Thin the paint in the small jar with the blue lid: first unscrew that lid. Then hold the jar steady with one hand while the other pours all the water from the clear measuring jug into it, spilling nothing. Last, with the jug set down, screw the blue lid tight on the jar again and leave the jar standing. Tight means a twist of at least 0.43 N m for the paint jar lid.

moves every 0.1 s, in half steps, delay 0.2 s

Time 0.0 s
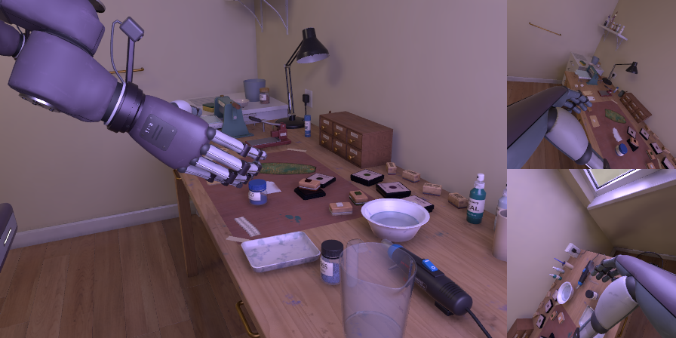C521 R486541404545537581570541442114t515476637i521609641m504609641r487610636l472611618e366464367 L401530514585552505514487402114t515524637i521391641m504391641r487390636l472389618e271482461

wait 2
Li501500500r500512501l500503502
Li502500500m501500500r501549491l498528508
Lm502500500r502571464l501567494
Li502500500r504561438l505576460
Lr503530450l507547439
Ll504514453
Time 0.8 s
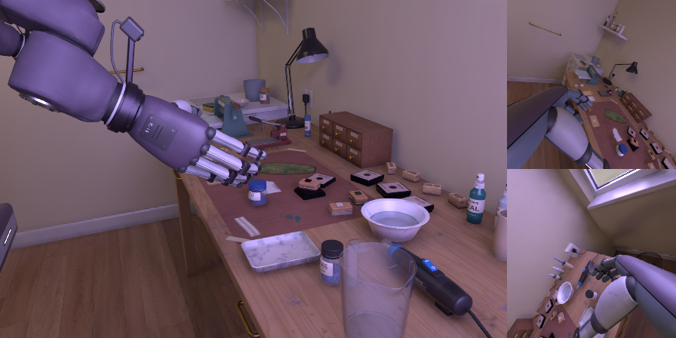C521 R486541404545537581570541442114t515476637i521609641m504609641r487610636l472611618e366464367 L401530514585552505514487402114t515525637i523391641m505391641r489439626l471421626e271482461

Lr500501492l502498482
Lr500499494l501499494
Rt500499500i500502499
Rt500493496i500509495m500505497r500502499l500501500
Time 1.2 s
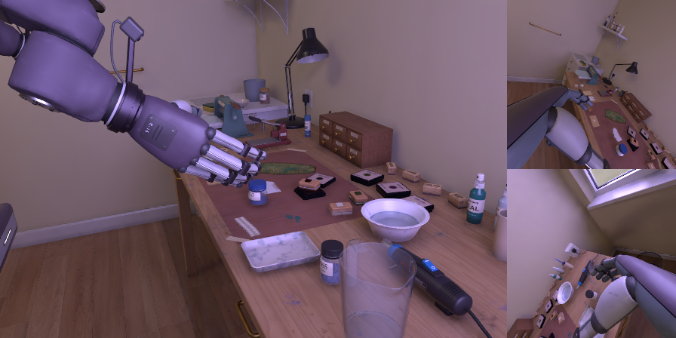C521 R486541404545537581570541442114t515476637i521609641m504609641r487610636l472611618e366464367 L401530514585552505514487402114t515525637i524391641m506391641r492469575l477469566e271482461

Rt500485491i500515490m500512492r500510495l499506497 Lr500500499
Rt500481487i500518487m500519487r500513491l498513491
Rt500484487i500514489m500513490r500515489l498517487
Rt500490491i500510492m500511491r500516488l498517486
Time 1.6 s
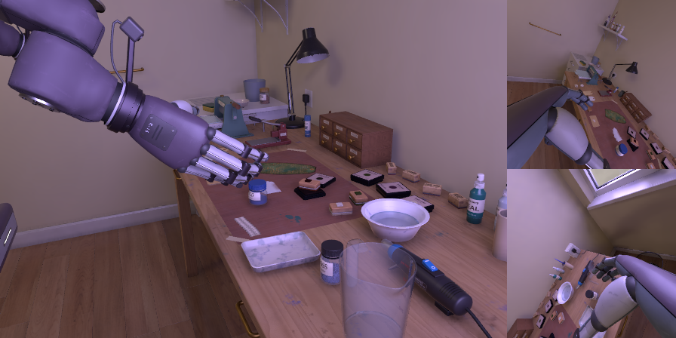C521 R486541404545537581570541442114t515468634i521617636m504614637r487613635l472612618e366464367 L401530514585552505514487402114t515525637i524391641m506391641r491467571l478469563e271482461

Rm500507494l499511490
hold
Ri500499501m500500501r500499500l500499501 Lt500499500i500501500m500501500
Rt500509508i500488510m500489510r500487510l502488511 L514510506501502501500t500496501i500502500m500502500r500500499l500500499
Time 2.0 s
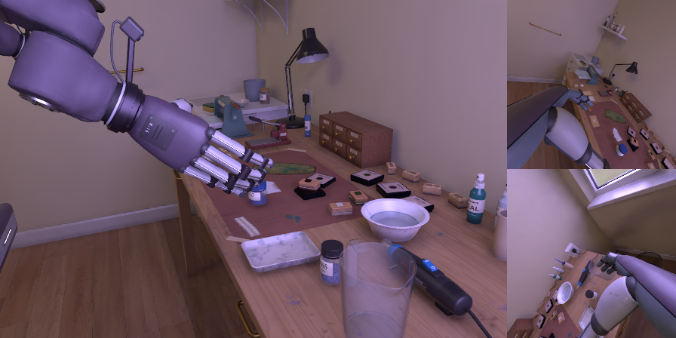C521 R486541404545537581570541442114t515452621i521633624m504631625r487633621l469632602e366464367 L401530514585552505514487402114t515525637i524391641m506391641r491468570l478469563e271482461

Rt500511510 L535528516500504503500t500497501i500501500m500501500r500501500l500499500
Ri500488509m500488509r500488509l502489509 L560550528500506506500t500498501i500502500m500502500r500501500
Rt500505504i500487508m500487508r500488508l501488508 L580568539500508508500t500499501i500501500r500500501
Rt500503502i500488507m500487507r500488506l501489507 L593580544500510511500i500503500m500503500
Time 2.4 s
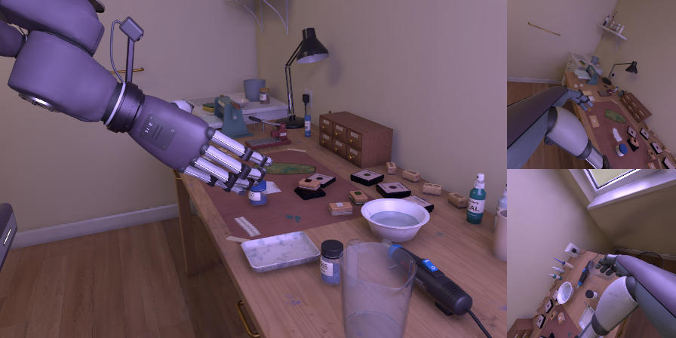C521 R486541404545537581570541442114t515459627i521624631m504625631r487624628l470624609e366464367 L402531515585552504513487402114t515522638i524392641m506392640r491468570l478469562e274480463

Rt500504502i500488505m500488505r500488504l501490506 L598584547500512511500t500498501i500501500m500501500l500501500
R499498499t500509505i500495502m500495502r500495501l501496503 L601586547500512511500t500495501i500503500m500503500r500500499
Rt500511506i500496501m500496501r500496501 L601586547501512510500t500488503i500506500m500506500r500500497l500500497
Ri500497500m500497500l500498501 L600586545500512508500t500495501i500502500m500503500r500500499l500500499
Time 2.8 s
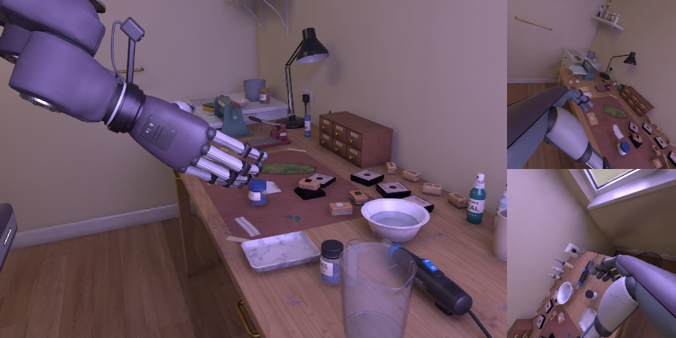C521 R487541404545537581570541442114t515465632i521610640m504609640r487610635l472611618e366464367 L416543522582557500508488401111t515521639i524395641m506394640r491468571l478468563e295470473

Rt500506503l500499501 L600588543501512507500t500488503i500507501m500507500r500499498l500499498
Rt500504502r500499500l500498501 L598590541503514506500t500502500i500502500m500502500r500500501l500500502
L597594537503514503500t500493502i499507500m500507500r500500499l500500499
Rt500503501i500499500m500499500 L594596534504516499500t500506497i500500499m501500500r500500502l500500502
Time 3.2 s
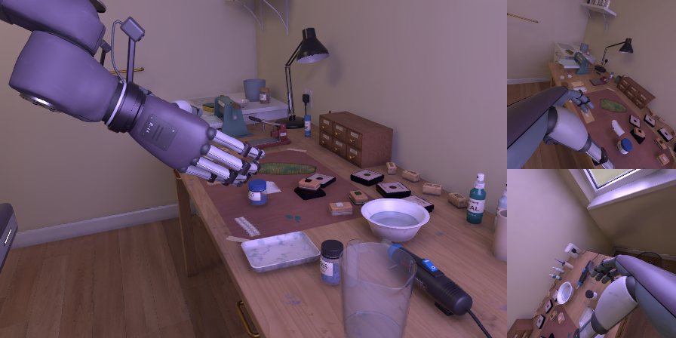C521 R487541404545537581570541442114t515476638i521605641m504605641r487606636l472608620e366464367 L432558530578562494502487401098t515512641i524399641m506399640r491468569l478468561e319469488

Rt500501500i500500501 L593598530504516496500i500501500m500501500l500500501
Ri500500501 L590600527506518494500t500505497m501500500
R497498500i500501500 L590604524506518492500t499500500i500504500m500504500
Ri500500499m500501500 L587608518504520487500t500491502i500508500m500508500r500500497l500500498
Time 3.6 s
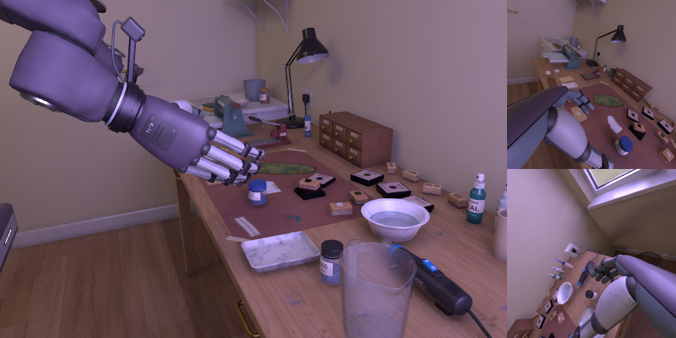C521 R487541404545537581570541442110t515480639i521604641m504604641r488605636l472607620e366464367 L447574536577563487493489401094t515512640i523403641m506403640r491468570l478468562e340475501

L586610514506522483500t500494501i500501500m500502500r500500499l500500499e581612592
L583612511506524480500t500486501i500504500m500504500r500500498l500500498
L580612511506524480500t500501500r500500502l500500501
L575606508506522480500t500496501i500507500m500506500r500500499l500500499
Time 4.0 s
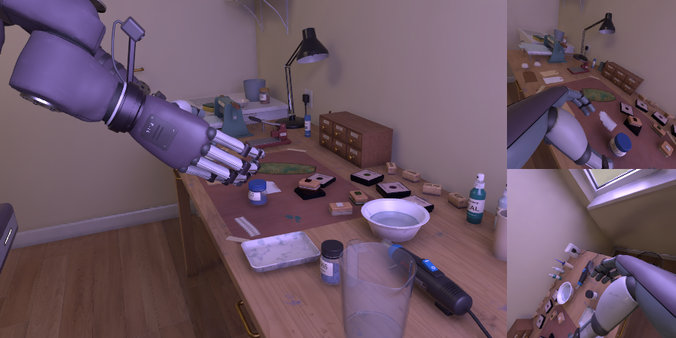C521 R487541404545537581570541442110t515480639i521605640m504605641r488605636l472607620e366464367 L462591539578560480481492402083t515507641i523409641m506409640r491467568l478468561e356489513

L566596508505518482500t500503499i500501500m500501500r500500501l500500501
L549570505504514485500t500503498i500497500m500497500r500500501l500500501
L528540503i500496500m500496500
hold
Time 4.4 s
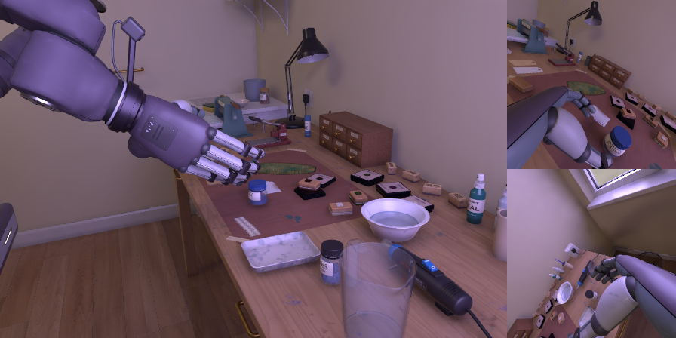C521 R487541405545537581570541442110t515480639i521605640m504605641r488605636l472607620e366464367 L475609540580553471468497405076t515503641i523413641m506412641r491467569l478468561e364510527

hold
hold
hold
hold
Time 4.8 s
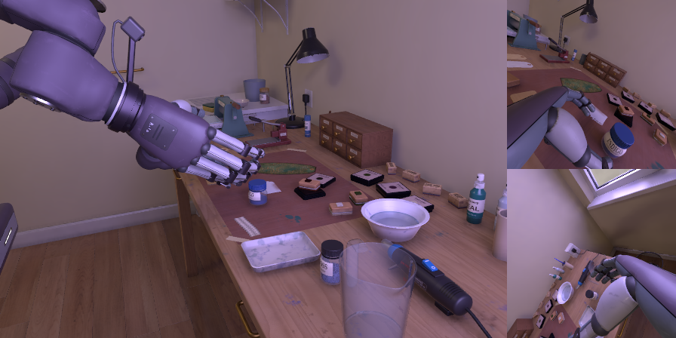C521 R487541405545537581570541442110t515480639i521605640m504605641r488605636l472607620e366464367 L478614541581550469464500407084t515507639i524409641m506409640r491467570l478468562e366518530

hold
hold
R497498497 L499496499
R496496496 L497494497
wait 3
Rt500501501i500498501m500499500r500499500 L501500499t500499500i500501500m500501500
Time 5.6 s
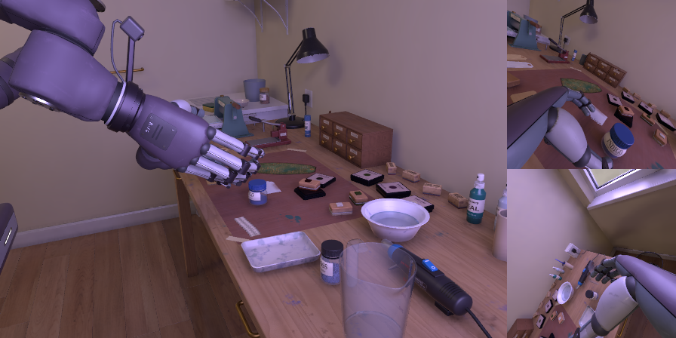C521 R486541404545537581570541442110t515480639i521605640m504605641r488605636l472607620e366464367 L478614541581550469465500407084t515508639i524409641m506409640r491467570l478468562e366518530

Rt500515501i500487500m500488500r500488500l500486501 L510506493t500496501m500502500
L520516486t500492501i500503500m500504500r500500497l500500498
Ri500489500m500488500r500488500 L531526478t500498500i500501500m500501500r500501500l499500500
Rt499500500i500499500m500499500r500494500l500497499 L540532472t500495500i500503500m500502500r500500499l500500499
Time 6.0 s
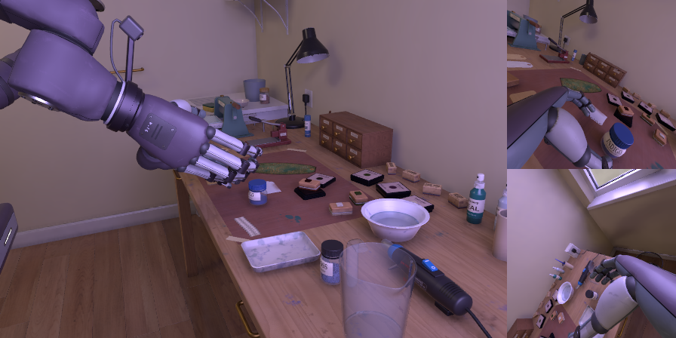C521 R486541404545537581570541442095t515488640i521597641m504598641r488599636l472599622e365464367 L479614540581550469465500407081t515505640i523410641m506410641r491467570l478468562e366518530

Rt500505501i500495500m500497500r500496500 L544532471t500501500i500501500r500500502l500500501
Rt500502500i500499500m500499500l500499500 L544528474t500495501i500503500m500504500r500500499l500500499
Rt500507500i500496500m500497500 L544520477t500500499i500501500m500501500r500500501l500500501
Rt500510500i500495500m500497500 L540514481t500495500i500503500m500502500r500500499l500500499
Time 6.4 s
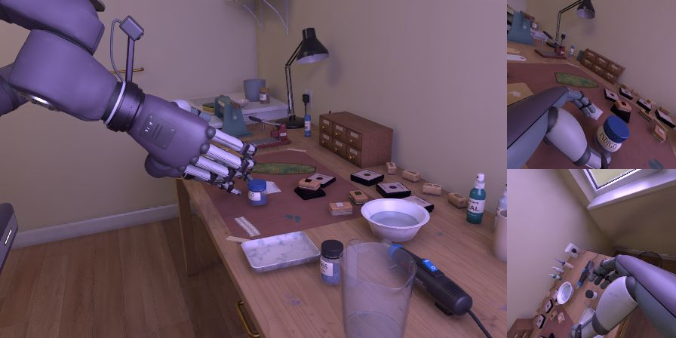C521 R486541404545537581570541442080t515496640i521590640m504592641r488590636l472592621e365464367 L486620536581550469464500407074t515501640i523412641m506412641r491468570l478468562e372523528

Rt500500499i500498500m500499500 L536508482t500499499i500505500m500505500r500500501l500500501
Rt500495499i500501500m500499500 L528506486t500498500
L520502489t500498500i500505500m500505500
Rt500496500 Lt500497500i500505500m500505500
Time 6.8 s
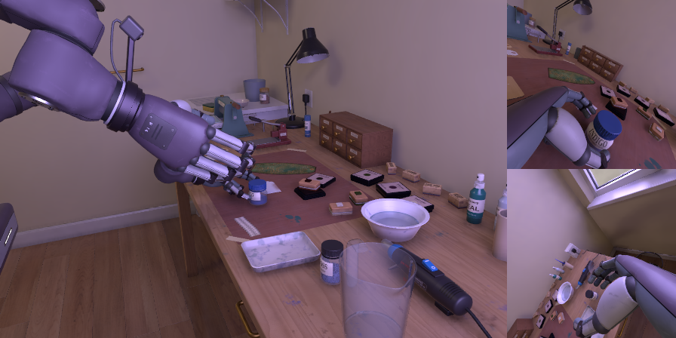C521 R486541404545537581570541442071t515502640i521586641m504589641r488590636l472592621e365464367 L492622534581550469464500407066t515498640i523416641m506417641r491468569l478468562e378527526

L503498497i500505500m500505500
Lt500498500i500505500m500505500
Lt499498500i500505500m500505500
Lt499497500i500505500m500505500
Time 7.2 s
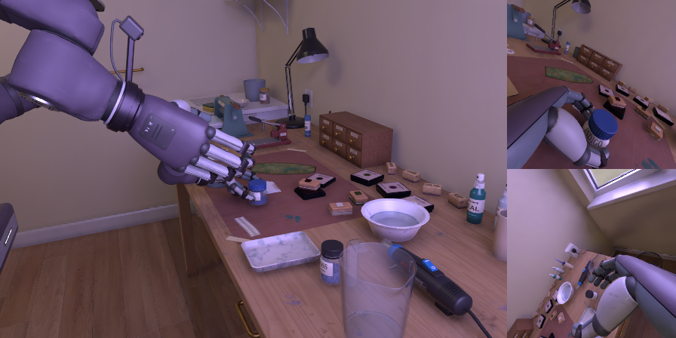C521 R486541404545537581570541442078t515496640i521588641m504589641r488590636l472592621e365464367 L494623533581550469464500407057t516495640i523422641m506423641r491468570l478468562e380529525

Lt500497500i500505500m500505500
Lt500501500i500505500m500500499
Li500505500
Lt500499500i500501500m500501500
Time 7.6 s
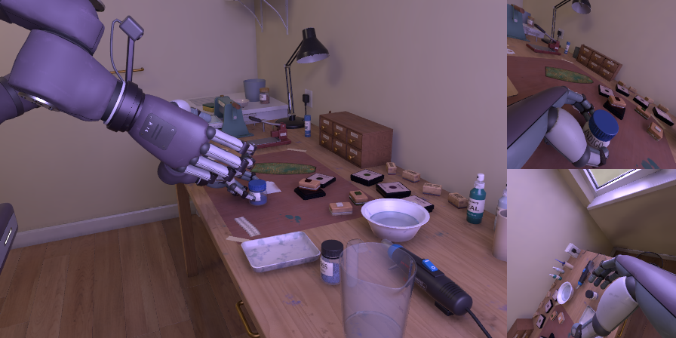C521 R486541404545537581570541442078t515496640i521588641m504589641r488590636l472592621e365464367 L494623533581550469464500407051t515494640i523428641m506427641r491468570l478468562e380529525

Lt500492500i500502499m500504500r500500499
L497496497t500487499i500504498m500506499r500500496l500500497
L494486491500504500500t501484499i499507498m500507498
L492474483500510500500r500500496
L482468464500520500500i499508499m500508498r500499496l500499497
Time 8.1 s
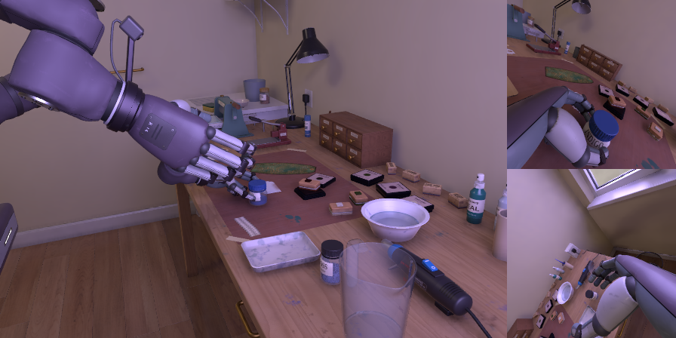C521 R486541404545537581570541442078t515496640i521588641m504589641r488590636l472592621e365464367 L494623533581550469465500407050t515493640i524430641m506427641r491468569l478468562e380528525

L475470446500530500500l500499497
L466480430500538500500m500508498r500499497l500499497
L463488419500544500500t501486498r500499497l500499497
L462494415500548500500
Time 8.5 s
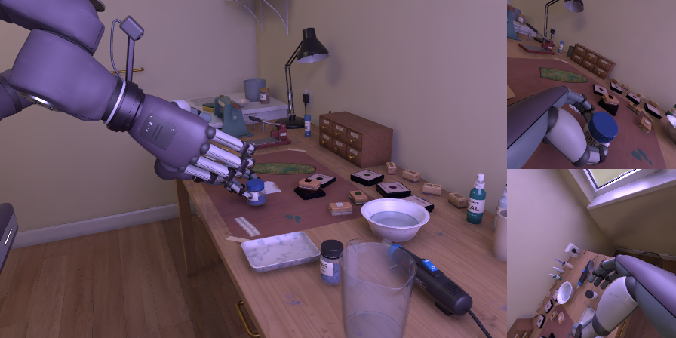C521 R486541404545537581570541442078t515496640i521588641m504589641r488590636l472592621e365464367 L492619528578550462456500410046t515491640i524431641m506428640r491467563l478467557e377525526

L462494412499550499500r500499497l500499497
L460496410499550499500
L460498410499548499500i499507498r499499498l500499498
L462500415499546499500
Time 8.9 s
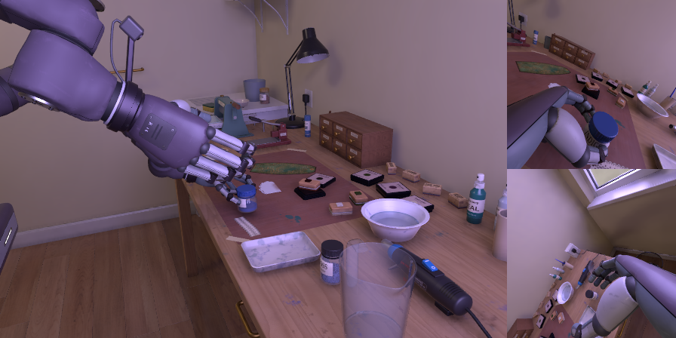C521 R486541404545537581570541442078t515496640i521588641m504589641r488590636l472592621e365464367 L486618514566551444435500424046t515491640i524431641m506429641r491466560l478466554e370525531

L466504422500542500500r500498499l499499499
L474512442500532500500
L482520462500522500500
L489524480
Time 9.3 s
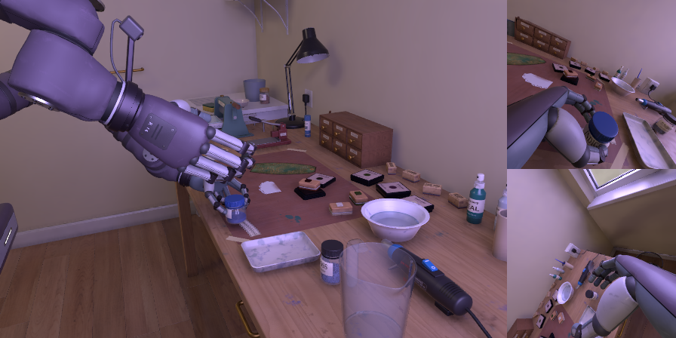C521 R486541404545537581570541442078t515496640i521588641m504589641r488590636l472592621e365464367 L479618499549550429418500443046t515491640i524431641m506429641r491465558l477465552e363531536

L495522489499506499500
L497514494
hold
hold
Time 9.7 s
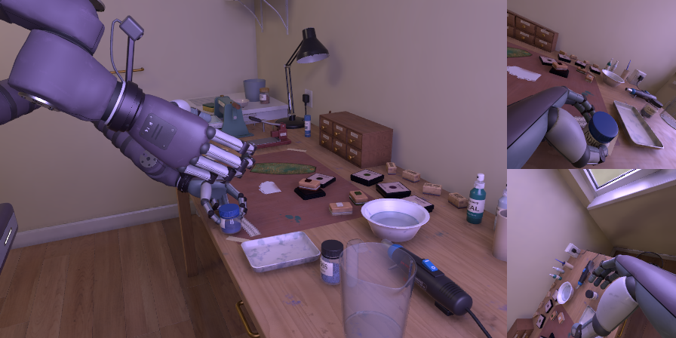C521 R486541404545537581570541442078t515496640i521588641m504589641r488590636l472592621e365464367 L477622494542550424413500451046t515491640i524431641m507429641r491463558l477465552e361537539

hold
L497504497
R499498499
R499492501503498500500 Lt498487499
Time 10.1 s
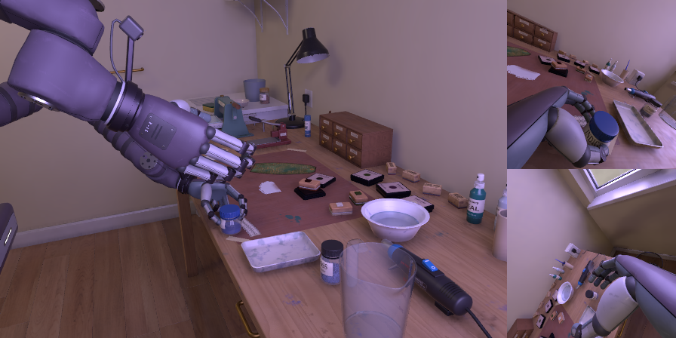C521 R486541404545537581570541442078t515496640i521588641m504589641r488590636l472592621e366464367 L477622494542550424413500452046t517491640i524431641m507429640r491463558l477465552e360539539

R500486506504496499500
R501476510507494499500
R501468513509492497500e500502472
R501460516511490497500e501502460
R501454518514486497500
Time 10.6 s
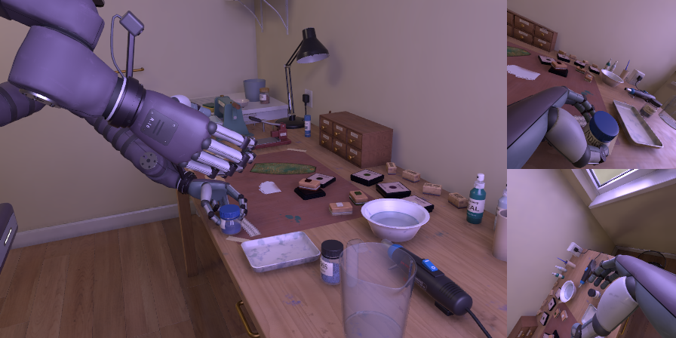C521 R487539406544535583572542445078t515496640i521588641m504589641r488590636l472592621e365464366 L477622494542550424413500452046t517491640i524431641m507429640r491463558l477465552e360539539

R504450521517484497500
R504446524518482499500e511506445
R502444525520480500500e515510438
R502444525521478502500e521512432 Lt497486498
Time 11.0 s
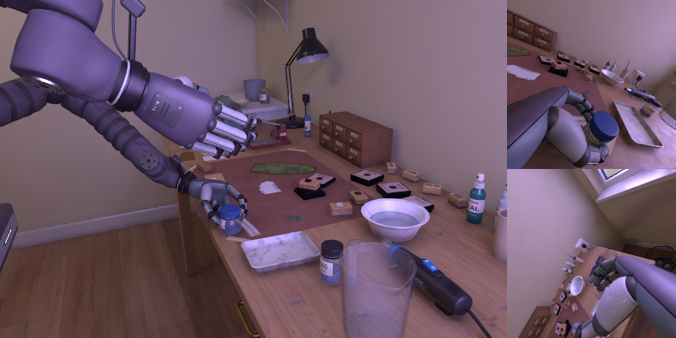C521 R487531409538527589576546454078t515496640i521588641m504589641r488589636l472592621e366464360 L477622494542550424413500452046t517491640i524431641m507429640r491463558l477465552e360539539

R505448526521476505500e529516433
R507454527520474506500e538520433
R508462528520474509500e546524436
R508472531518472510500e555528439
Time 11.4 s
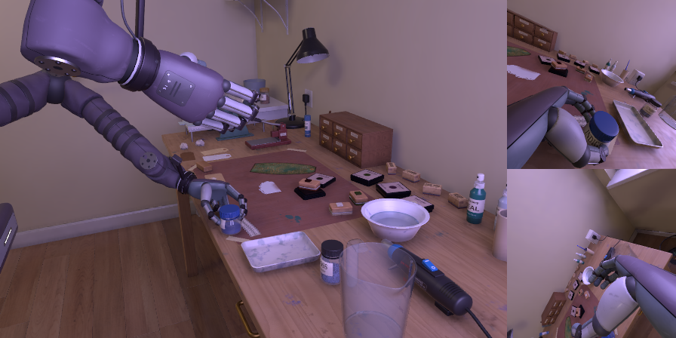C521 R487522414526517595580551469078t515496640i521588641m504589641r488589636l472592621e368466351 L477622494542550424413500452046t516491640i524431641m507429640r491463558l477465552e360539539

R511484534517472514500
R512500538512472519500
R516516543508472523500e585538465
R518532550504472524500e592542477
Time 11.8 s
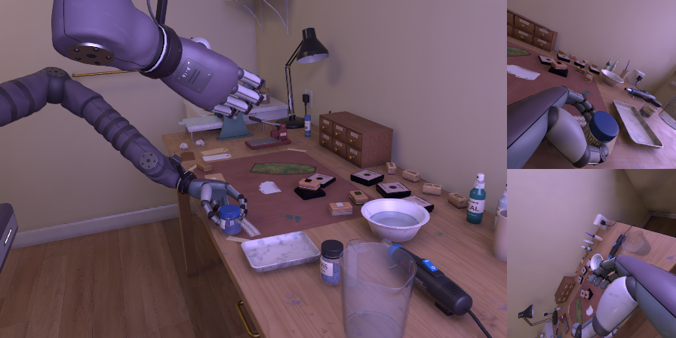C521 R488517420510509599580559487078t515496640i521588641m504589641r488589636l472592621e377470341 L477622494542550424413500451046t516491640i524431641m507429640r491463558l477465552e360539539

R517548558498470527500e599544493
R515566567493470527500e605548507
R513582574487472530500e607548524
R509596584480472531500e605550543
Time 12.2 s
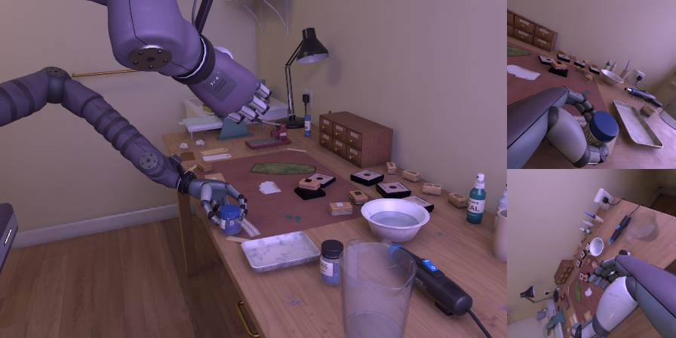C521 R490522428492507599572570500078t515496640i521588641m504589641r488589636l472592621e391476336 L477622494542550424413500451046t516491640i524431641m507429640r491463558l477465552e360539539

R504610591474474531500e604550561
R500620595467474529500 Lt496487498i499507498
R493630596460476525500
R486634597454478522500
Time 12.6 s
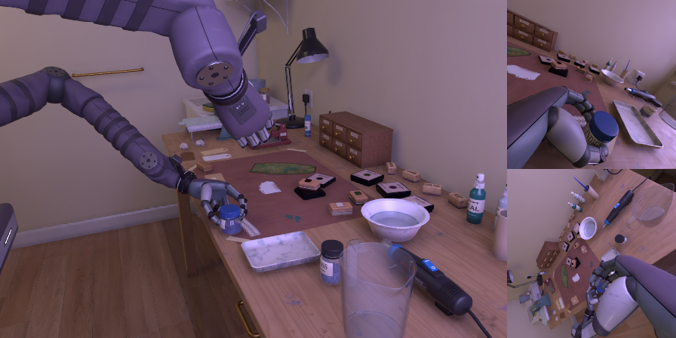C521 R490539441475516595558581502078t515496640i521588641m504589641r488589636l472592621e408484341 L477622494542550424413500451046t516491640i524431641m507429640r491463558l477465552e360539539

R480638597449480519500
R476636593445482515500
R473634587440484508500
R470626582439486500500
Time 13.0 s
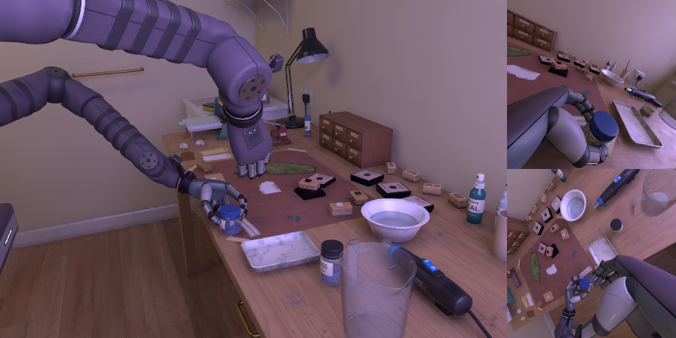C521 R487562456460534585548587488078t515496640i521588641m504589641r488589636l472592621e422492357 L477622494542550424413500451046t516491640i524431641m507429640r491463558l477465552e360539539

R471616576439488495500
R473604570439488489500
R476592565439490484500
R478578560441492476500
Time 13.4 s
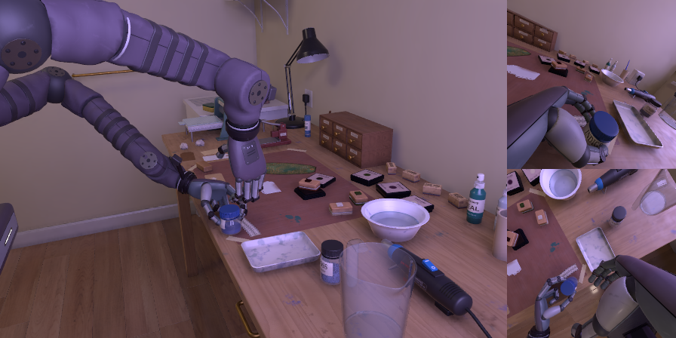C521 R483584469453559565549579464078t515496640i521588641m504589641r488589636l472592621e427500380 L477622494542550424413500451046t516491640i524431641m507429640r491463558l477465552e360539539

R479564556445492472500
R482550553450492468500
R484538549454494467500
R485526548458494465500
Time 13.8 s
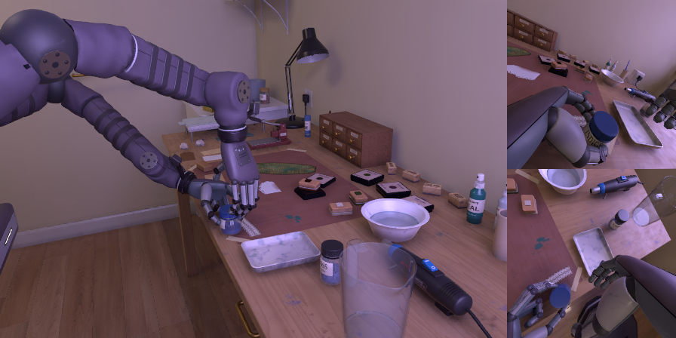C521 R479598477459582540560557444078t515496640i521588641m504589641r488589636l472592621e424506402 L477622494542550424413500452046t516491640i524431641m507429640r491463558l477465552e360539539

R487514546462494464500
R488506545468494464500
R488500542472494466500
R488496539478494469500
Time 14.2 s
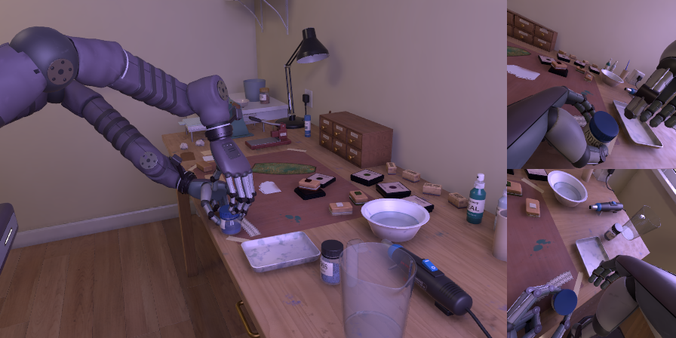C521 R478603484475595517571530436078t515496640i521588641m504589641r488589636l472592621e416512419 L477622494542549424413500452046t516491640i524431641m507429640r491463558l477465552e360539539

R488492534481496471500
R490490530485496476500
R491492522489496480500
R494492517493498487500
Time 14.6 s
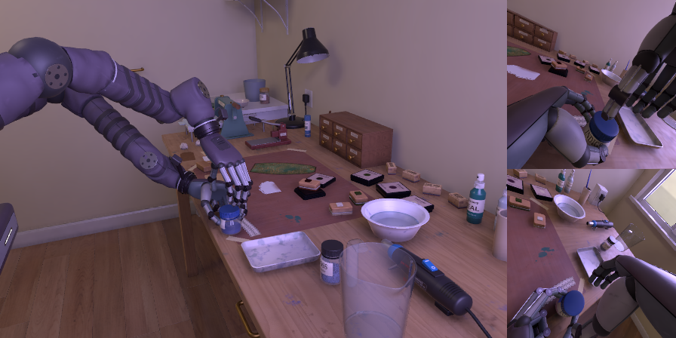C521 R477603490492600504576509436078t515496640i521588641m504589641r488589636l472592621e409516429 L477622494542549424413500452046t516491640i524431641m507429640r491463558l477465552e360539539

R496494510497498491500
R497496503499500496500
R499498499
hold
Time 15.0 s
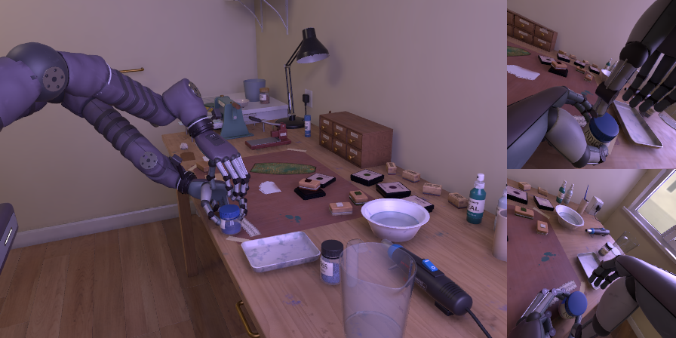C521 R477602493499600500578501437078t515496640i521588641m504589641r488589636l472592621e405518433 L477622494542549424413500452046t516491640i524431641m507429640r491463558l477465552e360539539

hold
R499510496t500501500i500499500m500498500r500499500l500499500e509508497
R500522494t500505501i500497500m500499500r500497500l500497500 Lt496478496i499511497m500512496r500501501l500500501
R503538492t500503500m500497500 Lt498466493i498516495m499517494
R503546492t500509501i500495500r500496500l500496500 Li498517495m499518494
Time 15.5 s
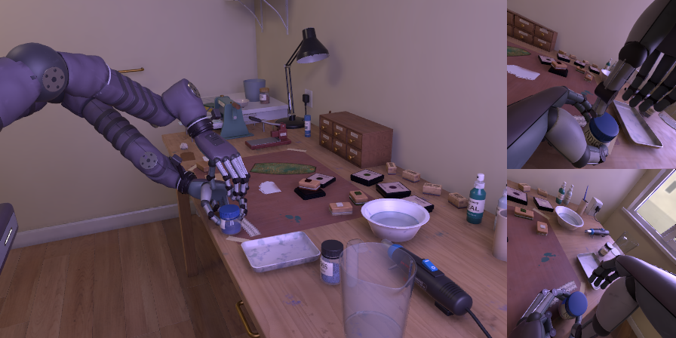C521 R477602493500600500578500437078t515496640i521588641m504589641r488589636l472592621e405518433 L477622494542549424413500452046t516491640i524431641m507429640r491463558l477465552e360539539

R503548492t500501499i500498500m500496500 Lt498464492i497518495m499519494r500499499l500500499
R502544493t500506500i500495500r500494500l500494500
R501534496t500500499i500495500m500495500l500496500
R500528497t500501500i500495500m500495500r500495500l500496500
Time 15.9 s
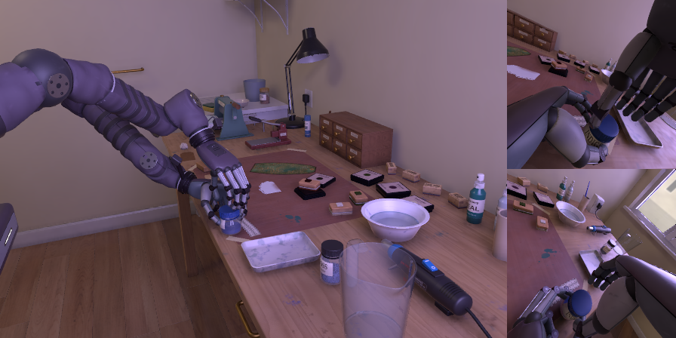C521 R477609492500600500577500437067t515503640i521583641m504586641r488585636l472588621e406521434 L477622494542549424413500452045t516490640i524432641m506430640r491464558l477465553e360539539

Rt500501500i500495500m500495500r500495500l500496500
Rt500502500i500495500m500495500r500495500l500496500
Rt500503500i500495500m500495500r500495500l500496500
Rt500503500i500495500m500495500r500495500l500495500
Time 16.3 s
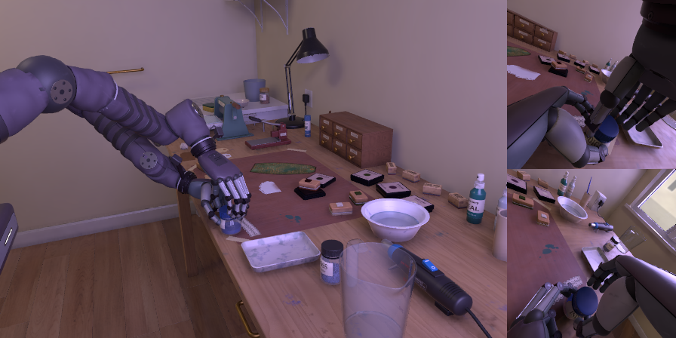C521 R478614491500600500578500437060t515504640i521578641m504580641r488579636l472582621e407524434 L477622494542549424413500452045t515490640i524432641m507430640r491463557l477465552e360539539

Rt500503500i500495500m500495500r500495500l500495500
Rt500504500i500499500m500495500r500495500l500495500
Rt500504500i500501500m500495500r500495500l500495500
Rt500504500m500499500r500495500l500495500
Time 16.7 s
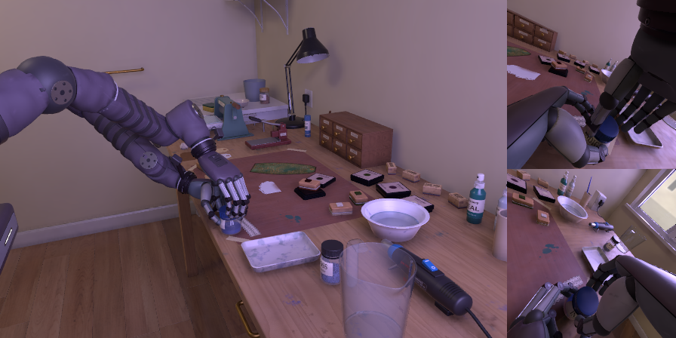C521 R478615491500600500577500437051t515507640i521573641m504574641r488573636l472576621e407524434 L477622494542549424413500452045t515490640i524432641m507430640r491463557l477465552e360539539

Rt499500500i500499500l500495500
R497500497500498500500t500513498i500491498m500495498l500497500
R497500497500486500500t501525495i499485496m500491497
R497498497500474500500t503533492i499481494m500488496
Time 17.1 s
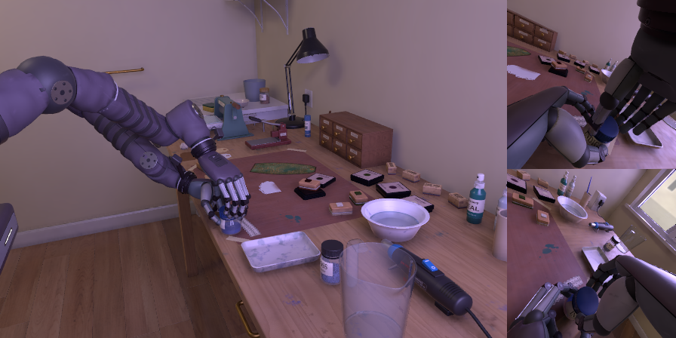C521 R478614491500600500577500437048t515510640i521574641m504573641r488567636l472570621e407524434 L477622494542549424413500452045t515490640i524432641m507430640r491463557l477465552e360539539

R499498499500464500500t502531493i499482495
R499496499500460500500t501532492i499479494m501486496r500498500l500497500
R499496499500458500500t498532492
R499496499501458501500r500498500
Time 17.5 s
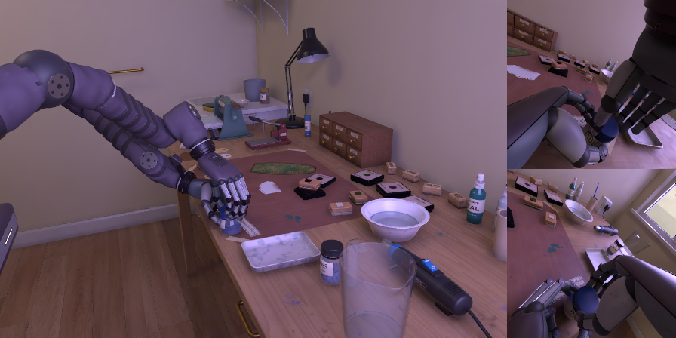C521 R478615491500600500584500446043t518514639i521572640m503571640r488566636l473569621e406520433 L477622494542549424413500451045t516490640i524432641m506430640r491463557l477465552e360539539

R499496499501456501500t494532492
R499496499503456500500
R499496499501450499500t490532492m501489497e508464470
R497496500501446499500
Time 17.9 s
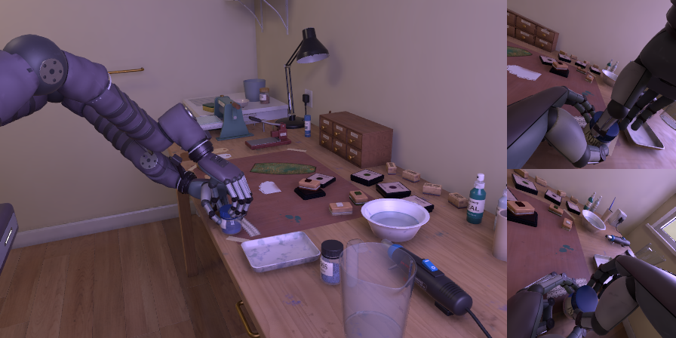C521 R478615491500600499594500465042t523514639i520572640m503569640r488564636l473566621e406514430 L477622494543549424413500450045t517491640i524432641m506430640r491463557l477465552e361538539

R499498499500436500500t486532492i501478494 Lt495463491m500516495
R497498500501428501500
R497498500501420501500t484532492
R497498500501416501500t483532492 Lt493463491i498516495
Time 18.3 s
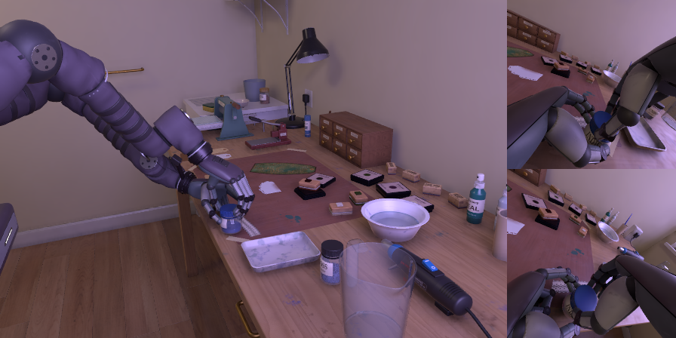C521 R478615491500600499600500492041t525514639i519572641m503568640r488564636l473566621e407508425 L477622495544549425414500449045t519491640i524433640m506431639r491463557l477465552e361538539

R499498499501414501500
R500498494501414501500t499532492i499480494m501485495
R500498492501416501500t506532493i499482495r500495498
R500498492501416501500t508533493
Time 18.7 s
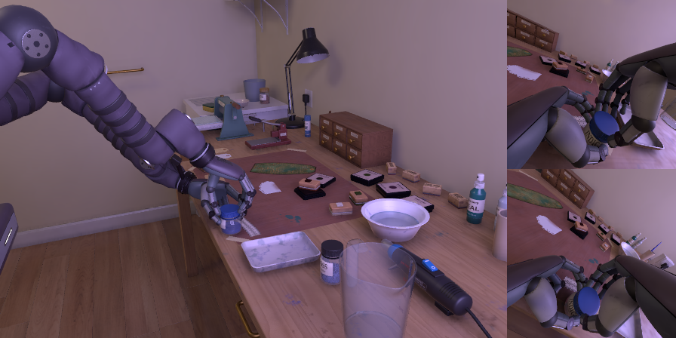C521 R477614492500600499593500536043t506513639i522570641m504572641r488564636l473566621e410504419 L477622494543549424413500451045t516490640i524432641m506430640r491463557l477465552e361538539

R502498493501416501500
R502498493501416501500t507534492r500499500e523514486
R500498494500416500500
R500498494500418500500t507535491r500502501
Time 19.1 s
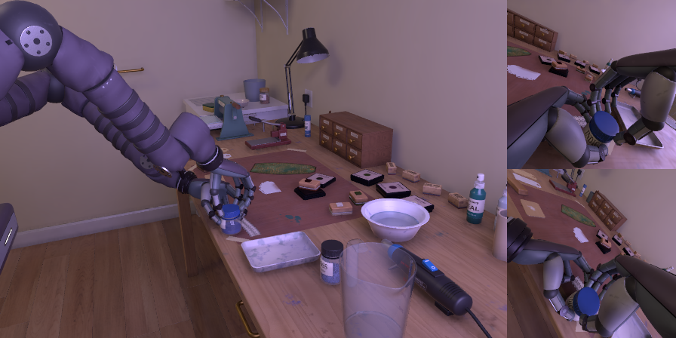C521 R477614492500600499567500574043t509512639i523569641m505571641r487561635l473566621e415503412 L477622494542550424413500451045t516490640i524432641m506430640r491463557l477465552e360538539

R501498496501418501500i498483494m500487495r500501500
R500498497501418501500
R500498497501416501500i498482494r500499499
R500498497500418500500m500487496r500498499
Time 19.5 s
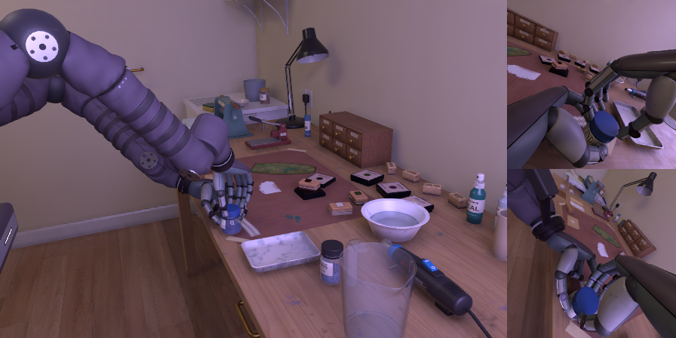C521 R477614491501600500526500596043t513512640i523570641m504571641r487563636l473566621e418506412 L477622494542549424413500451045t516490640i524432641m506430640r491463557l477465552e360539539

R501498499500426500500
R501498499501440501500
R501498499501460501500
Rt504534492i498481494
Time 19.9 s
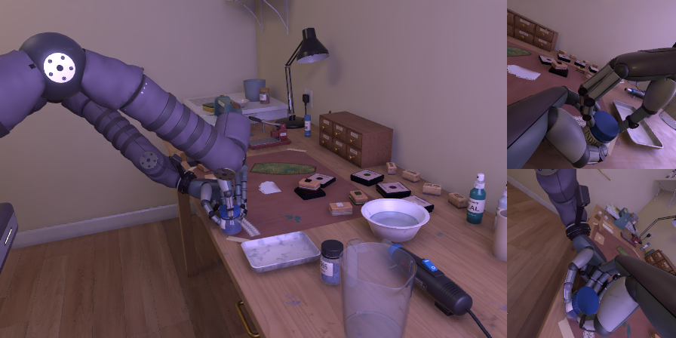C521 R477614491501600500481500598043t514512639i522570641m504570641r487561635l473566621e423515413 L477622494542549424413500451045t515490640i524432641m506430640r491463557l477465552e360539539

R500498500
R500498500500498500500
Rt502531493i499483495m501488496r500500501
Rt502534492i498481494
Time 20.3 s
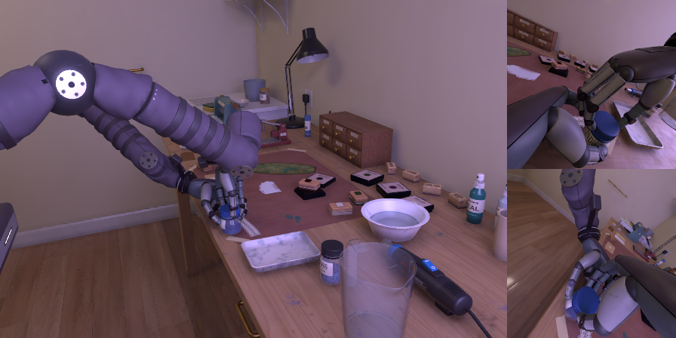C521 R477614491500600500465500594043t515512640i522570641m504570641r487561634l473566621e425521414 L477622494542549424413500451045t515490640i524432641m506430640r491463557l477465552e360539539

R499498499500498500500t501518497i499490497m500494498
R499498499500494500500t500501500i499500500m499500500r500500499
R499498499500492500500t500498500i500502500m500502500r500502499l500502500
Rt500496500i500504500m500504500r500505499l500505500
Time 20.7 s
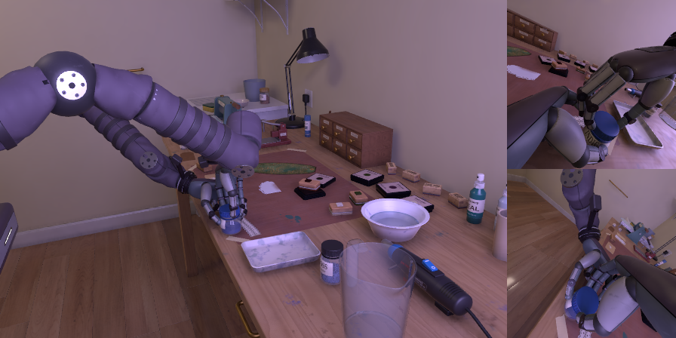C521 R477614491500600500464500593044t515512640i521571641m504571641r487561635l473566621e425521414 L477622494542549424413500451045t515490640i524432641m506430640r491463557l477465552e360539539

Rt500491500i501510500m500510500r500512501l500513500
Rt499491500i500510500r500513501l500513500
Rt500495500i500505500m500505500r500514501l500512500
Rt500501500
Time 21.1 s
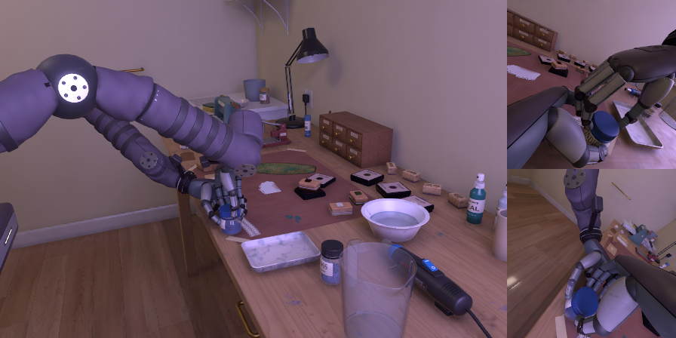C521 R477614491500600500461500592059t515504640i521578641m504578641r487569635l472575621e425522415 L477622494542549424413500451045t515490640i524432641m506430640r491463557l477465552e360539539

R499498499500510500500i500498500r500507501
R499498501500528500500r500506501l500504499e493474490
R499498501500548500500t500501500
R500496500500566500500r499505500
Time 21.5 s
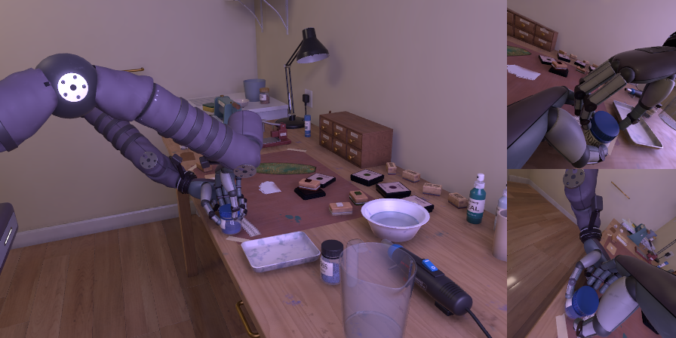C521 R478614491500600500463500593063t515503640i521581641m504581641r488579636l473582621e425522414 L477622494542549424413500451045t515490640i524432641m506430640r491463557l477465552e360539539

R501496499500576500500
R504496496500582500500l500499500
R501500496500584500500
R504502493499586499500r497503500
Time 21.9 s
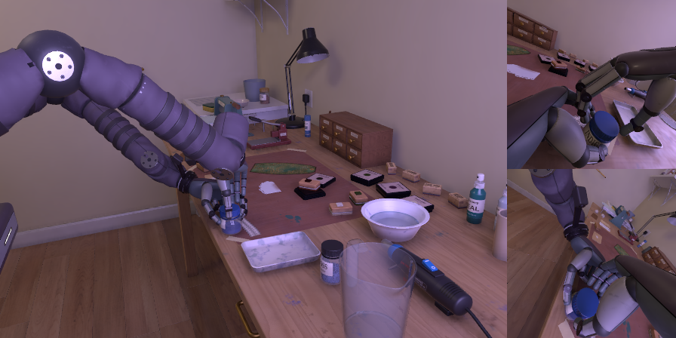C521 R477614492500600500496500600062t515504640i521580641m504580641r490581636l473585620e422513412 L477622494541549423412499452045t515490640i524432641m507429640r491463557l477465552e360540540

R506502492497586500500m499502500r496503501
R503502494497586500500r497501501
R500502494497584500500m498504500r500498500
R499502493497584500500m499504500r502497500e489490503
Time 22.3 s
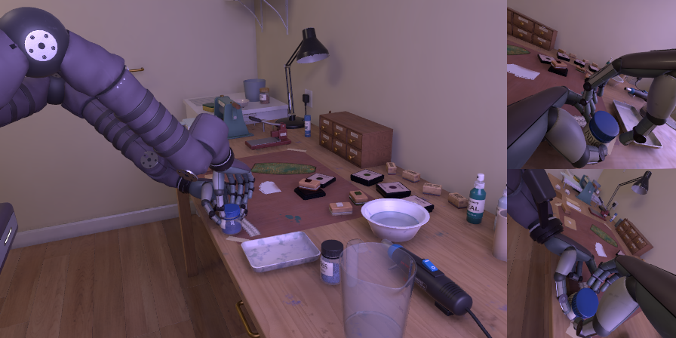C521 R477614492500600501540499591060t515504640i521580641m505577640r486584636l473584620e418505411 L477622494541549423412499452045t515490640i524432641m507429640r491463557l477465552e360540540

R497502491497584500500m499505501
R496502493499582499500r501498500
R496502496499582499500m500499500
R497500497499580499500
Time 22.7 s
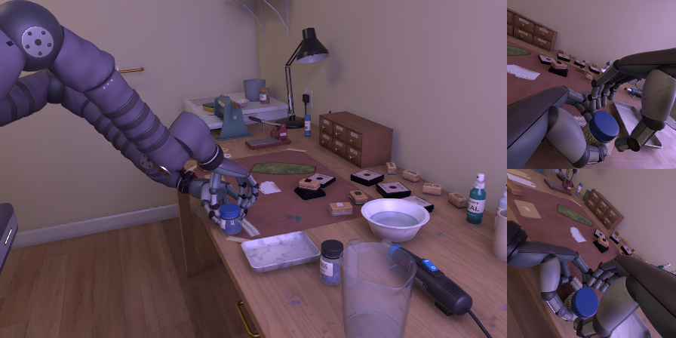C521 R478614491499600500578500563061t515504640i521578641m503582641r487581636l473584620e416503411 L477622494542549424412499452045t515490640i524432641m507429640r491463557l477465552e360539539

R497500497500580500500i499503500
R497500497499580501500
R496500499499582501500i500501500
R496498499497582500500
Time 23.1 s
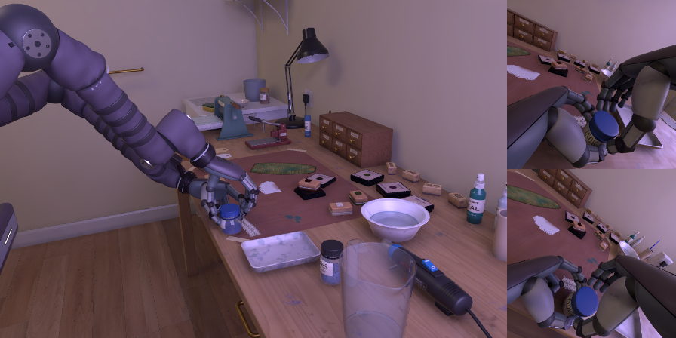C521 R478614491500600501597500523062t515504640i521580641m503580640r488581636l473584620e411504418 L477622494542549424413500452045t515490640i524432641m507429640r491463557l477465552e360539539

R496498499499580499500i500499500
R496498499499580499500i500499500
R494498500500574500500t500505500i500495500m501495500r500495500l500494501
R496500499499566501500i500495500
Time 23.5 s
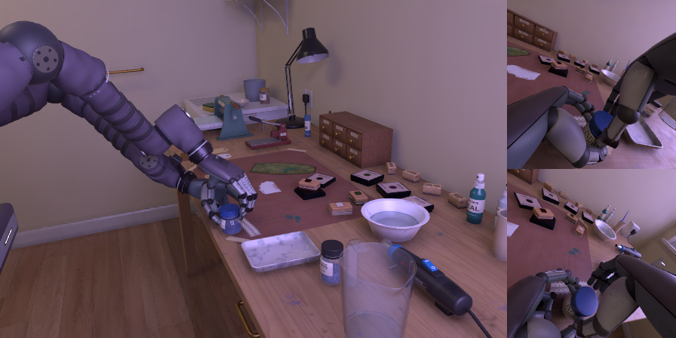C521 R478614491500600500597500477062t515504640i521580641m503580640r488581636l473584620e408510426 L477622494542549424413500452045t515490640i524432641m507429640r491463557l477465552e360539539

R496500499499548501500i500495500m500495500r500495500 Lt498465492i497518495
R497500497500528500500t500502500i500495500m500495500r500495500l500496500
Ri500495500m500495500r500495500l500496500
R499498499500504500500t500502500i500499500m500495500r500495500l500495500
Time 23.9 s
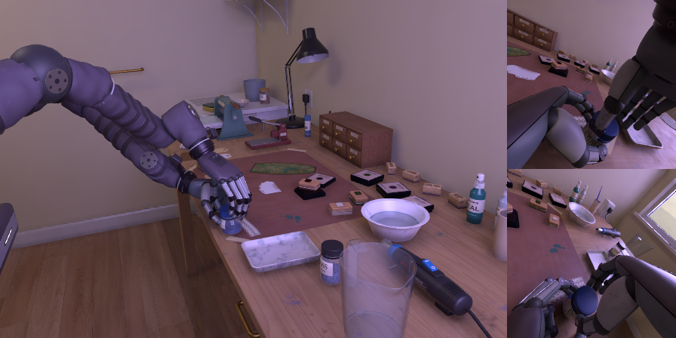C521 R477614491500600500584500445052t515509640i521575641m504575640r488575636l473578621e406519432 L477622494542549424413500451045t515490640i524432641m507429640r491463557l477465552e360539539

R499498499t500503500m500495500r500495500l500495500
Rt500504500m499500500r500495500l500495500
Rt500499500i500499500m500499500
Rt500511498i500492498m500496498
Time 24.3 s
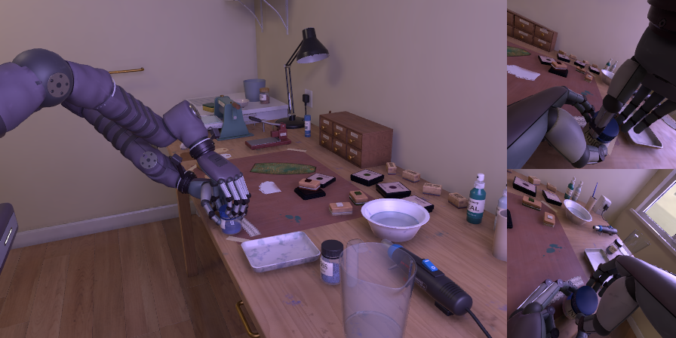C521 R477614491500600500582500443047t515510640i521574641m504571641r488569636l473572621e406521433 L477622494542549424413500452045t515490640i524432641m507429640r491463557l477465552e360539539

R499498499500490500500t501524495i499485496m501491497
R499498499500472500500t502534492i499481494m500489496
R499496499500452500500t502532493
R499496499500436500500t502533492i499479494m500487496r500498500l500497500
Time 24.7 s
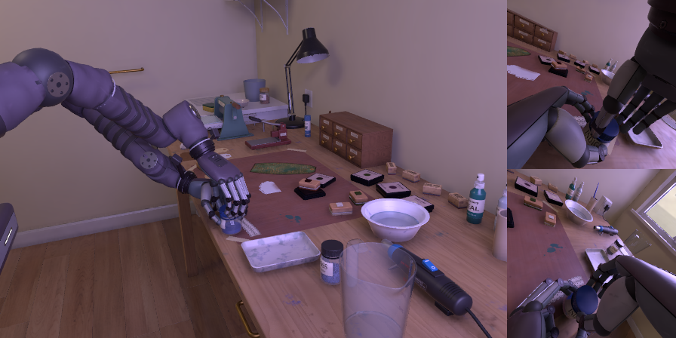C521 R477614491500600500583500445044t515513639i521573640m504571640r488566636l473570621e406520433 L477622494542549424413500452045t515490640i524432641m507429640r491463557l477465552e360539539

R500496497501428499500e508440456
R499496499503422500500m501488497
R497496497501420501500 Lt499465492i498518494m500518494
R497496497501420501500
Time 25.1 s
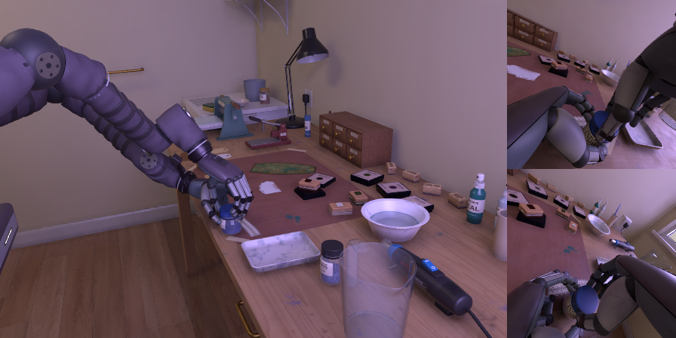C521 R478614491500600499597499476043t515514639i521572640m503570640r488564636l473567621e406512429 L477622494542549424413500451045t515490640i524432641m506429640r491463557l477465552e360539539

R497496497501420501500t502526494i499483496m501490497
R497496497501420501500t501523496i500485497m501491498
R497496497501420501500
R496496499501420501500
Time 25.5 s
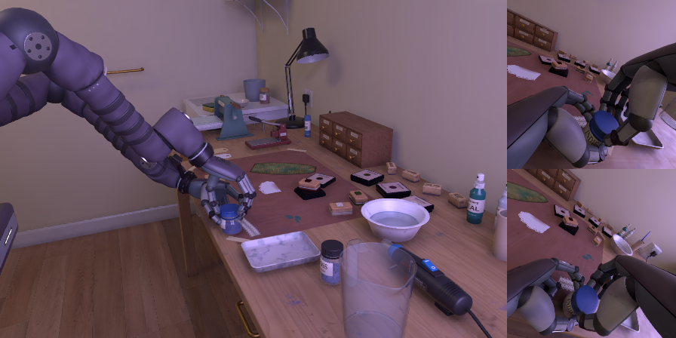C521 R478614491500600499598500521043t515513639i521572641m503570641r488564636l473567621e409505421 L477622494542549424413500451045t515490640i524432641m507429640r491463557l477465552e360539539

R496498499501420501500
R496498499501420501500
R497498497501420501500
R497498497501420501500
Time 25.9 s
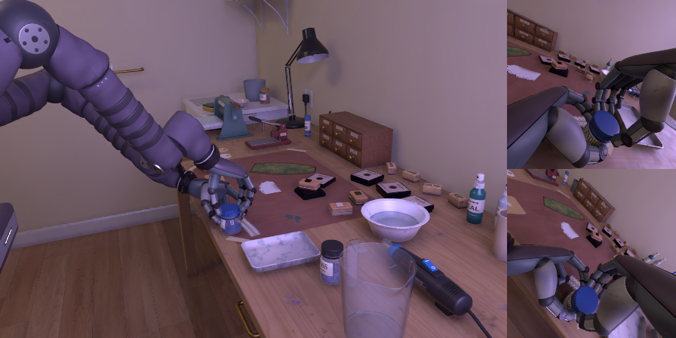C521 R478614491501600499579500561043t515513640i522572641m504570641r488564636l473567621e413502414 L477622494542549424413500451045t515490640i525432641m507429640r491463557l477465552e360539539

R496498496501420501500
R496498496501420501500
R496498496501420501500
R497498497500420503500t502525495
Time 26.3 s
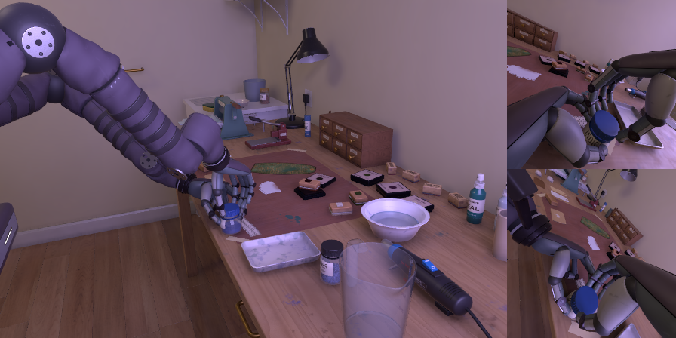C521 R478614491501600500545500589043t515512640i522571641m504570641r488564636l473567621e417504411 L477622494542549424413500451045t515490640i525432641m507429640r491463557l477465552e360539539

R497498497500420503500
R497496497499420501500
R496496496500426500500t503526495i499485496m500491497e535564505 Lt500464491
R496496496501434501500
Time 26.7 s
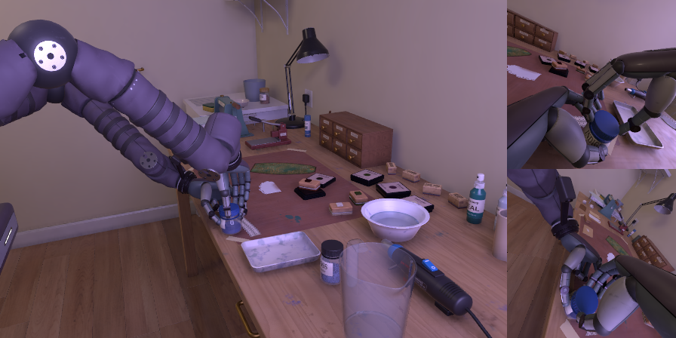C521 R478614491501600500502500600043t515513640i522571641m504570641r488564636l473567621e420509412 L477622494542549424413500451045t515490640i525432641m507429640r491463557l477465552e360539539

R496496496500452503500t503529493i498483495m500490496
R497494497500472503500t503533492i498481494m501489496
R497492497t504534491i499480494
hold
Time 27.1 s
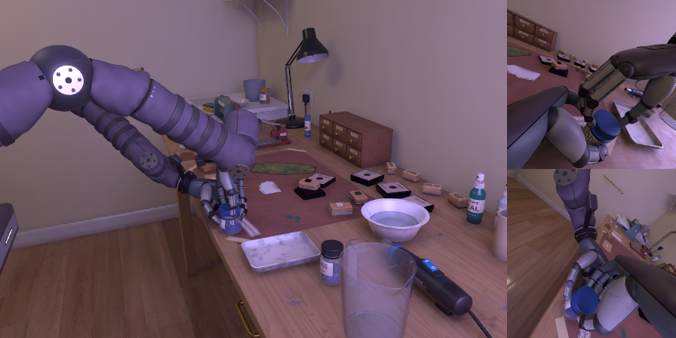C521 R478613491500600500468500595043t515513640i521572641m503570641r488564636l473567621e424519413 L477622494542549424413500451044t515490640i525432641m507429640r491463557l477465552e360539539

R499496496500498500500
hold
hold
R497484497t503530493i498482494 Lt500468493i497516495m499516495
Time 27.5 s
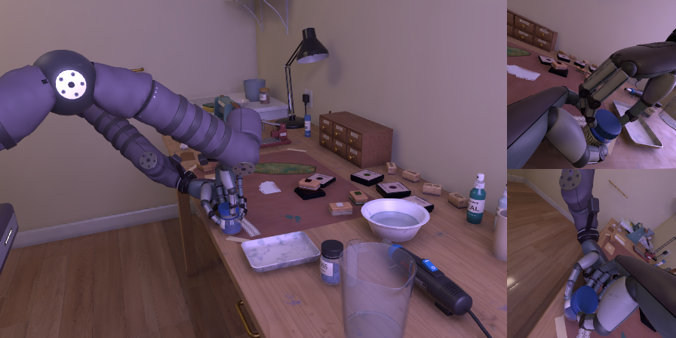C521 R478613491500600500464500593043t515514639i522572641m504570641r488564636l473567621e425520414 L477622494542549424413500452044t515490640i525432641m507429640r491463557l477465552e360539539

R500472492500504500500t503525495i499484496m500490497 Lt500473495i497514496m499514496
R510462465500514500500t502522496i499486496m500491497 Lt499476496i497512497m499512497
R525464431500528500500t502519497i499487497m500492498 Lt499479497i497511497m499511497
R537478400500540500500t500512499i499491498m501494499 Lt498481497i498510497m500510497
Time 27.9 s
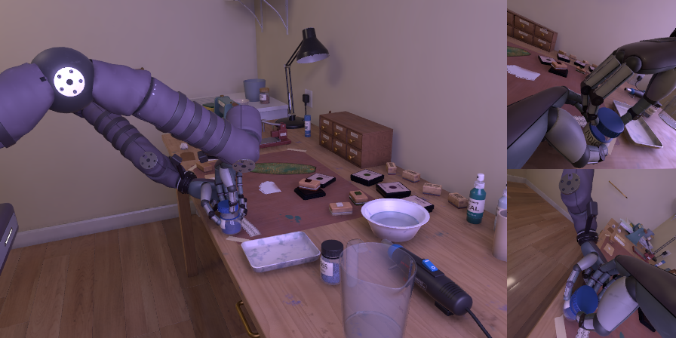C521 R477611491500600500465500594043t516513640i521572641m504570641r488564636l473567621e425519413 L477622494542549424413500452045t516490640i524432641m507429641r491463557l477465552e360539539

R543498383500546500500t500511499m501495499 Lt498482497
R543512375500548500500 Lt498483497i499509497m500509497
R544518373500548500500t500514498e510460424 Lt498484498
R544520371500548500500t500515498m500495498
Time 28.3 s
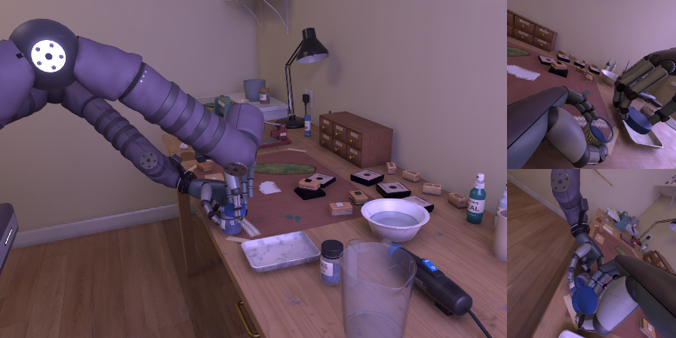C521 R484608476500600500485500599044t516512640i521572641m504570641r488564636l473567621e424509405 L477622494542549424413500452045t516490640i524431641m507429641r491463557l477465552e360539539

R544522371500548500500 Lt498485498
R544522371500548500500 Li498509498m500509498
R546522372499548499500
R546522372499548499500
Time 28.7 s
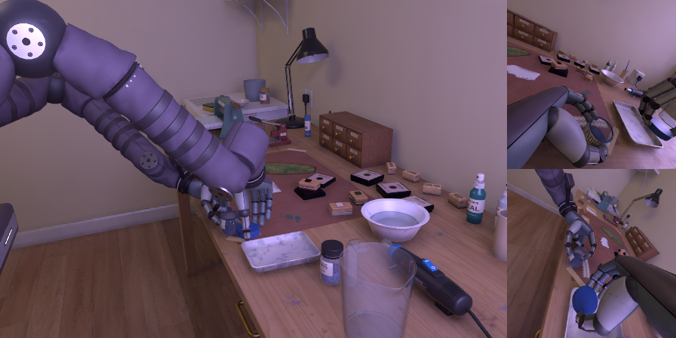C521 R492611456500600500512500599044t516512640i521572641m504570641r488564636l473567621e426503393 L477622494542549424413500452046t516491640i524431641m507429640r491463557l477465552e360539539

R543522375499548499500 Lt498485498
R537530389500546500500
R530538410500540500500 Lt498486498
R521550441500532500500e522522456
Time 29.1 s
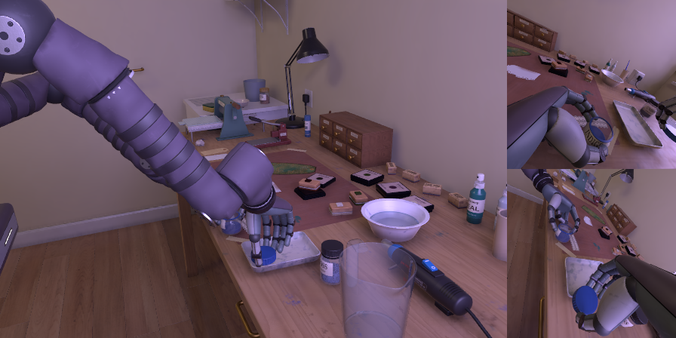C521 R499615436500600500538500592044t515512640i521572641m504570641r488564636l473567621e427500383 L477622494542549424413500451046t516491640i524431641m507429641r491463557l477465552e360539539

R510556468499524499500
R502548487499516499500
R497534494
R497518497500504500500
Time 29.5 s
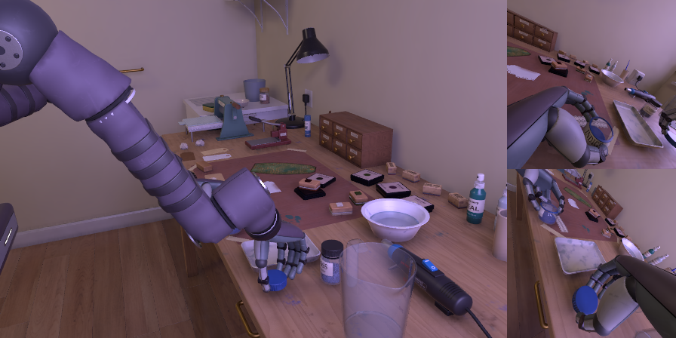C521 R503623426500600500554500584044t515512640i521572641m504570641r488564636l473567621e430503375 L477622494542550424413500451046t516491640i524431641m507429641r491463557l477465552e360539539

hold
hold
hold
hold
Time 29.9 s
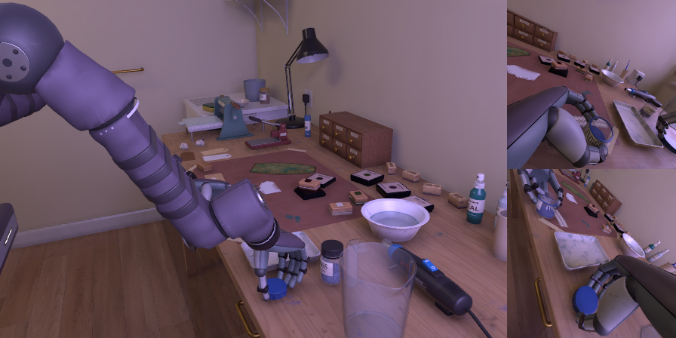C521 R503627426500600500556500583044t515512640i521572641m504570641r488564636l473567621e432505374 L477622494542550424413500451046t516491640i524431641m507429641r491463557l477465552e360539539

hold
hold
R499500501
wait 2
R500498500
hold
Rt500514498
hold
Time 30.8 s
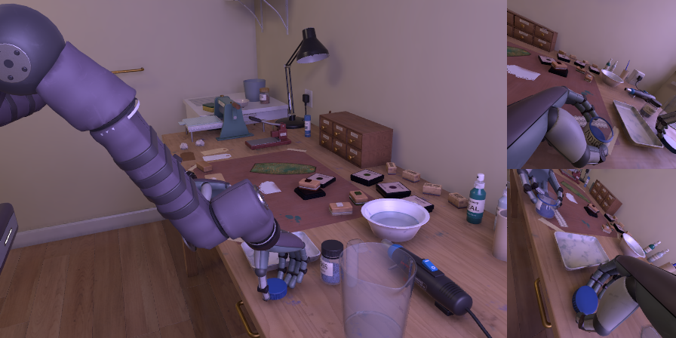C521 R503627426500600500556500583044t515512640i521572641m504570641r488564636l473567621e432505374 L477622494542550424413500451046t516491640i524431641m507429641r491463557l477465552e360539539

Rt500507499i500496499m500497499
Rt501500500i500500501m500499500
R499496499t500498500i500502500m500502500r500502500l500502500
Rt500496500i500504500m500504500r500505500l500505500
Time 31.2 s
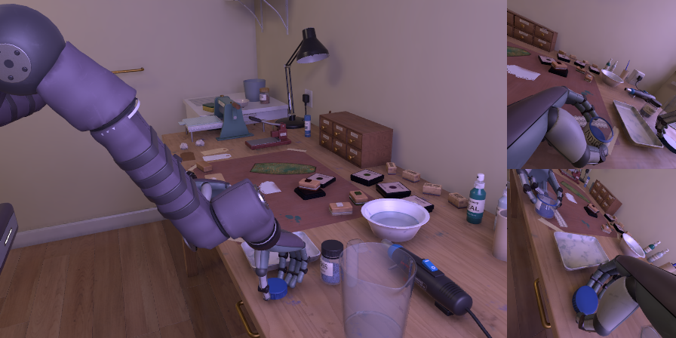C521 R503627426500600500556500583044t515512640i521572641m504570641r488564636l473567621e432505374 L477622494542550424413500451046t516491640i524431641m507429641r491463557l477465552e360539539

Rt500491500i500510499m500511500r500516500l500513500
Rt500488499i500512499m500514499r500515500l500519499
R496488499t500492500i500508500m500510500r500513500l500514500
R496468499i500503500r500508500l500509499
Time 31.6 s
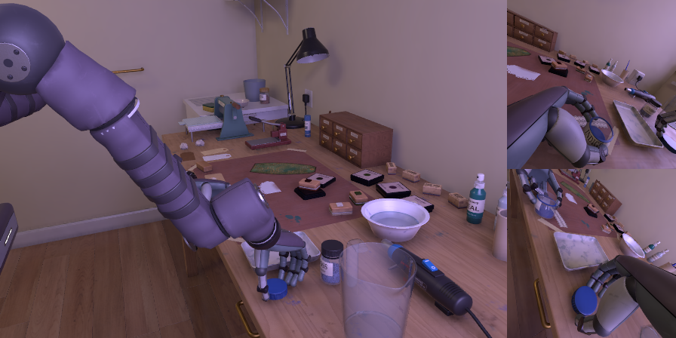C521 R503626426500600500556500583054t516507640i521577641m504575641r488570636l473572621e432505374 L477622494542550424413500451046t516491640i524431641m507429641r491463557l477465552e360539539

R497450491507506499500t499499500i500502500m500502500r500506500l500504500
R499444479517514497500
R498452466527522496500t500497500i500503500m500503500r500504500l500503500
R496470456531528495500
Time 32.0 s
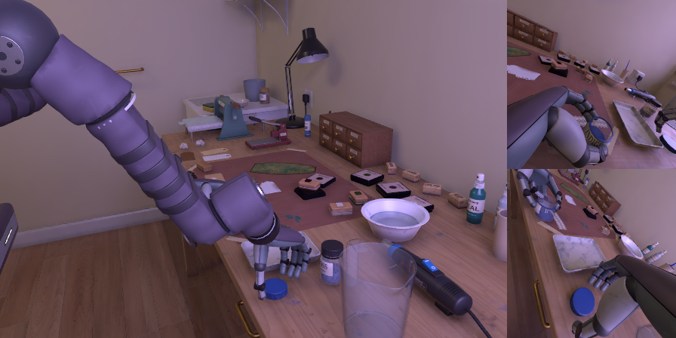C521 R503623426500600501557499582071t515499640i521585641m504585641r488585636l473588621e430503373 L477622494542550424413500451046t516491640i524431641m507429641r491463557l477465552e360539539

R495484452535532493500t500496500i500503500m500504500r500504500l500504500
R495492452537534492500
R498496449537534492500t500496500i500504500m501504500r500504500l500504500
R498498449537534492500
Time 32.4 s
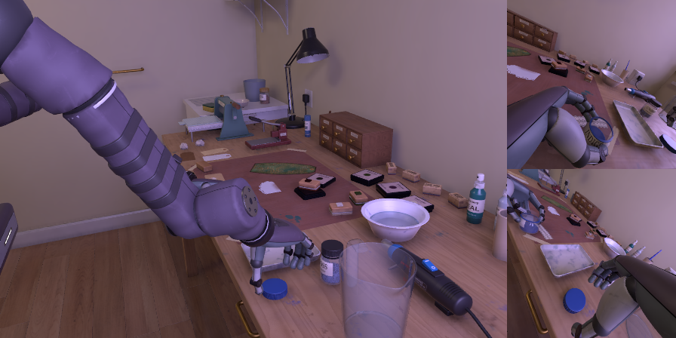C521 R503617421503599517567485573077t515496640i521588641m503588641r487589636l473591621e427498368 L477622494542550424413500451046t516491640i524431641m507429641r491463557l477465552e360539539

R497500448537534492500t500496500i500504500m500504500r500504500l500504500
R495500449538534494500
R495500452538534494500t500496500i500504500m500504500r500503500l500503500
R495500452538534494500l500502500
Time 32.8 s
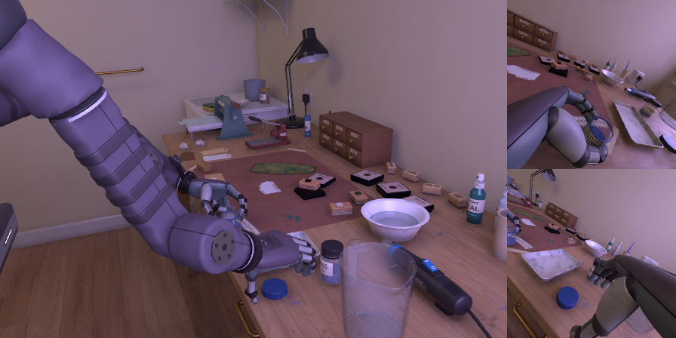C521 R503616414512593536578469554086t515492640i521592641m504592641r487593636l473596621e427498365 L477622494542550424413500451046t516491640i524431641m507429641r491463557l477465552e360539539

R496500453538534494500t500496500i500504500m500504500r500504500l500503500
R495500455538534494500
R498500458538534494500t500496500i500504500m500504500r500504500l500502500
R496500459535534493500t500498500i500502500l500502500
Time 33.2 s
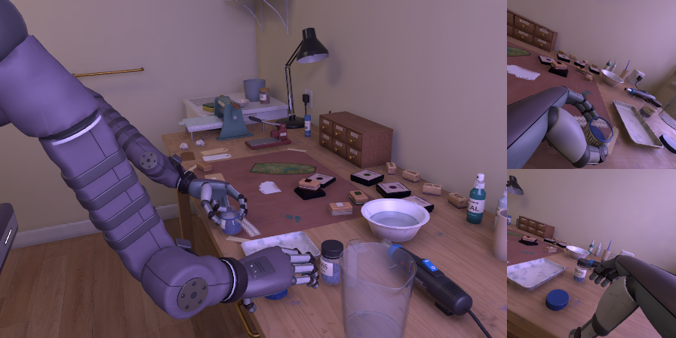C521 R503615408524582551585457530094t515488640i521596641m504596641r487597636l473600621e429500360 L477622494542550424413500451046t516491640i524431641m507429641r491463557l477465552e360539539

R499500462535534493500t500497500i500504500m500504500r500504500l500503500
R499500465537534495500
R501498466537534495500t500497500i500504500m500503500r500504500l500502501
R500498469538534494500t500498500m500502500l500500501
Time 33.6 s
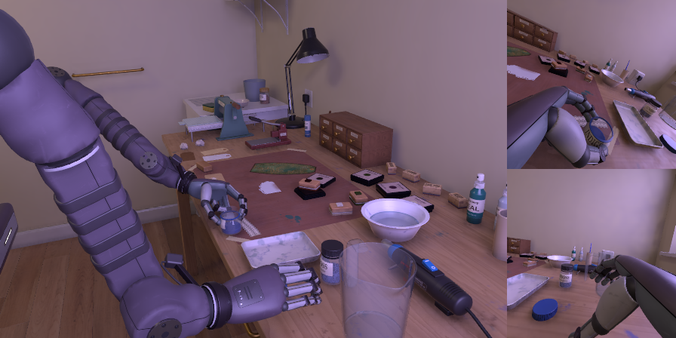C521 R504615402537570561587450504102t515484640i521600641m504600641r487601636l472603621e431505356 L477622494542550424413500451046t516491640i524431641m507429641r491463557l477465552e360539539

R502498470535534493500t500497499i500503500m500504500r500503500l500501500
R505498473537536495500m500503500l500503499
R506496477537536495500t500496499i500504500m500504500r500504500l500505497
R507496479537536495500l500504498
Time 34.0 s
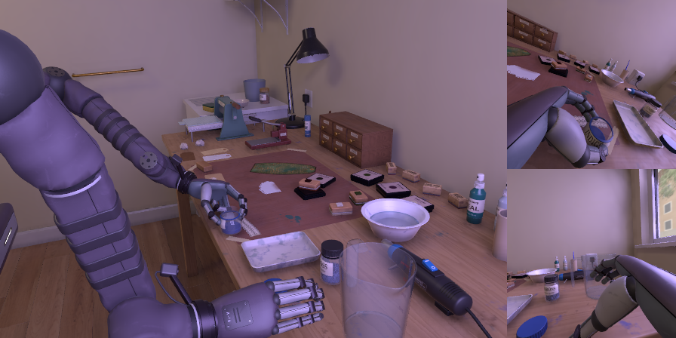C521 R505614397551555566584450477109t515481639i521604641m504604641r487605636l472605621e434511353 L477622494542550424413500451046t516491640i524431641m507429641r491463557l477465552e360539539

R509496483535536496500t501496499i500504500m500504500r500504499l500504498
R510496485535536496500l500502499
R513494490535536496500t500496498i500504498m500504498r500504498l500503498
R514492492534538498500t500498499
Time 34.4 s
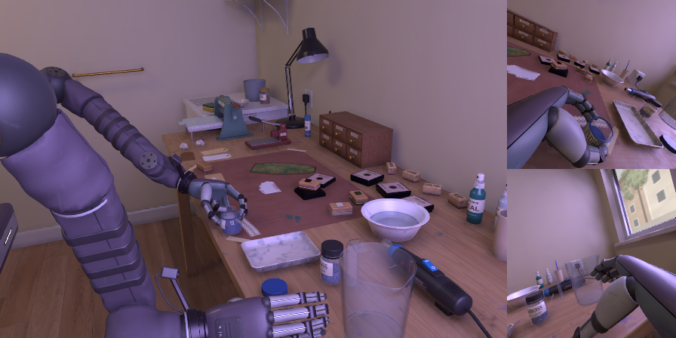C521 R507613393565540564575456451114t515476638i521608641m504608641r487609636l472610618e437517352 L477622494542550424413500451046t516491640i524431641m507429641r491463557l477465552e360539539

R517490497534538498500t500497498i500504498m500504498r500504498l500504497
R517490500534538498500l500503498
R520490500534538498500t500495497i500504498m500504498r500504498l500504498
R521490502535538499500
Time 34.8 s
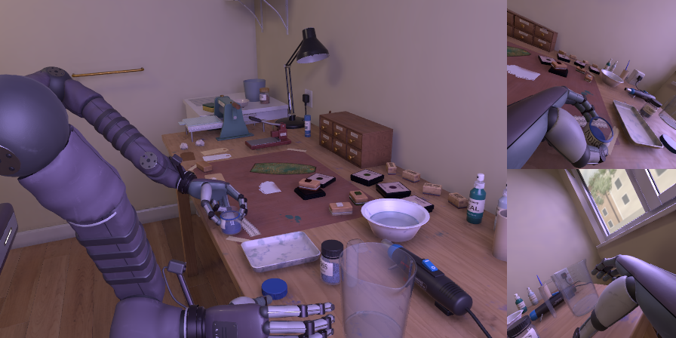C521 R511611391578528555562467429114t515472636i521612639m504612639r487613634l472613616e439522352 L477622494542550424413500451046t516491640i524431641m507429641r491463557l477465552e360539539

R521490502535538499500t500496498i500504497m500504497r500504498l500503498
R520490503535538499500
R520490503533536499500t500497498i500503498m500503498r500503498l500503498
R517490503530532499500
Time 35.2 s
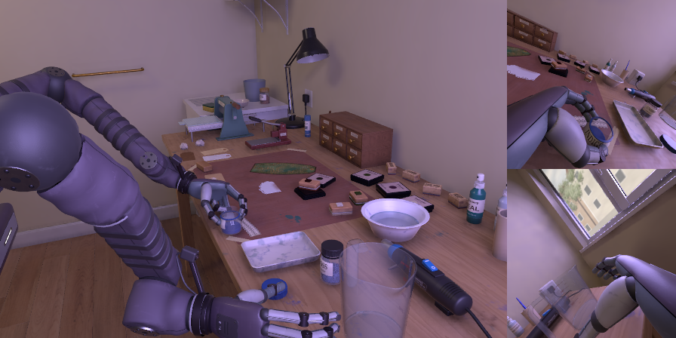C521 R515609391589518542545482412114t515468634i521616637m504616637r487617632l471618614e441527353 L477622494542550424413500451046t516491640i524431641m507429641r491463557l477465552e360539539

R513492502521524499500
R508494500
R503496500506506500500
R500498500
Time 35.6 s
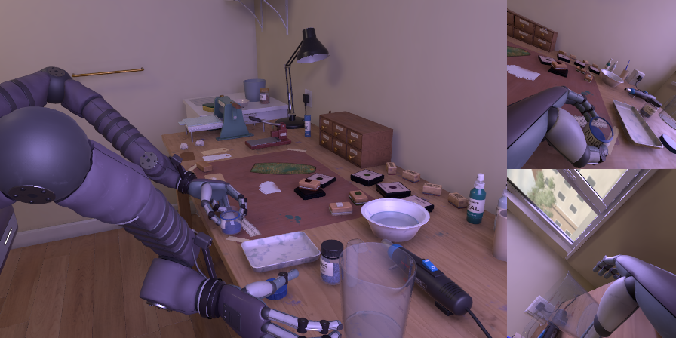C521 R518607391596511527528498404114t515466632i522619635m504619635r487620630l471620612e442530354 L477622494542550424413500451046t516491640i524431641m507429641r491463557l477465552e360539539

hold
hold
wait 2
R517500500
R533504502500502500500
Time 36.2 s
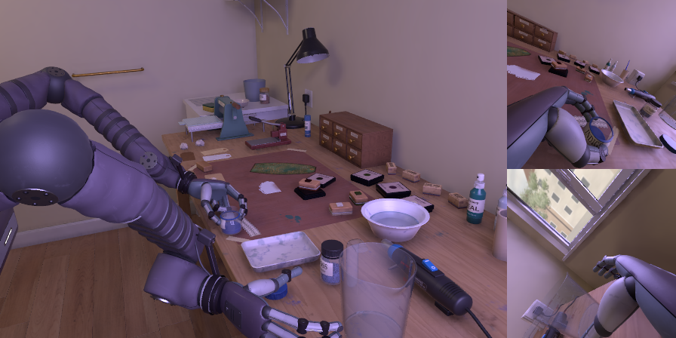C521 R519607391596511525525500403114t515466632i522619635m504619635r487620630l471620612e442531354 L477622494542550424413500451046t516491640i524431641m507429641r491463557l477465552e360539539

R552506505
R562506507500504500500
R564504508
R559504509
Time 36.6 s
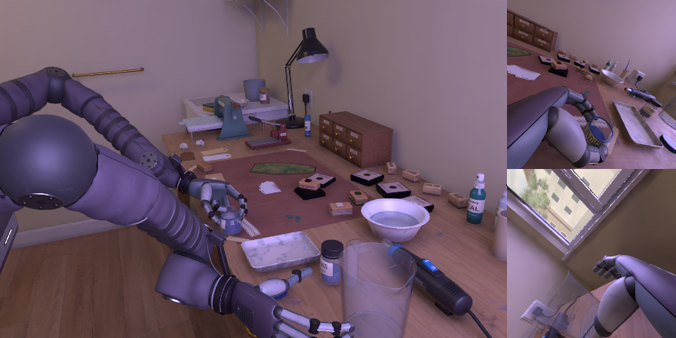C521 R524608391596511524524500403114t515466632i522619635m504619635r487620630l471620612e442532355 L477622494542550424413500451046t516491640i524431641m507429641r491463557l477465552e360539539

R556500509
R555500511
R555500511 Lt499486498i499508498m499509497
R552500511t500504502i499495503m500495503r500495503l501488507
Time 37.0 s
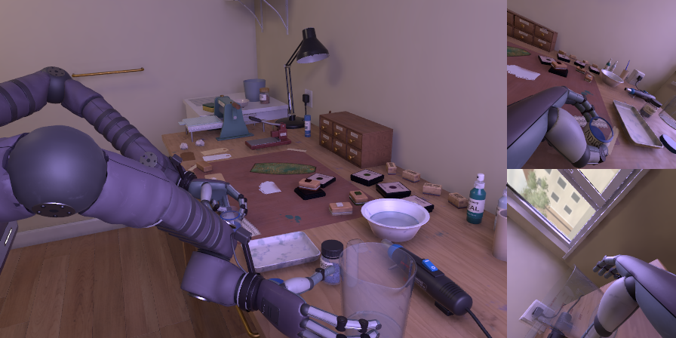C521 R534609393597511523523500403114t515466632i522619635m504619635r487620630l471620612e444536358 L477622494542550424413500451046t516491640i524431641m507429641r491463557l477465552e360539539

R547500511
R539498509i500495503m500495503r500495503
R525498506i500495503m500495503r500495503l500499501
Rt500501501i500495503m500495503r500495503l501495502
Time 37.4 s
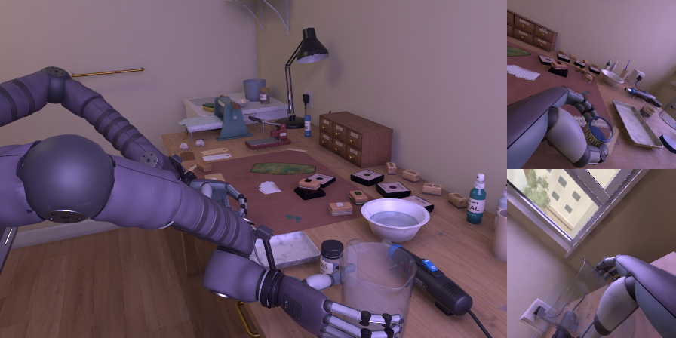C521 R543609395597511523523500403114t515469633i521615638m504615637r487616633l472610619e444540361 L477622494542550424413500452046t516490640i524431641m507429640r491463557l477465552e360539539

R504498499t500501501i500495502m500495502r500495502l501491502
Rt500497499i500500499m500495501r500495501l500498501
Ri500501499m500495500r500495500l500496500
Rt500497498m500495500r500495500l500501500
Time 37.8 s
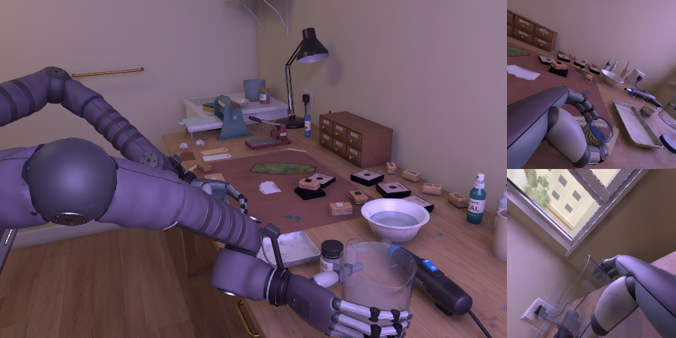C521 R545609396597511523523500403114t515470634i521611640m504609640r487610636l473602621e445541362 L477622494542550424413500452046t516490640i524431641m507429640r491463557l477465552e360539539

Rm500495500r500495500
Rt500505502i500498500m500499500r500498500l500505499
Rt499514506i500494501m500498500r500499500l500503500
Rt500521509i500491502m500496500r501498500
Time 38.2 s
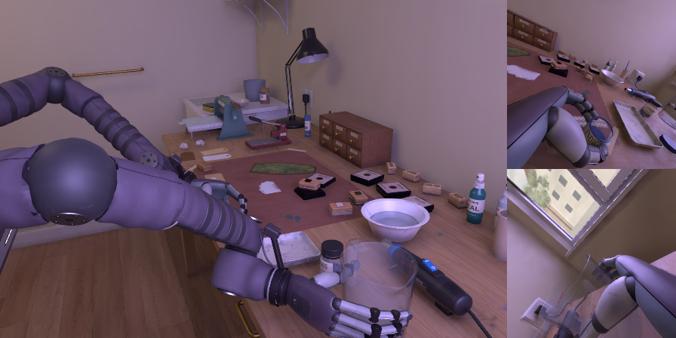C521 R546609396597511523523500403114t515463630i521612639m504606640r487606636l473604621e445541362 L477622494542550424413500452046t516490640i524431641m507429640r491463557l477465552e360539539

Rt500520508i500490502m500493500 Lt497486499
Rt500517508i500488503m500491501r501495501l500499501
Rt498516507i500487503m500490501
hold
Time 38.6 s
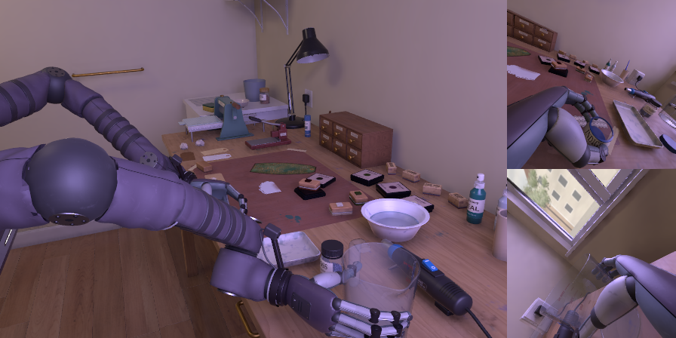C521 R546609396597511523523500403114t516467632i521614638m504609640r487609635l472607620e445541362 L477622494542550424413500452046t516491640i524431641m507429640r491463557l477465552e360539539

hold
R499488499
R497474500500498500500
R491444506500490500500
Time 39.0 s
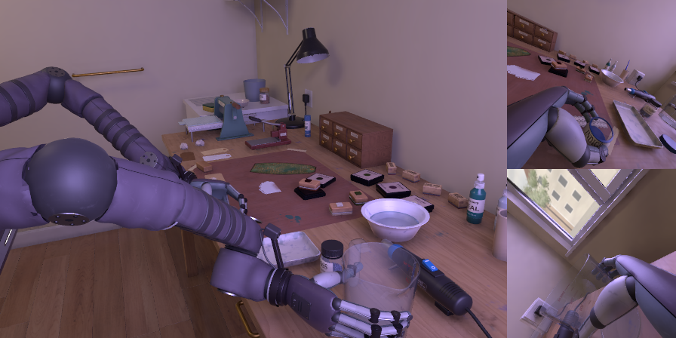C521 R546609396597511523523500403114t515469634i521613639m504609640r487608635l472606620e445541362 L477622494542550424413500452046t516491640i524431641m507429640r491463557l477465552e360539539

R481416512500482500500
R464404521504472501500
R449408530508466506500
R429428541513460510500
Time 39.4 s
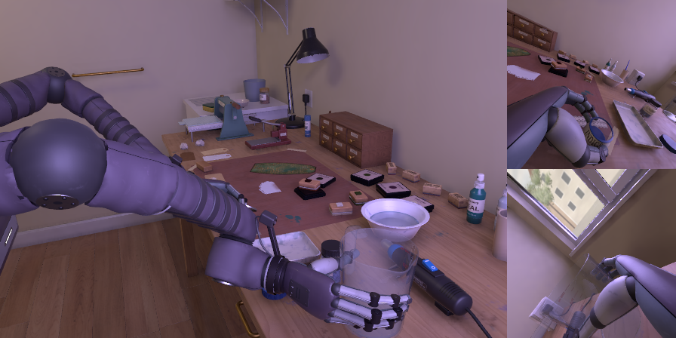C521 R544600397595511529529500404114t515469634i521613639m504609640r487608635l472607620e443535360 L477622494542549424413500452046t516491640i524431641m507429640r491463557l477465552e360539539

R414448550517458514500
R407466554520458514500
R404474557521458516500
R403480558521458516500
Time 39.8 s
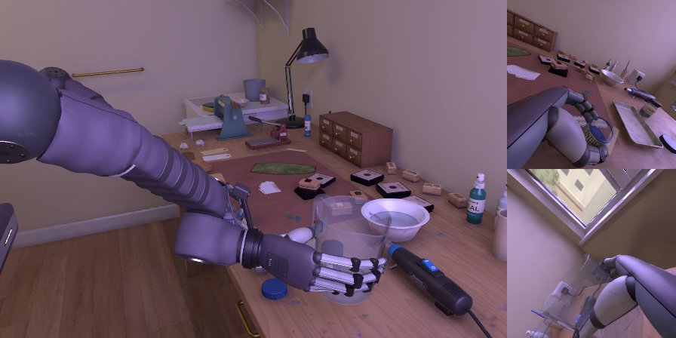C521 R532590405586514549548509413114t515469634i521613639m504609640r487608635l472607620e437518352 L477622494542549424413500452046t516491640i524431641m507429640r491463557l477465552e360539539

R403482558521458519500t499513505i500486503m501490500r500494501
R406486558519456520500e461458460
R411490558518456521500
R416492560517456520500
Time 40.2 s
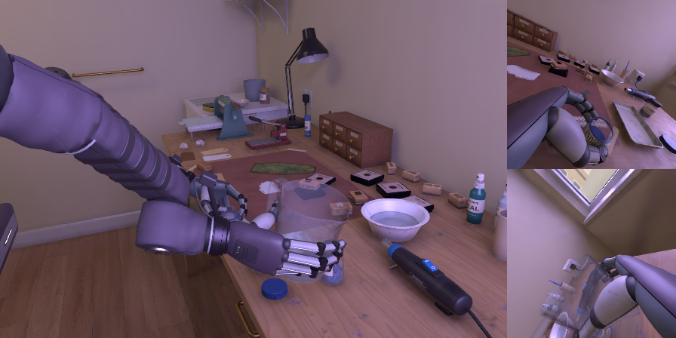C521 R516586415571514569565524428114t515469633i521613639m504609640r487608635l472607620e431508346 L477622494542549424413500452046t516491640i524431641m507429640r491463557l477465552e360539539

R420494561514456520500
R426498558512456521500
R428502558511456523500
R434506558508456523500
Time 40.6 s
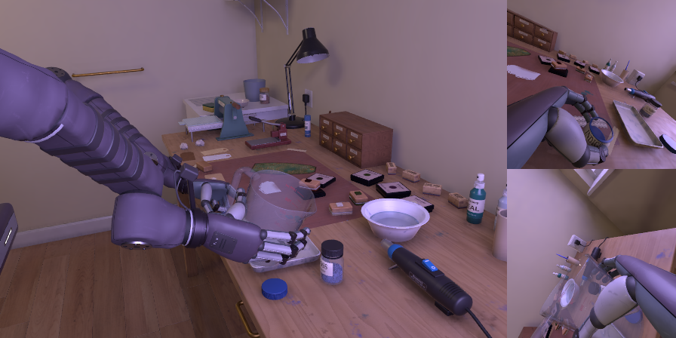C521 R502585426550514585577538448114t515468633i521613639m504608640r487608636l472607620e425503340 L477622494542549424413500452046t516491640i524431641m507429640r491463557l477465552e360539539

R437508558507454524500
R440510558507454524500
R443510559504456524500
R447514560504456524500
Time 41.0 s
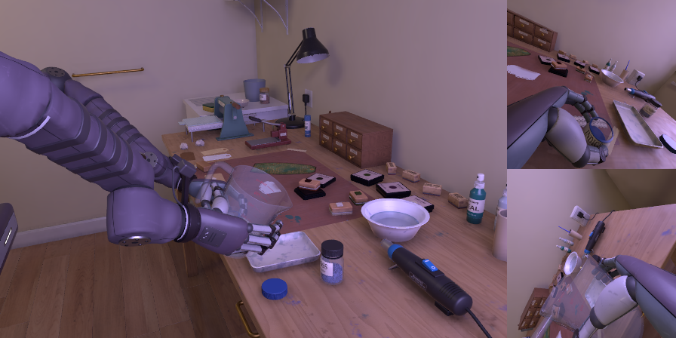C521 R490587436526515596581551470114t515468633i521613639m504609640r487608635l472607620e423501337 L477622494542549424413500452046t516491640i524431641m507429640r491463557l477465552e360539539

R450514560502456523500t498514506m501491500r501495501l500501500
R452516560501456524500
R454518559501456524500
R455520560501454524500l500499501
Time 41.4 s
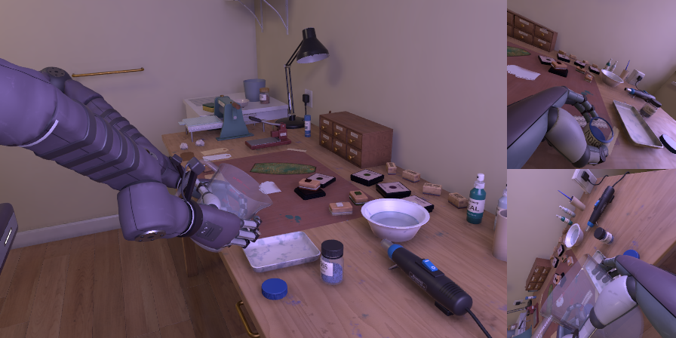C521 R480589446500514599578562491114t515469633i521613639m504609640r487608636l472607620e424504335 L477622494542549424413500451046t516491640i524431641m507429640r491463557l477465552e360539539

R457522562500454523500
R457520562500454523500
R457520562498456524500
R457522562498456524500t500512505
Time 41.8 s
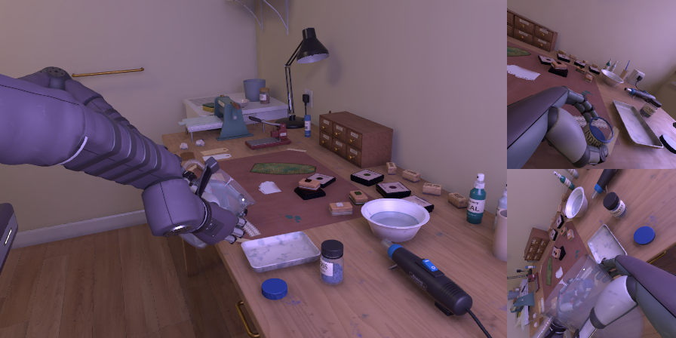C521 R471593456473512595569572510114t514469634i521613639m504609640r487608636l472607620e429512335 L477622494542550424413500451046t516491640i524431641m507429640r491463557l477465552e360539539

R457522564500456523500
R457522564500456523500
R457522564500456523500
R459520559498460521500
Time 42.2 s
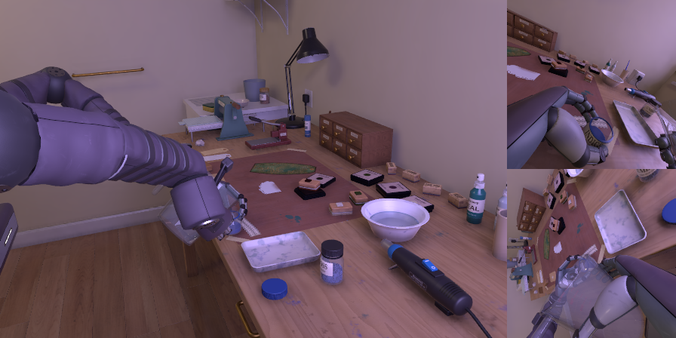C521 R463596466449508586554580525114t515469634i521613639m504608640r487608636l472607620e436522341 L477622494542550424413500451046t516491640i524431641m507429640r491463557l477465552e360539539

R462518550498466518500
R474512534500478511500
R486506517500488506500
hold
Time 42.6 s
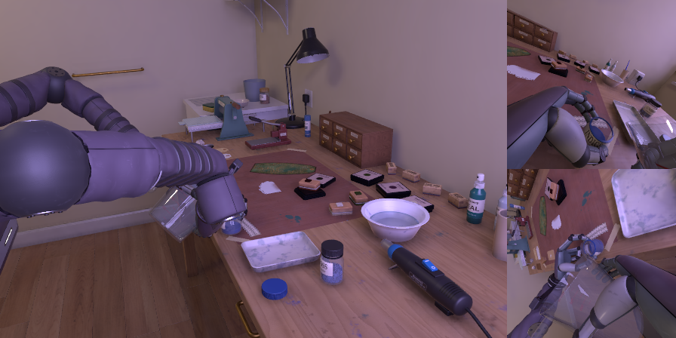C521 R455599474431501572538586535114t516469634i521613639m504608640r487608636l472607620e442533351 L477622494542550424413500451046t516491640i524431641m507429640r491463557l477465552e360539539

hold
hold
hold
hold
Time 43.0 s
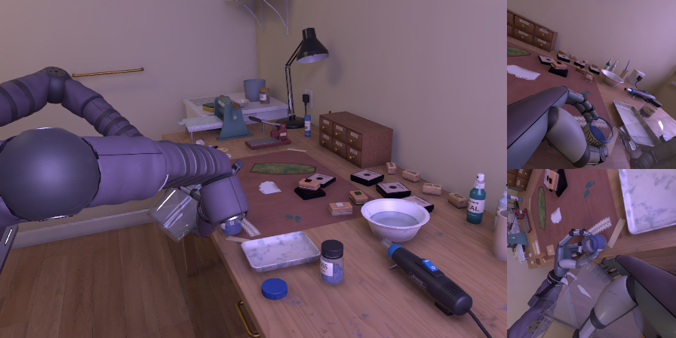C521 R454600476429500570535586536114t516469634i521613639m504608640r487608636l472607620e443536354 L477622494542550424413500452046t516491640i524431641m507429640r491463557l477465552e360539539

R504498501497502506500
R510498504493502513500
R515498507488502517500t498511504i499485503l500501500e507512524
R518500510487502521500e507514530
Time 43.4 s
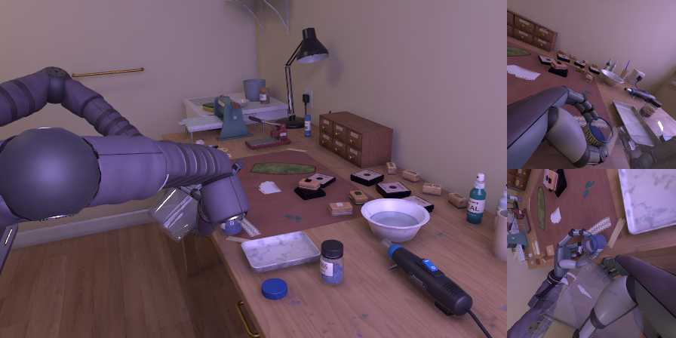C521 R455600476429500570534587535114t515469634i521613639m504608640r487608636l472607620e443535354 L477622494542549424413500451046t516491640i524431641m507429640r491463557l477465552e360539539

R517500512484502521500
R515498513484502521500t500513506i500486503l500499501
R513494510487500518500
R510492507487500515500
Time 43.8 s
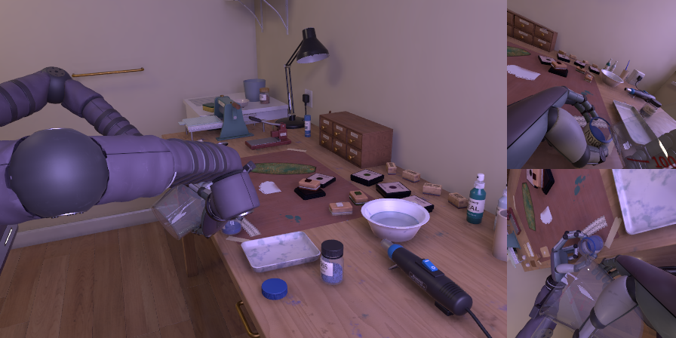C521 R458600478430497571525593528114t515467632i521613639m504608640r487608636l472607620e444537358 L477622494542550424413500451046t516491640i524431641m507429640r491463557l477465552e360539539

R507490504490500513500
R506488503491500511500
R504488504493500510500
R503490503493500510500
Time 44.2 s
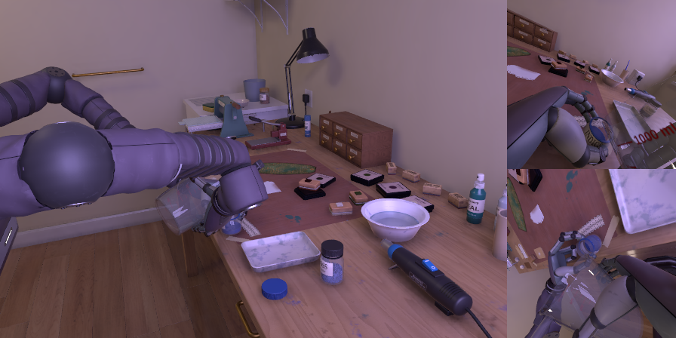C521 R459599479430496572516596521114t516469633i521613639m504608640r487608636l472606620e444536363 L477622494542549424413500452046t516491640i524431641m507429640r491463557l477465552e360539539

R503492503493500510500
R504492501494500508500
R503492503494500508500t497511504i499485503l501500500
R504492501494500508500
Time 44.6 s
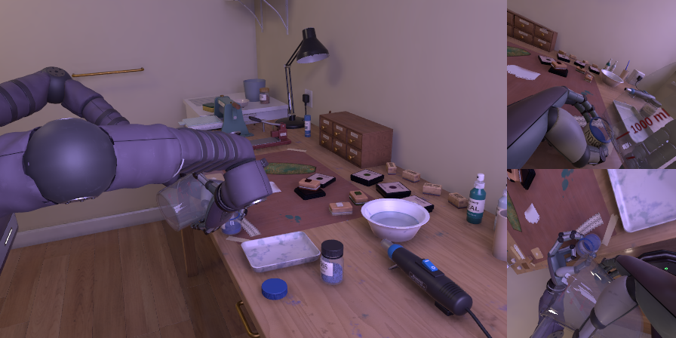C521 R460598480431495572511598517114t516469634i521613639m504608640r487608636l472606620e444536366 L477622494542549424413500452046t516491640i524431641m507429640r491463557l477465552e360539539

R504492501494500508500
R503492500494500508500
R503492503493500507500t500513506i500486503
R501492501493500507500
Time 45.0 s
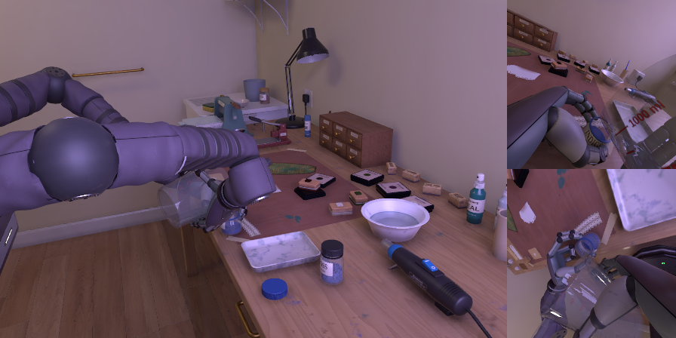C521 R461597480431494572507599514114t514467632i521613639m504609640r487608636l472607620e444536368 L477622494542549424413500452046t516491640i524431641m507429640r491463557l477465552e360539539

R503492503494500506500
R504492501496500507500
R503492503496500507500 Lt498485498m500508499
R503492503494500508500
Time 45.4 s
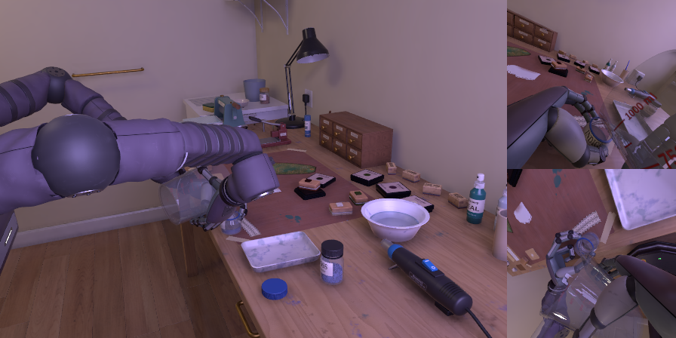C521 R462596481431495572503599510114t515468633i521613639m504608640r487608636l472607620e444536370 L477622494542549424413500452046t516491640i524431641m507429640r491463557l477465552e360539539

R503492503494500508500
R503492503494500508500
R504494501494500508500
R504494501494500508500
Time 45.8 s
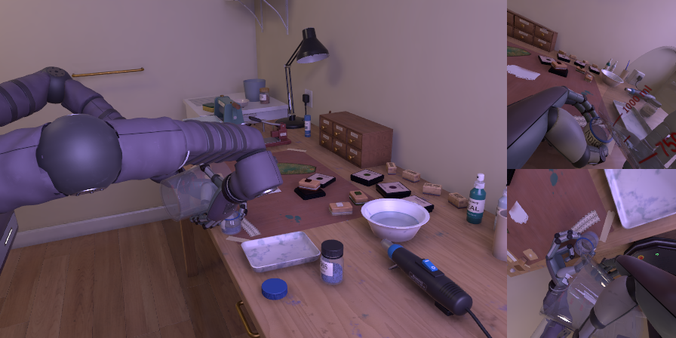C521 R462595482431494572498600507114t516468633i521613639m504608640r487608636l472607620e444536372 L477622494542549424413500451046t516491640i524431641m507429641r491463557l477465552e360539539

R504492501494500508500
R504492504494500508500
R504492504493500510500
R504492504493500510500
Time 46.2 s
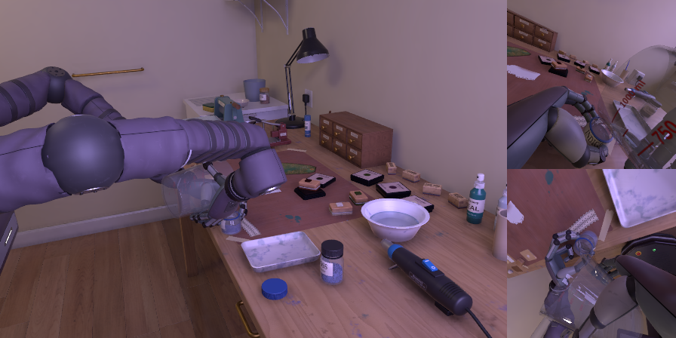C521 R463594482432493573494600504114t516468633i521613639m504608640r487608636l472607620e444537375 L477622494542550424413500451046t516491640i524431641m507429641r491463557l477465552e360539539

R506492503491500511500
R507492504491500511500
R508492506490500513500
R508492506490500513500
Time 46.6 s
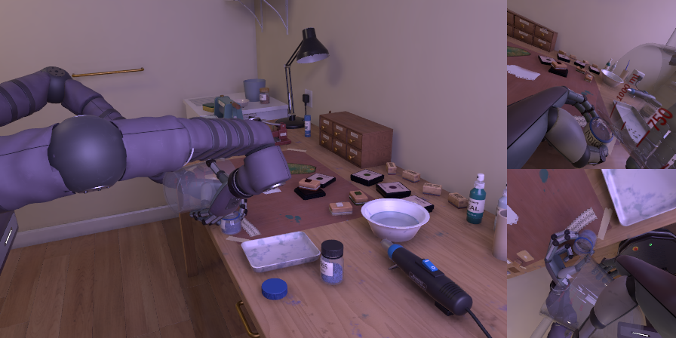C521 R464593483432492573488599499114t516468633i521613639m504608640r487608636l472607620e444538378 L477622494542550424413500451046t516491640i524431641m507429641r491463557l477465552e360539539

R508490506488500514500
R510490507488500514500
R510492507488500514500
R508492506491500514500
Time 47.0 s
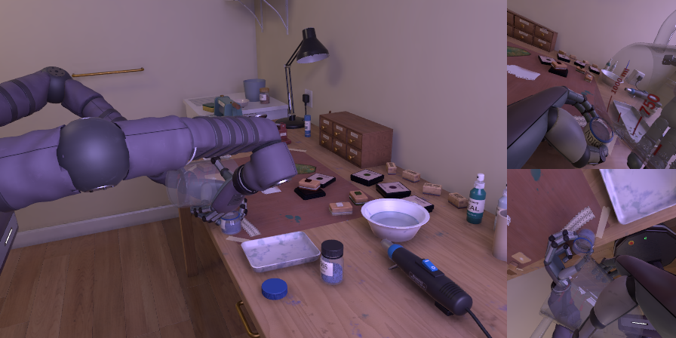C521 R466592484433492573481598493114t516468633i521613639m504608640r487608636l472607620e443540383 L477622494542550424413500451046t516491640i524431641m507429641r491463557l477465552e360539539

Rt497511505i499485503m499491501l500499500
R500496500497500506500
hold
R499498499
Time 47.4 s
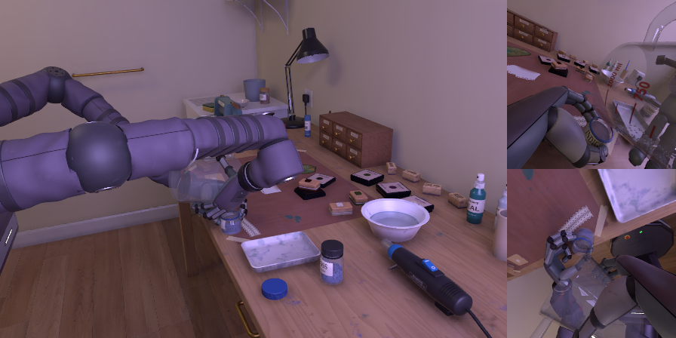C521 R468591486433491574474596488114t515468633i521612639m504608641r487608636l473606621e442543389 L477622494542550424413500451046t516491640i524431641m507429641r491463557l477465552e360539539

hold
Rt500513505i500488503l500501500
hold
hold
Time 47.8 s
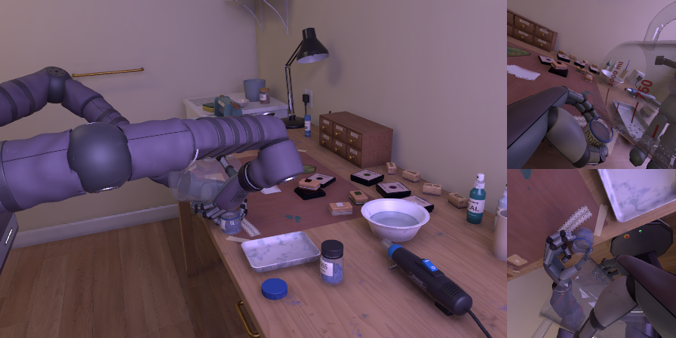C521 R468591486433491574474596488114t514467633i521611639m504607641r487607636l472606620e442543389 L477622494542550424413500451046t516491640i524431641m507429641r491463557l477465552e360539539

hold
hold
R499496496
hold
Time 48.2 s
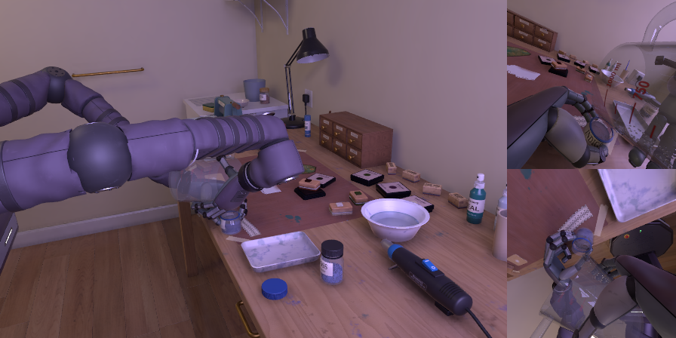C521 R468591486433491574474596488114t516467632i521612639m504608641r487608636l472607620e442543389 L477622494542550424413500451046t516491640i524431641m507429641r491463557l477465552e360539539

hold
hold
R492502494506500492500
R486506488513500482500
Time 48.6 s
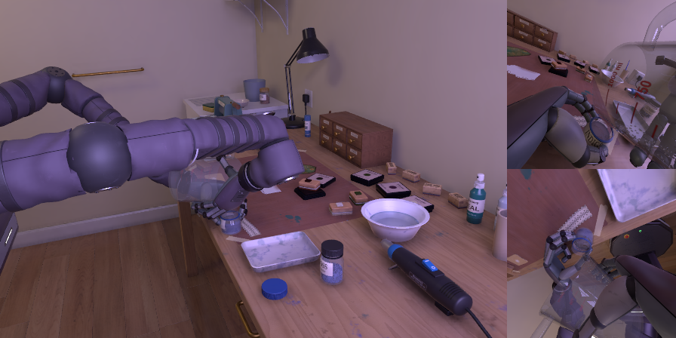C521 R468591486433491574474596488114t516467632i521613639m504608641r487608636l472607620e442543389 L477622494542550424413500451046t516491640i524431641m507429641r491463557l477465552e360539539

R479510481520500472500t498514506i500486503m501492500r500496501
R473514478526500466500
R472518477527500462500e507478418
R472520477527500462500e504484421
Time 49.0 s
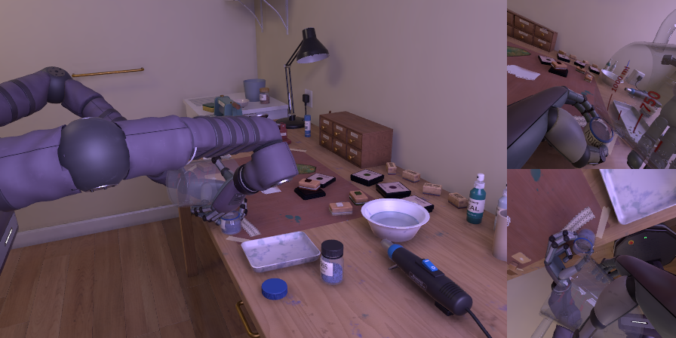C521 R466593484432492573483599495114t515467632i521613639m504608641r487608636l472607620e443540384 L477622494542550424413500451046t516491640i524431641m507429641r491463557l477465552e360539539

R473522478529500461500e503490428
R475522480529500461500
R475524480529500461500 Li498508498m500509497
R473520478529500461500
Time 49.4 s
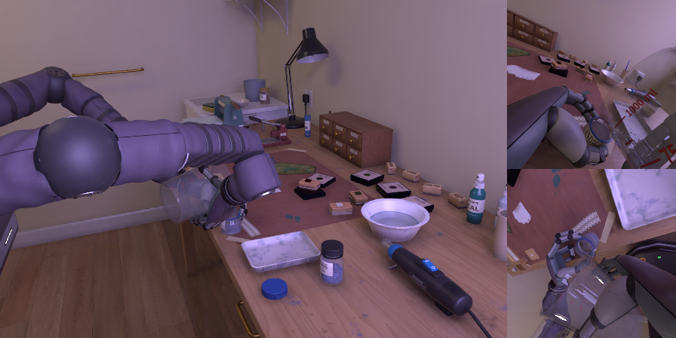C521 R462596481431494572504599512114t515468633i521613639m504608641r487608636l472607620e444537371 L477622494542550424413500451046t516491640i524431641m507429641r491463557l477465552e360539539

R472512474529502461500
R474500467527504459500
R488488456522514462500
R505482445513524465500
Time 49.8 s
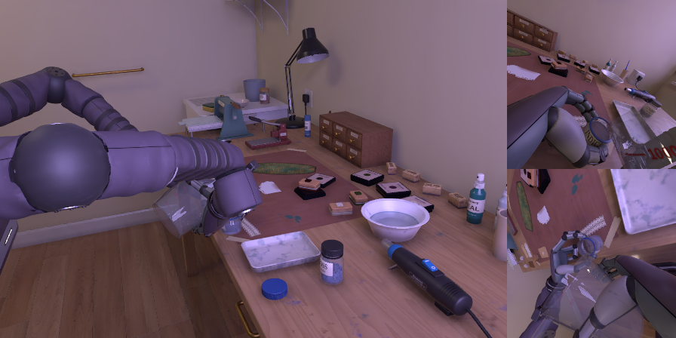C521 R458600477430497572526592528114t514468633i521613639m504608641r487608636l472607620e444536360 L477622494542550424413500452046t516491640i524431641m507429640r491463557l477465552e360539539

R522476437508534470500
R534474434502540473500t500514506i499486503
R539474431500544475500
R542474431499546476500
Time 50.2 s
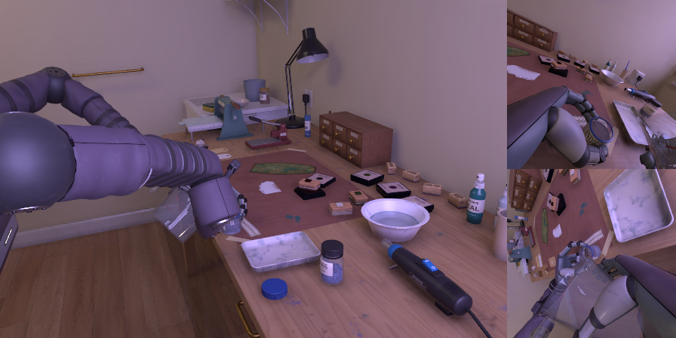C521 R459598469441504580547583531114t514468633i521612639m504608641r487608636l472607620e440530347 L477622494542549424413500452046t516491640i524431641m507429640r491463557l477465552e360539539

R542474431500546477500
R541474433500544477500
R541474433500544477500
R539474434499544476500
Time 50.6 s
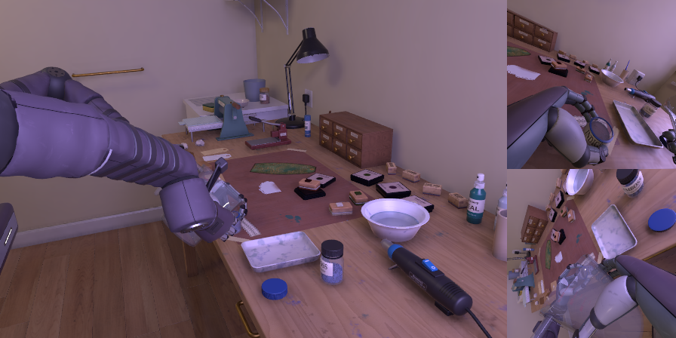C521 R468594459464510593564575517114t515468633i521613639m504608641r487608636l472607620e434518338 L477622494542549424413500452046t516491640i524431641m507429640r491463557l477465552e360539539

R542474434499546476500
R543476436499546476500
R545478434499546476500e475460502
R546480436498544475500e480466508
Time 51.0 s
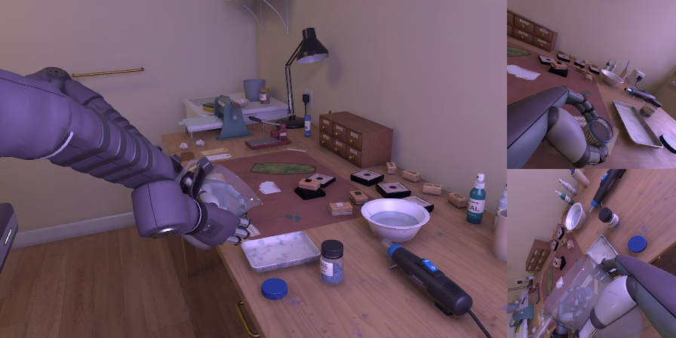C521 R476590449489514598575566499114t515468633i521613639m504608641r487608636l472607620e427509334 L477622494542549424413500451046t516491640i524431641m507429640r491463557l477465552e360539539

R549482436496544476500
R553482437496544476500
R556484437493546476500
R559488437492546477500
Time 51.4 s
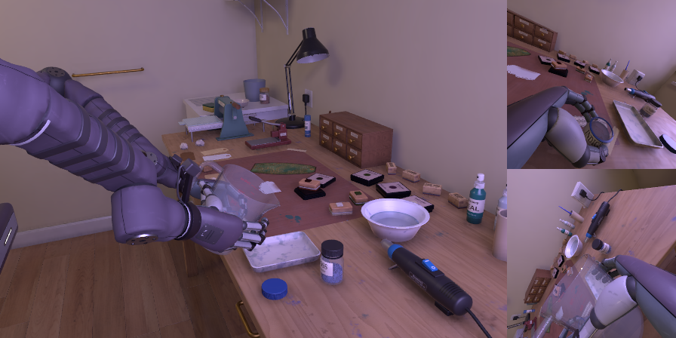C521 R486587439516515598581555478114t515468633i521613639m504608641r487608636l472607620e423503334 L477622494542550424413500451046t516491640i524431641m507429640r491463557l477465552e360539539

R562490437492546477500
R565492437489544477500
R570496437489544477500
R576500438486544477500
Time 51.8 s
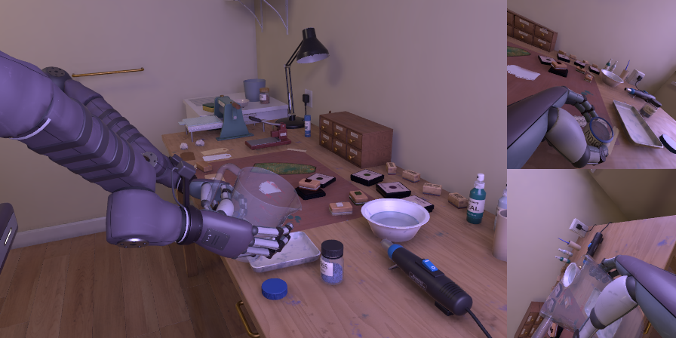C521 R497586429542515590579543456114t515468633i521613639m504608641r487608636l472607620e423501337 L477622494542550424413500451046t516491640i524431641m507429640r491463557l477465552e360539539

R580502439485544479500
R586506439482544479500
R589508439481544480500
R591514439479544481500
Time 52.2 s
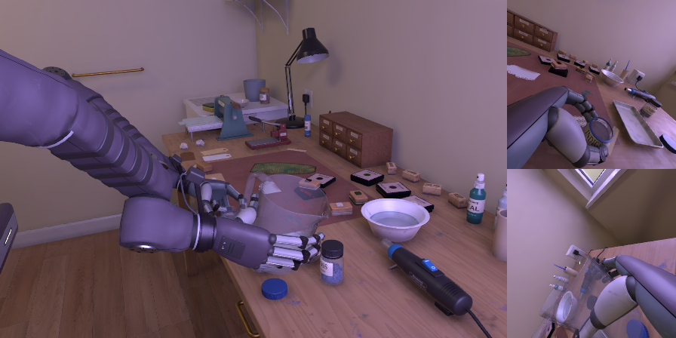C521 R511586418564514576570529435114t515468633i521613639m504608641r487608636l472607620e427505341 L477622494542550424413500451046t516491640i524431641m507429640r491463557l477465552e360539539

R593514441478544483500
R594518442479544484500
R591528442480544483500
R584542446483544486500
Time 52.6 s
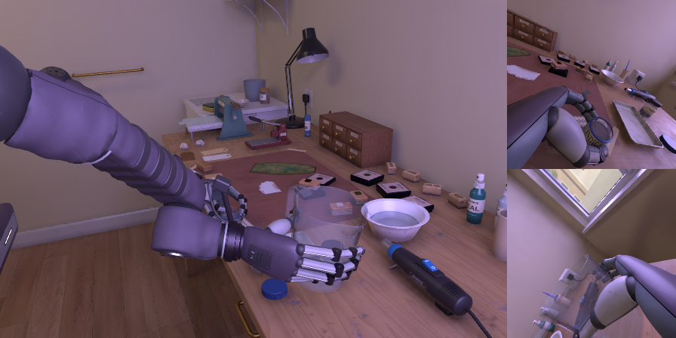C521 R527588408581514556555513417114t515468633i521613639m504608641r487608636l472607620e433512347 L477622494542550424413500451046t516491640i524431641m507429640r491463557l477465552e360539539

R569566453487540490500
R550582465492536494500
R533584476494528497500
R517574486499520499500e522586534
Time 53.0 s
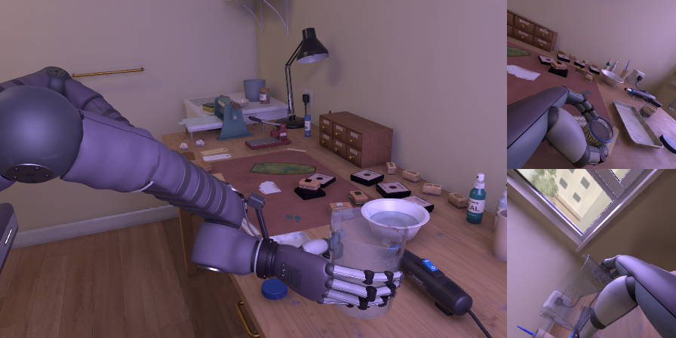C521 R542596398593512535535502406114t515468633i521613639m504608641r487608636l472607620e440525355 L477622494542550424413500451046t516491640i524431641m507429640r491463557l477465552e360539539

R509554492499512499500e512562519
R503536494t499508504i500489502m500494500r501497500
R501518496t500503502i500496501m500498500r500499500
R499508496t500499500i500501500m500501500r500501500l500501500
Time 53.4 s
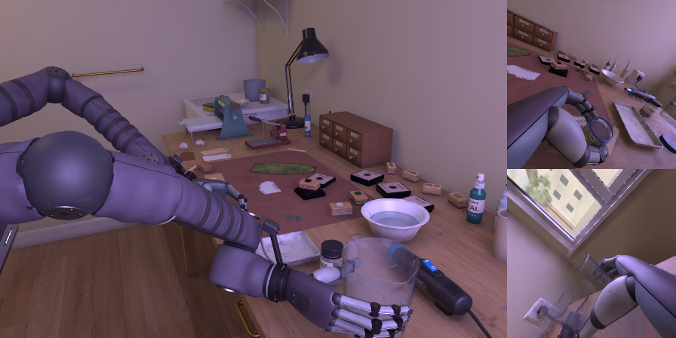C521 R545607396596511524524500403114t515468633i521613639m504608641r487608636l472607620e444539361 L477622494542550424413500452046t516491640i524431641m507429640r491463557l477465552e360539539

R500502494t501498499i500504498m500504499r500504499l500503499
R499500493t500496498i500506497m500506498r500506498l500504498
Rt500489492i500514489m500514490r500516491l498518488
Rt499489491i500515489m500511492
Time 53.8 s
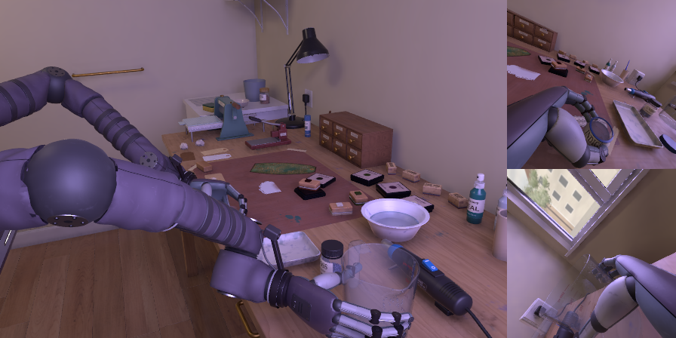C521 R546609395597511523524499403114t515466632i521615638m504610640r487610636l472608620e445541362 L477622494542550424413500451046t516491640i524431641m507429640r491463557l477465552e360539539

R499498499t499494494i500507494m500511492r500511492
Ri500500501m500505497l499505496
Rt500501500
Rt501502502
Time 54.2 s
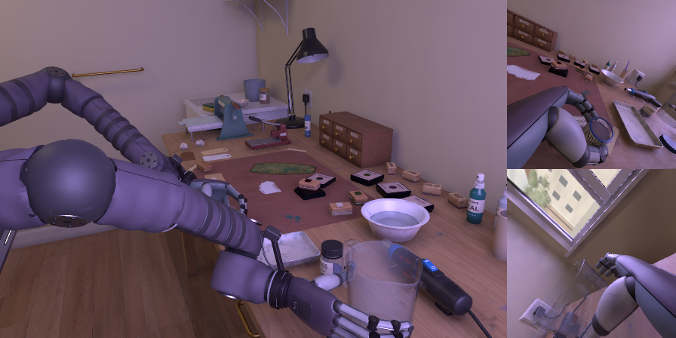C521 R546609395597511523523499403114t514456625i521628628m504624631r487625626l470624609e445541361 L477622494542550424413500451046t516491640i524431641m507429640r491463557l477465552e360539539

Rt501502502i500499500
R496498499t501502502i500498501r501499501l500499500
R477498494t500503501i500496501m500498500
R455496491t500503502i500498501m500498502r500498502l500499501
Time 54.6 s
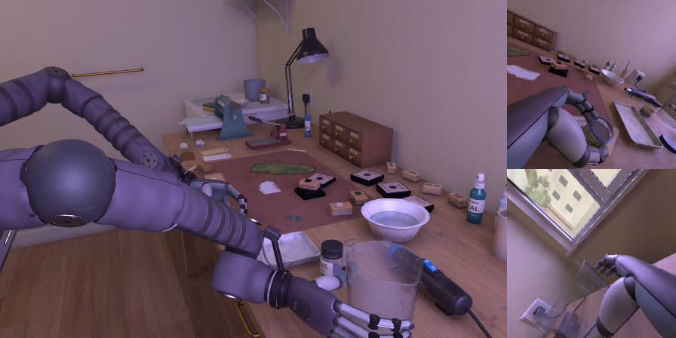C521 R546609395597511523524499403114t515459627i521625631m504625630r487626625l470626608e445541361 L477622494542550424413500451046t516491640i524431641m507429640r491463557l477465552e360539539

R431496486t500505503i500497501m500498501
R415496485t500502502i500498502m500497503r500497503l501498502
R400494480t500503502i500498501m500499500l501497503
R393490479t500511506i500493503m500496501r500495503l501495504
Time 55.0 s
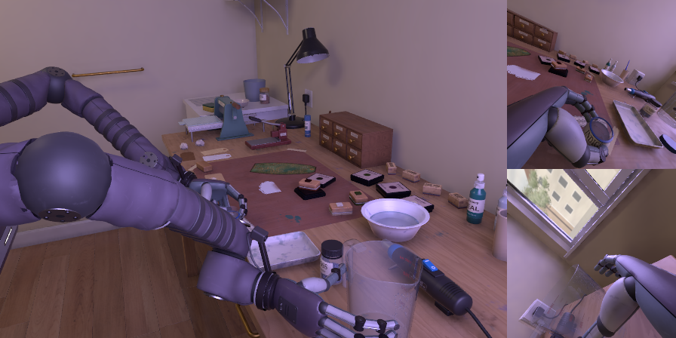C521 R538609393597511523524499403114t515463629i521622632m504623631r487624627l470625608e444538359 L477622494542550424413500452046t516491640i524431641m507429640r491463557l477465552e360539539

R397486486491494503500t500502502i500497503m500496503r500496502
R410486496483484505500t500501501r500495503l500496503
R431486506472476508500t500497499i500499502m500497503
R450488512466472511500t500501500i500496502m500496503r500496503l500496502
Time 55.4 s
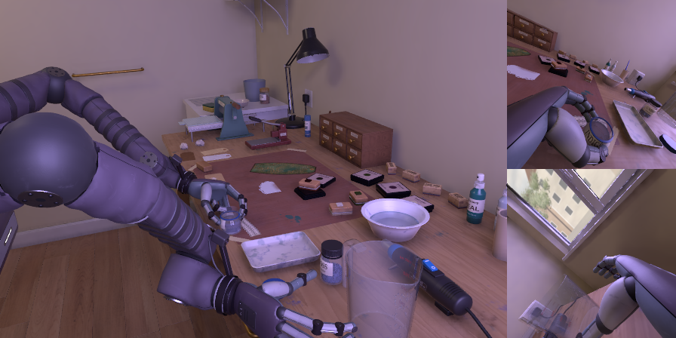C521 R522608390596513525525498403114t515469633i521617635m504619634r487619631l471620613e442532355 L477622494542549424413500452046t516491640i524431641m507429640r491463557l477465552e360539539

R464488518463470511500t500502501m500496503
R471490519460470511500t500503502i501496503m500495503r500496502l501497502
R476492521460468511500
R476492521460468511500t500503502i500496502m500496502r500496502l501496503
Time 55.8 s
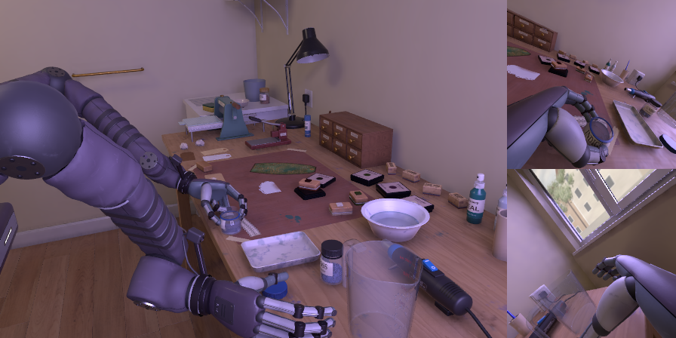C521 R514606393590523536540482410114t515469633i520614638m504615638r488615634l471615615e440524355 L477622494542549424413500452046t516491640i524431641m507429640r491463557l477465552e360539539

R478492521462468512500t500505502m500499500l500497502
R477492522462468512500t500511504i500493502m500497501r500497501l500497502
R480492522462468512500t500504502i500498501l500498501
R481492524463466511500t500505502i500497501r500497500l500497502
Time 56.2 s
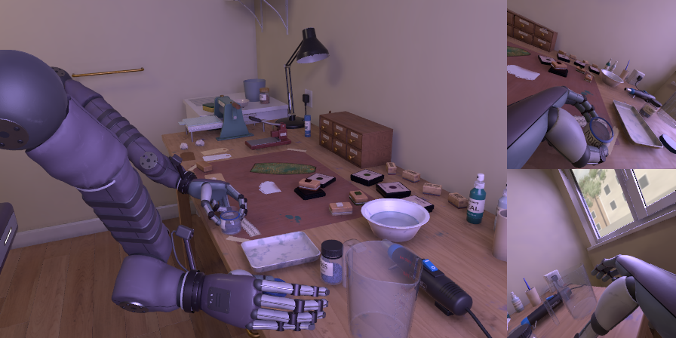C521 R510606397581538544557466425114t515473636i521610640m504611639r488611636l472612618e437516356 L477622494542549424413500452046t516491640i524431641m507429640r491463557l477465552e360539539

R484494524463466511500t500513504i500493501m500495501
R487496524463466511500t500501500i500497499r500496500
R490496524463466511500t500499500i500499499l501499501
R490498524464464509500t500496499i500500499m500497500r500496500l501498501
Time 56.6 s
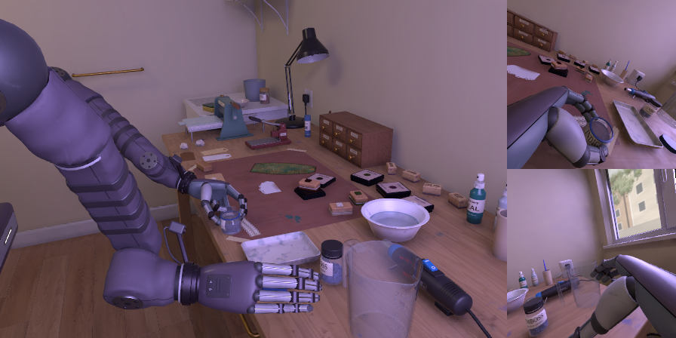C521 R506606401570552549571456445106t515485640i521603642m504607641r488608636l472608620e433508357 L477622494542549424413500452046t516491640i524431641m507429640r491463557l477465552e360539539

R491500525464464509500i500499500
R493502524466464511500t500503500i500497500m500497499r500496500l500497500
R494500525466464511500t500507502i500497501m500499500l500498500
R497502525466462511500t500503500i500497500m500497500r500497500l500497499
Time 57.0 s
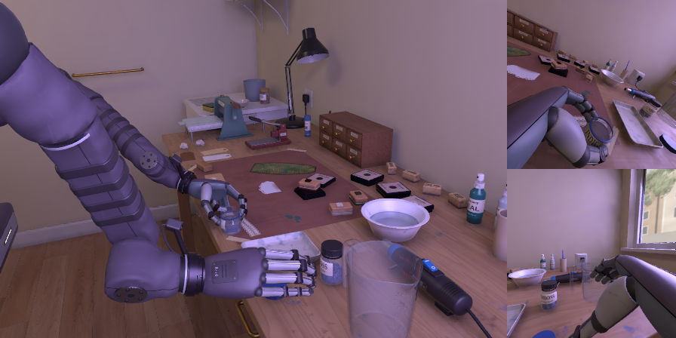C521 R504607405557566550582451470107t515482639i521603641m504603641r488604636l473606621e430502357 L477622494542549424413500451046t516491640i524431641m507429640r491463557l477465552e360539539

R498502527466462511500t500507501i500496500
R498504527467462509500t500501499m500496500r500497500l500497500
R498506527467462509500t500508501i500496500m500497500
R501506527467460509500t500499499i500498500m500496500r500496500l500497500
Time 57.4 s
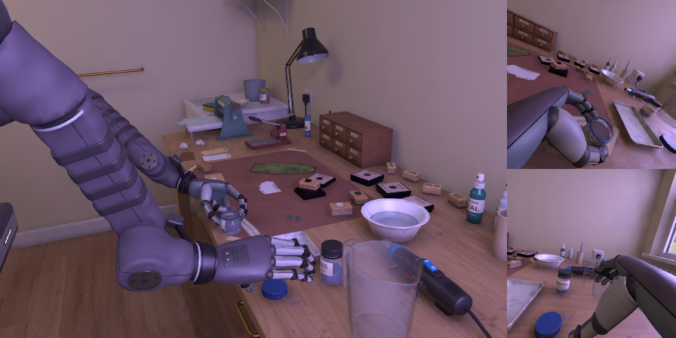C521 R503608410542578546588453497096t515488640i521598641m504600641r488600636l473602620e426497358 L477622494542550424413500451046t516491640i524431641m507429640r491463557l477465552e360539539

R502508528469460511500t500505501i500496500m500498500
R502508528469460511500t500498499i500498500m500497500r500497500l500497500
R504510527469460511500t500505501i500496500
R505510528469460511500t500500499i500498500m500496500r500497500l500497500
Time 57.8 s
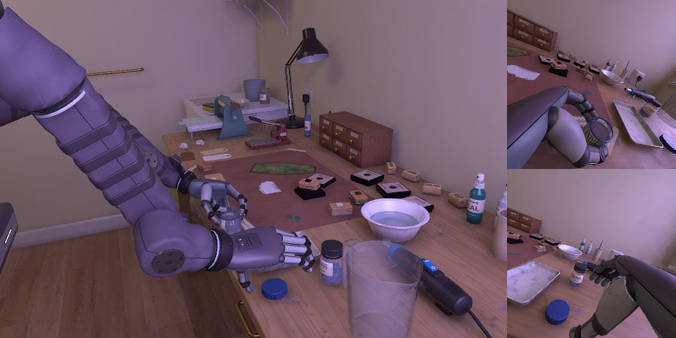C521 R503610414528587539588460525089t515491640i521595641m504596641r488596636l473599620e424495360 L477622494542550424413500451046t516491640i524431641m507429640r491463557l477465552e360539539

R504510530469460511500t500506501i500495500m500498500
R504510530469462511500t500500499i500498500m500496500r500496500l500497500
R504510530469462511500t500506501i500495500
R504510530470460509500t499500499i500499500m500496500r500497500l500497500
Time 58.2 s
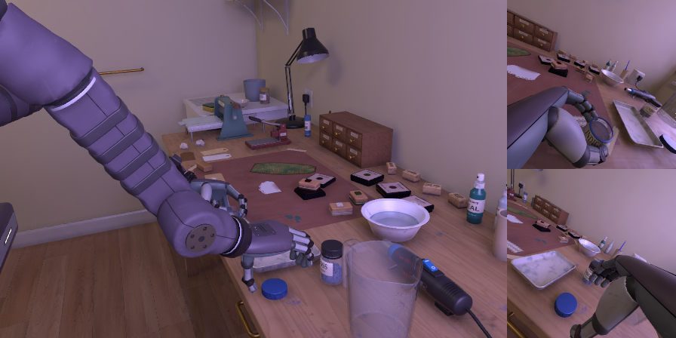C521 R503613418515595528582472551082t515495641i521590641m504593641r488593636l473595621e425495361 L477622494542550424413500451046t516491640i524431641m507429640r491463557l477465552e360539539

R502510531470460509500t500506501i500495500
R504512530470462509500t500499499i500499500m500497500r500497500l500497500
R504510527472464508500t500504500i500496500
R502508523476470507500t500498499i500501500m500499500
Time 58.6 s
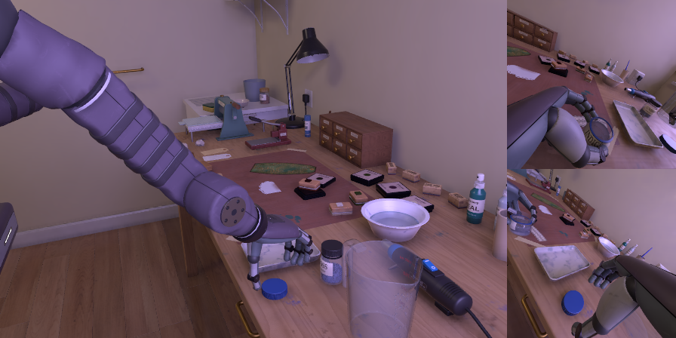C521 R503615423505599513569487571075t515498641i521587641m504589641r488590636l473592621e427498361 L477622494542550424413500451046t516491640i524431641m507429640r491463557l477465552e360539539

R503504514484480504500
R500502508
Ri500501500
R499498501500498500500
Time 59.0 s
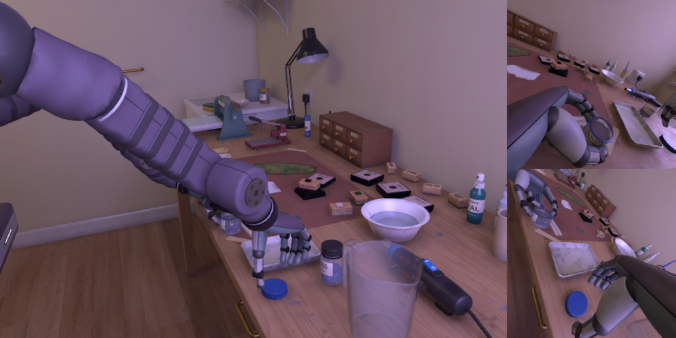C521 R503617426500600501557499582075t515497640i521587641m504587641r488588636l473591621e431504360 L477622494542550424413500451046t516491640i524431641m507429640r491463557l477465552e360539539

Lt497485498i499507498m499509497
hold
hold
R499514501t500501500i500499500r499499500l500499500
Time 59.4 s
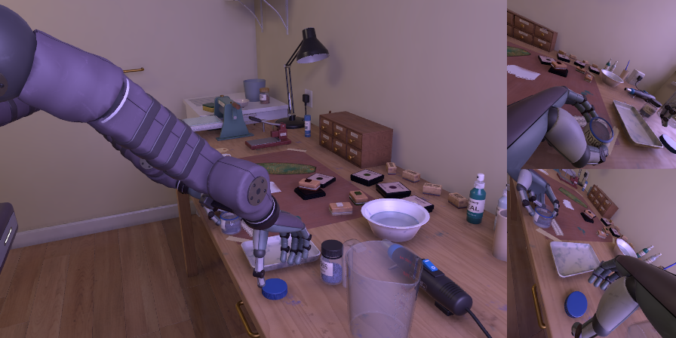C521 R503616426500600500556500583076t515497640i521587641m504587641r488588636l473591621e431504359 L477622494542550424413500452046t516491640i524431641m507429640r491463557l477465552e360539539

R499528504t500506501i500497500m500498500r499497500l500496500
R497540506t500503500m500497500r500497500
R497542506500500500500t500509500i500495499r500494500l500495500
R497540503t500501499i500496500m500496500l500495500
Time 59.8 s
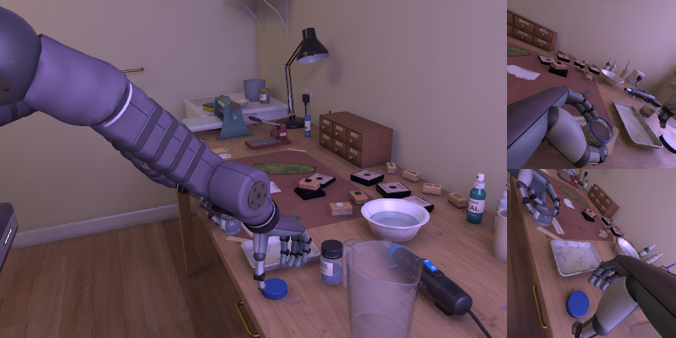C521 R503619426500600500556500583071t515500640i521585641m504587641r487586636l473588621e432505360 L477622494542550424413500452046t516491640i524431641m506429640r491463557l477465552e360539539

R499534501t500502500i500495500m500495500r500495500l500495500
R499522499t500501500i500495501m500495500r500495500l500495500
Ri500495500m500495500r500495500l500495500
Rt500502500i500495500m500495500r500495500l500495500
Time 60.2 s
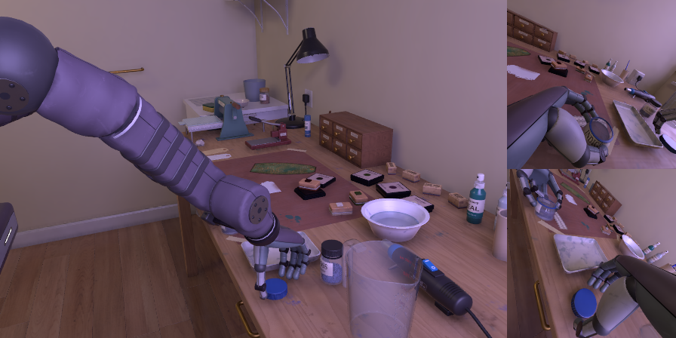C521 R503626427500600500556500583063t515503640i521580640m504581641r487581636l473582620e434508363 L477622494542549424413500452046t516491640i524431641m506429640r491463557l477465552e360539539

Rt500503500i500495500m500495500r500495500l500495500
Rt500503500i500495500m500495500r500495500l500495500
Rt500504500i500495500m500495500r500495500l500495500
Rt500504500i500495500m500495500r500495500l500495500
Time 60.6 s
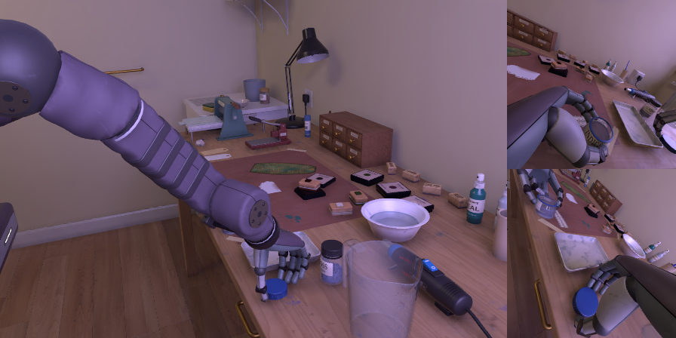C521 R503627427500600500556500583053t515507640i521573641m504575641r487574636l473576620e434509364 L477622494542549424413500452046t516491640i524431641m506429640r491463557l477465552e360539539

Rt500499500i500499500m500495500r500495500l500495500
Rm500495500r500495500l500495500
R500496500i500501500m500498500r500495500l500495500
R500484500500498500500t500516498i500492498m500498499r500497500l500498500
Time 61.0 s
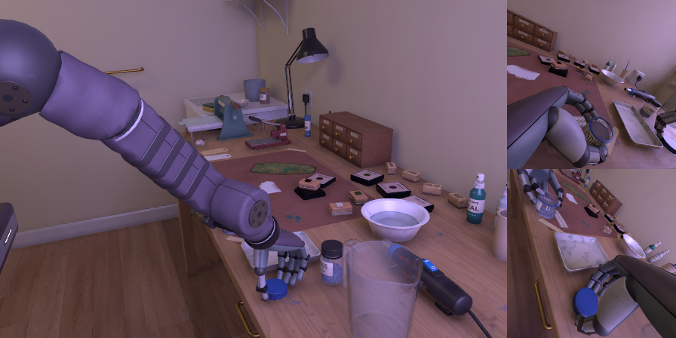C521 R503627427500600500556500583048t515507640i521571641m504570641r487568636l473570621e434509364 L477622494542549424413500452046t516491640i524431641m506429640r491463557l477465552e360539539

R499470501500494500500t501529495i500486496m500495497
R496454504500490500500t502537492i499481494m500491496
R493444513500482500500t502533493m500490496
R481444544500472500500t503534492i499478493m500487496r500498500l500498500
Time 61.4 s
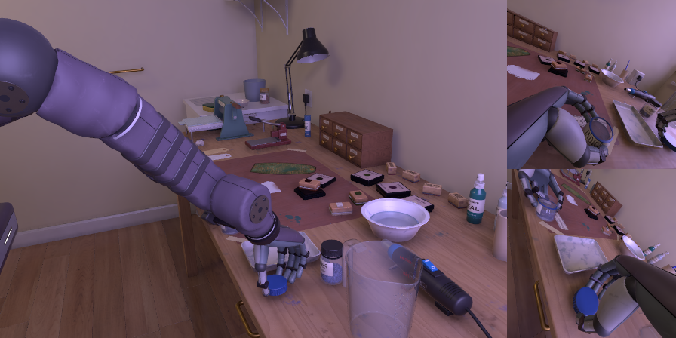C521 R503624427500600500555500584044t515511639i521570641m504570641r487564636l473567621e434509362 L477622494542549424413500452046t516491640i524431641m506429640r491463557l477465552e360539539

R472450575500462500500
R460462603500454500500r500499500
R456468615500452500500
R451472622501450501500
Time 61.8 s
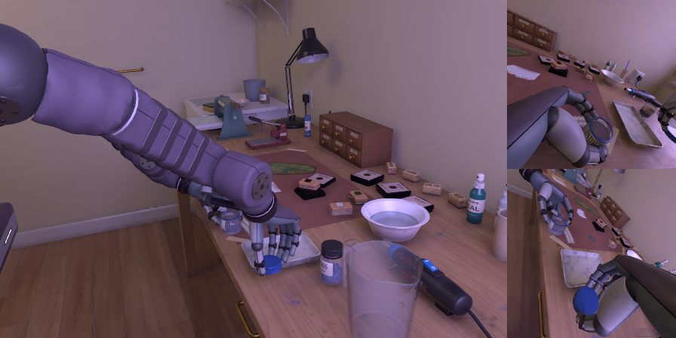C521 R500616435500600500541500591043t515512639i522570641m504569640r487562636l473565621e434510357 L477622494542549424413500452046t515491640i524431641m506429640r491463557l477465552e360539539

R450474624501450501500
R449474625501450501500
R449476625500450500500
R450476624501452499500
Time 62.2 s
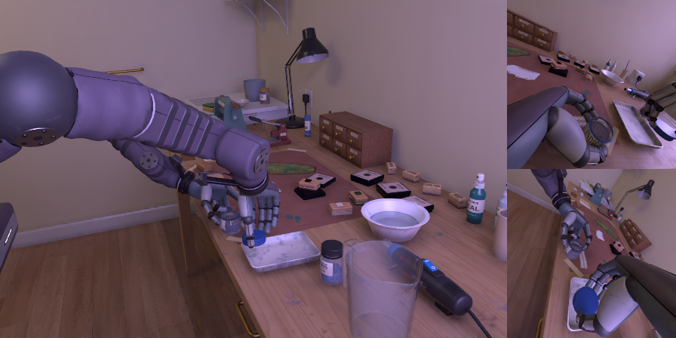C521 R492612455500600500514500599043t515512639i522570641m504569640r487563636l473565621e438517361 L477622494542549424413500452046t516491640i524431641m506429640r491463557l477465552e360539539

R450476624501452499500
R451478619501452501500
R453484612501454501500
R460496591500462500500
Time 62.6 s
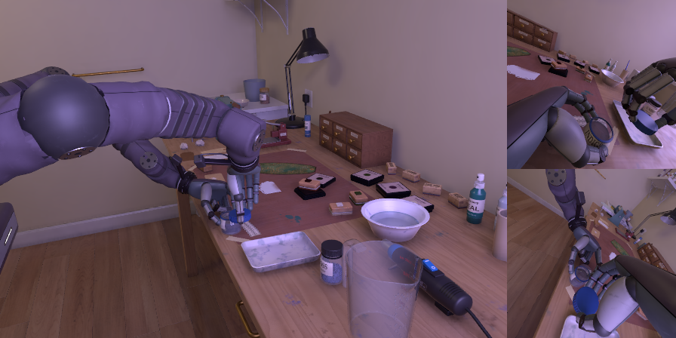C521 R484608475500600500486500599043t515512639i522570641m504569640r487563636l473565621e441525374 L477622494542549424413500452046t515491640i524431641m506429640r491463557l477465552e360539539

R469504569500472500500
R481506541
hold
hold
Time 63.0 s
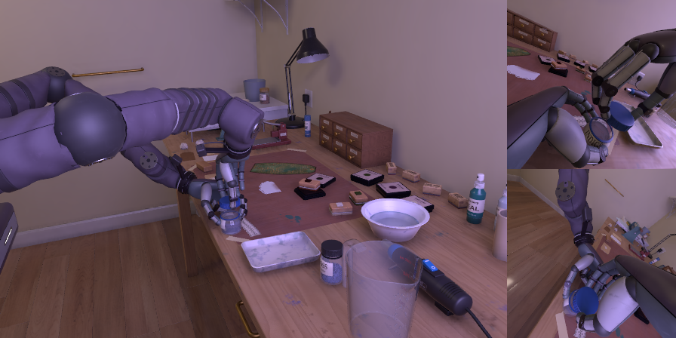C521 R478607489500600500466500594043t515512639i522570641m504569640r487563636l473565621e441533389 L477622494542549424413500452046t516491640i524431641m506429640r491463557l477465552e360539539

R497500500501498499500
hold
hold
hold
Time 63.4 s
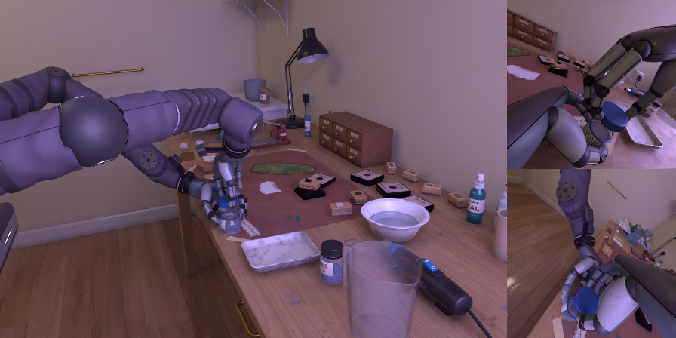C521 R477608491500600500464500593043t515512639i522570641m504569640r487563636l473565621e440534392 L477622494542549424413500452046t516491640i524431641m506429640r491463557l477465552e360539539

hold
R501502499
R501506499
R501510499
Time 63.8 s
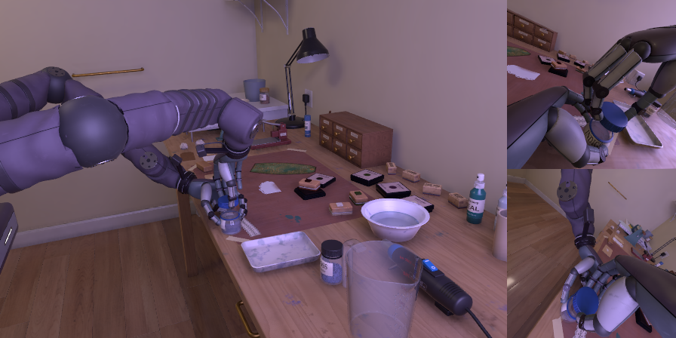C521 R477608491500600500464500593043t515512639i522570641m504569640r487563636l473565621e440534392 L477622494542549424413500452046t516491640i524431641m506429640r491463557l477465552e360539539

R501512499
R501512499
R501512499
R499512499
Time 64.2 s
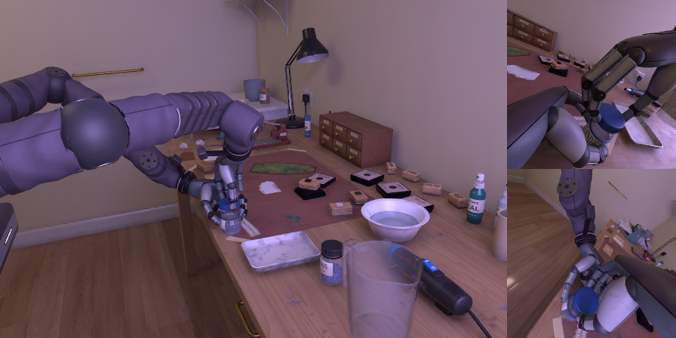C521 R478610491500600500464500593043t515512639i522570641m504569640r487563636l473565621e440535392 L477622494542549424413500452046t516491640i524431641m506429640r491463557l477465552e360539539

R499512499t504534492i497478493m501488496
R499512499
R500510497
R499512496e503516500
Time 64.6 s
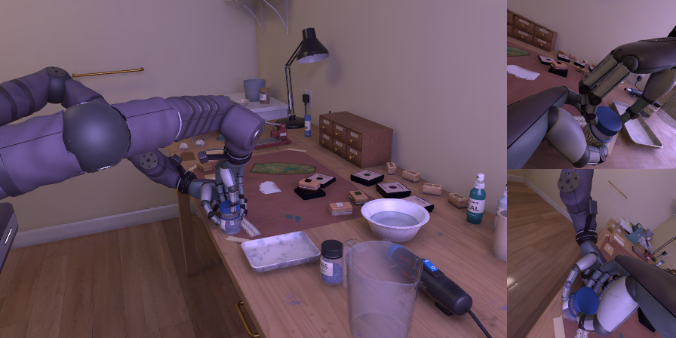C521 R478612491500600500464500593043t516512639i521570641m504569640r487563636l473565621e440537393 L477622494542549424413500452046t515491640i524431641m506429640r491463557l477465552e360539539

R499514496
R499498499 L499498499500500500500
Lt496485498i499508498
hold
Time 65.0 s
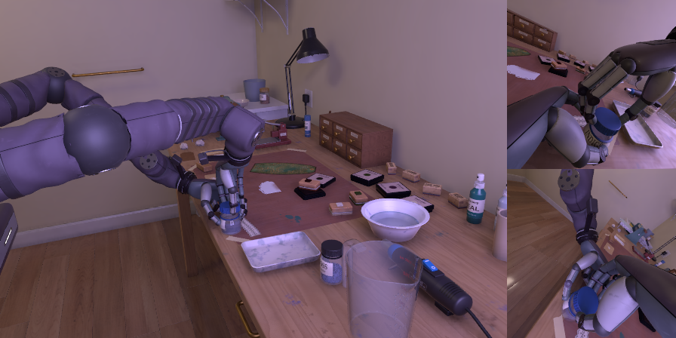C521 R478612492500600500464500593043t516512639i520570641m504569641r487563636l473565621e440538393 L477622494542549424413500452046t515491640i524431641m506429640r491463557l477465552e360539539

hold
hold
R499500496t501533492
hold
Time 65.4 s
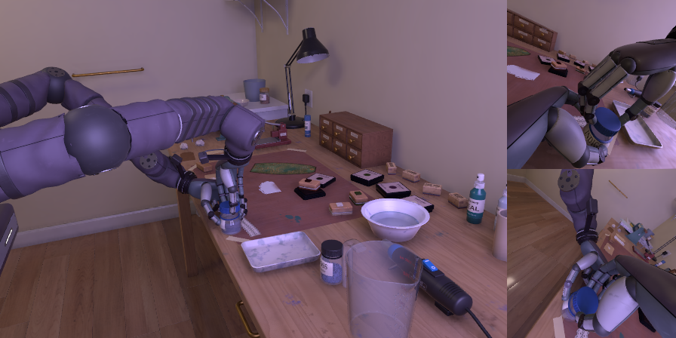C521 R478612492500600500464500593043t517512639i520570641m504569641r487563636l473565621e440538393 L477622494542549424412500452046t514491640i524432641m506429640r491463557l477465552e360539539

R499502496
hold
hold
R499504496
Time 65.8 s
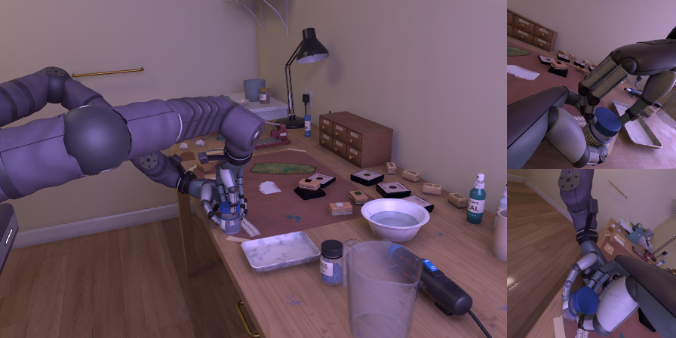C521 R478612491500600500464500593043t516512639i520570641m504569641r487563636l473565621e440538393 L477622493542549424413500452046t514491640i524432641m506429640r491463557l477465552e360539539

hold
R499502499
R499500499t500533492 Lt498485498
hold
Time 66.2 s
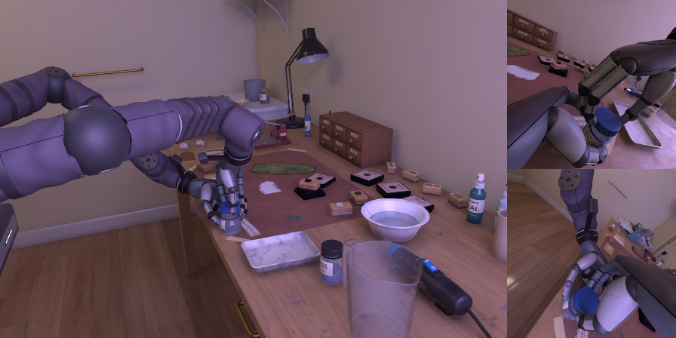C521 R478612491500600500464500593043t516512639i520570641m504569641r487563636l473565621e440538392 L477622493542549424413500452046t514491640i524432641m506429640r491463557l477465552e360539539

R500498494
hold
hold
R497496497
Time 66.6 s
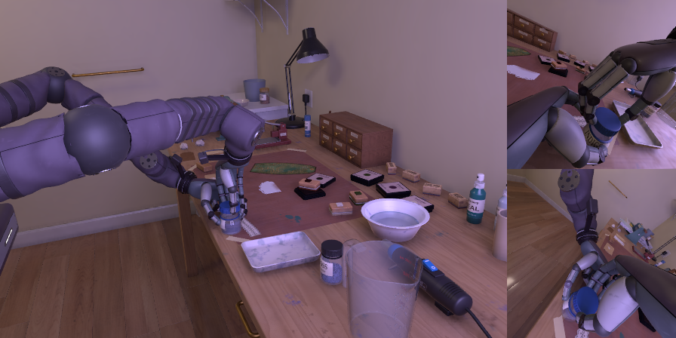C521 R478612491500600500464500593043t516512639i520570641m504569641r487563636l473565621e440538393 L477622493542549424413500452046t515491640i524431641m506429640r491463557l477465552e360539539

hold
R497498497
R499502496
R500504497 Lt499485498
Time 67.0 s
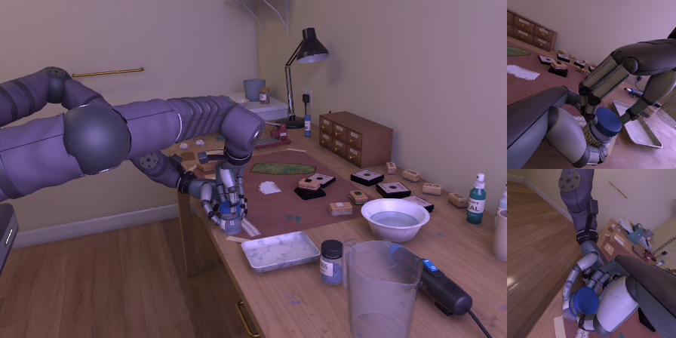C521 R478612491500600500464500593043t515512639i520570641m504569641r487563636l473565621e440537392 L477622493542549424413500452046t515491640i524431641m506429640r491463557l477465552e360539539

R500506497
R499506499
R497506497
R497506497
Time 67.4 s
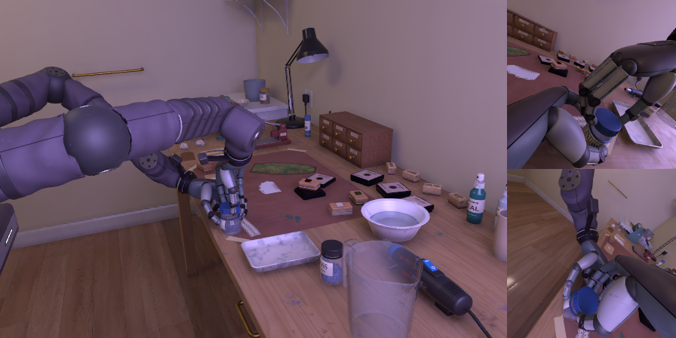C521 R478612491500600500464500593043t515512639i520570641m504570641r487563636l473565621e440538392 L477622494542549424413500452046t515491640i524431641m506429640r491463557l477465552e360539539

R497506497
R497506497
R497506497
R497506497500500503500
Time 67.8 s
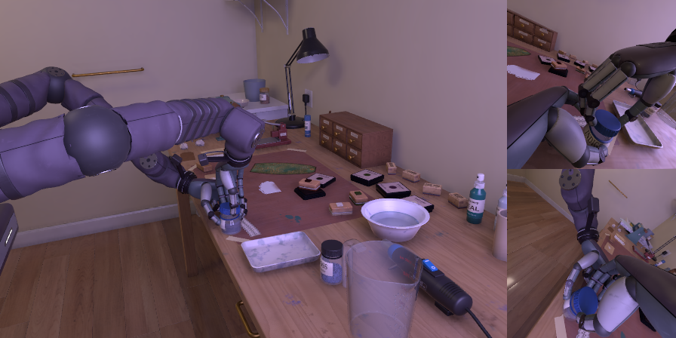C521 R478613491500600500464500593043t515512639i520570640m504570641r487563636l473565621e441538392 L477622494542549424413500452046t515491640i524432641m506429640r491463557l477465552e360539539

hold
R500506497501502504500
R500506497501502504500
R499504496
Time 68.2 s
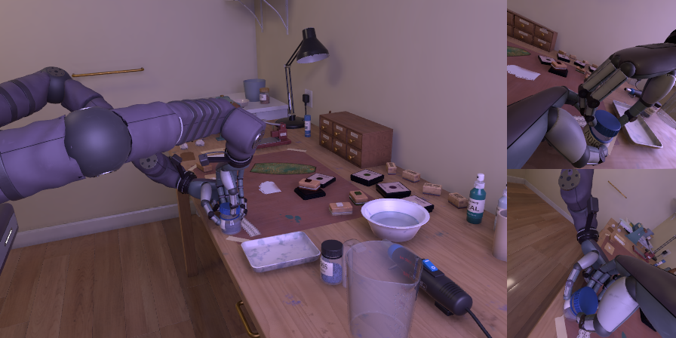C521 R478613491499600500464499593043t515512639i520570640m504570641r487563636l473565621e441538392 L477622494542549424413500452046t515491640i524432641m506429640r491463557l477465552e360539539

R496500499
R497500500
R499500499
R499496496
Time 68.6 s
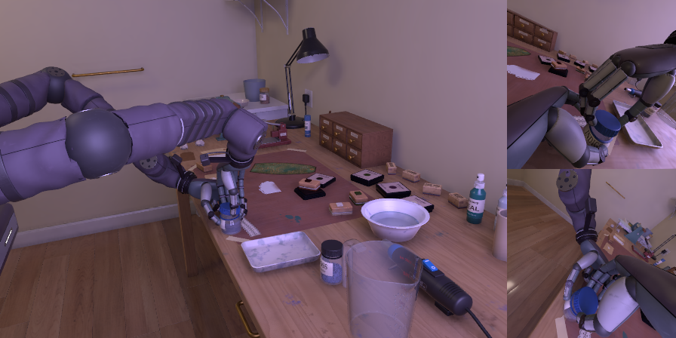C521 R478613491497600501465498594043t514512639i520570640m504570641r487563636l473565621e441539392 L477622494542549424413500452046t515491640i524432641m506429640r491463557l477465552e360539539

R499494496
R497498497
R497502497
R499506499
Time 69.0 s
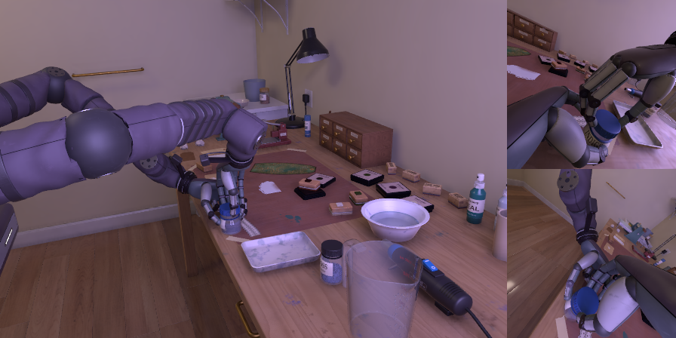C521 R478613491497600501465498594043t515512639i520570641m504570641r487563636l473565621e441539392 L477622494542549424413500452046t515491640i524431641m506429640r491463557l477465552e360539539

R499506499
R499506499503500500500t501533493m501487495
R497506497
R499508496503500500500
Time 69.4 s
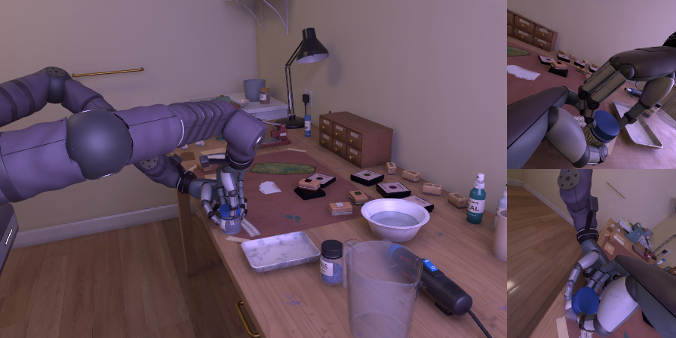C521 R477614491497600501465498594043t515512639i520570641m504569641r487563636l473565621e441539392 L477622494542549424413500452046t515491640i524431641m506429640r491463557l477465552e360539539

R499508496503500500500
hold
R499506496
R497504497501500499500
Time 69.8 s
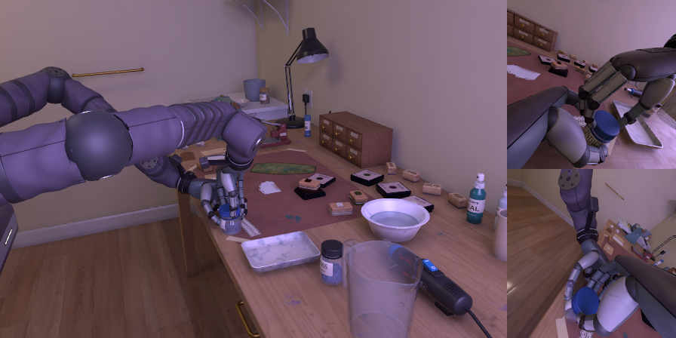C521 R477614491497600502465497594043t514512640i520570641m504569640r487563636l473565621e441539391 L477622494542549424413500451046t515491640i524431641m506429640r491463557l477465552e360539539

R497504497499502499500
hold
hold
R500504497500500500500
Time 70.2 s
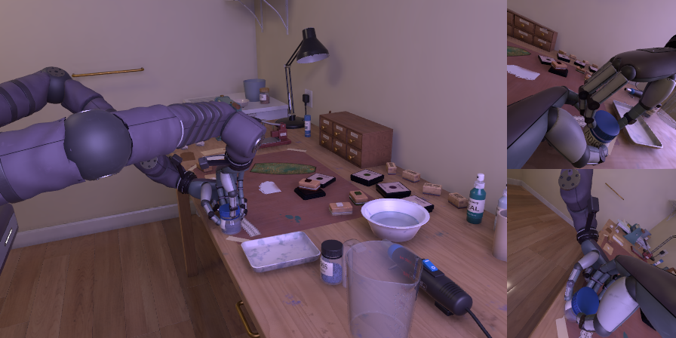C521 R477614491498600502466497594043t514512640i520570641m504569640r487563636l473565621e441539391 L477622494542549424413500452046t515491640i524431641m506429640r491463557l477465552e360539539

hold
R499498499 L499498499
hold
hold
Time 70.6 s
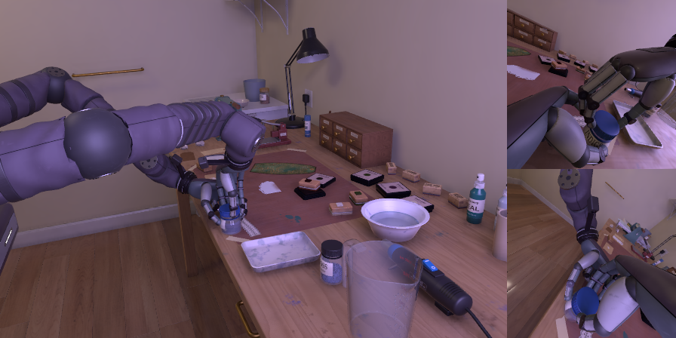C521 R477614491498600502466497594043t514512640i520570641m504569640r487563636l473565621e441539391 L477622494542549424413500452046t515491640i524431641m506429640r491463557l477465552e360539539

hold
hold
R499498499499514499500 Lt500485499i498508498
R499500499496526496500
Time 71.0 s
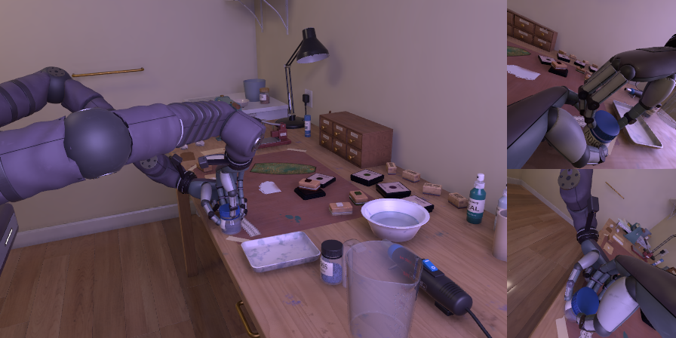C521 R477614491498600502466498594043t514512640i520570641m504569640r487563636l473565621e441538391 L477622494542549424413500452046t515491640i524431641m506429640r491463557l477465552e360539539

R497500497496536496500
R497498497497542497500
R499500496499550499500
R499500499500556500500t504534492i500479493
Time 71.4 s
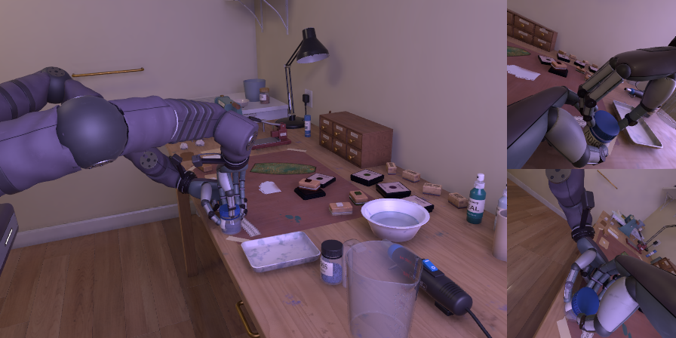C521 R477614491500600500479500598043t513512640i520570640m504569640r487563636l473565621e440534390 L477622494542549424412500452046t515491640i523431641m506429640r491463557l477465552e360539539

R497500497500566500500
R497502497500572500500
R497502497500574500500
R497502494500574500500
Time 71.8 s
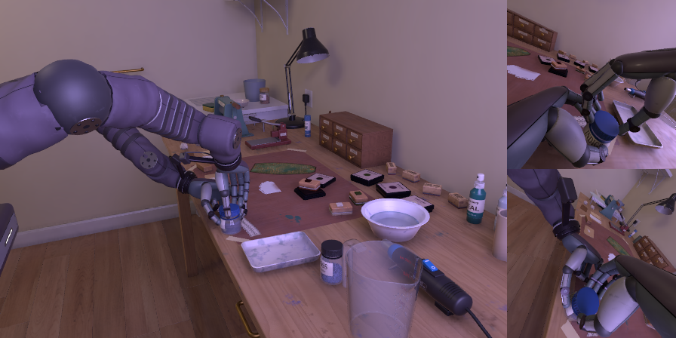C521 R477614491500600500511500599043t513511640i521569640m504569640r487563636l473565621e437522391 L477622494542549424412500452046t515491640i523431641m506429640r491463557l477465552e360539539

R497502494500574500500
R500502494499576499500t507535492i499480494
R500502494499578499500
R499500496497580497500
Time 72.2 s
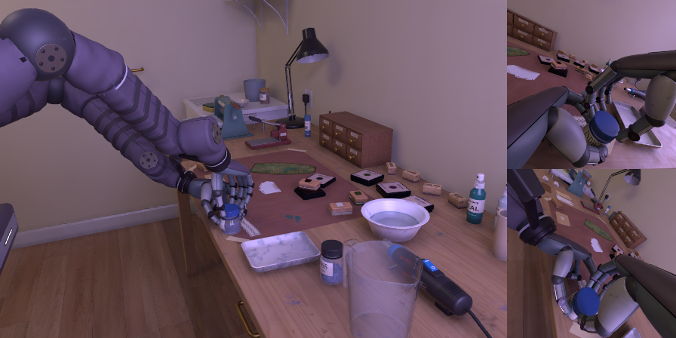C521 R477614491499600501550500587043t511512639i521569640m505570640r487563636l473565621e421506407 L477622494542549424412500452046t515491640i523432641m506429640r491463557l477465552e360539540

R497500497496582499500
R497500497496582499500
R496500499499572499500
R496500499499556499500
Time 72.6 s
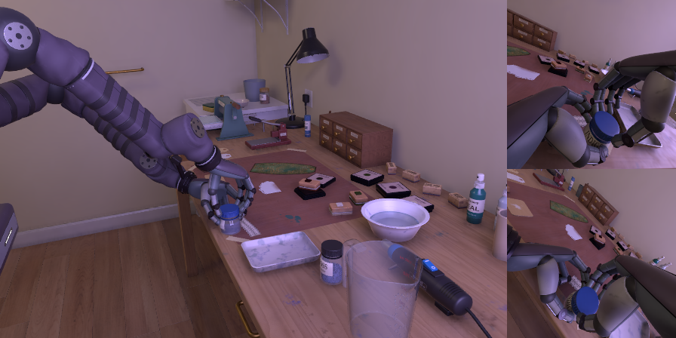C521 R478614491500600501582500557043t515512640i522570640m505569640r487563636l473565621e398504429 L477622494542549424412500452046t515492640i523432641m506430640r491463557l477465552e360539539

R494500500499540499500e463532536 Lt498484498m500507498
R496500499497532500500
R496500499497528500500
R496500499499528501500
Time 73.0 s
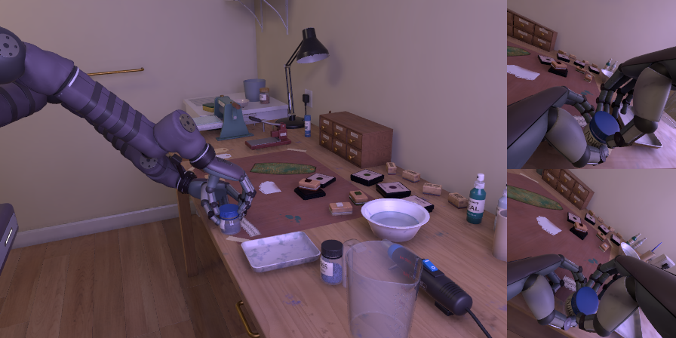C521 R478614491500600501596499529043t515512640i522570640m505569640r487563636l473565621e385511440 L477622494542549424412500452046t515492640i523432641m506430640r491463557l477465552e360539539

R496500499499538501500t505534492i498479494
R496500499499554501500
R496500499499568501500
R496500499500576500500e502554523
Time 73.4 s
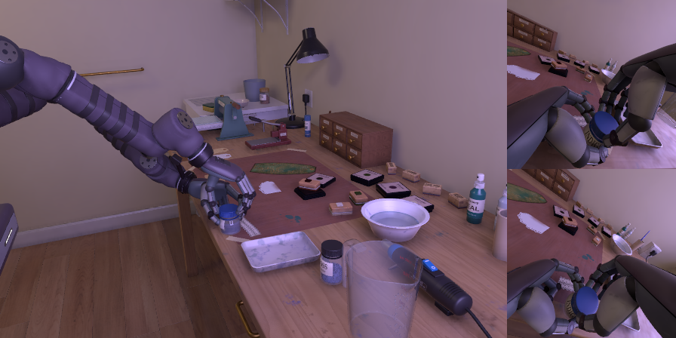C521 R478614491500600500599500511043t516512640i522570641m505569640r487563636l473565621e382514443 L477622494542549424412500452046t515492640i523432641m506430640r491463557l477465552e360539539

R496500499500580500500
R496500499500582500500
R496500499499574501500
R496500499499564501500
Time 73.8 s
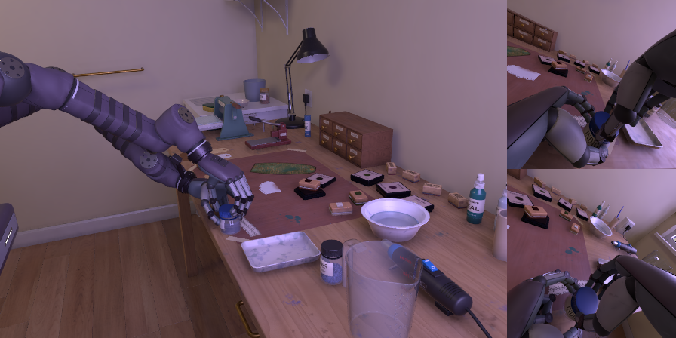C521 R478614491501600500595499469043t516512640i522570641m505569640r487563636l473565621e381522446 L477622494542549424412500452046t515492640i523432641m506430640r491463557l477465552e360539539

R496500499500546503500
R497500497501528501500
hold
hold
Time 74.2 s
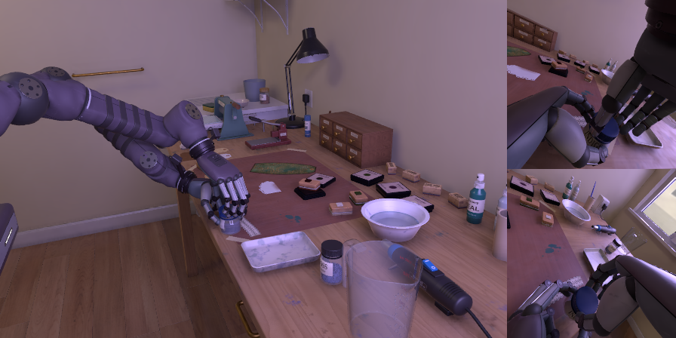C521 R477614491501600500580499439043t517512640i522570641m505569640r487563636l473565621e386531448 L477622494542549424412500452046t515492640i523432641m506430640r491463557l477465552e360539539

hold
hold
R499500499500504503500t502524496i498484496m500492498 Lt500480497i499509497m500509497
R499500499500508503500t500507499i499495499m500497499 Lt501469494i498514495m500514495r500501501l500500501
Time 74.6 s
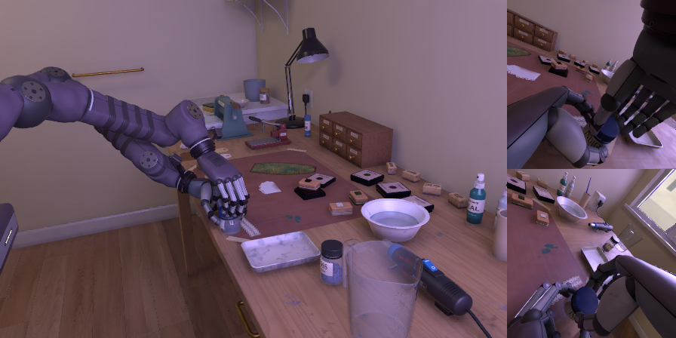C521 R477614491501600500577499437043t517512640i522570641m505569640r487563636l473565621e388533448 L477622494542549424412500452046t515492640i523432641m506430640r491463557l477465552e360539539

Rt500499500i500501500m500501500r500501500l500501500 Lt501463492i498517495m500517494
Rt500497500i501503500m500503500r500504500l500504500 Li498517495
Rt500494500i500505500m500505500r500507500l500507500 Lm500517494r500500499
Rt500490500i500510500m500511500r500516500l500513501 Li498517494l500500499
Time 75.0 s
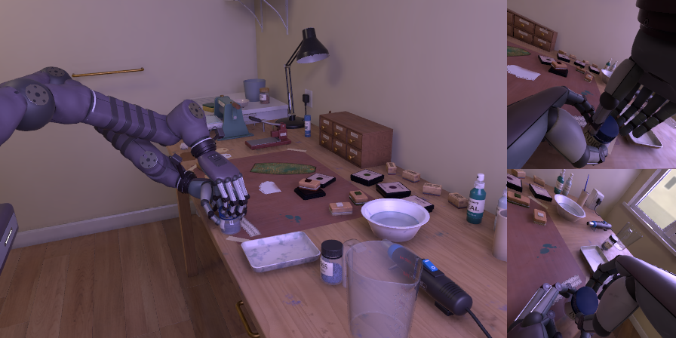C521 R477614491500600499575500434046t516510640i522572641m505571641r487563636l473565621e389534447 L477622494542549424412500452045t515491640i523432641m507430640r491464558l477465553e360539539

Rt499494500i499510500r500513500l500513500
R499496499501496499500t499498500i500504500m500505500r500510500l500511500
R499496499501480499500t499502500
R499496499501460499500i500497500m500498500
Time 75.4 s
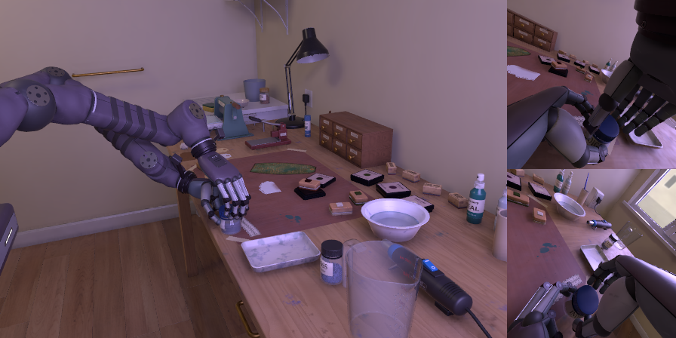C521 R477615491499600500575500434066t516501640i521582641m504581641r487578636l473580621e389535447 L477622494542549424412500452044t515491640i524433641m507430640r491464557l477465552e360539539

R499498496500442500500
R499496496500428500500
R499498496500422500500
R499496496501418499500
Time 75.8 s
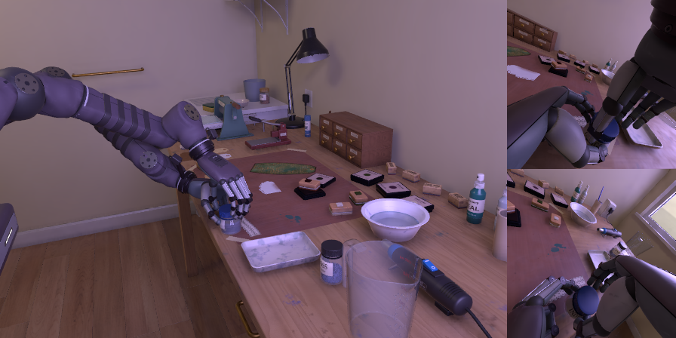C521 R477615491500600500588500452062t515503640i521580641m504580641r487580636l473583621e385529447 L477622494542549424412500452044t515491640i524433641m507430640r491464557l477465552e360539539

R497498497501418499500t499500500
R496498496501416499500 Lt502464492
R497500497500416500500t498499500
R499500496500416500500
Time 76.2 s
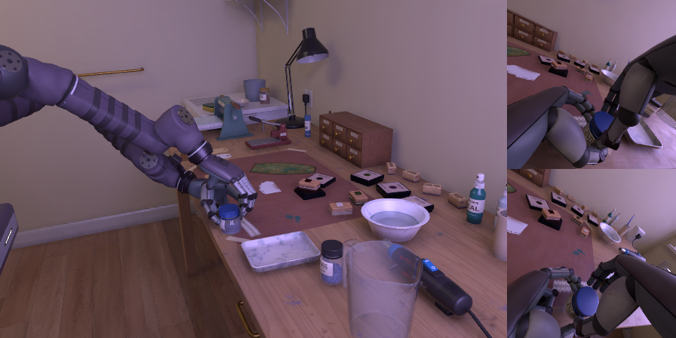C521 R477614491500600500600500496060t516505640i521580641m504580641r487580636l473583621e382519445 L477622494542549424412500452044t515491640i524433641m507430640r491464557l477465552e360539539

R499500496501416499500t498498500
R499498496501416499500t500499500
R496498501503416500500
R494498503501416501500t501500500
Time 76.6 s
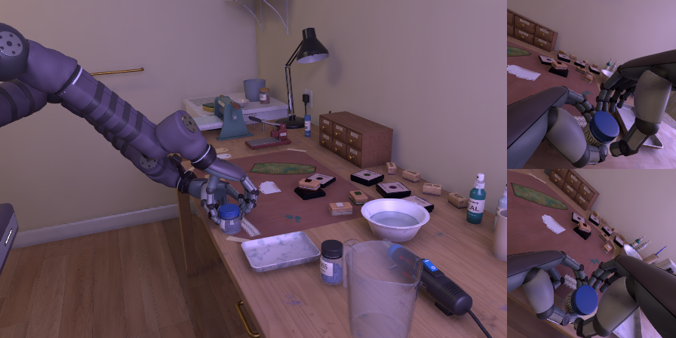C521 R478615490500600499591500541062t514504640i520581641m504580641r487580636l473583621e388509438 L477622494542549424413500451044t515491640i524433641m507430640r491464557l477465552e360539539

R491498506503416503500
R490498510503416503500i503496500
R489496511504416501500i504495500e652544344
R487494513504416501500i506494500e638572355
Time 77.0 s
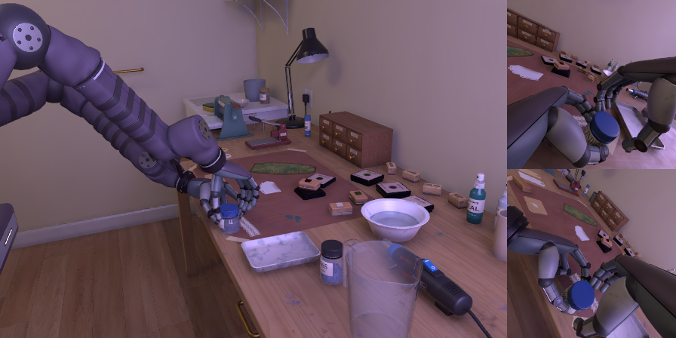C521 R479615489500600498564501576063t515504640i516583640m504580641r487580636l473583621e406503422 L476622495543549424413499450044t517492640i523433640m507431640r491464557l477465552e359538540

R497492503501416501500i504498500e625600368
R500492497503416503500i501501500m501505501e611622387
R501494496501414504500m501507501
R504496493501416504500t500504500i499497500m500499501r500497500l500497500
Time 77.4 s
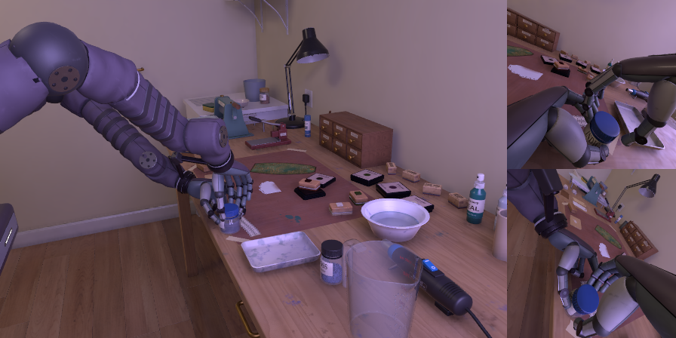C521 R477615491502600499524501597058t515504640i522577640m504575640r487580636l473583621e427510400 L477622495543549424413499450044t517491640i523433640m507431640r491464557l477465552e359539539

R502496493501424504500t500505500i499495500m500496501r500496501l500496500
R499500493501434504500t500505500r500496501l500496500
R499502493501454504500t500504500i500495500m500495500r500496501l500496500 Lt502463491m499516494
R497502494i500495500m500494500r500495500l500495500
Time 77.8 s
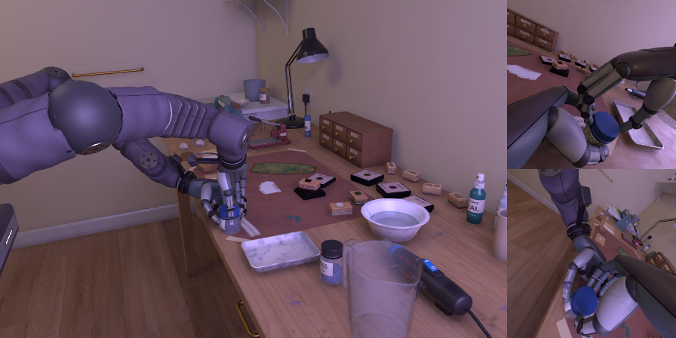C521 R478614491502600500480500598053t515507640i521575640m504575641r487574636l473580621e439529391 L477622494542549424413500451044t516491640i524433640m507431640r491464557l477465552e360539539

Rt500502500m500494500r500495500
Rt499498500i500501500m500494500r500495500l500495500
Rt500509499i500496499m500498499l500493500
Rt501523496i499489497m500495497
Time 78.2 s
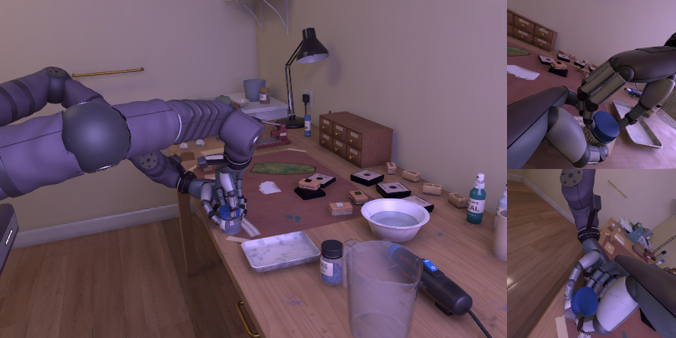C521 R477614491500600501465499594047t516509640i521571641m504570641r487568636l473575621e440537392 L477622493542549424412500452044t516491640i524433640m507430640r491464557l477465552e360539539

Rt502535493i499482495m500492496
Ri499482495m500490496
Rt503533492i499479494m500487496r500498500l499497500
Rm501487496
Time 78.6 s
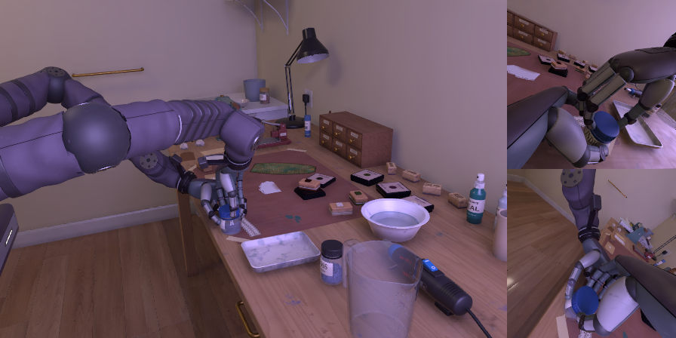C521 R477614491500600500465500594043t515513639i521571640m504570640r487565636l473569621e440537392 L477622494542549424412500452044t516491640i524433640m507430640r491464557l477465552e360539539

Lt503464492i497518494m499517494
Rl500499500
R499498499500508500500
R499498499500526500500
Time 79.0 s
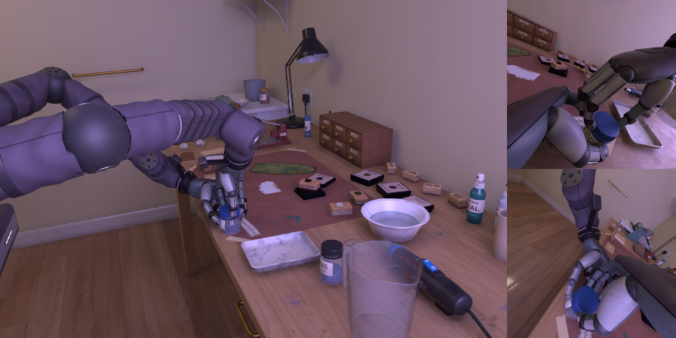C521 R477614491500600500465500594043t515513639i521571640m504570641r487564636l472566621e440537392 L477622494542549424412500452044t516491640i524433640m506431640r491464557l477465552e360539539

R497498497500546500500
R496498499500566500500
R496500499500578500500
R496500499500582500500
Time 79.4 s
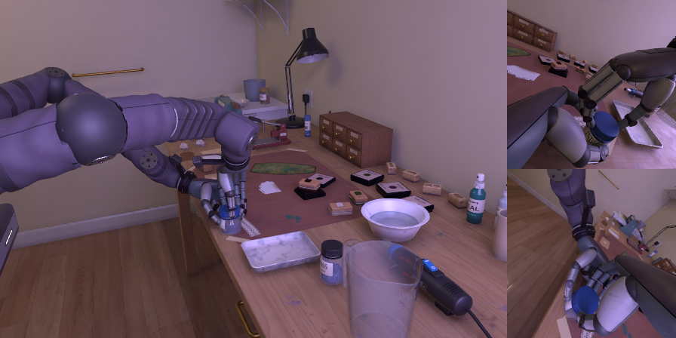C521 R478614491500600500480500598043t515513639i521571640m504570641r487564636l472566621e440533391 L477622494542549424412500452044t517491640i523433640m506431640r491464557l477465552e360539539

R497502497501584499500
R497502497501582499500
R499502496500580500500
R500502494500580500500t507533492
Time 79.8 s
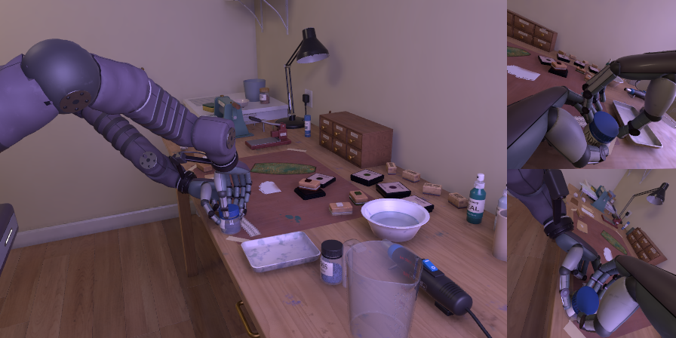C521 R477615491500600499524501597043t513513639i521571640m504570640r487563636l472566621e432516395 L477622494542549424412500452044t516491640i523433640m506431640r491464557l477465552e359539540

R500502494500582500500
R499500496499582499500
R499500499499582499500
R499498499497576497500
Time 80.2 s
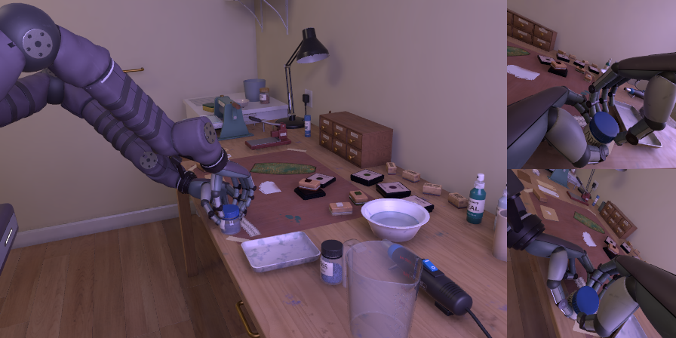C521 R477615491499600501563500577043t514513639i521571640m504570640r487563636l472566621e412503416 L477622494542549424412500452044t516491640i523433640m506431640r491464557l477465552e360540540

R497498500497568497500
R497498500497558497500
R497498500499552499500 L500498497
R497498500499544499500e460536539
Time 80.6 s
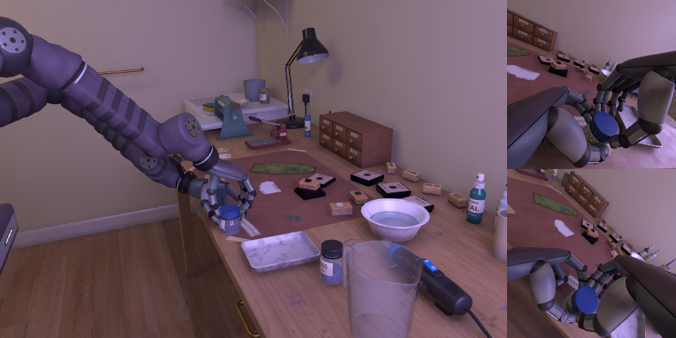C521 R478615491500600500589500545043t516513639i521571640m504570640r487563636l472566621e392507435 L477622494542549424412500452044t517491640i523433640m506431640r491464557l477465552e360539539

R497498500499540499500
R497498500499536499500
R496500499500534500500
R497500497500534500500
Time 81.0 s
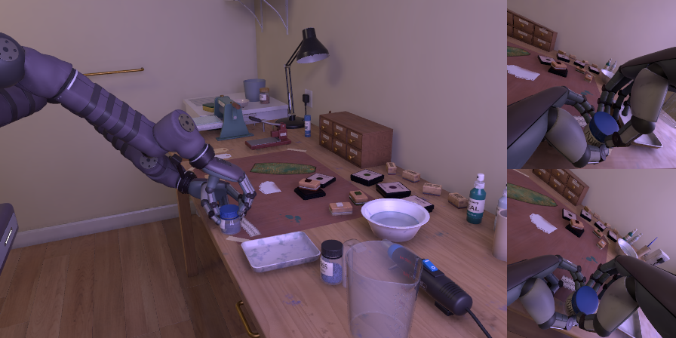C521 R478615491500600500598500522043t514513639i521571640m504570641r487563636l472566621e383513442 L477622494542549424412500452044t517491640i523433640m506431640r491464557l477465552e360539539

R497498497500534500500
R499498499500536500500
R499500499499536501500t509533492
R499500499499536501500e506526509
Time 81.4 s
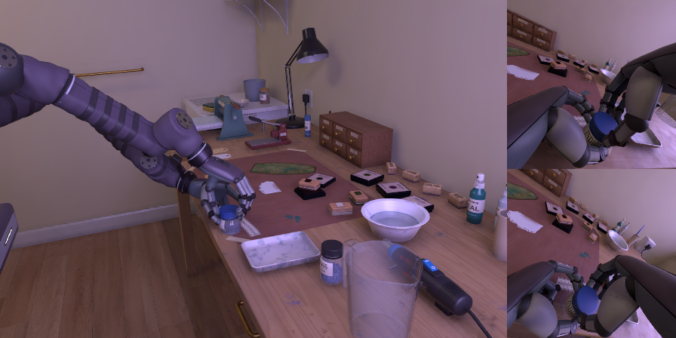C521 R477615491501600500600499504043t512513639i522571640m504571641r487563636l472566621e380517445 L477622493541549424412500452044t516491640i523433640m506430640r491464557l477465552e360539539

R497500497500536500500
R499500496500536500500t512533492
R499500496500536500500
R499498496499530501500 Lt506465492i497520493m500519492
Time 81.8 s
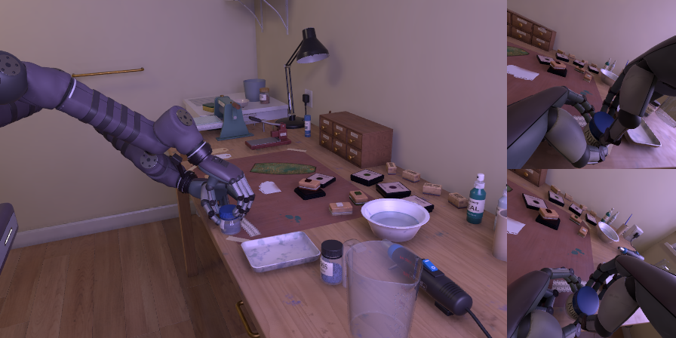C521 R477615491501600500599499485043t510513639i522571640m505571641r487563636l472566621e380521447 L477622493541549423412500453044t515490640i523432641m506430641r491464557l477465552e360540540

R499500496500524503500t514533492m499485495
R497500497501518501500
R497500497501516501500t515534492
R497500497500516500500
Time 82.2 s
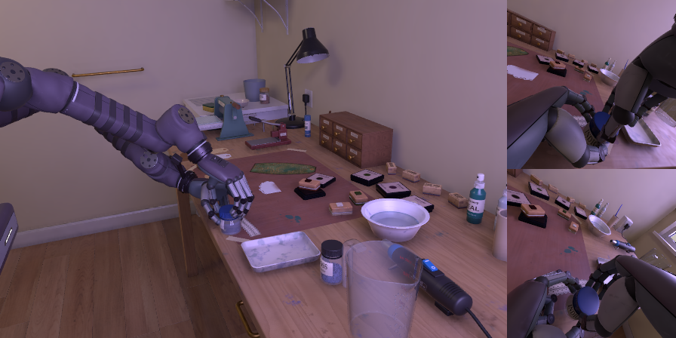C521 R478615491500600500596499471043t511513639i522570640m505572641r487563636l472566621e380524448 L477622493541549423412500453044t515490640i523432641m507430641r491464557l477465552e359540540

R499500496499516501500
R497500497499514501500t516534492
R497500494500516503500
R496500496501516501500t517534491 Lt507465492i497521492
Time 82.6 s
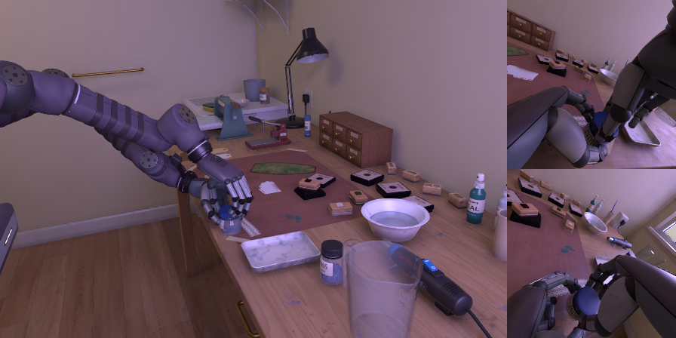C521 R478615491501600500594499465043t511513639i522570640m504571641r487563636l472566621e381526448 L477622493540549423412500453044t515490640i523432641m507430641r491464557l477465552e359540540

R497500497501516501500
R497500497501516501500
R497500497501516501500
R497498497501516501500 Lt509465492
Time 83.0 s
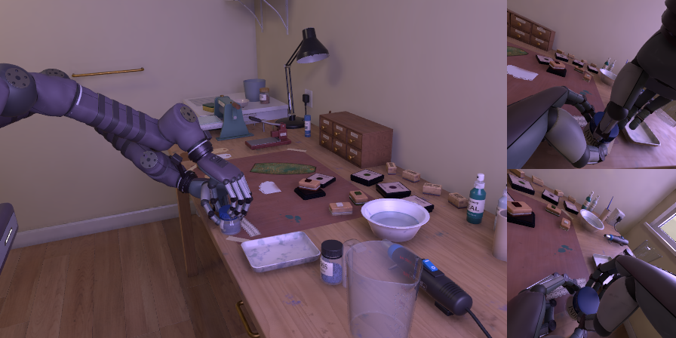C521 R478615491501600500592499460043t514513639i522570640m504571641r487563636l472566621e382527448 L477622493540549423411500453044t515490640i523432641m507430641r491464557l477465552e359540540

R496498496501516501500t516534491i497480494
R496500496500516503500
R497500497499516501500
R497500497499516501500
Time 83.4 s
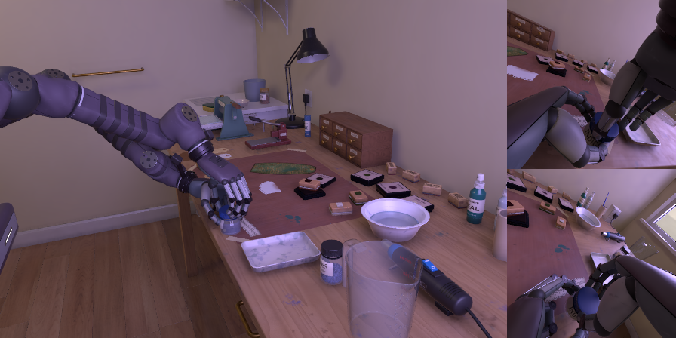C521 R478615491501600500589499455043t514513639i522570640m504571641r487563636l472566621e382529448 L477622493540550423411500454044t515490640i523432641m507430641r491464557l477465552e359540540

R497500497501518501500
R496500496501524501500
R496500496501530501500
R497500497501534501500 Lt510465492
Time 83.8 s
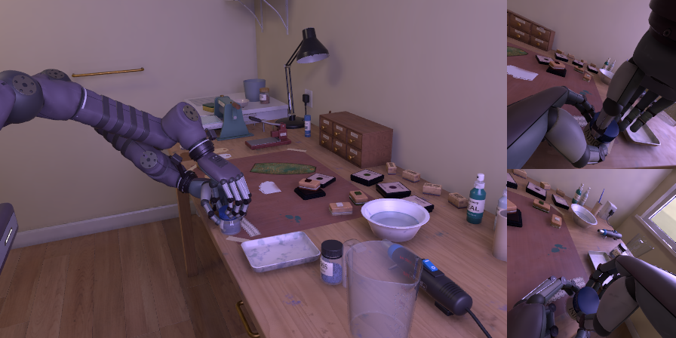C521 R478615491501600499586499449043t515513639i522570640m504571641r487563636l472566621e384531448 L477622493540550423411500454044t515490640i523432641m507430641r491464557l477465552e359540540

R494498503501534501500t509532492i498478493
R494500503501526501500
hold
Rt502529493i499476493 Lt507473495i498513496m499509496
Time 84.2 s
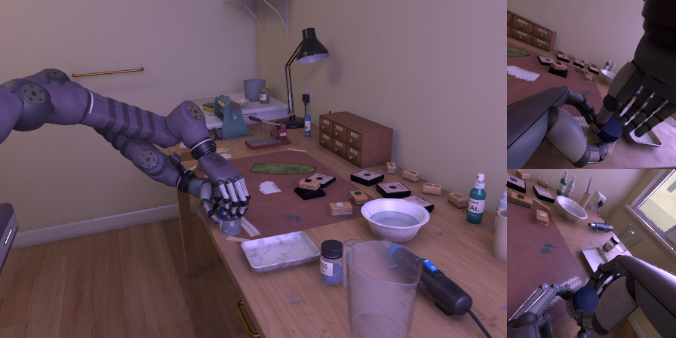C521 R478615490501600499576499435042t523515639i520572641m503571641r487563636l472566621e387535448 L477622495541550424412500453037t517487639i522436639m507435639r491464557l477465552e359540540

Lt507479497i499510497m499507497r500500501l500500501
Rt501529493 Lt506484498i499507498m500505498r500500502l501501502
Lt504490499i500504499m500502499r500501503l501501503
R499498499500500500500t500529493 Lt502495500i500501500m500499501r500502504l501501503
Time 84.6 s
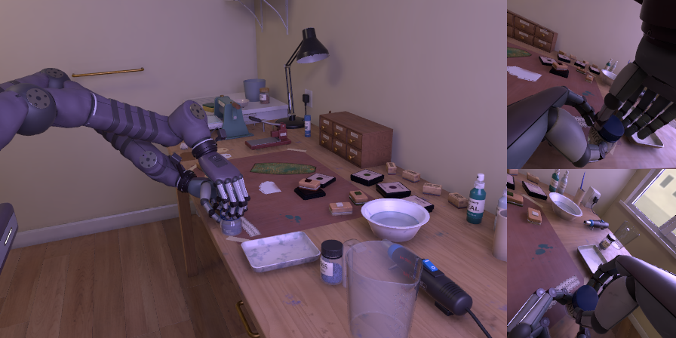C521 R478615490500600498573499432042t523516640i520573641m503571641r487563636l472566621e389537448 L476622495542550424412500452036t517487639i522437639m506436638r491464558l477465552e359540540

Lt501496500i501500500m500498501r500502504l500501503
R499498499 Lr500501504l500501503
Rt499530492 Lr500501503l500501503
L502498490
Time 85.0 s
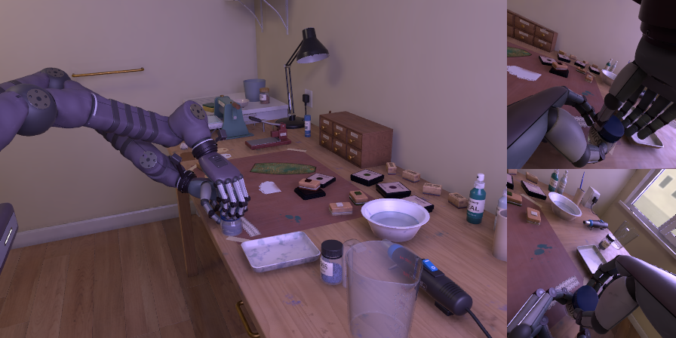C521 R478615489501600498573498432042t522515640i520572641m503571641r487563636l472566621e389537448 L477622495542550424412500452038t516488639i523436640m506435639r491466562l478466556e359539540

Rt497529492 Lr500501502
R499498499500500500500 Lr500500501
hold
Rt497530493m502485495
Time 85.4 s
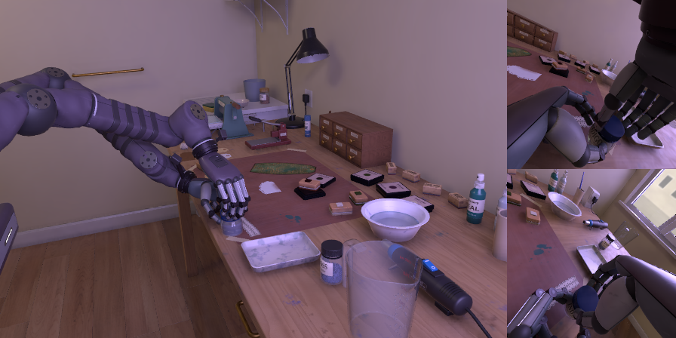C521 R478615489501600498573498432042t521515640i520572641m503571641r487563636l472566621e389537448 L477622494542549424412500452038t516488639i523436639m507434639r491467565l478467558e359539540

hold
Rt497529493i500478493m502486495
R494498503503502500500t499514498i500489498m500493498
R490498510504506501500t501500500i499500500m499500500
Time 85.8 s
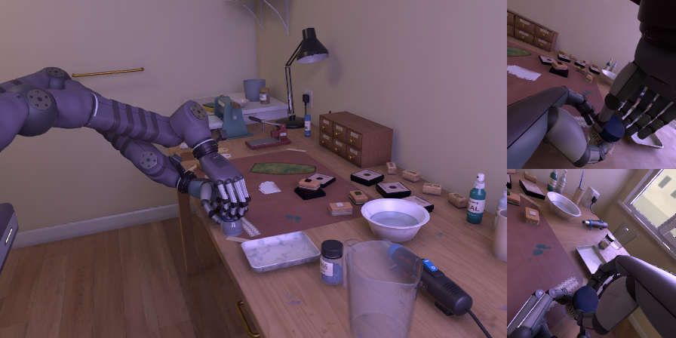C521 R479615489501600497573498431042t519514640i520572641m504571641r487563636l472566621e389537448 L477622494542549424413500451038t516488640i523436639m507434639r491467566l478467558e360539540

R490498513504506501500t501498500i499503500m499502500r500503500l500503500 Lt502493500i499503500m500502501
R491500511t501496500i499504500m500504500r500505500l500505500
Rt499488500i500509500m500508499r500512500l500516500
Rt497490500i500508500m501507499r500513500l500515500
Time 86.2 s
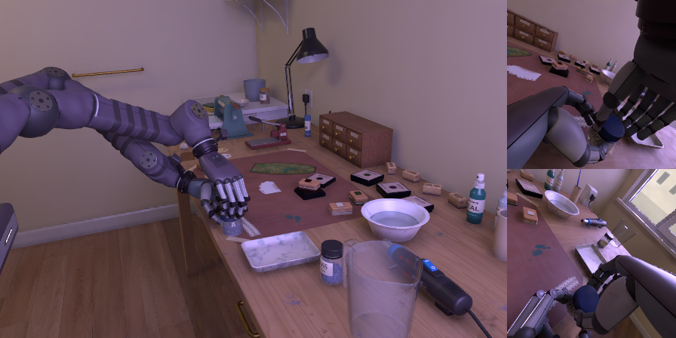C521 R478614490500600498570499429048t520513640i520577641m503576642r487565636l472567621e390538448 L477622494542549424413500451038t516488640i523436640m507435640r491467566l478467558e360539540

Rt496494499i501506499r500511500 Lm500501499
Rt497499500m502501499r500506500 Li500504499
R499498499503488500500i501499499
R499498499503468500500t499500500i500497500m501498499
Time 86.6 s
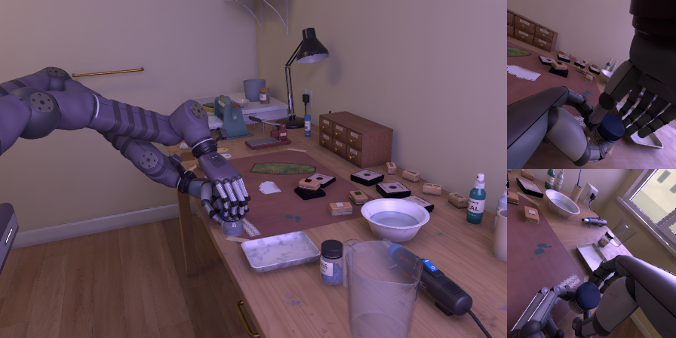C521 R477615491500600499570499429067t517503639i521586641m503585641r487579636l472583621e390538448 L477622494542549424413500451037t517487640i523436640m507435640r491467566l478467558e360539539

R499496499500446500500m501497500
R499496499500430500500t499501500
R499496499500420500500m501496500
R499496499501414499500i500498500m500496500
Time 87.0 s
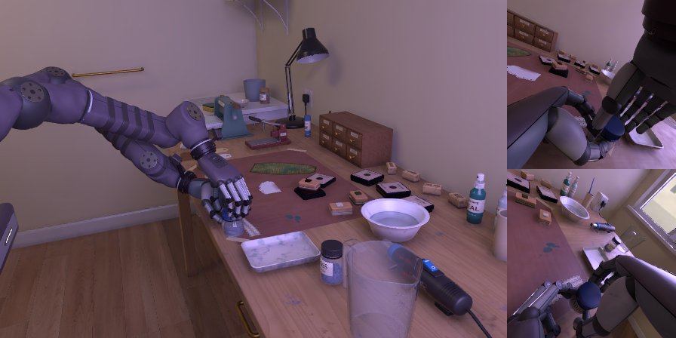C521 R478615491500600499582500443066t516504639i521585640m504584640r487580636l472583621e387534448 L477622494542549424413500451036t518486640i523436640m507435640r491467566l478467558e360539539

R497498497501412499500i500497500m500496500
R496498496501412499500i500497500m500496500
R496500496500414500500t497498500m500497500 Lt500494499
R497500494500414500500t497496500 Lt500493499i499504499m500502500
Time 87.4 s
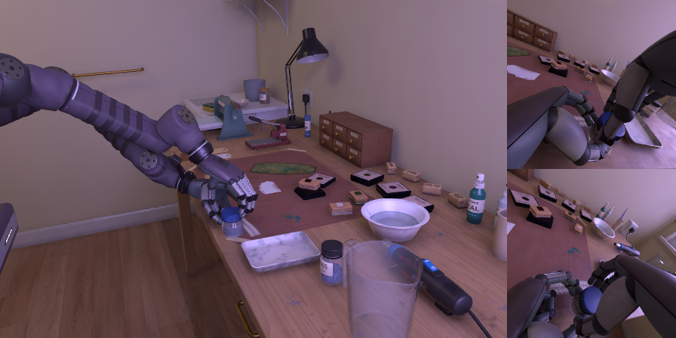C521 R478615491500600500599500486060t517506640i521582640m505581640r487580636l472583621e381522447 L477622493542549424413500452036t517487640i523436640m507436639r491467566l478467558e360539539

R497500494500412500500t496495500m499500500 Lt501490499i499506499m500503500r500500499
R497500494501412499500 Lt501494499i499505499
R499498496501414499500t501500500 Li500505499
R499498496503414500500t501501500 Lt500494499r500500501
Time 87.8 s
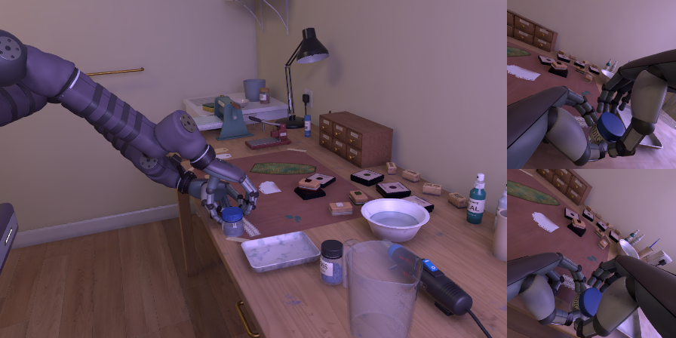C521 R478615490500600499594501533062t514503640i521581640m504579640r487580636l472583621e385512441 L477622494542549424413500451034t517486640i523437640m507436640r491467565l478467558e360539539

R497496500503414500500
R496496501504414501500i502498500 Lt497494500m500501500
R496492504503416500500 Lt498496500i501498502m500502500
R496490507503416500500i503499501e650552341 Lt498495500i502497503m500503500
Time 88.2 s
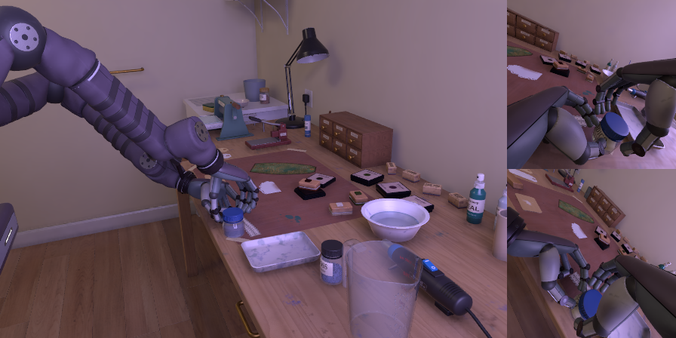C521 R478616489500600498569501572062t515504640i518580640m504580640r487580636l472583621e402504426 L477622495543549424413500451024t518480639i522445638m507438639r491467566l478467558e360539539

R496486507504414501500e632580355 Lt499496501i502495504m500503501r500501504l500501504
R493486507504424501500i505502501e605588387 Lt499497501i503495504m500503501
R490490507506448503500i506506501 Lt500496501i503495505m500504501
Ri505508501 Lt500494500i502499502m500505500
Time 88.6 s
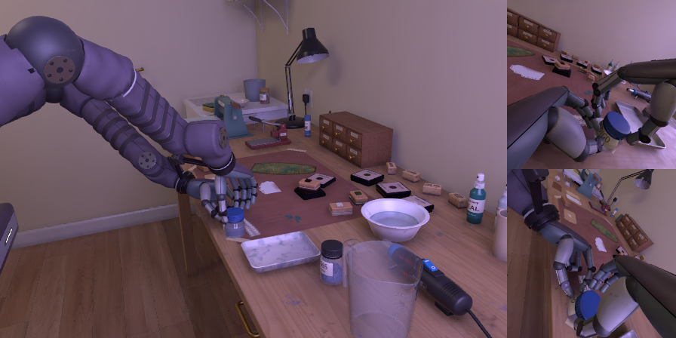C521 R479616489502600498531502595059t515503640i517574640m504580640r487580636l472583621e425508403 L476623495543549425413500450013t515475639i521454636m507441640r491468568l478468560e359539540

R492502500i504507501m502503501 Lt500494500i501495502m500505500
Ri502506501m502505502 Lt500494500i501494501m500505500
Rt501501500m502506502 Lt500494500m500505500
Ri497499500m503506502 Lt500494500m500505500
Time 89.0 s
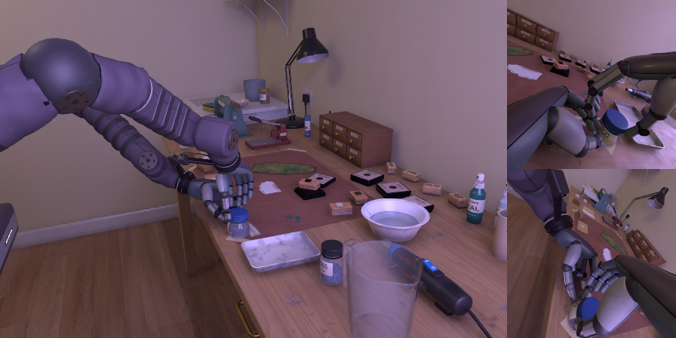C521 R479614490502600500515499599061t515503640i524581641m503576639r487580636l472583621e433515394 L477622494543549424413500451005t515469640i523451640m506447641r491468570l478468562e359539540

R499498499500500500500t500501500i497497499m503507502 L499498499500500500500t500497499i501499501m500502499
Ri497497499 Lt501485495i500506498m499507496r500500498l500500498
Ri498498499m502507501 Lt503475489i498512495m499512493r500500496l500500497
Ri498499500m501506501 L500496494t503471486i497515493m499514492
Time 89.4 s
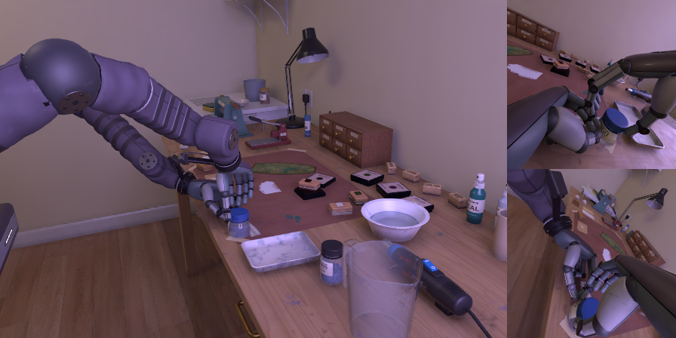C521 R479614490502600501515499599061t515504640i522581641m504578640r487580636l472583621e433515393 L476623495543549424413499450000t515463639i523449640m506452640r491468570l478468562e359539540

Lr500500496l500499497
R497500497t500499500i499501500m500506501r500501500l500502500 L499496496t502477489i497512494m498510494
R497490497i500502500 L497494500503502500500t499497498i500498499m499496499r500499500l500500499
R499480496499502504500t500497500i500505500m500508501r500503500l500503500 L497494503504502499500t498530504i503477502m500478503r500500504l500501503
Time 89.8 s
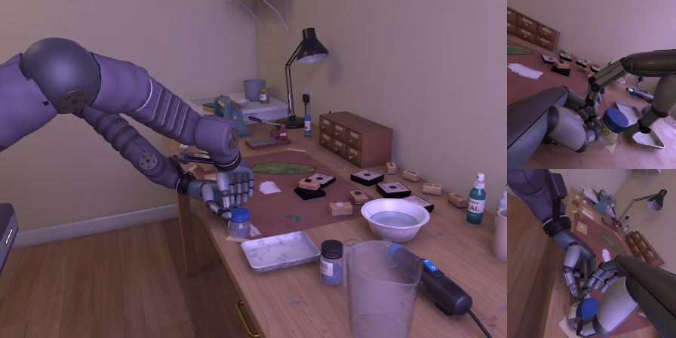C521 R479613490502600501515499599061t515504640i521579640m505581641r487580636l472583621e433515393 L476623495543549424413499450000t517457637i524450640m507455638r491468565l478467558e359539540

R503466494497502506500r500503500 L498496507504504499500t499544504i502466502m500462504r500500506l500501505
R509460489t500496500i500504500m500506500r500504500l500503500 L501498507t498542502i501467501m500468503
R516458482m499499499 L504500507t500524498i498482499m500478500
R519462479t500497500i501502500r500503500l500503500 L507500504t500509498i499494499m501491499
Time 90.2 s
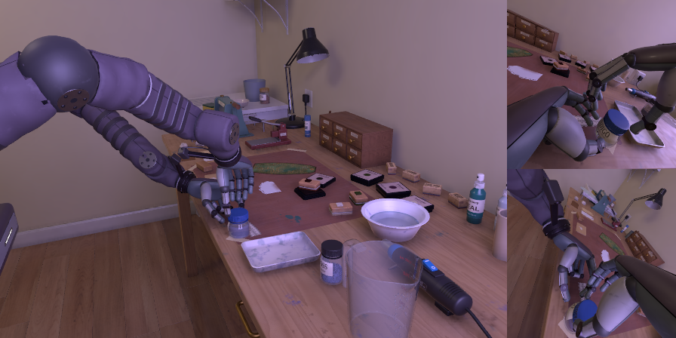C521 R479610490500600500516500599070t515501640i520584640m505588642r487583636l472586621e433515393 L476622495542550424412500452047t515488641i526424642m506428642r491468569l478468562e359539540

R520468481 L508500503t500503500i499500500
R516478485 L507500502
R509486489i500501500 L507500502t500499501m500501500
L506500500t500499500i500501500
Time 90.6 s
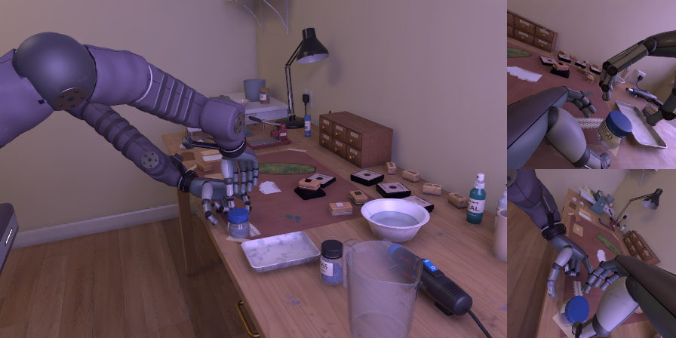C521 R483604487500600500516500599074t515498640i521586640m504587641r487587636l472589621e433513390 L477623496541550424412500452074t515503639i524413641m506413641r491468570l478468563e358541540

hold
hold
hold
hold
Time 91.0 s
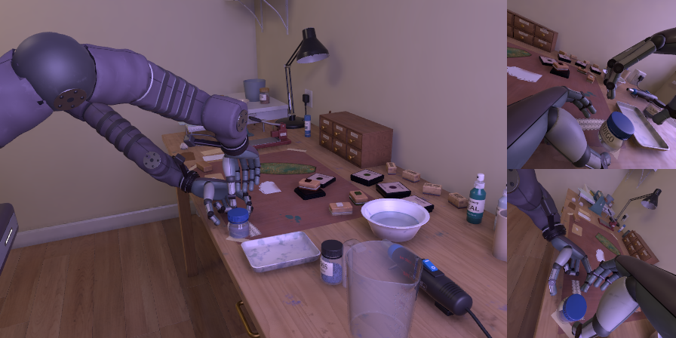C521 R483603486500600500516501599074t515498640i521586640m504587641r487587636l472589621e433513389 L478623497541550424412500452072t515501640i524414641m506414641r491468570l478468563e359542540

hold
hold
hold
hold
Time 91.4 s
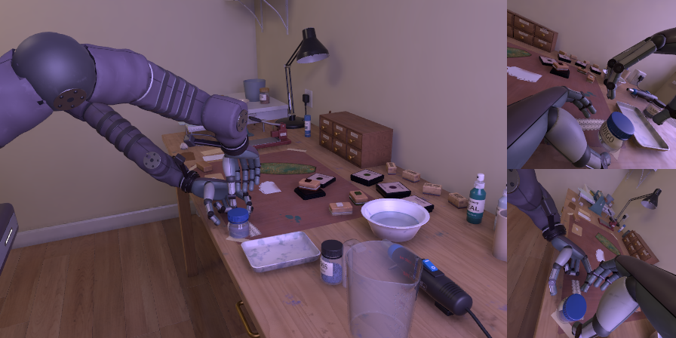C521 R483603486500600499516501599074t515498640i521586640m504587641r487587636l472589621e433513389 L479623497542550424412500452072t515501640i524414641m506414641r491468570l478468563e359542540

hold
hold
hold
hold
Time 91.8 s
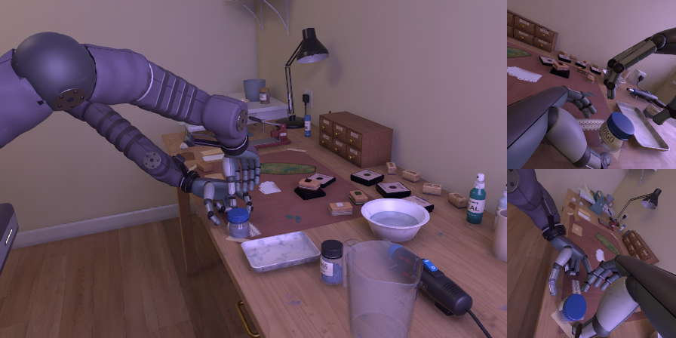C521 R483603486500600499516501599074t515498640i521586640m504587641r487587636l472589621e433513389 L479623497542550424412500452072t515501640i524414641m506414641r491468570l478468563e359542540

hold
hold
hold
hold
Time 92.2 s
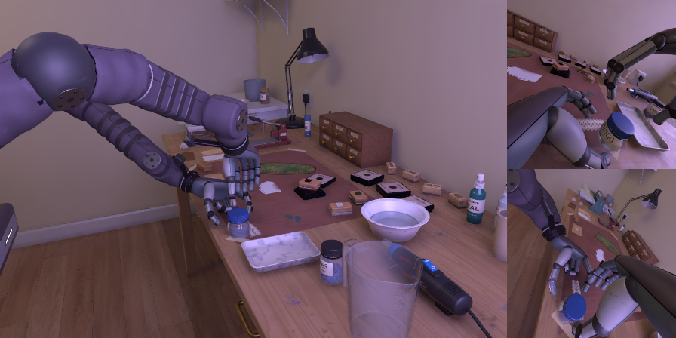C521 R483603486500600499516501599074t515498640i521586640m504587641r487587636l472589621e433513389 L479623497542550424412500452072t515501640i524414641m506414641r491468570l478468563e359542540

hold
R500502497 L502498490
R500508497t500501500i500499500r500499500l500499500 L507498482t500499500m500501500
R499514496m500498500 L512500472t501495500i499503499m500503499r500500499l500500499
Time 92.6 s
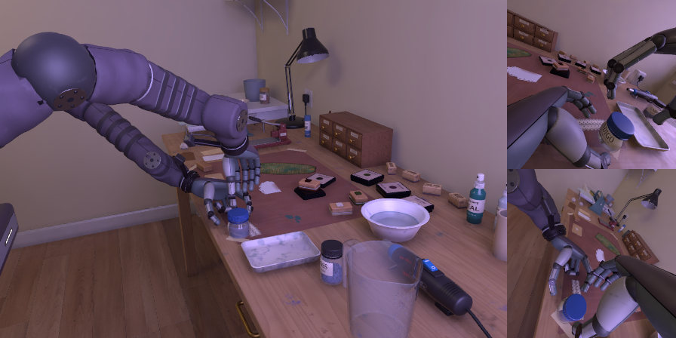C521 R483603486500600499516501599074t515498640i521586640m504587641r487587636l472589621e433513389 L479623497542550424412500452072t515501640i524414641m506414641r491468570l478468563e359542540

R499520496m500499500 L516500465t501500500i499500500m500501500r500501500l500501500
R497524497t500505500i500497500m500498500 L516502462t500495501i500503500m500503500r500500499l500500499
R497526497t500501500i500499500m500499500r500499500l500499500 L516500459500498500500t500497500i500505500m500505500r500500501l500500501
R497526497t500505500i500497500m500498500 L515500463i500505500
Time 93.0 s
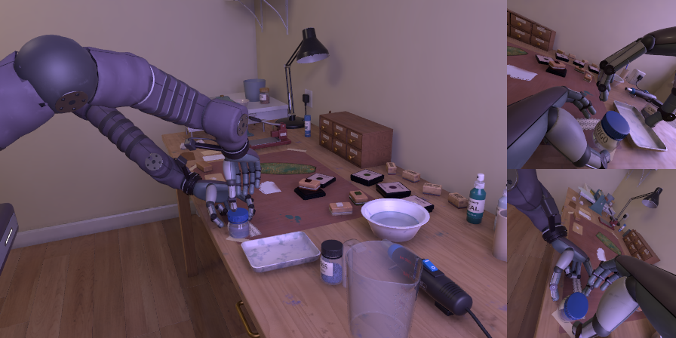C521 R484606486500600499516501599073t515498640i521586640m504586641r487586636l472589621e434514389 L481623493542550424412500452068t515499640i523416641m506416640r491468570l478469562e362541539

R497524497t500499500i500499500m500499500r500498500l500498500 L513500468t500498499i500505500m500505500
R497522497t500503500i500497500m500499500 Lt500498500i500505500m500505500
R499520499501498499500t500499500i500499500 L503498489t500498500i500505500m500505500
R499520499m500499500 Lt500497500i500505500m500505500
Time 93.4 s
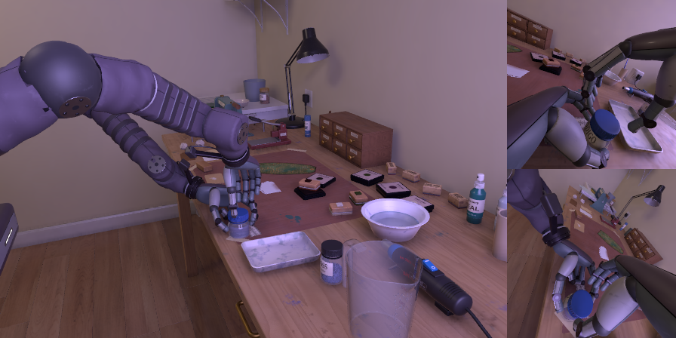C521 R483610486500600499516501599067t515502640i521583640m504584641r487585636l472587621e434516390 L483624487542550424413500451058t515495640i523422641m506422640r491468571l478468563e368538535

R497518497t500503500i500495500m500495500r500495500l500496500 Lt500496500i500505500m500505500
R497514497m500495500 Lt500501500i500505500m500499500
R497514497t500504500i500495500m500495500r500495500l500496500 Li501505500m500499500
Rt500503500i500495500m500495500r500495500l500496500 Lt500492500i500502500m500504499r500500499l500500499
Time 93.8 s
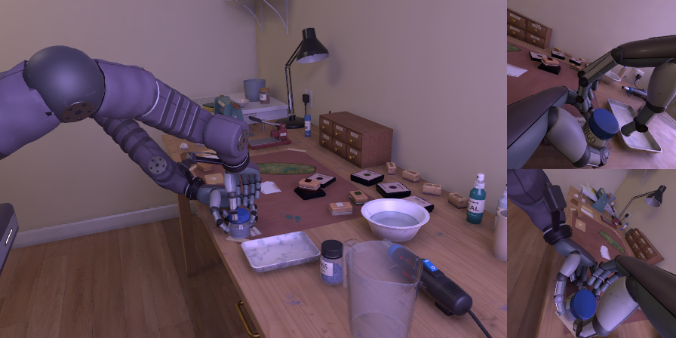C521 R483613486500600500515500599063t515503640i521580640m504582641r487582636l472584621e435518390 L483624487542550424413500451052t515494640i523428641m506427641r491468571l478468563e369538535

Rt500498500i500495500m500495500r500495500l500496500 Lt501478498i500509498m500511497r500500496l500500497
Ri500495500m500495500r500495500l500495500 Lt502466494i499515495m500517494
Ri500495500m500495500r500495500l500495500 Lt502463492i499518494m499518493r500500496l500500497
Ri500495500m500495500r500495500l500495500 Lm499518494r500499496l500499497
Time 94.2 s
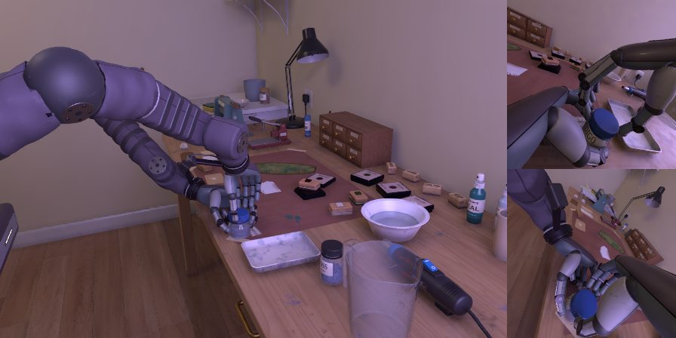C521 R484614486501600501515499599056t515504640i521573640m504577640r487575636l472579621e435518390 L483624487542549424413499451049t516492640i523429641m506427640r491468568l478468561e369539535

Ri500495500r500495500l500495500 Li498517495l500499497
Ri500495500m500496500r500495500l500495500 Lr500499497l500499497
Ri500501500m500496501r500495500l500495500 Lr500499497l500499497
Ri500501500m500496501r500495500l500495500
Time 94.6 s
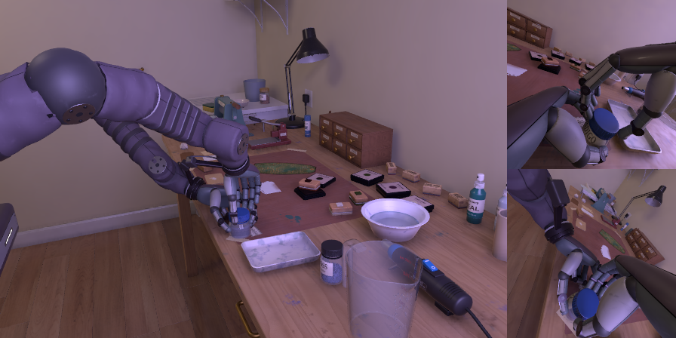C521 R483615486500600501515499599052t515503640i521568641m504571640r487569636l472573621e435518390 L484624487542549424413500451048t515491640i523429640m506428640r491467564l478467558e369539535

Rm500496500r500495500l500495500 Lr500499497l500499497
Rt500504500i500497499m500499499r500498500l500496500
Rt500515499i499492498m500497498r500499500 Lr500499497l500499498
Rt501527497i499486496m500494498
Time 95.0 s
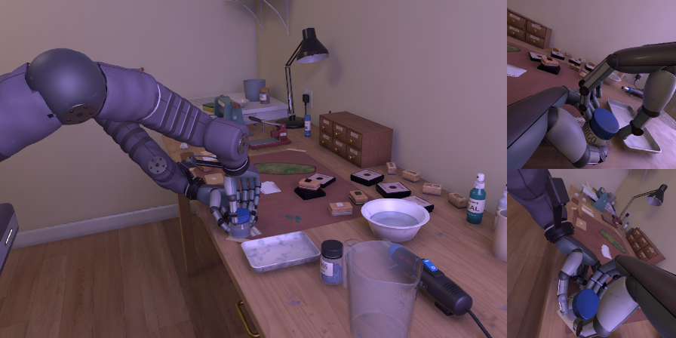C521 R483615486500600500515500599050t515503640i521568641m504567641r487563636l472567621e435519391 L484624486542550424413500452048t515491640i523429640m506428640r491466560l478466554e369538534

Rt502533494i499482494m500491497 Lr500498498l499499499
Rt502530495m500490497 L499498499
Rt502533493i499477493m500485496r500496500l500496500
R499498499500506500500
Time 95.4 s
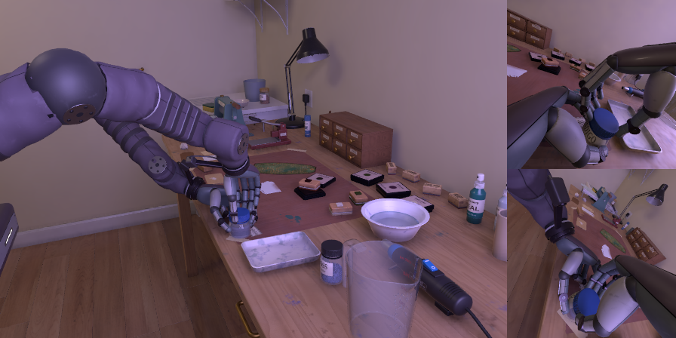C521 R483615486500600500515500599043t516510640i521567640m504568640r487563636l472565621e435519391 L484624487542550424413500451048t516491640i523429640m506428640r491464557l477465552e369538534

R499498499500514500500
R499498499500522500500
R499498499500528500500
R500498497500530500500r501495498
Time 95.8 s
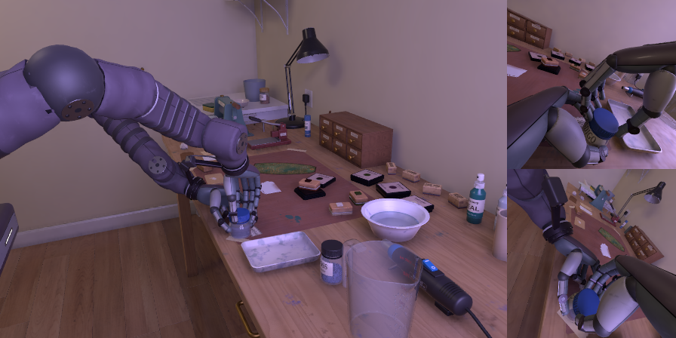C521 R483615486500600500519500598042t515509640i522565641m504567641r487560636l472562621e435517392 L484624486542550424413500452048t515491640i523429641m506427640r491463557l477465552e369538534

R499498496500532500500
R499498496500532500500
R499498496500532500500t507534493i497480493
R501498496500532500500t509534493
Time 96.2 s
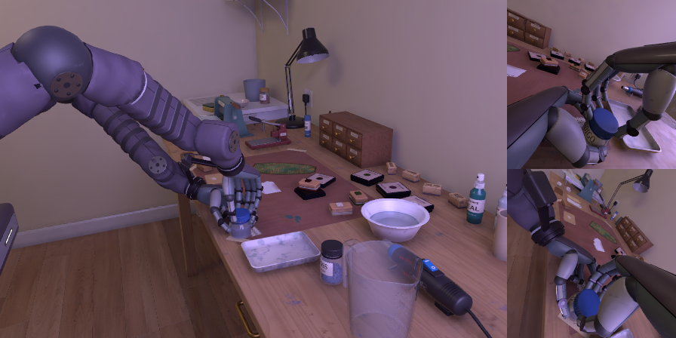C521 R483615486500600500534500594042t511509640i522564641m504568641r487559636l472561621e430511397 L484624486541550424412500452048t514491640i524429641m506427641r491463557l477465552e369538535

R501498496500534500500t511535493 Li498518494m499520492
R501498496500530500500
R501498496499526499500t513535493r500495498 Lt506466493i498519494
R501498496499520499500t515535492m500485494
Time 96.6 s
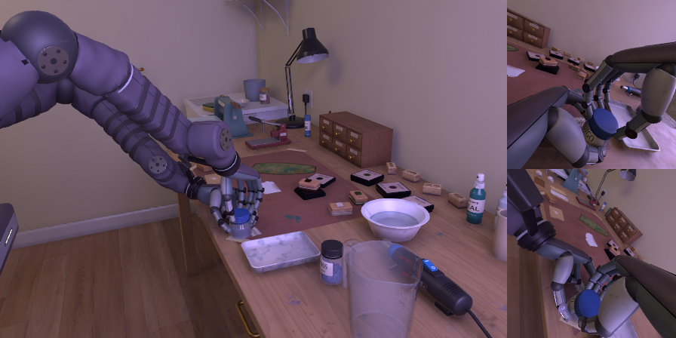C521 R483615486500600501549500587042t509509640i522564641m504568641r487560636l472561621e423506405 L484623486541550424412500453048t512490640i524428641m506426641r491463557l477465552e369539535

R499498499500498500500 L499498499500500500500
Lt508466493
Rt517535492r501496499
hold
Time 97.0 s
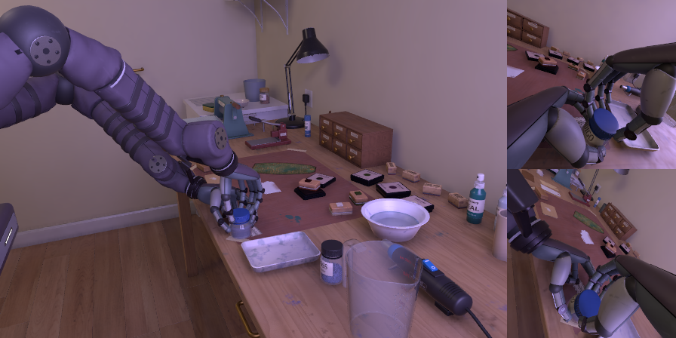C521 R483615486500600501553499585042t509509640i522564641m504568641r487560636l472561621e418505410 L484623486540550423411499454047t512490640i525428641m506427641r491463557l477465552e369539535

hold
R499498499500500500500t513531494i498483494m500488496 Lt508471495i497517495m500517494
R499498499500498500500t506513499i499493498m500495499r500499500 Lt503488499i498507498m500507498
R499498499500498500500t500499500i500501500m500501500r500501500l500501500 Lt500501500i500499500m500499500
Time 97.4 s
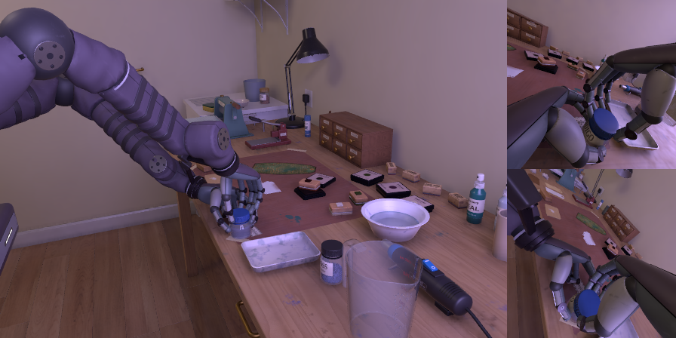C521 R483615486500600501551499586042t511509640i522564641m504567641r487559636l472561621e420505407 L483623486539550423411499455047t512490640i525428641m506427641r491463557l477465552e368540536

Rt500497500i500503500m500503500r500503500l500503500 Lt500503500i500497500m500497500
Rt501496500i500505500m500505500r500505500l500505500 Lt500504500i500495500m500496500
Rt503489499i500517499m500511499r500518500l500522500 Lt501513499i500486499m500486499r500502505l501502504
Rt503491499i500517499m500514499r501518500l500521500 Lt502512500i499485499m500490500r500504508l501503506
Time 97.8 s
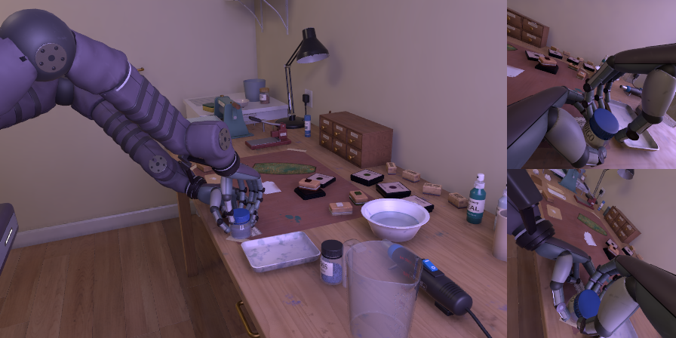C521 R483615486500600501549499587047t510506640i522567641m504570641r487561636l472563621e421506406 L483623486540550423411499454052t512492640i525426641m506424641r491463557l477465552e368540535

R499496499t503501499i499508499r501513499l500511500 Lt502507500i499487499r500503509l501503507
R499486499t502501500i499505500m500513499r500510499l500508499 Lt502500500i498494499r500501507l500501506
R499474499t501498500i500505500m500514499r500509500l500507499 L497498500t501499500m500499499r500501506l500500505
R497462497m500512499 L490494515l500500503
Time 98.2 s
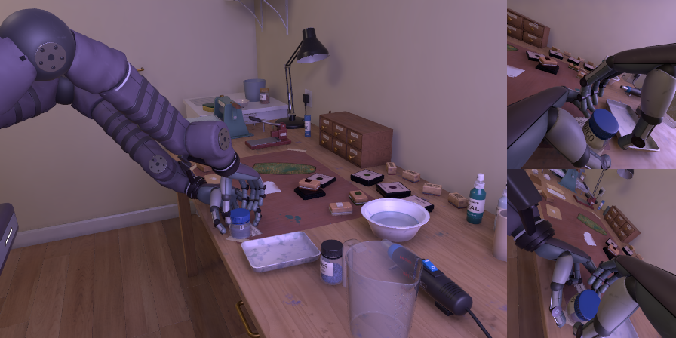C521 R483615486500600501550500587067t514500639i521582640m504582640r488580636l472582621e421506406 L484623486540550423412500453077t514504640i524409640m506414641r491467566l478468559e369539535

R496454493503500500500t500494500i500506500m500504500r500506500l500507500 L480488534t500503500i501501500m500497499
R493446482509498497500m500497501 L469478555i501502501m500497500
R486440466514498495500t501496500i500504500m500497501r500504500l500504500 L462466567t500505500i501499501m500495500
R478438440526496489500 L458446574
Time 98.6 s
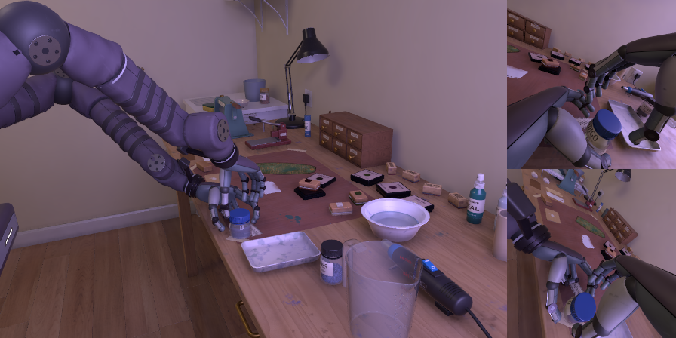C521 R483609486500600501550499587082t514495639i521589640m504595639r488589636l472592621e420503405 L482623489540550423412500453079t515504640i523409640m506412640r491468570l478468563e366539536

R469438419536496485500t500497500i500503500m500502500r500504500l500503500 L456428576t500505500i500496500m500496500
R462440403541496482500 L461420572
R459442400543494481500t500497500i500503500m500502500r500503500l500503500 L465424562
R462448409540494484500 L475446541
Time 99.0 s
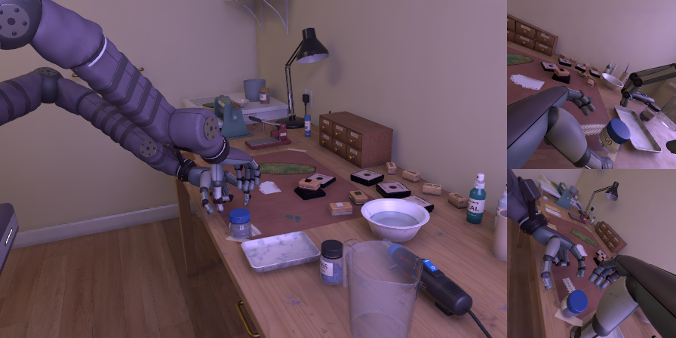C521 R480600478506599516547483586086t515491639i521592640m504593640r488593636l472596621e417493394 L475614501540550423412500453088t515509640i524406641m506407640r491468570l478468563e354539542

R466456422534496486500t500499500i500501500 L487468521
R475470449523496492500
R486484472513498496500
hold
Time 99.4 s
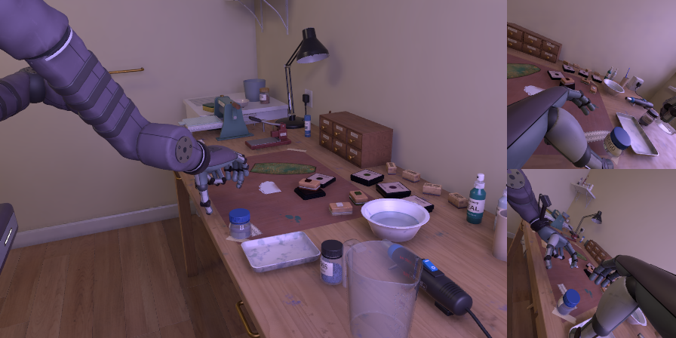C521 R475591465514592537543461581090t515489639i521594640m504594640r488595636l472598621e415486376 L472606508540550423412500453090t515511640i524405641m506406640r491468570l478468563e343539545

hold
L499498499
hold
hold
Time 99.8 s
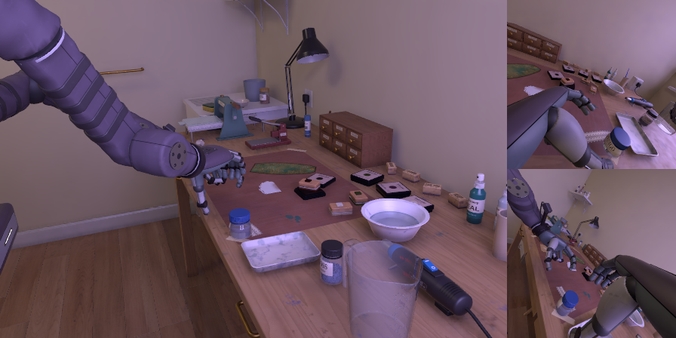C521 R474590463515590540542457580090t515490639i521594640m504594640r488595636l472598621e414485371 L472606508540550423412500453090t515511640i524405641m506406640r491468570l478468563e342539545

hold
hold
hold
hold
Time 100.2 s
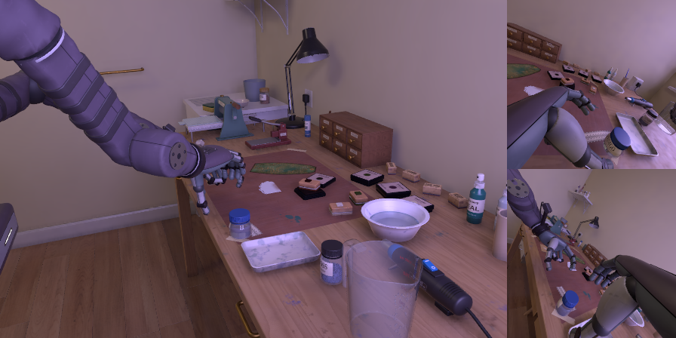C521 R474590463515590540542457580090t515490639i521594640m504594640r488595636l472598621e414485371 L472606508540550423412500453090t515511640i524405641m506406640r491468570l478468563e342539545

hold
hold
hold
hold
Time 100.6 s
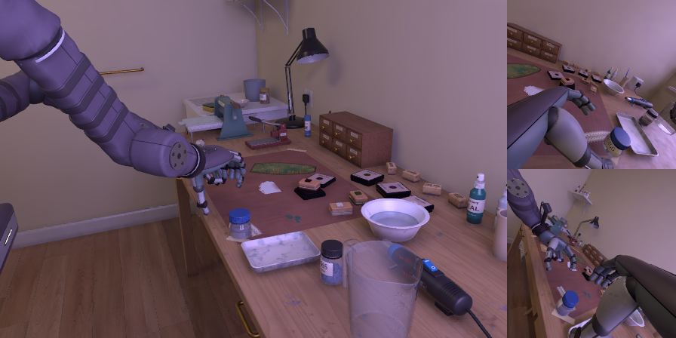C521 R474590463515590540542457580090t515490639i521594640m504594640r488595636l472598621e414485371 L472606508540550423412500453090t515511640i524405641m506406640r491468570l478468563e342539545

hold
hold
hold
hold
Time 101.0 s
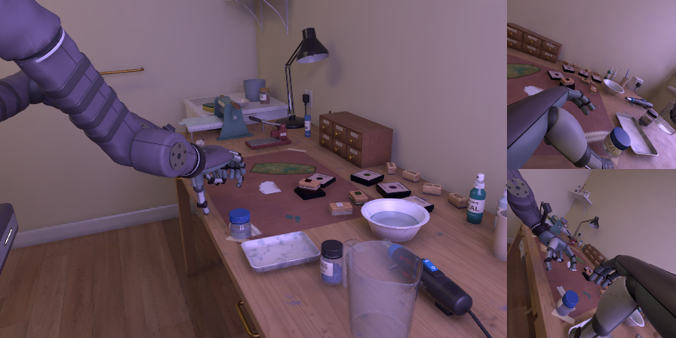C521 R474590463515590540542457580090t515490639i521594640m504594640r488595636l472598621e414485371 L472606508540550423412500453090t515511640i524405641m506406640r491468570l478468563e342539545

done
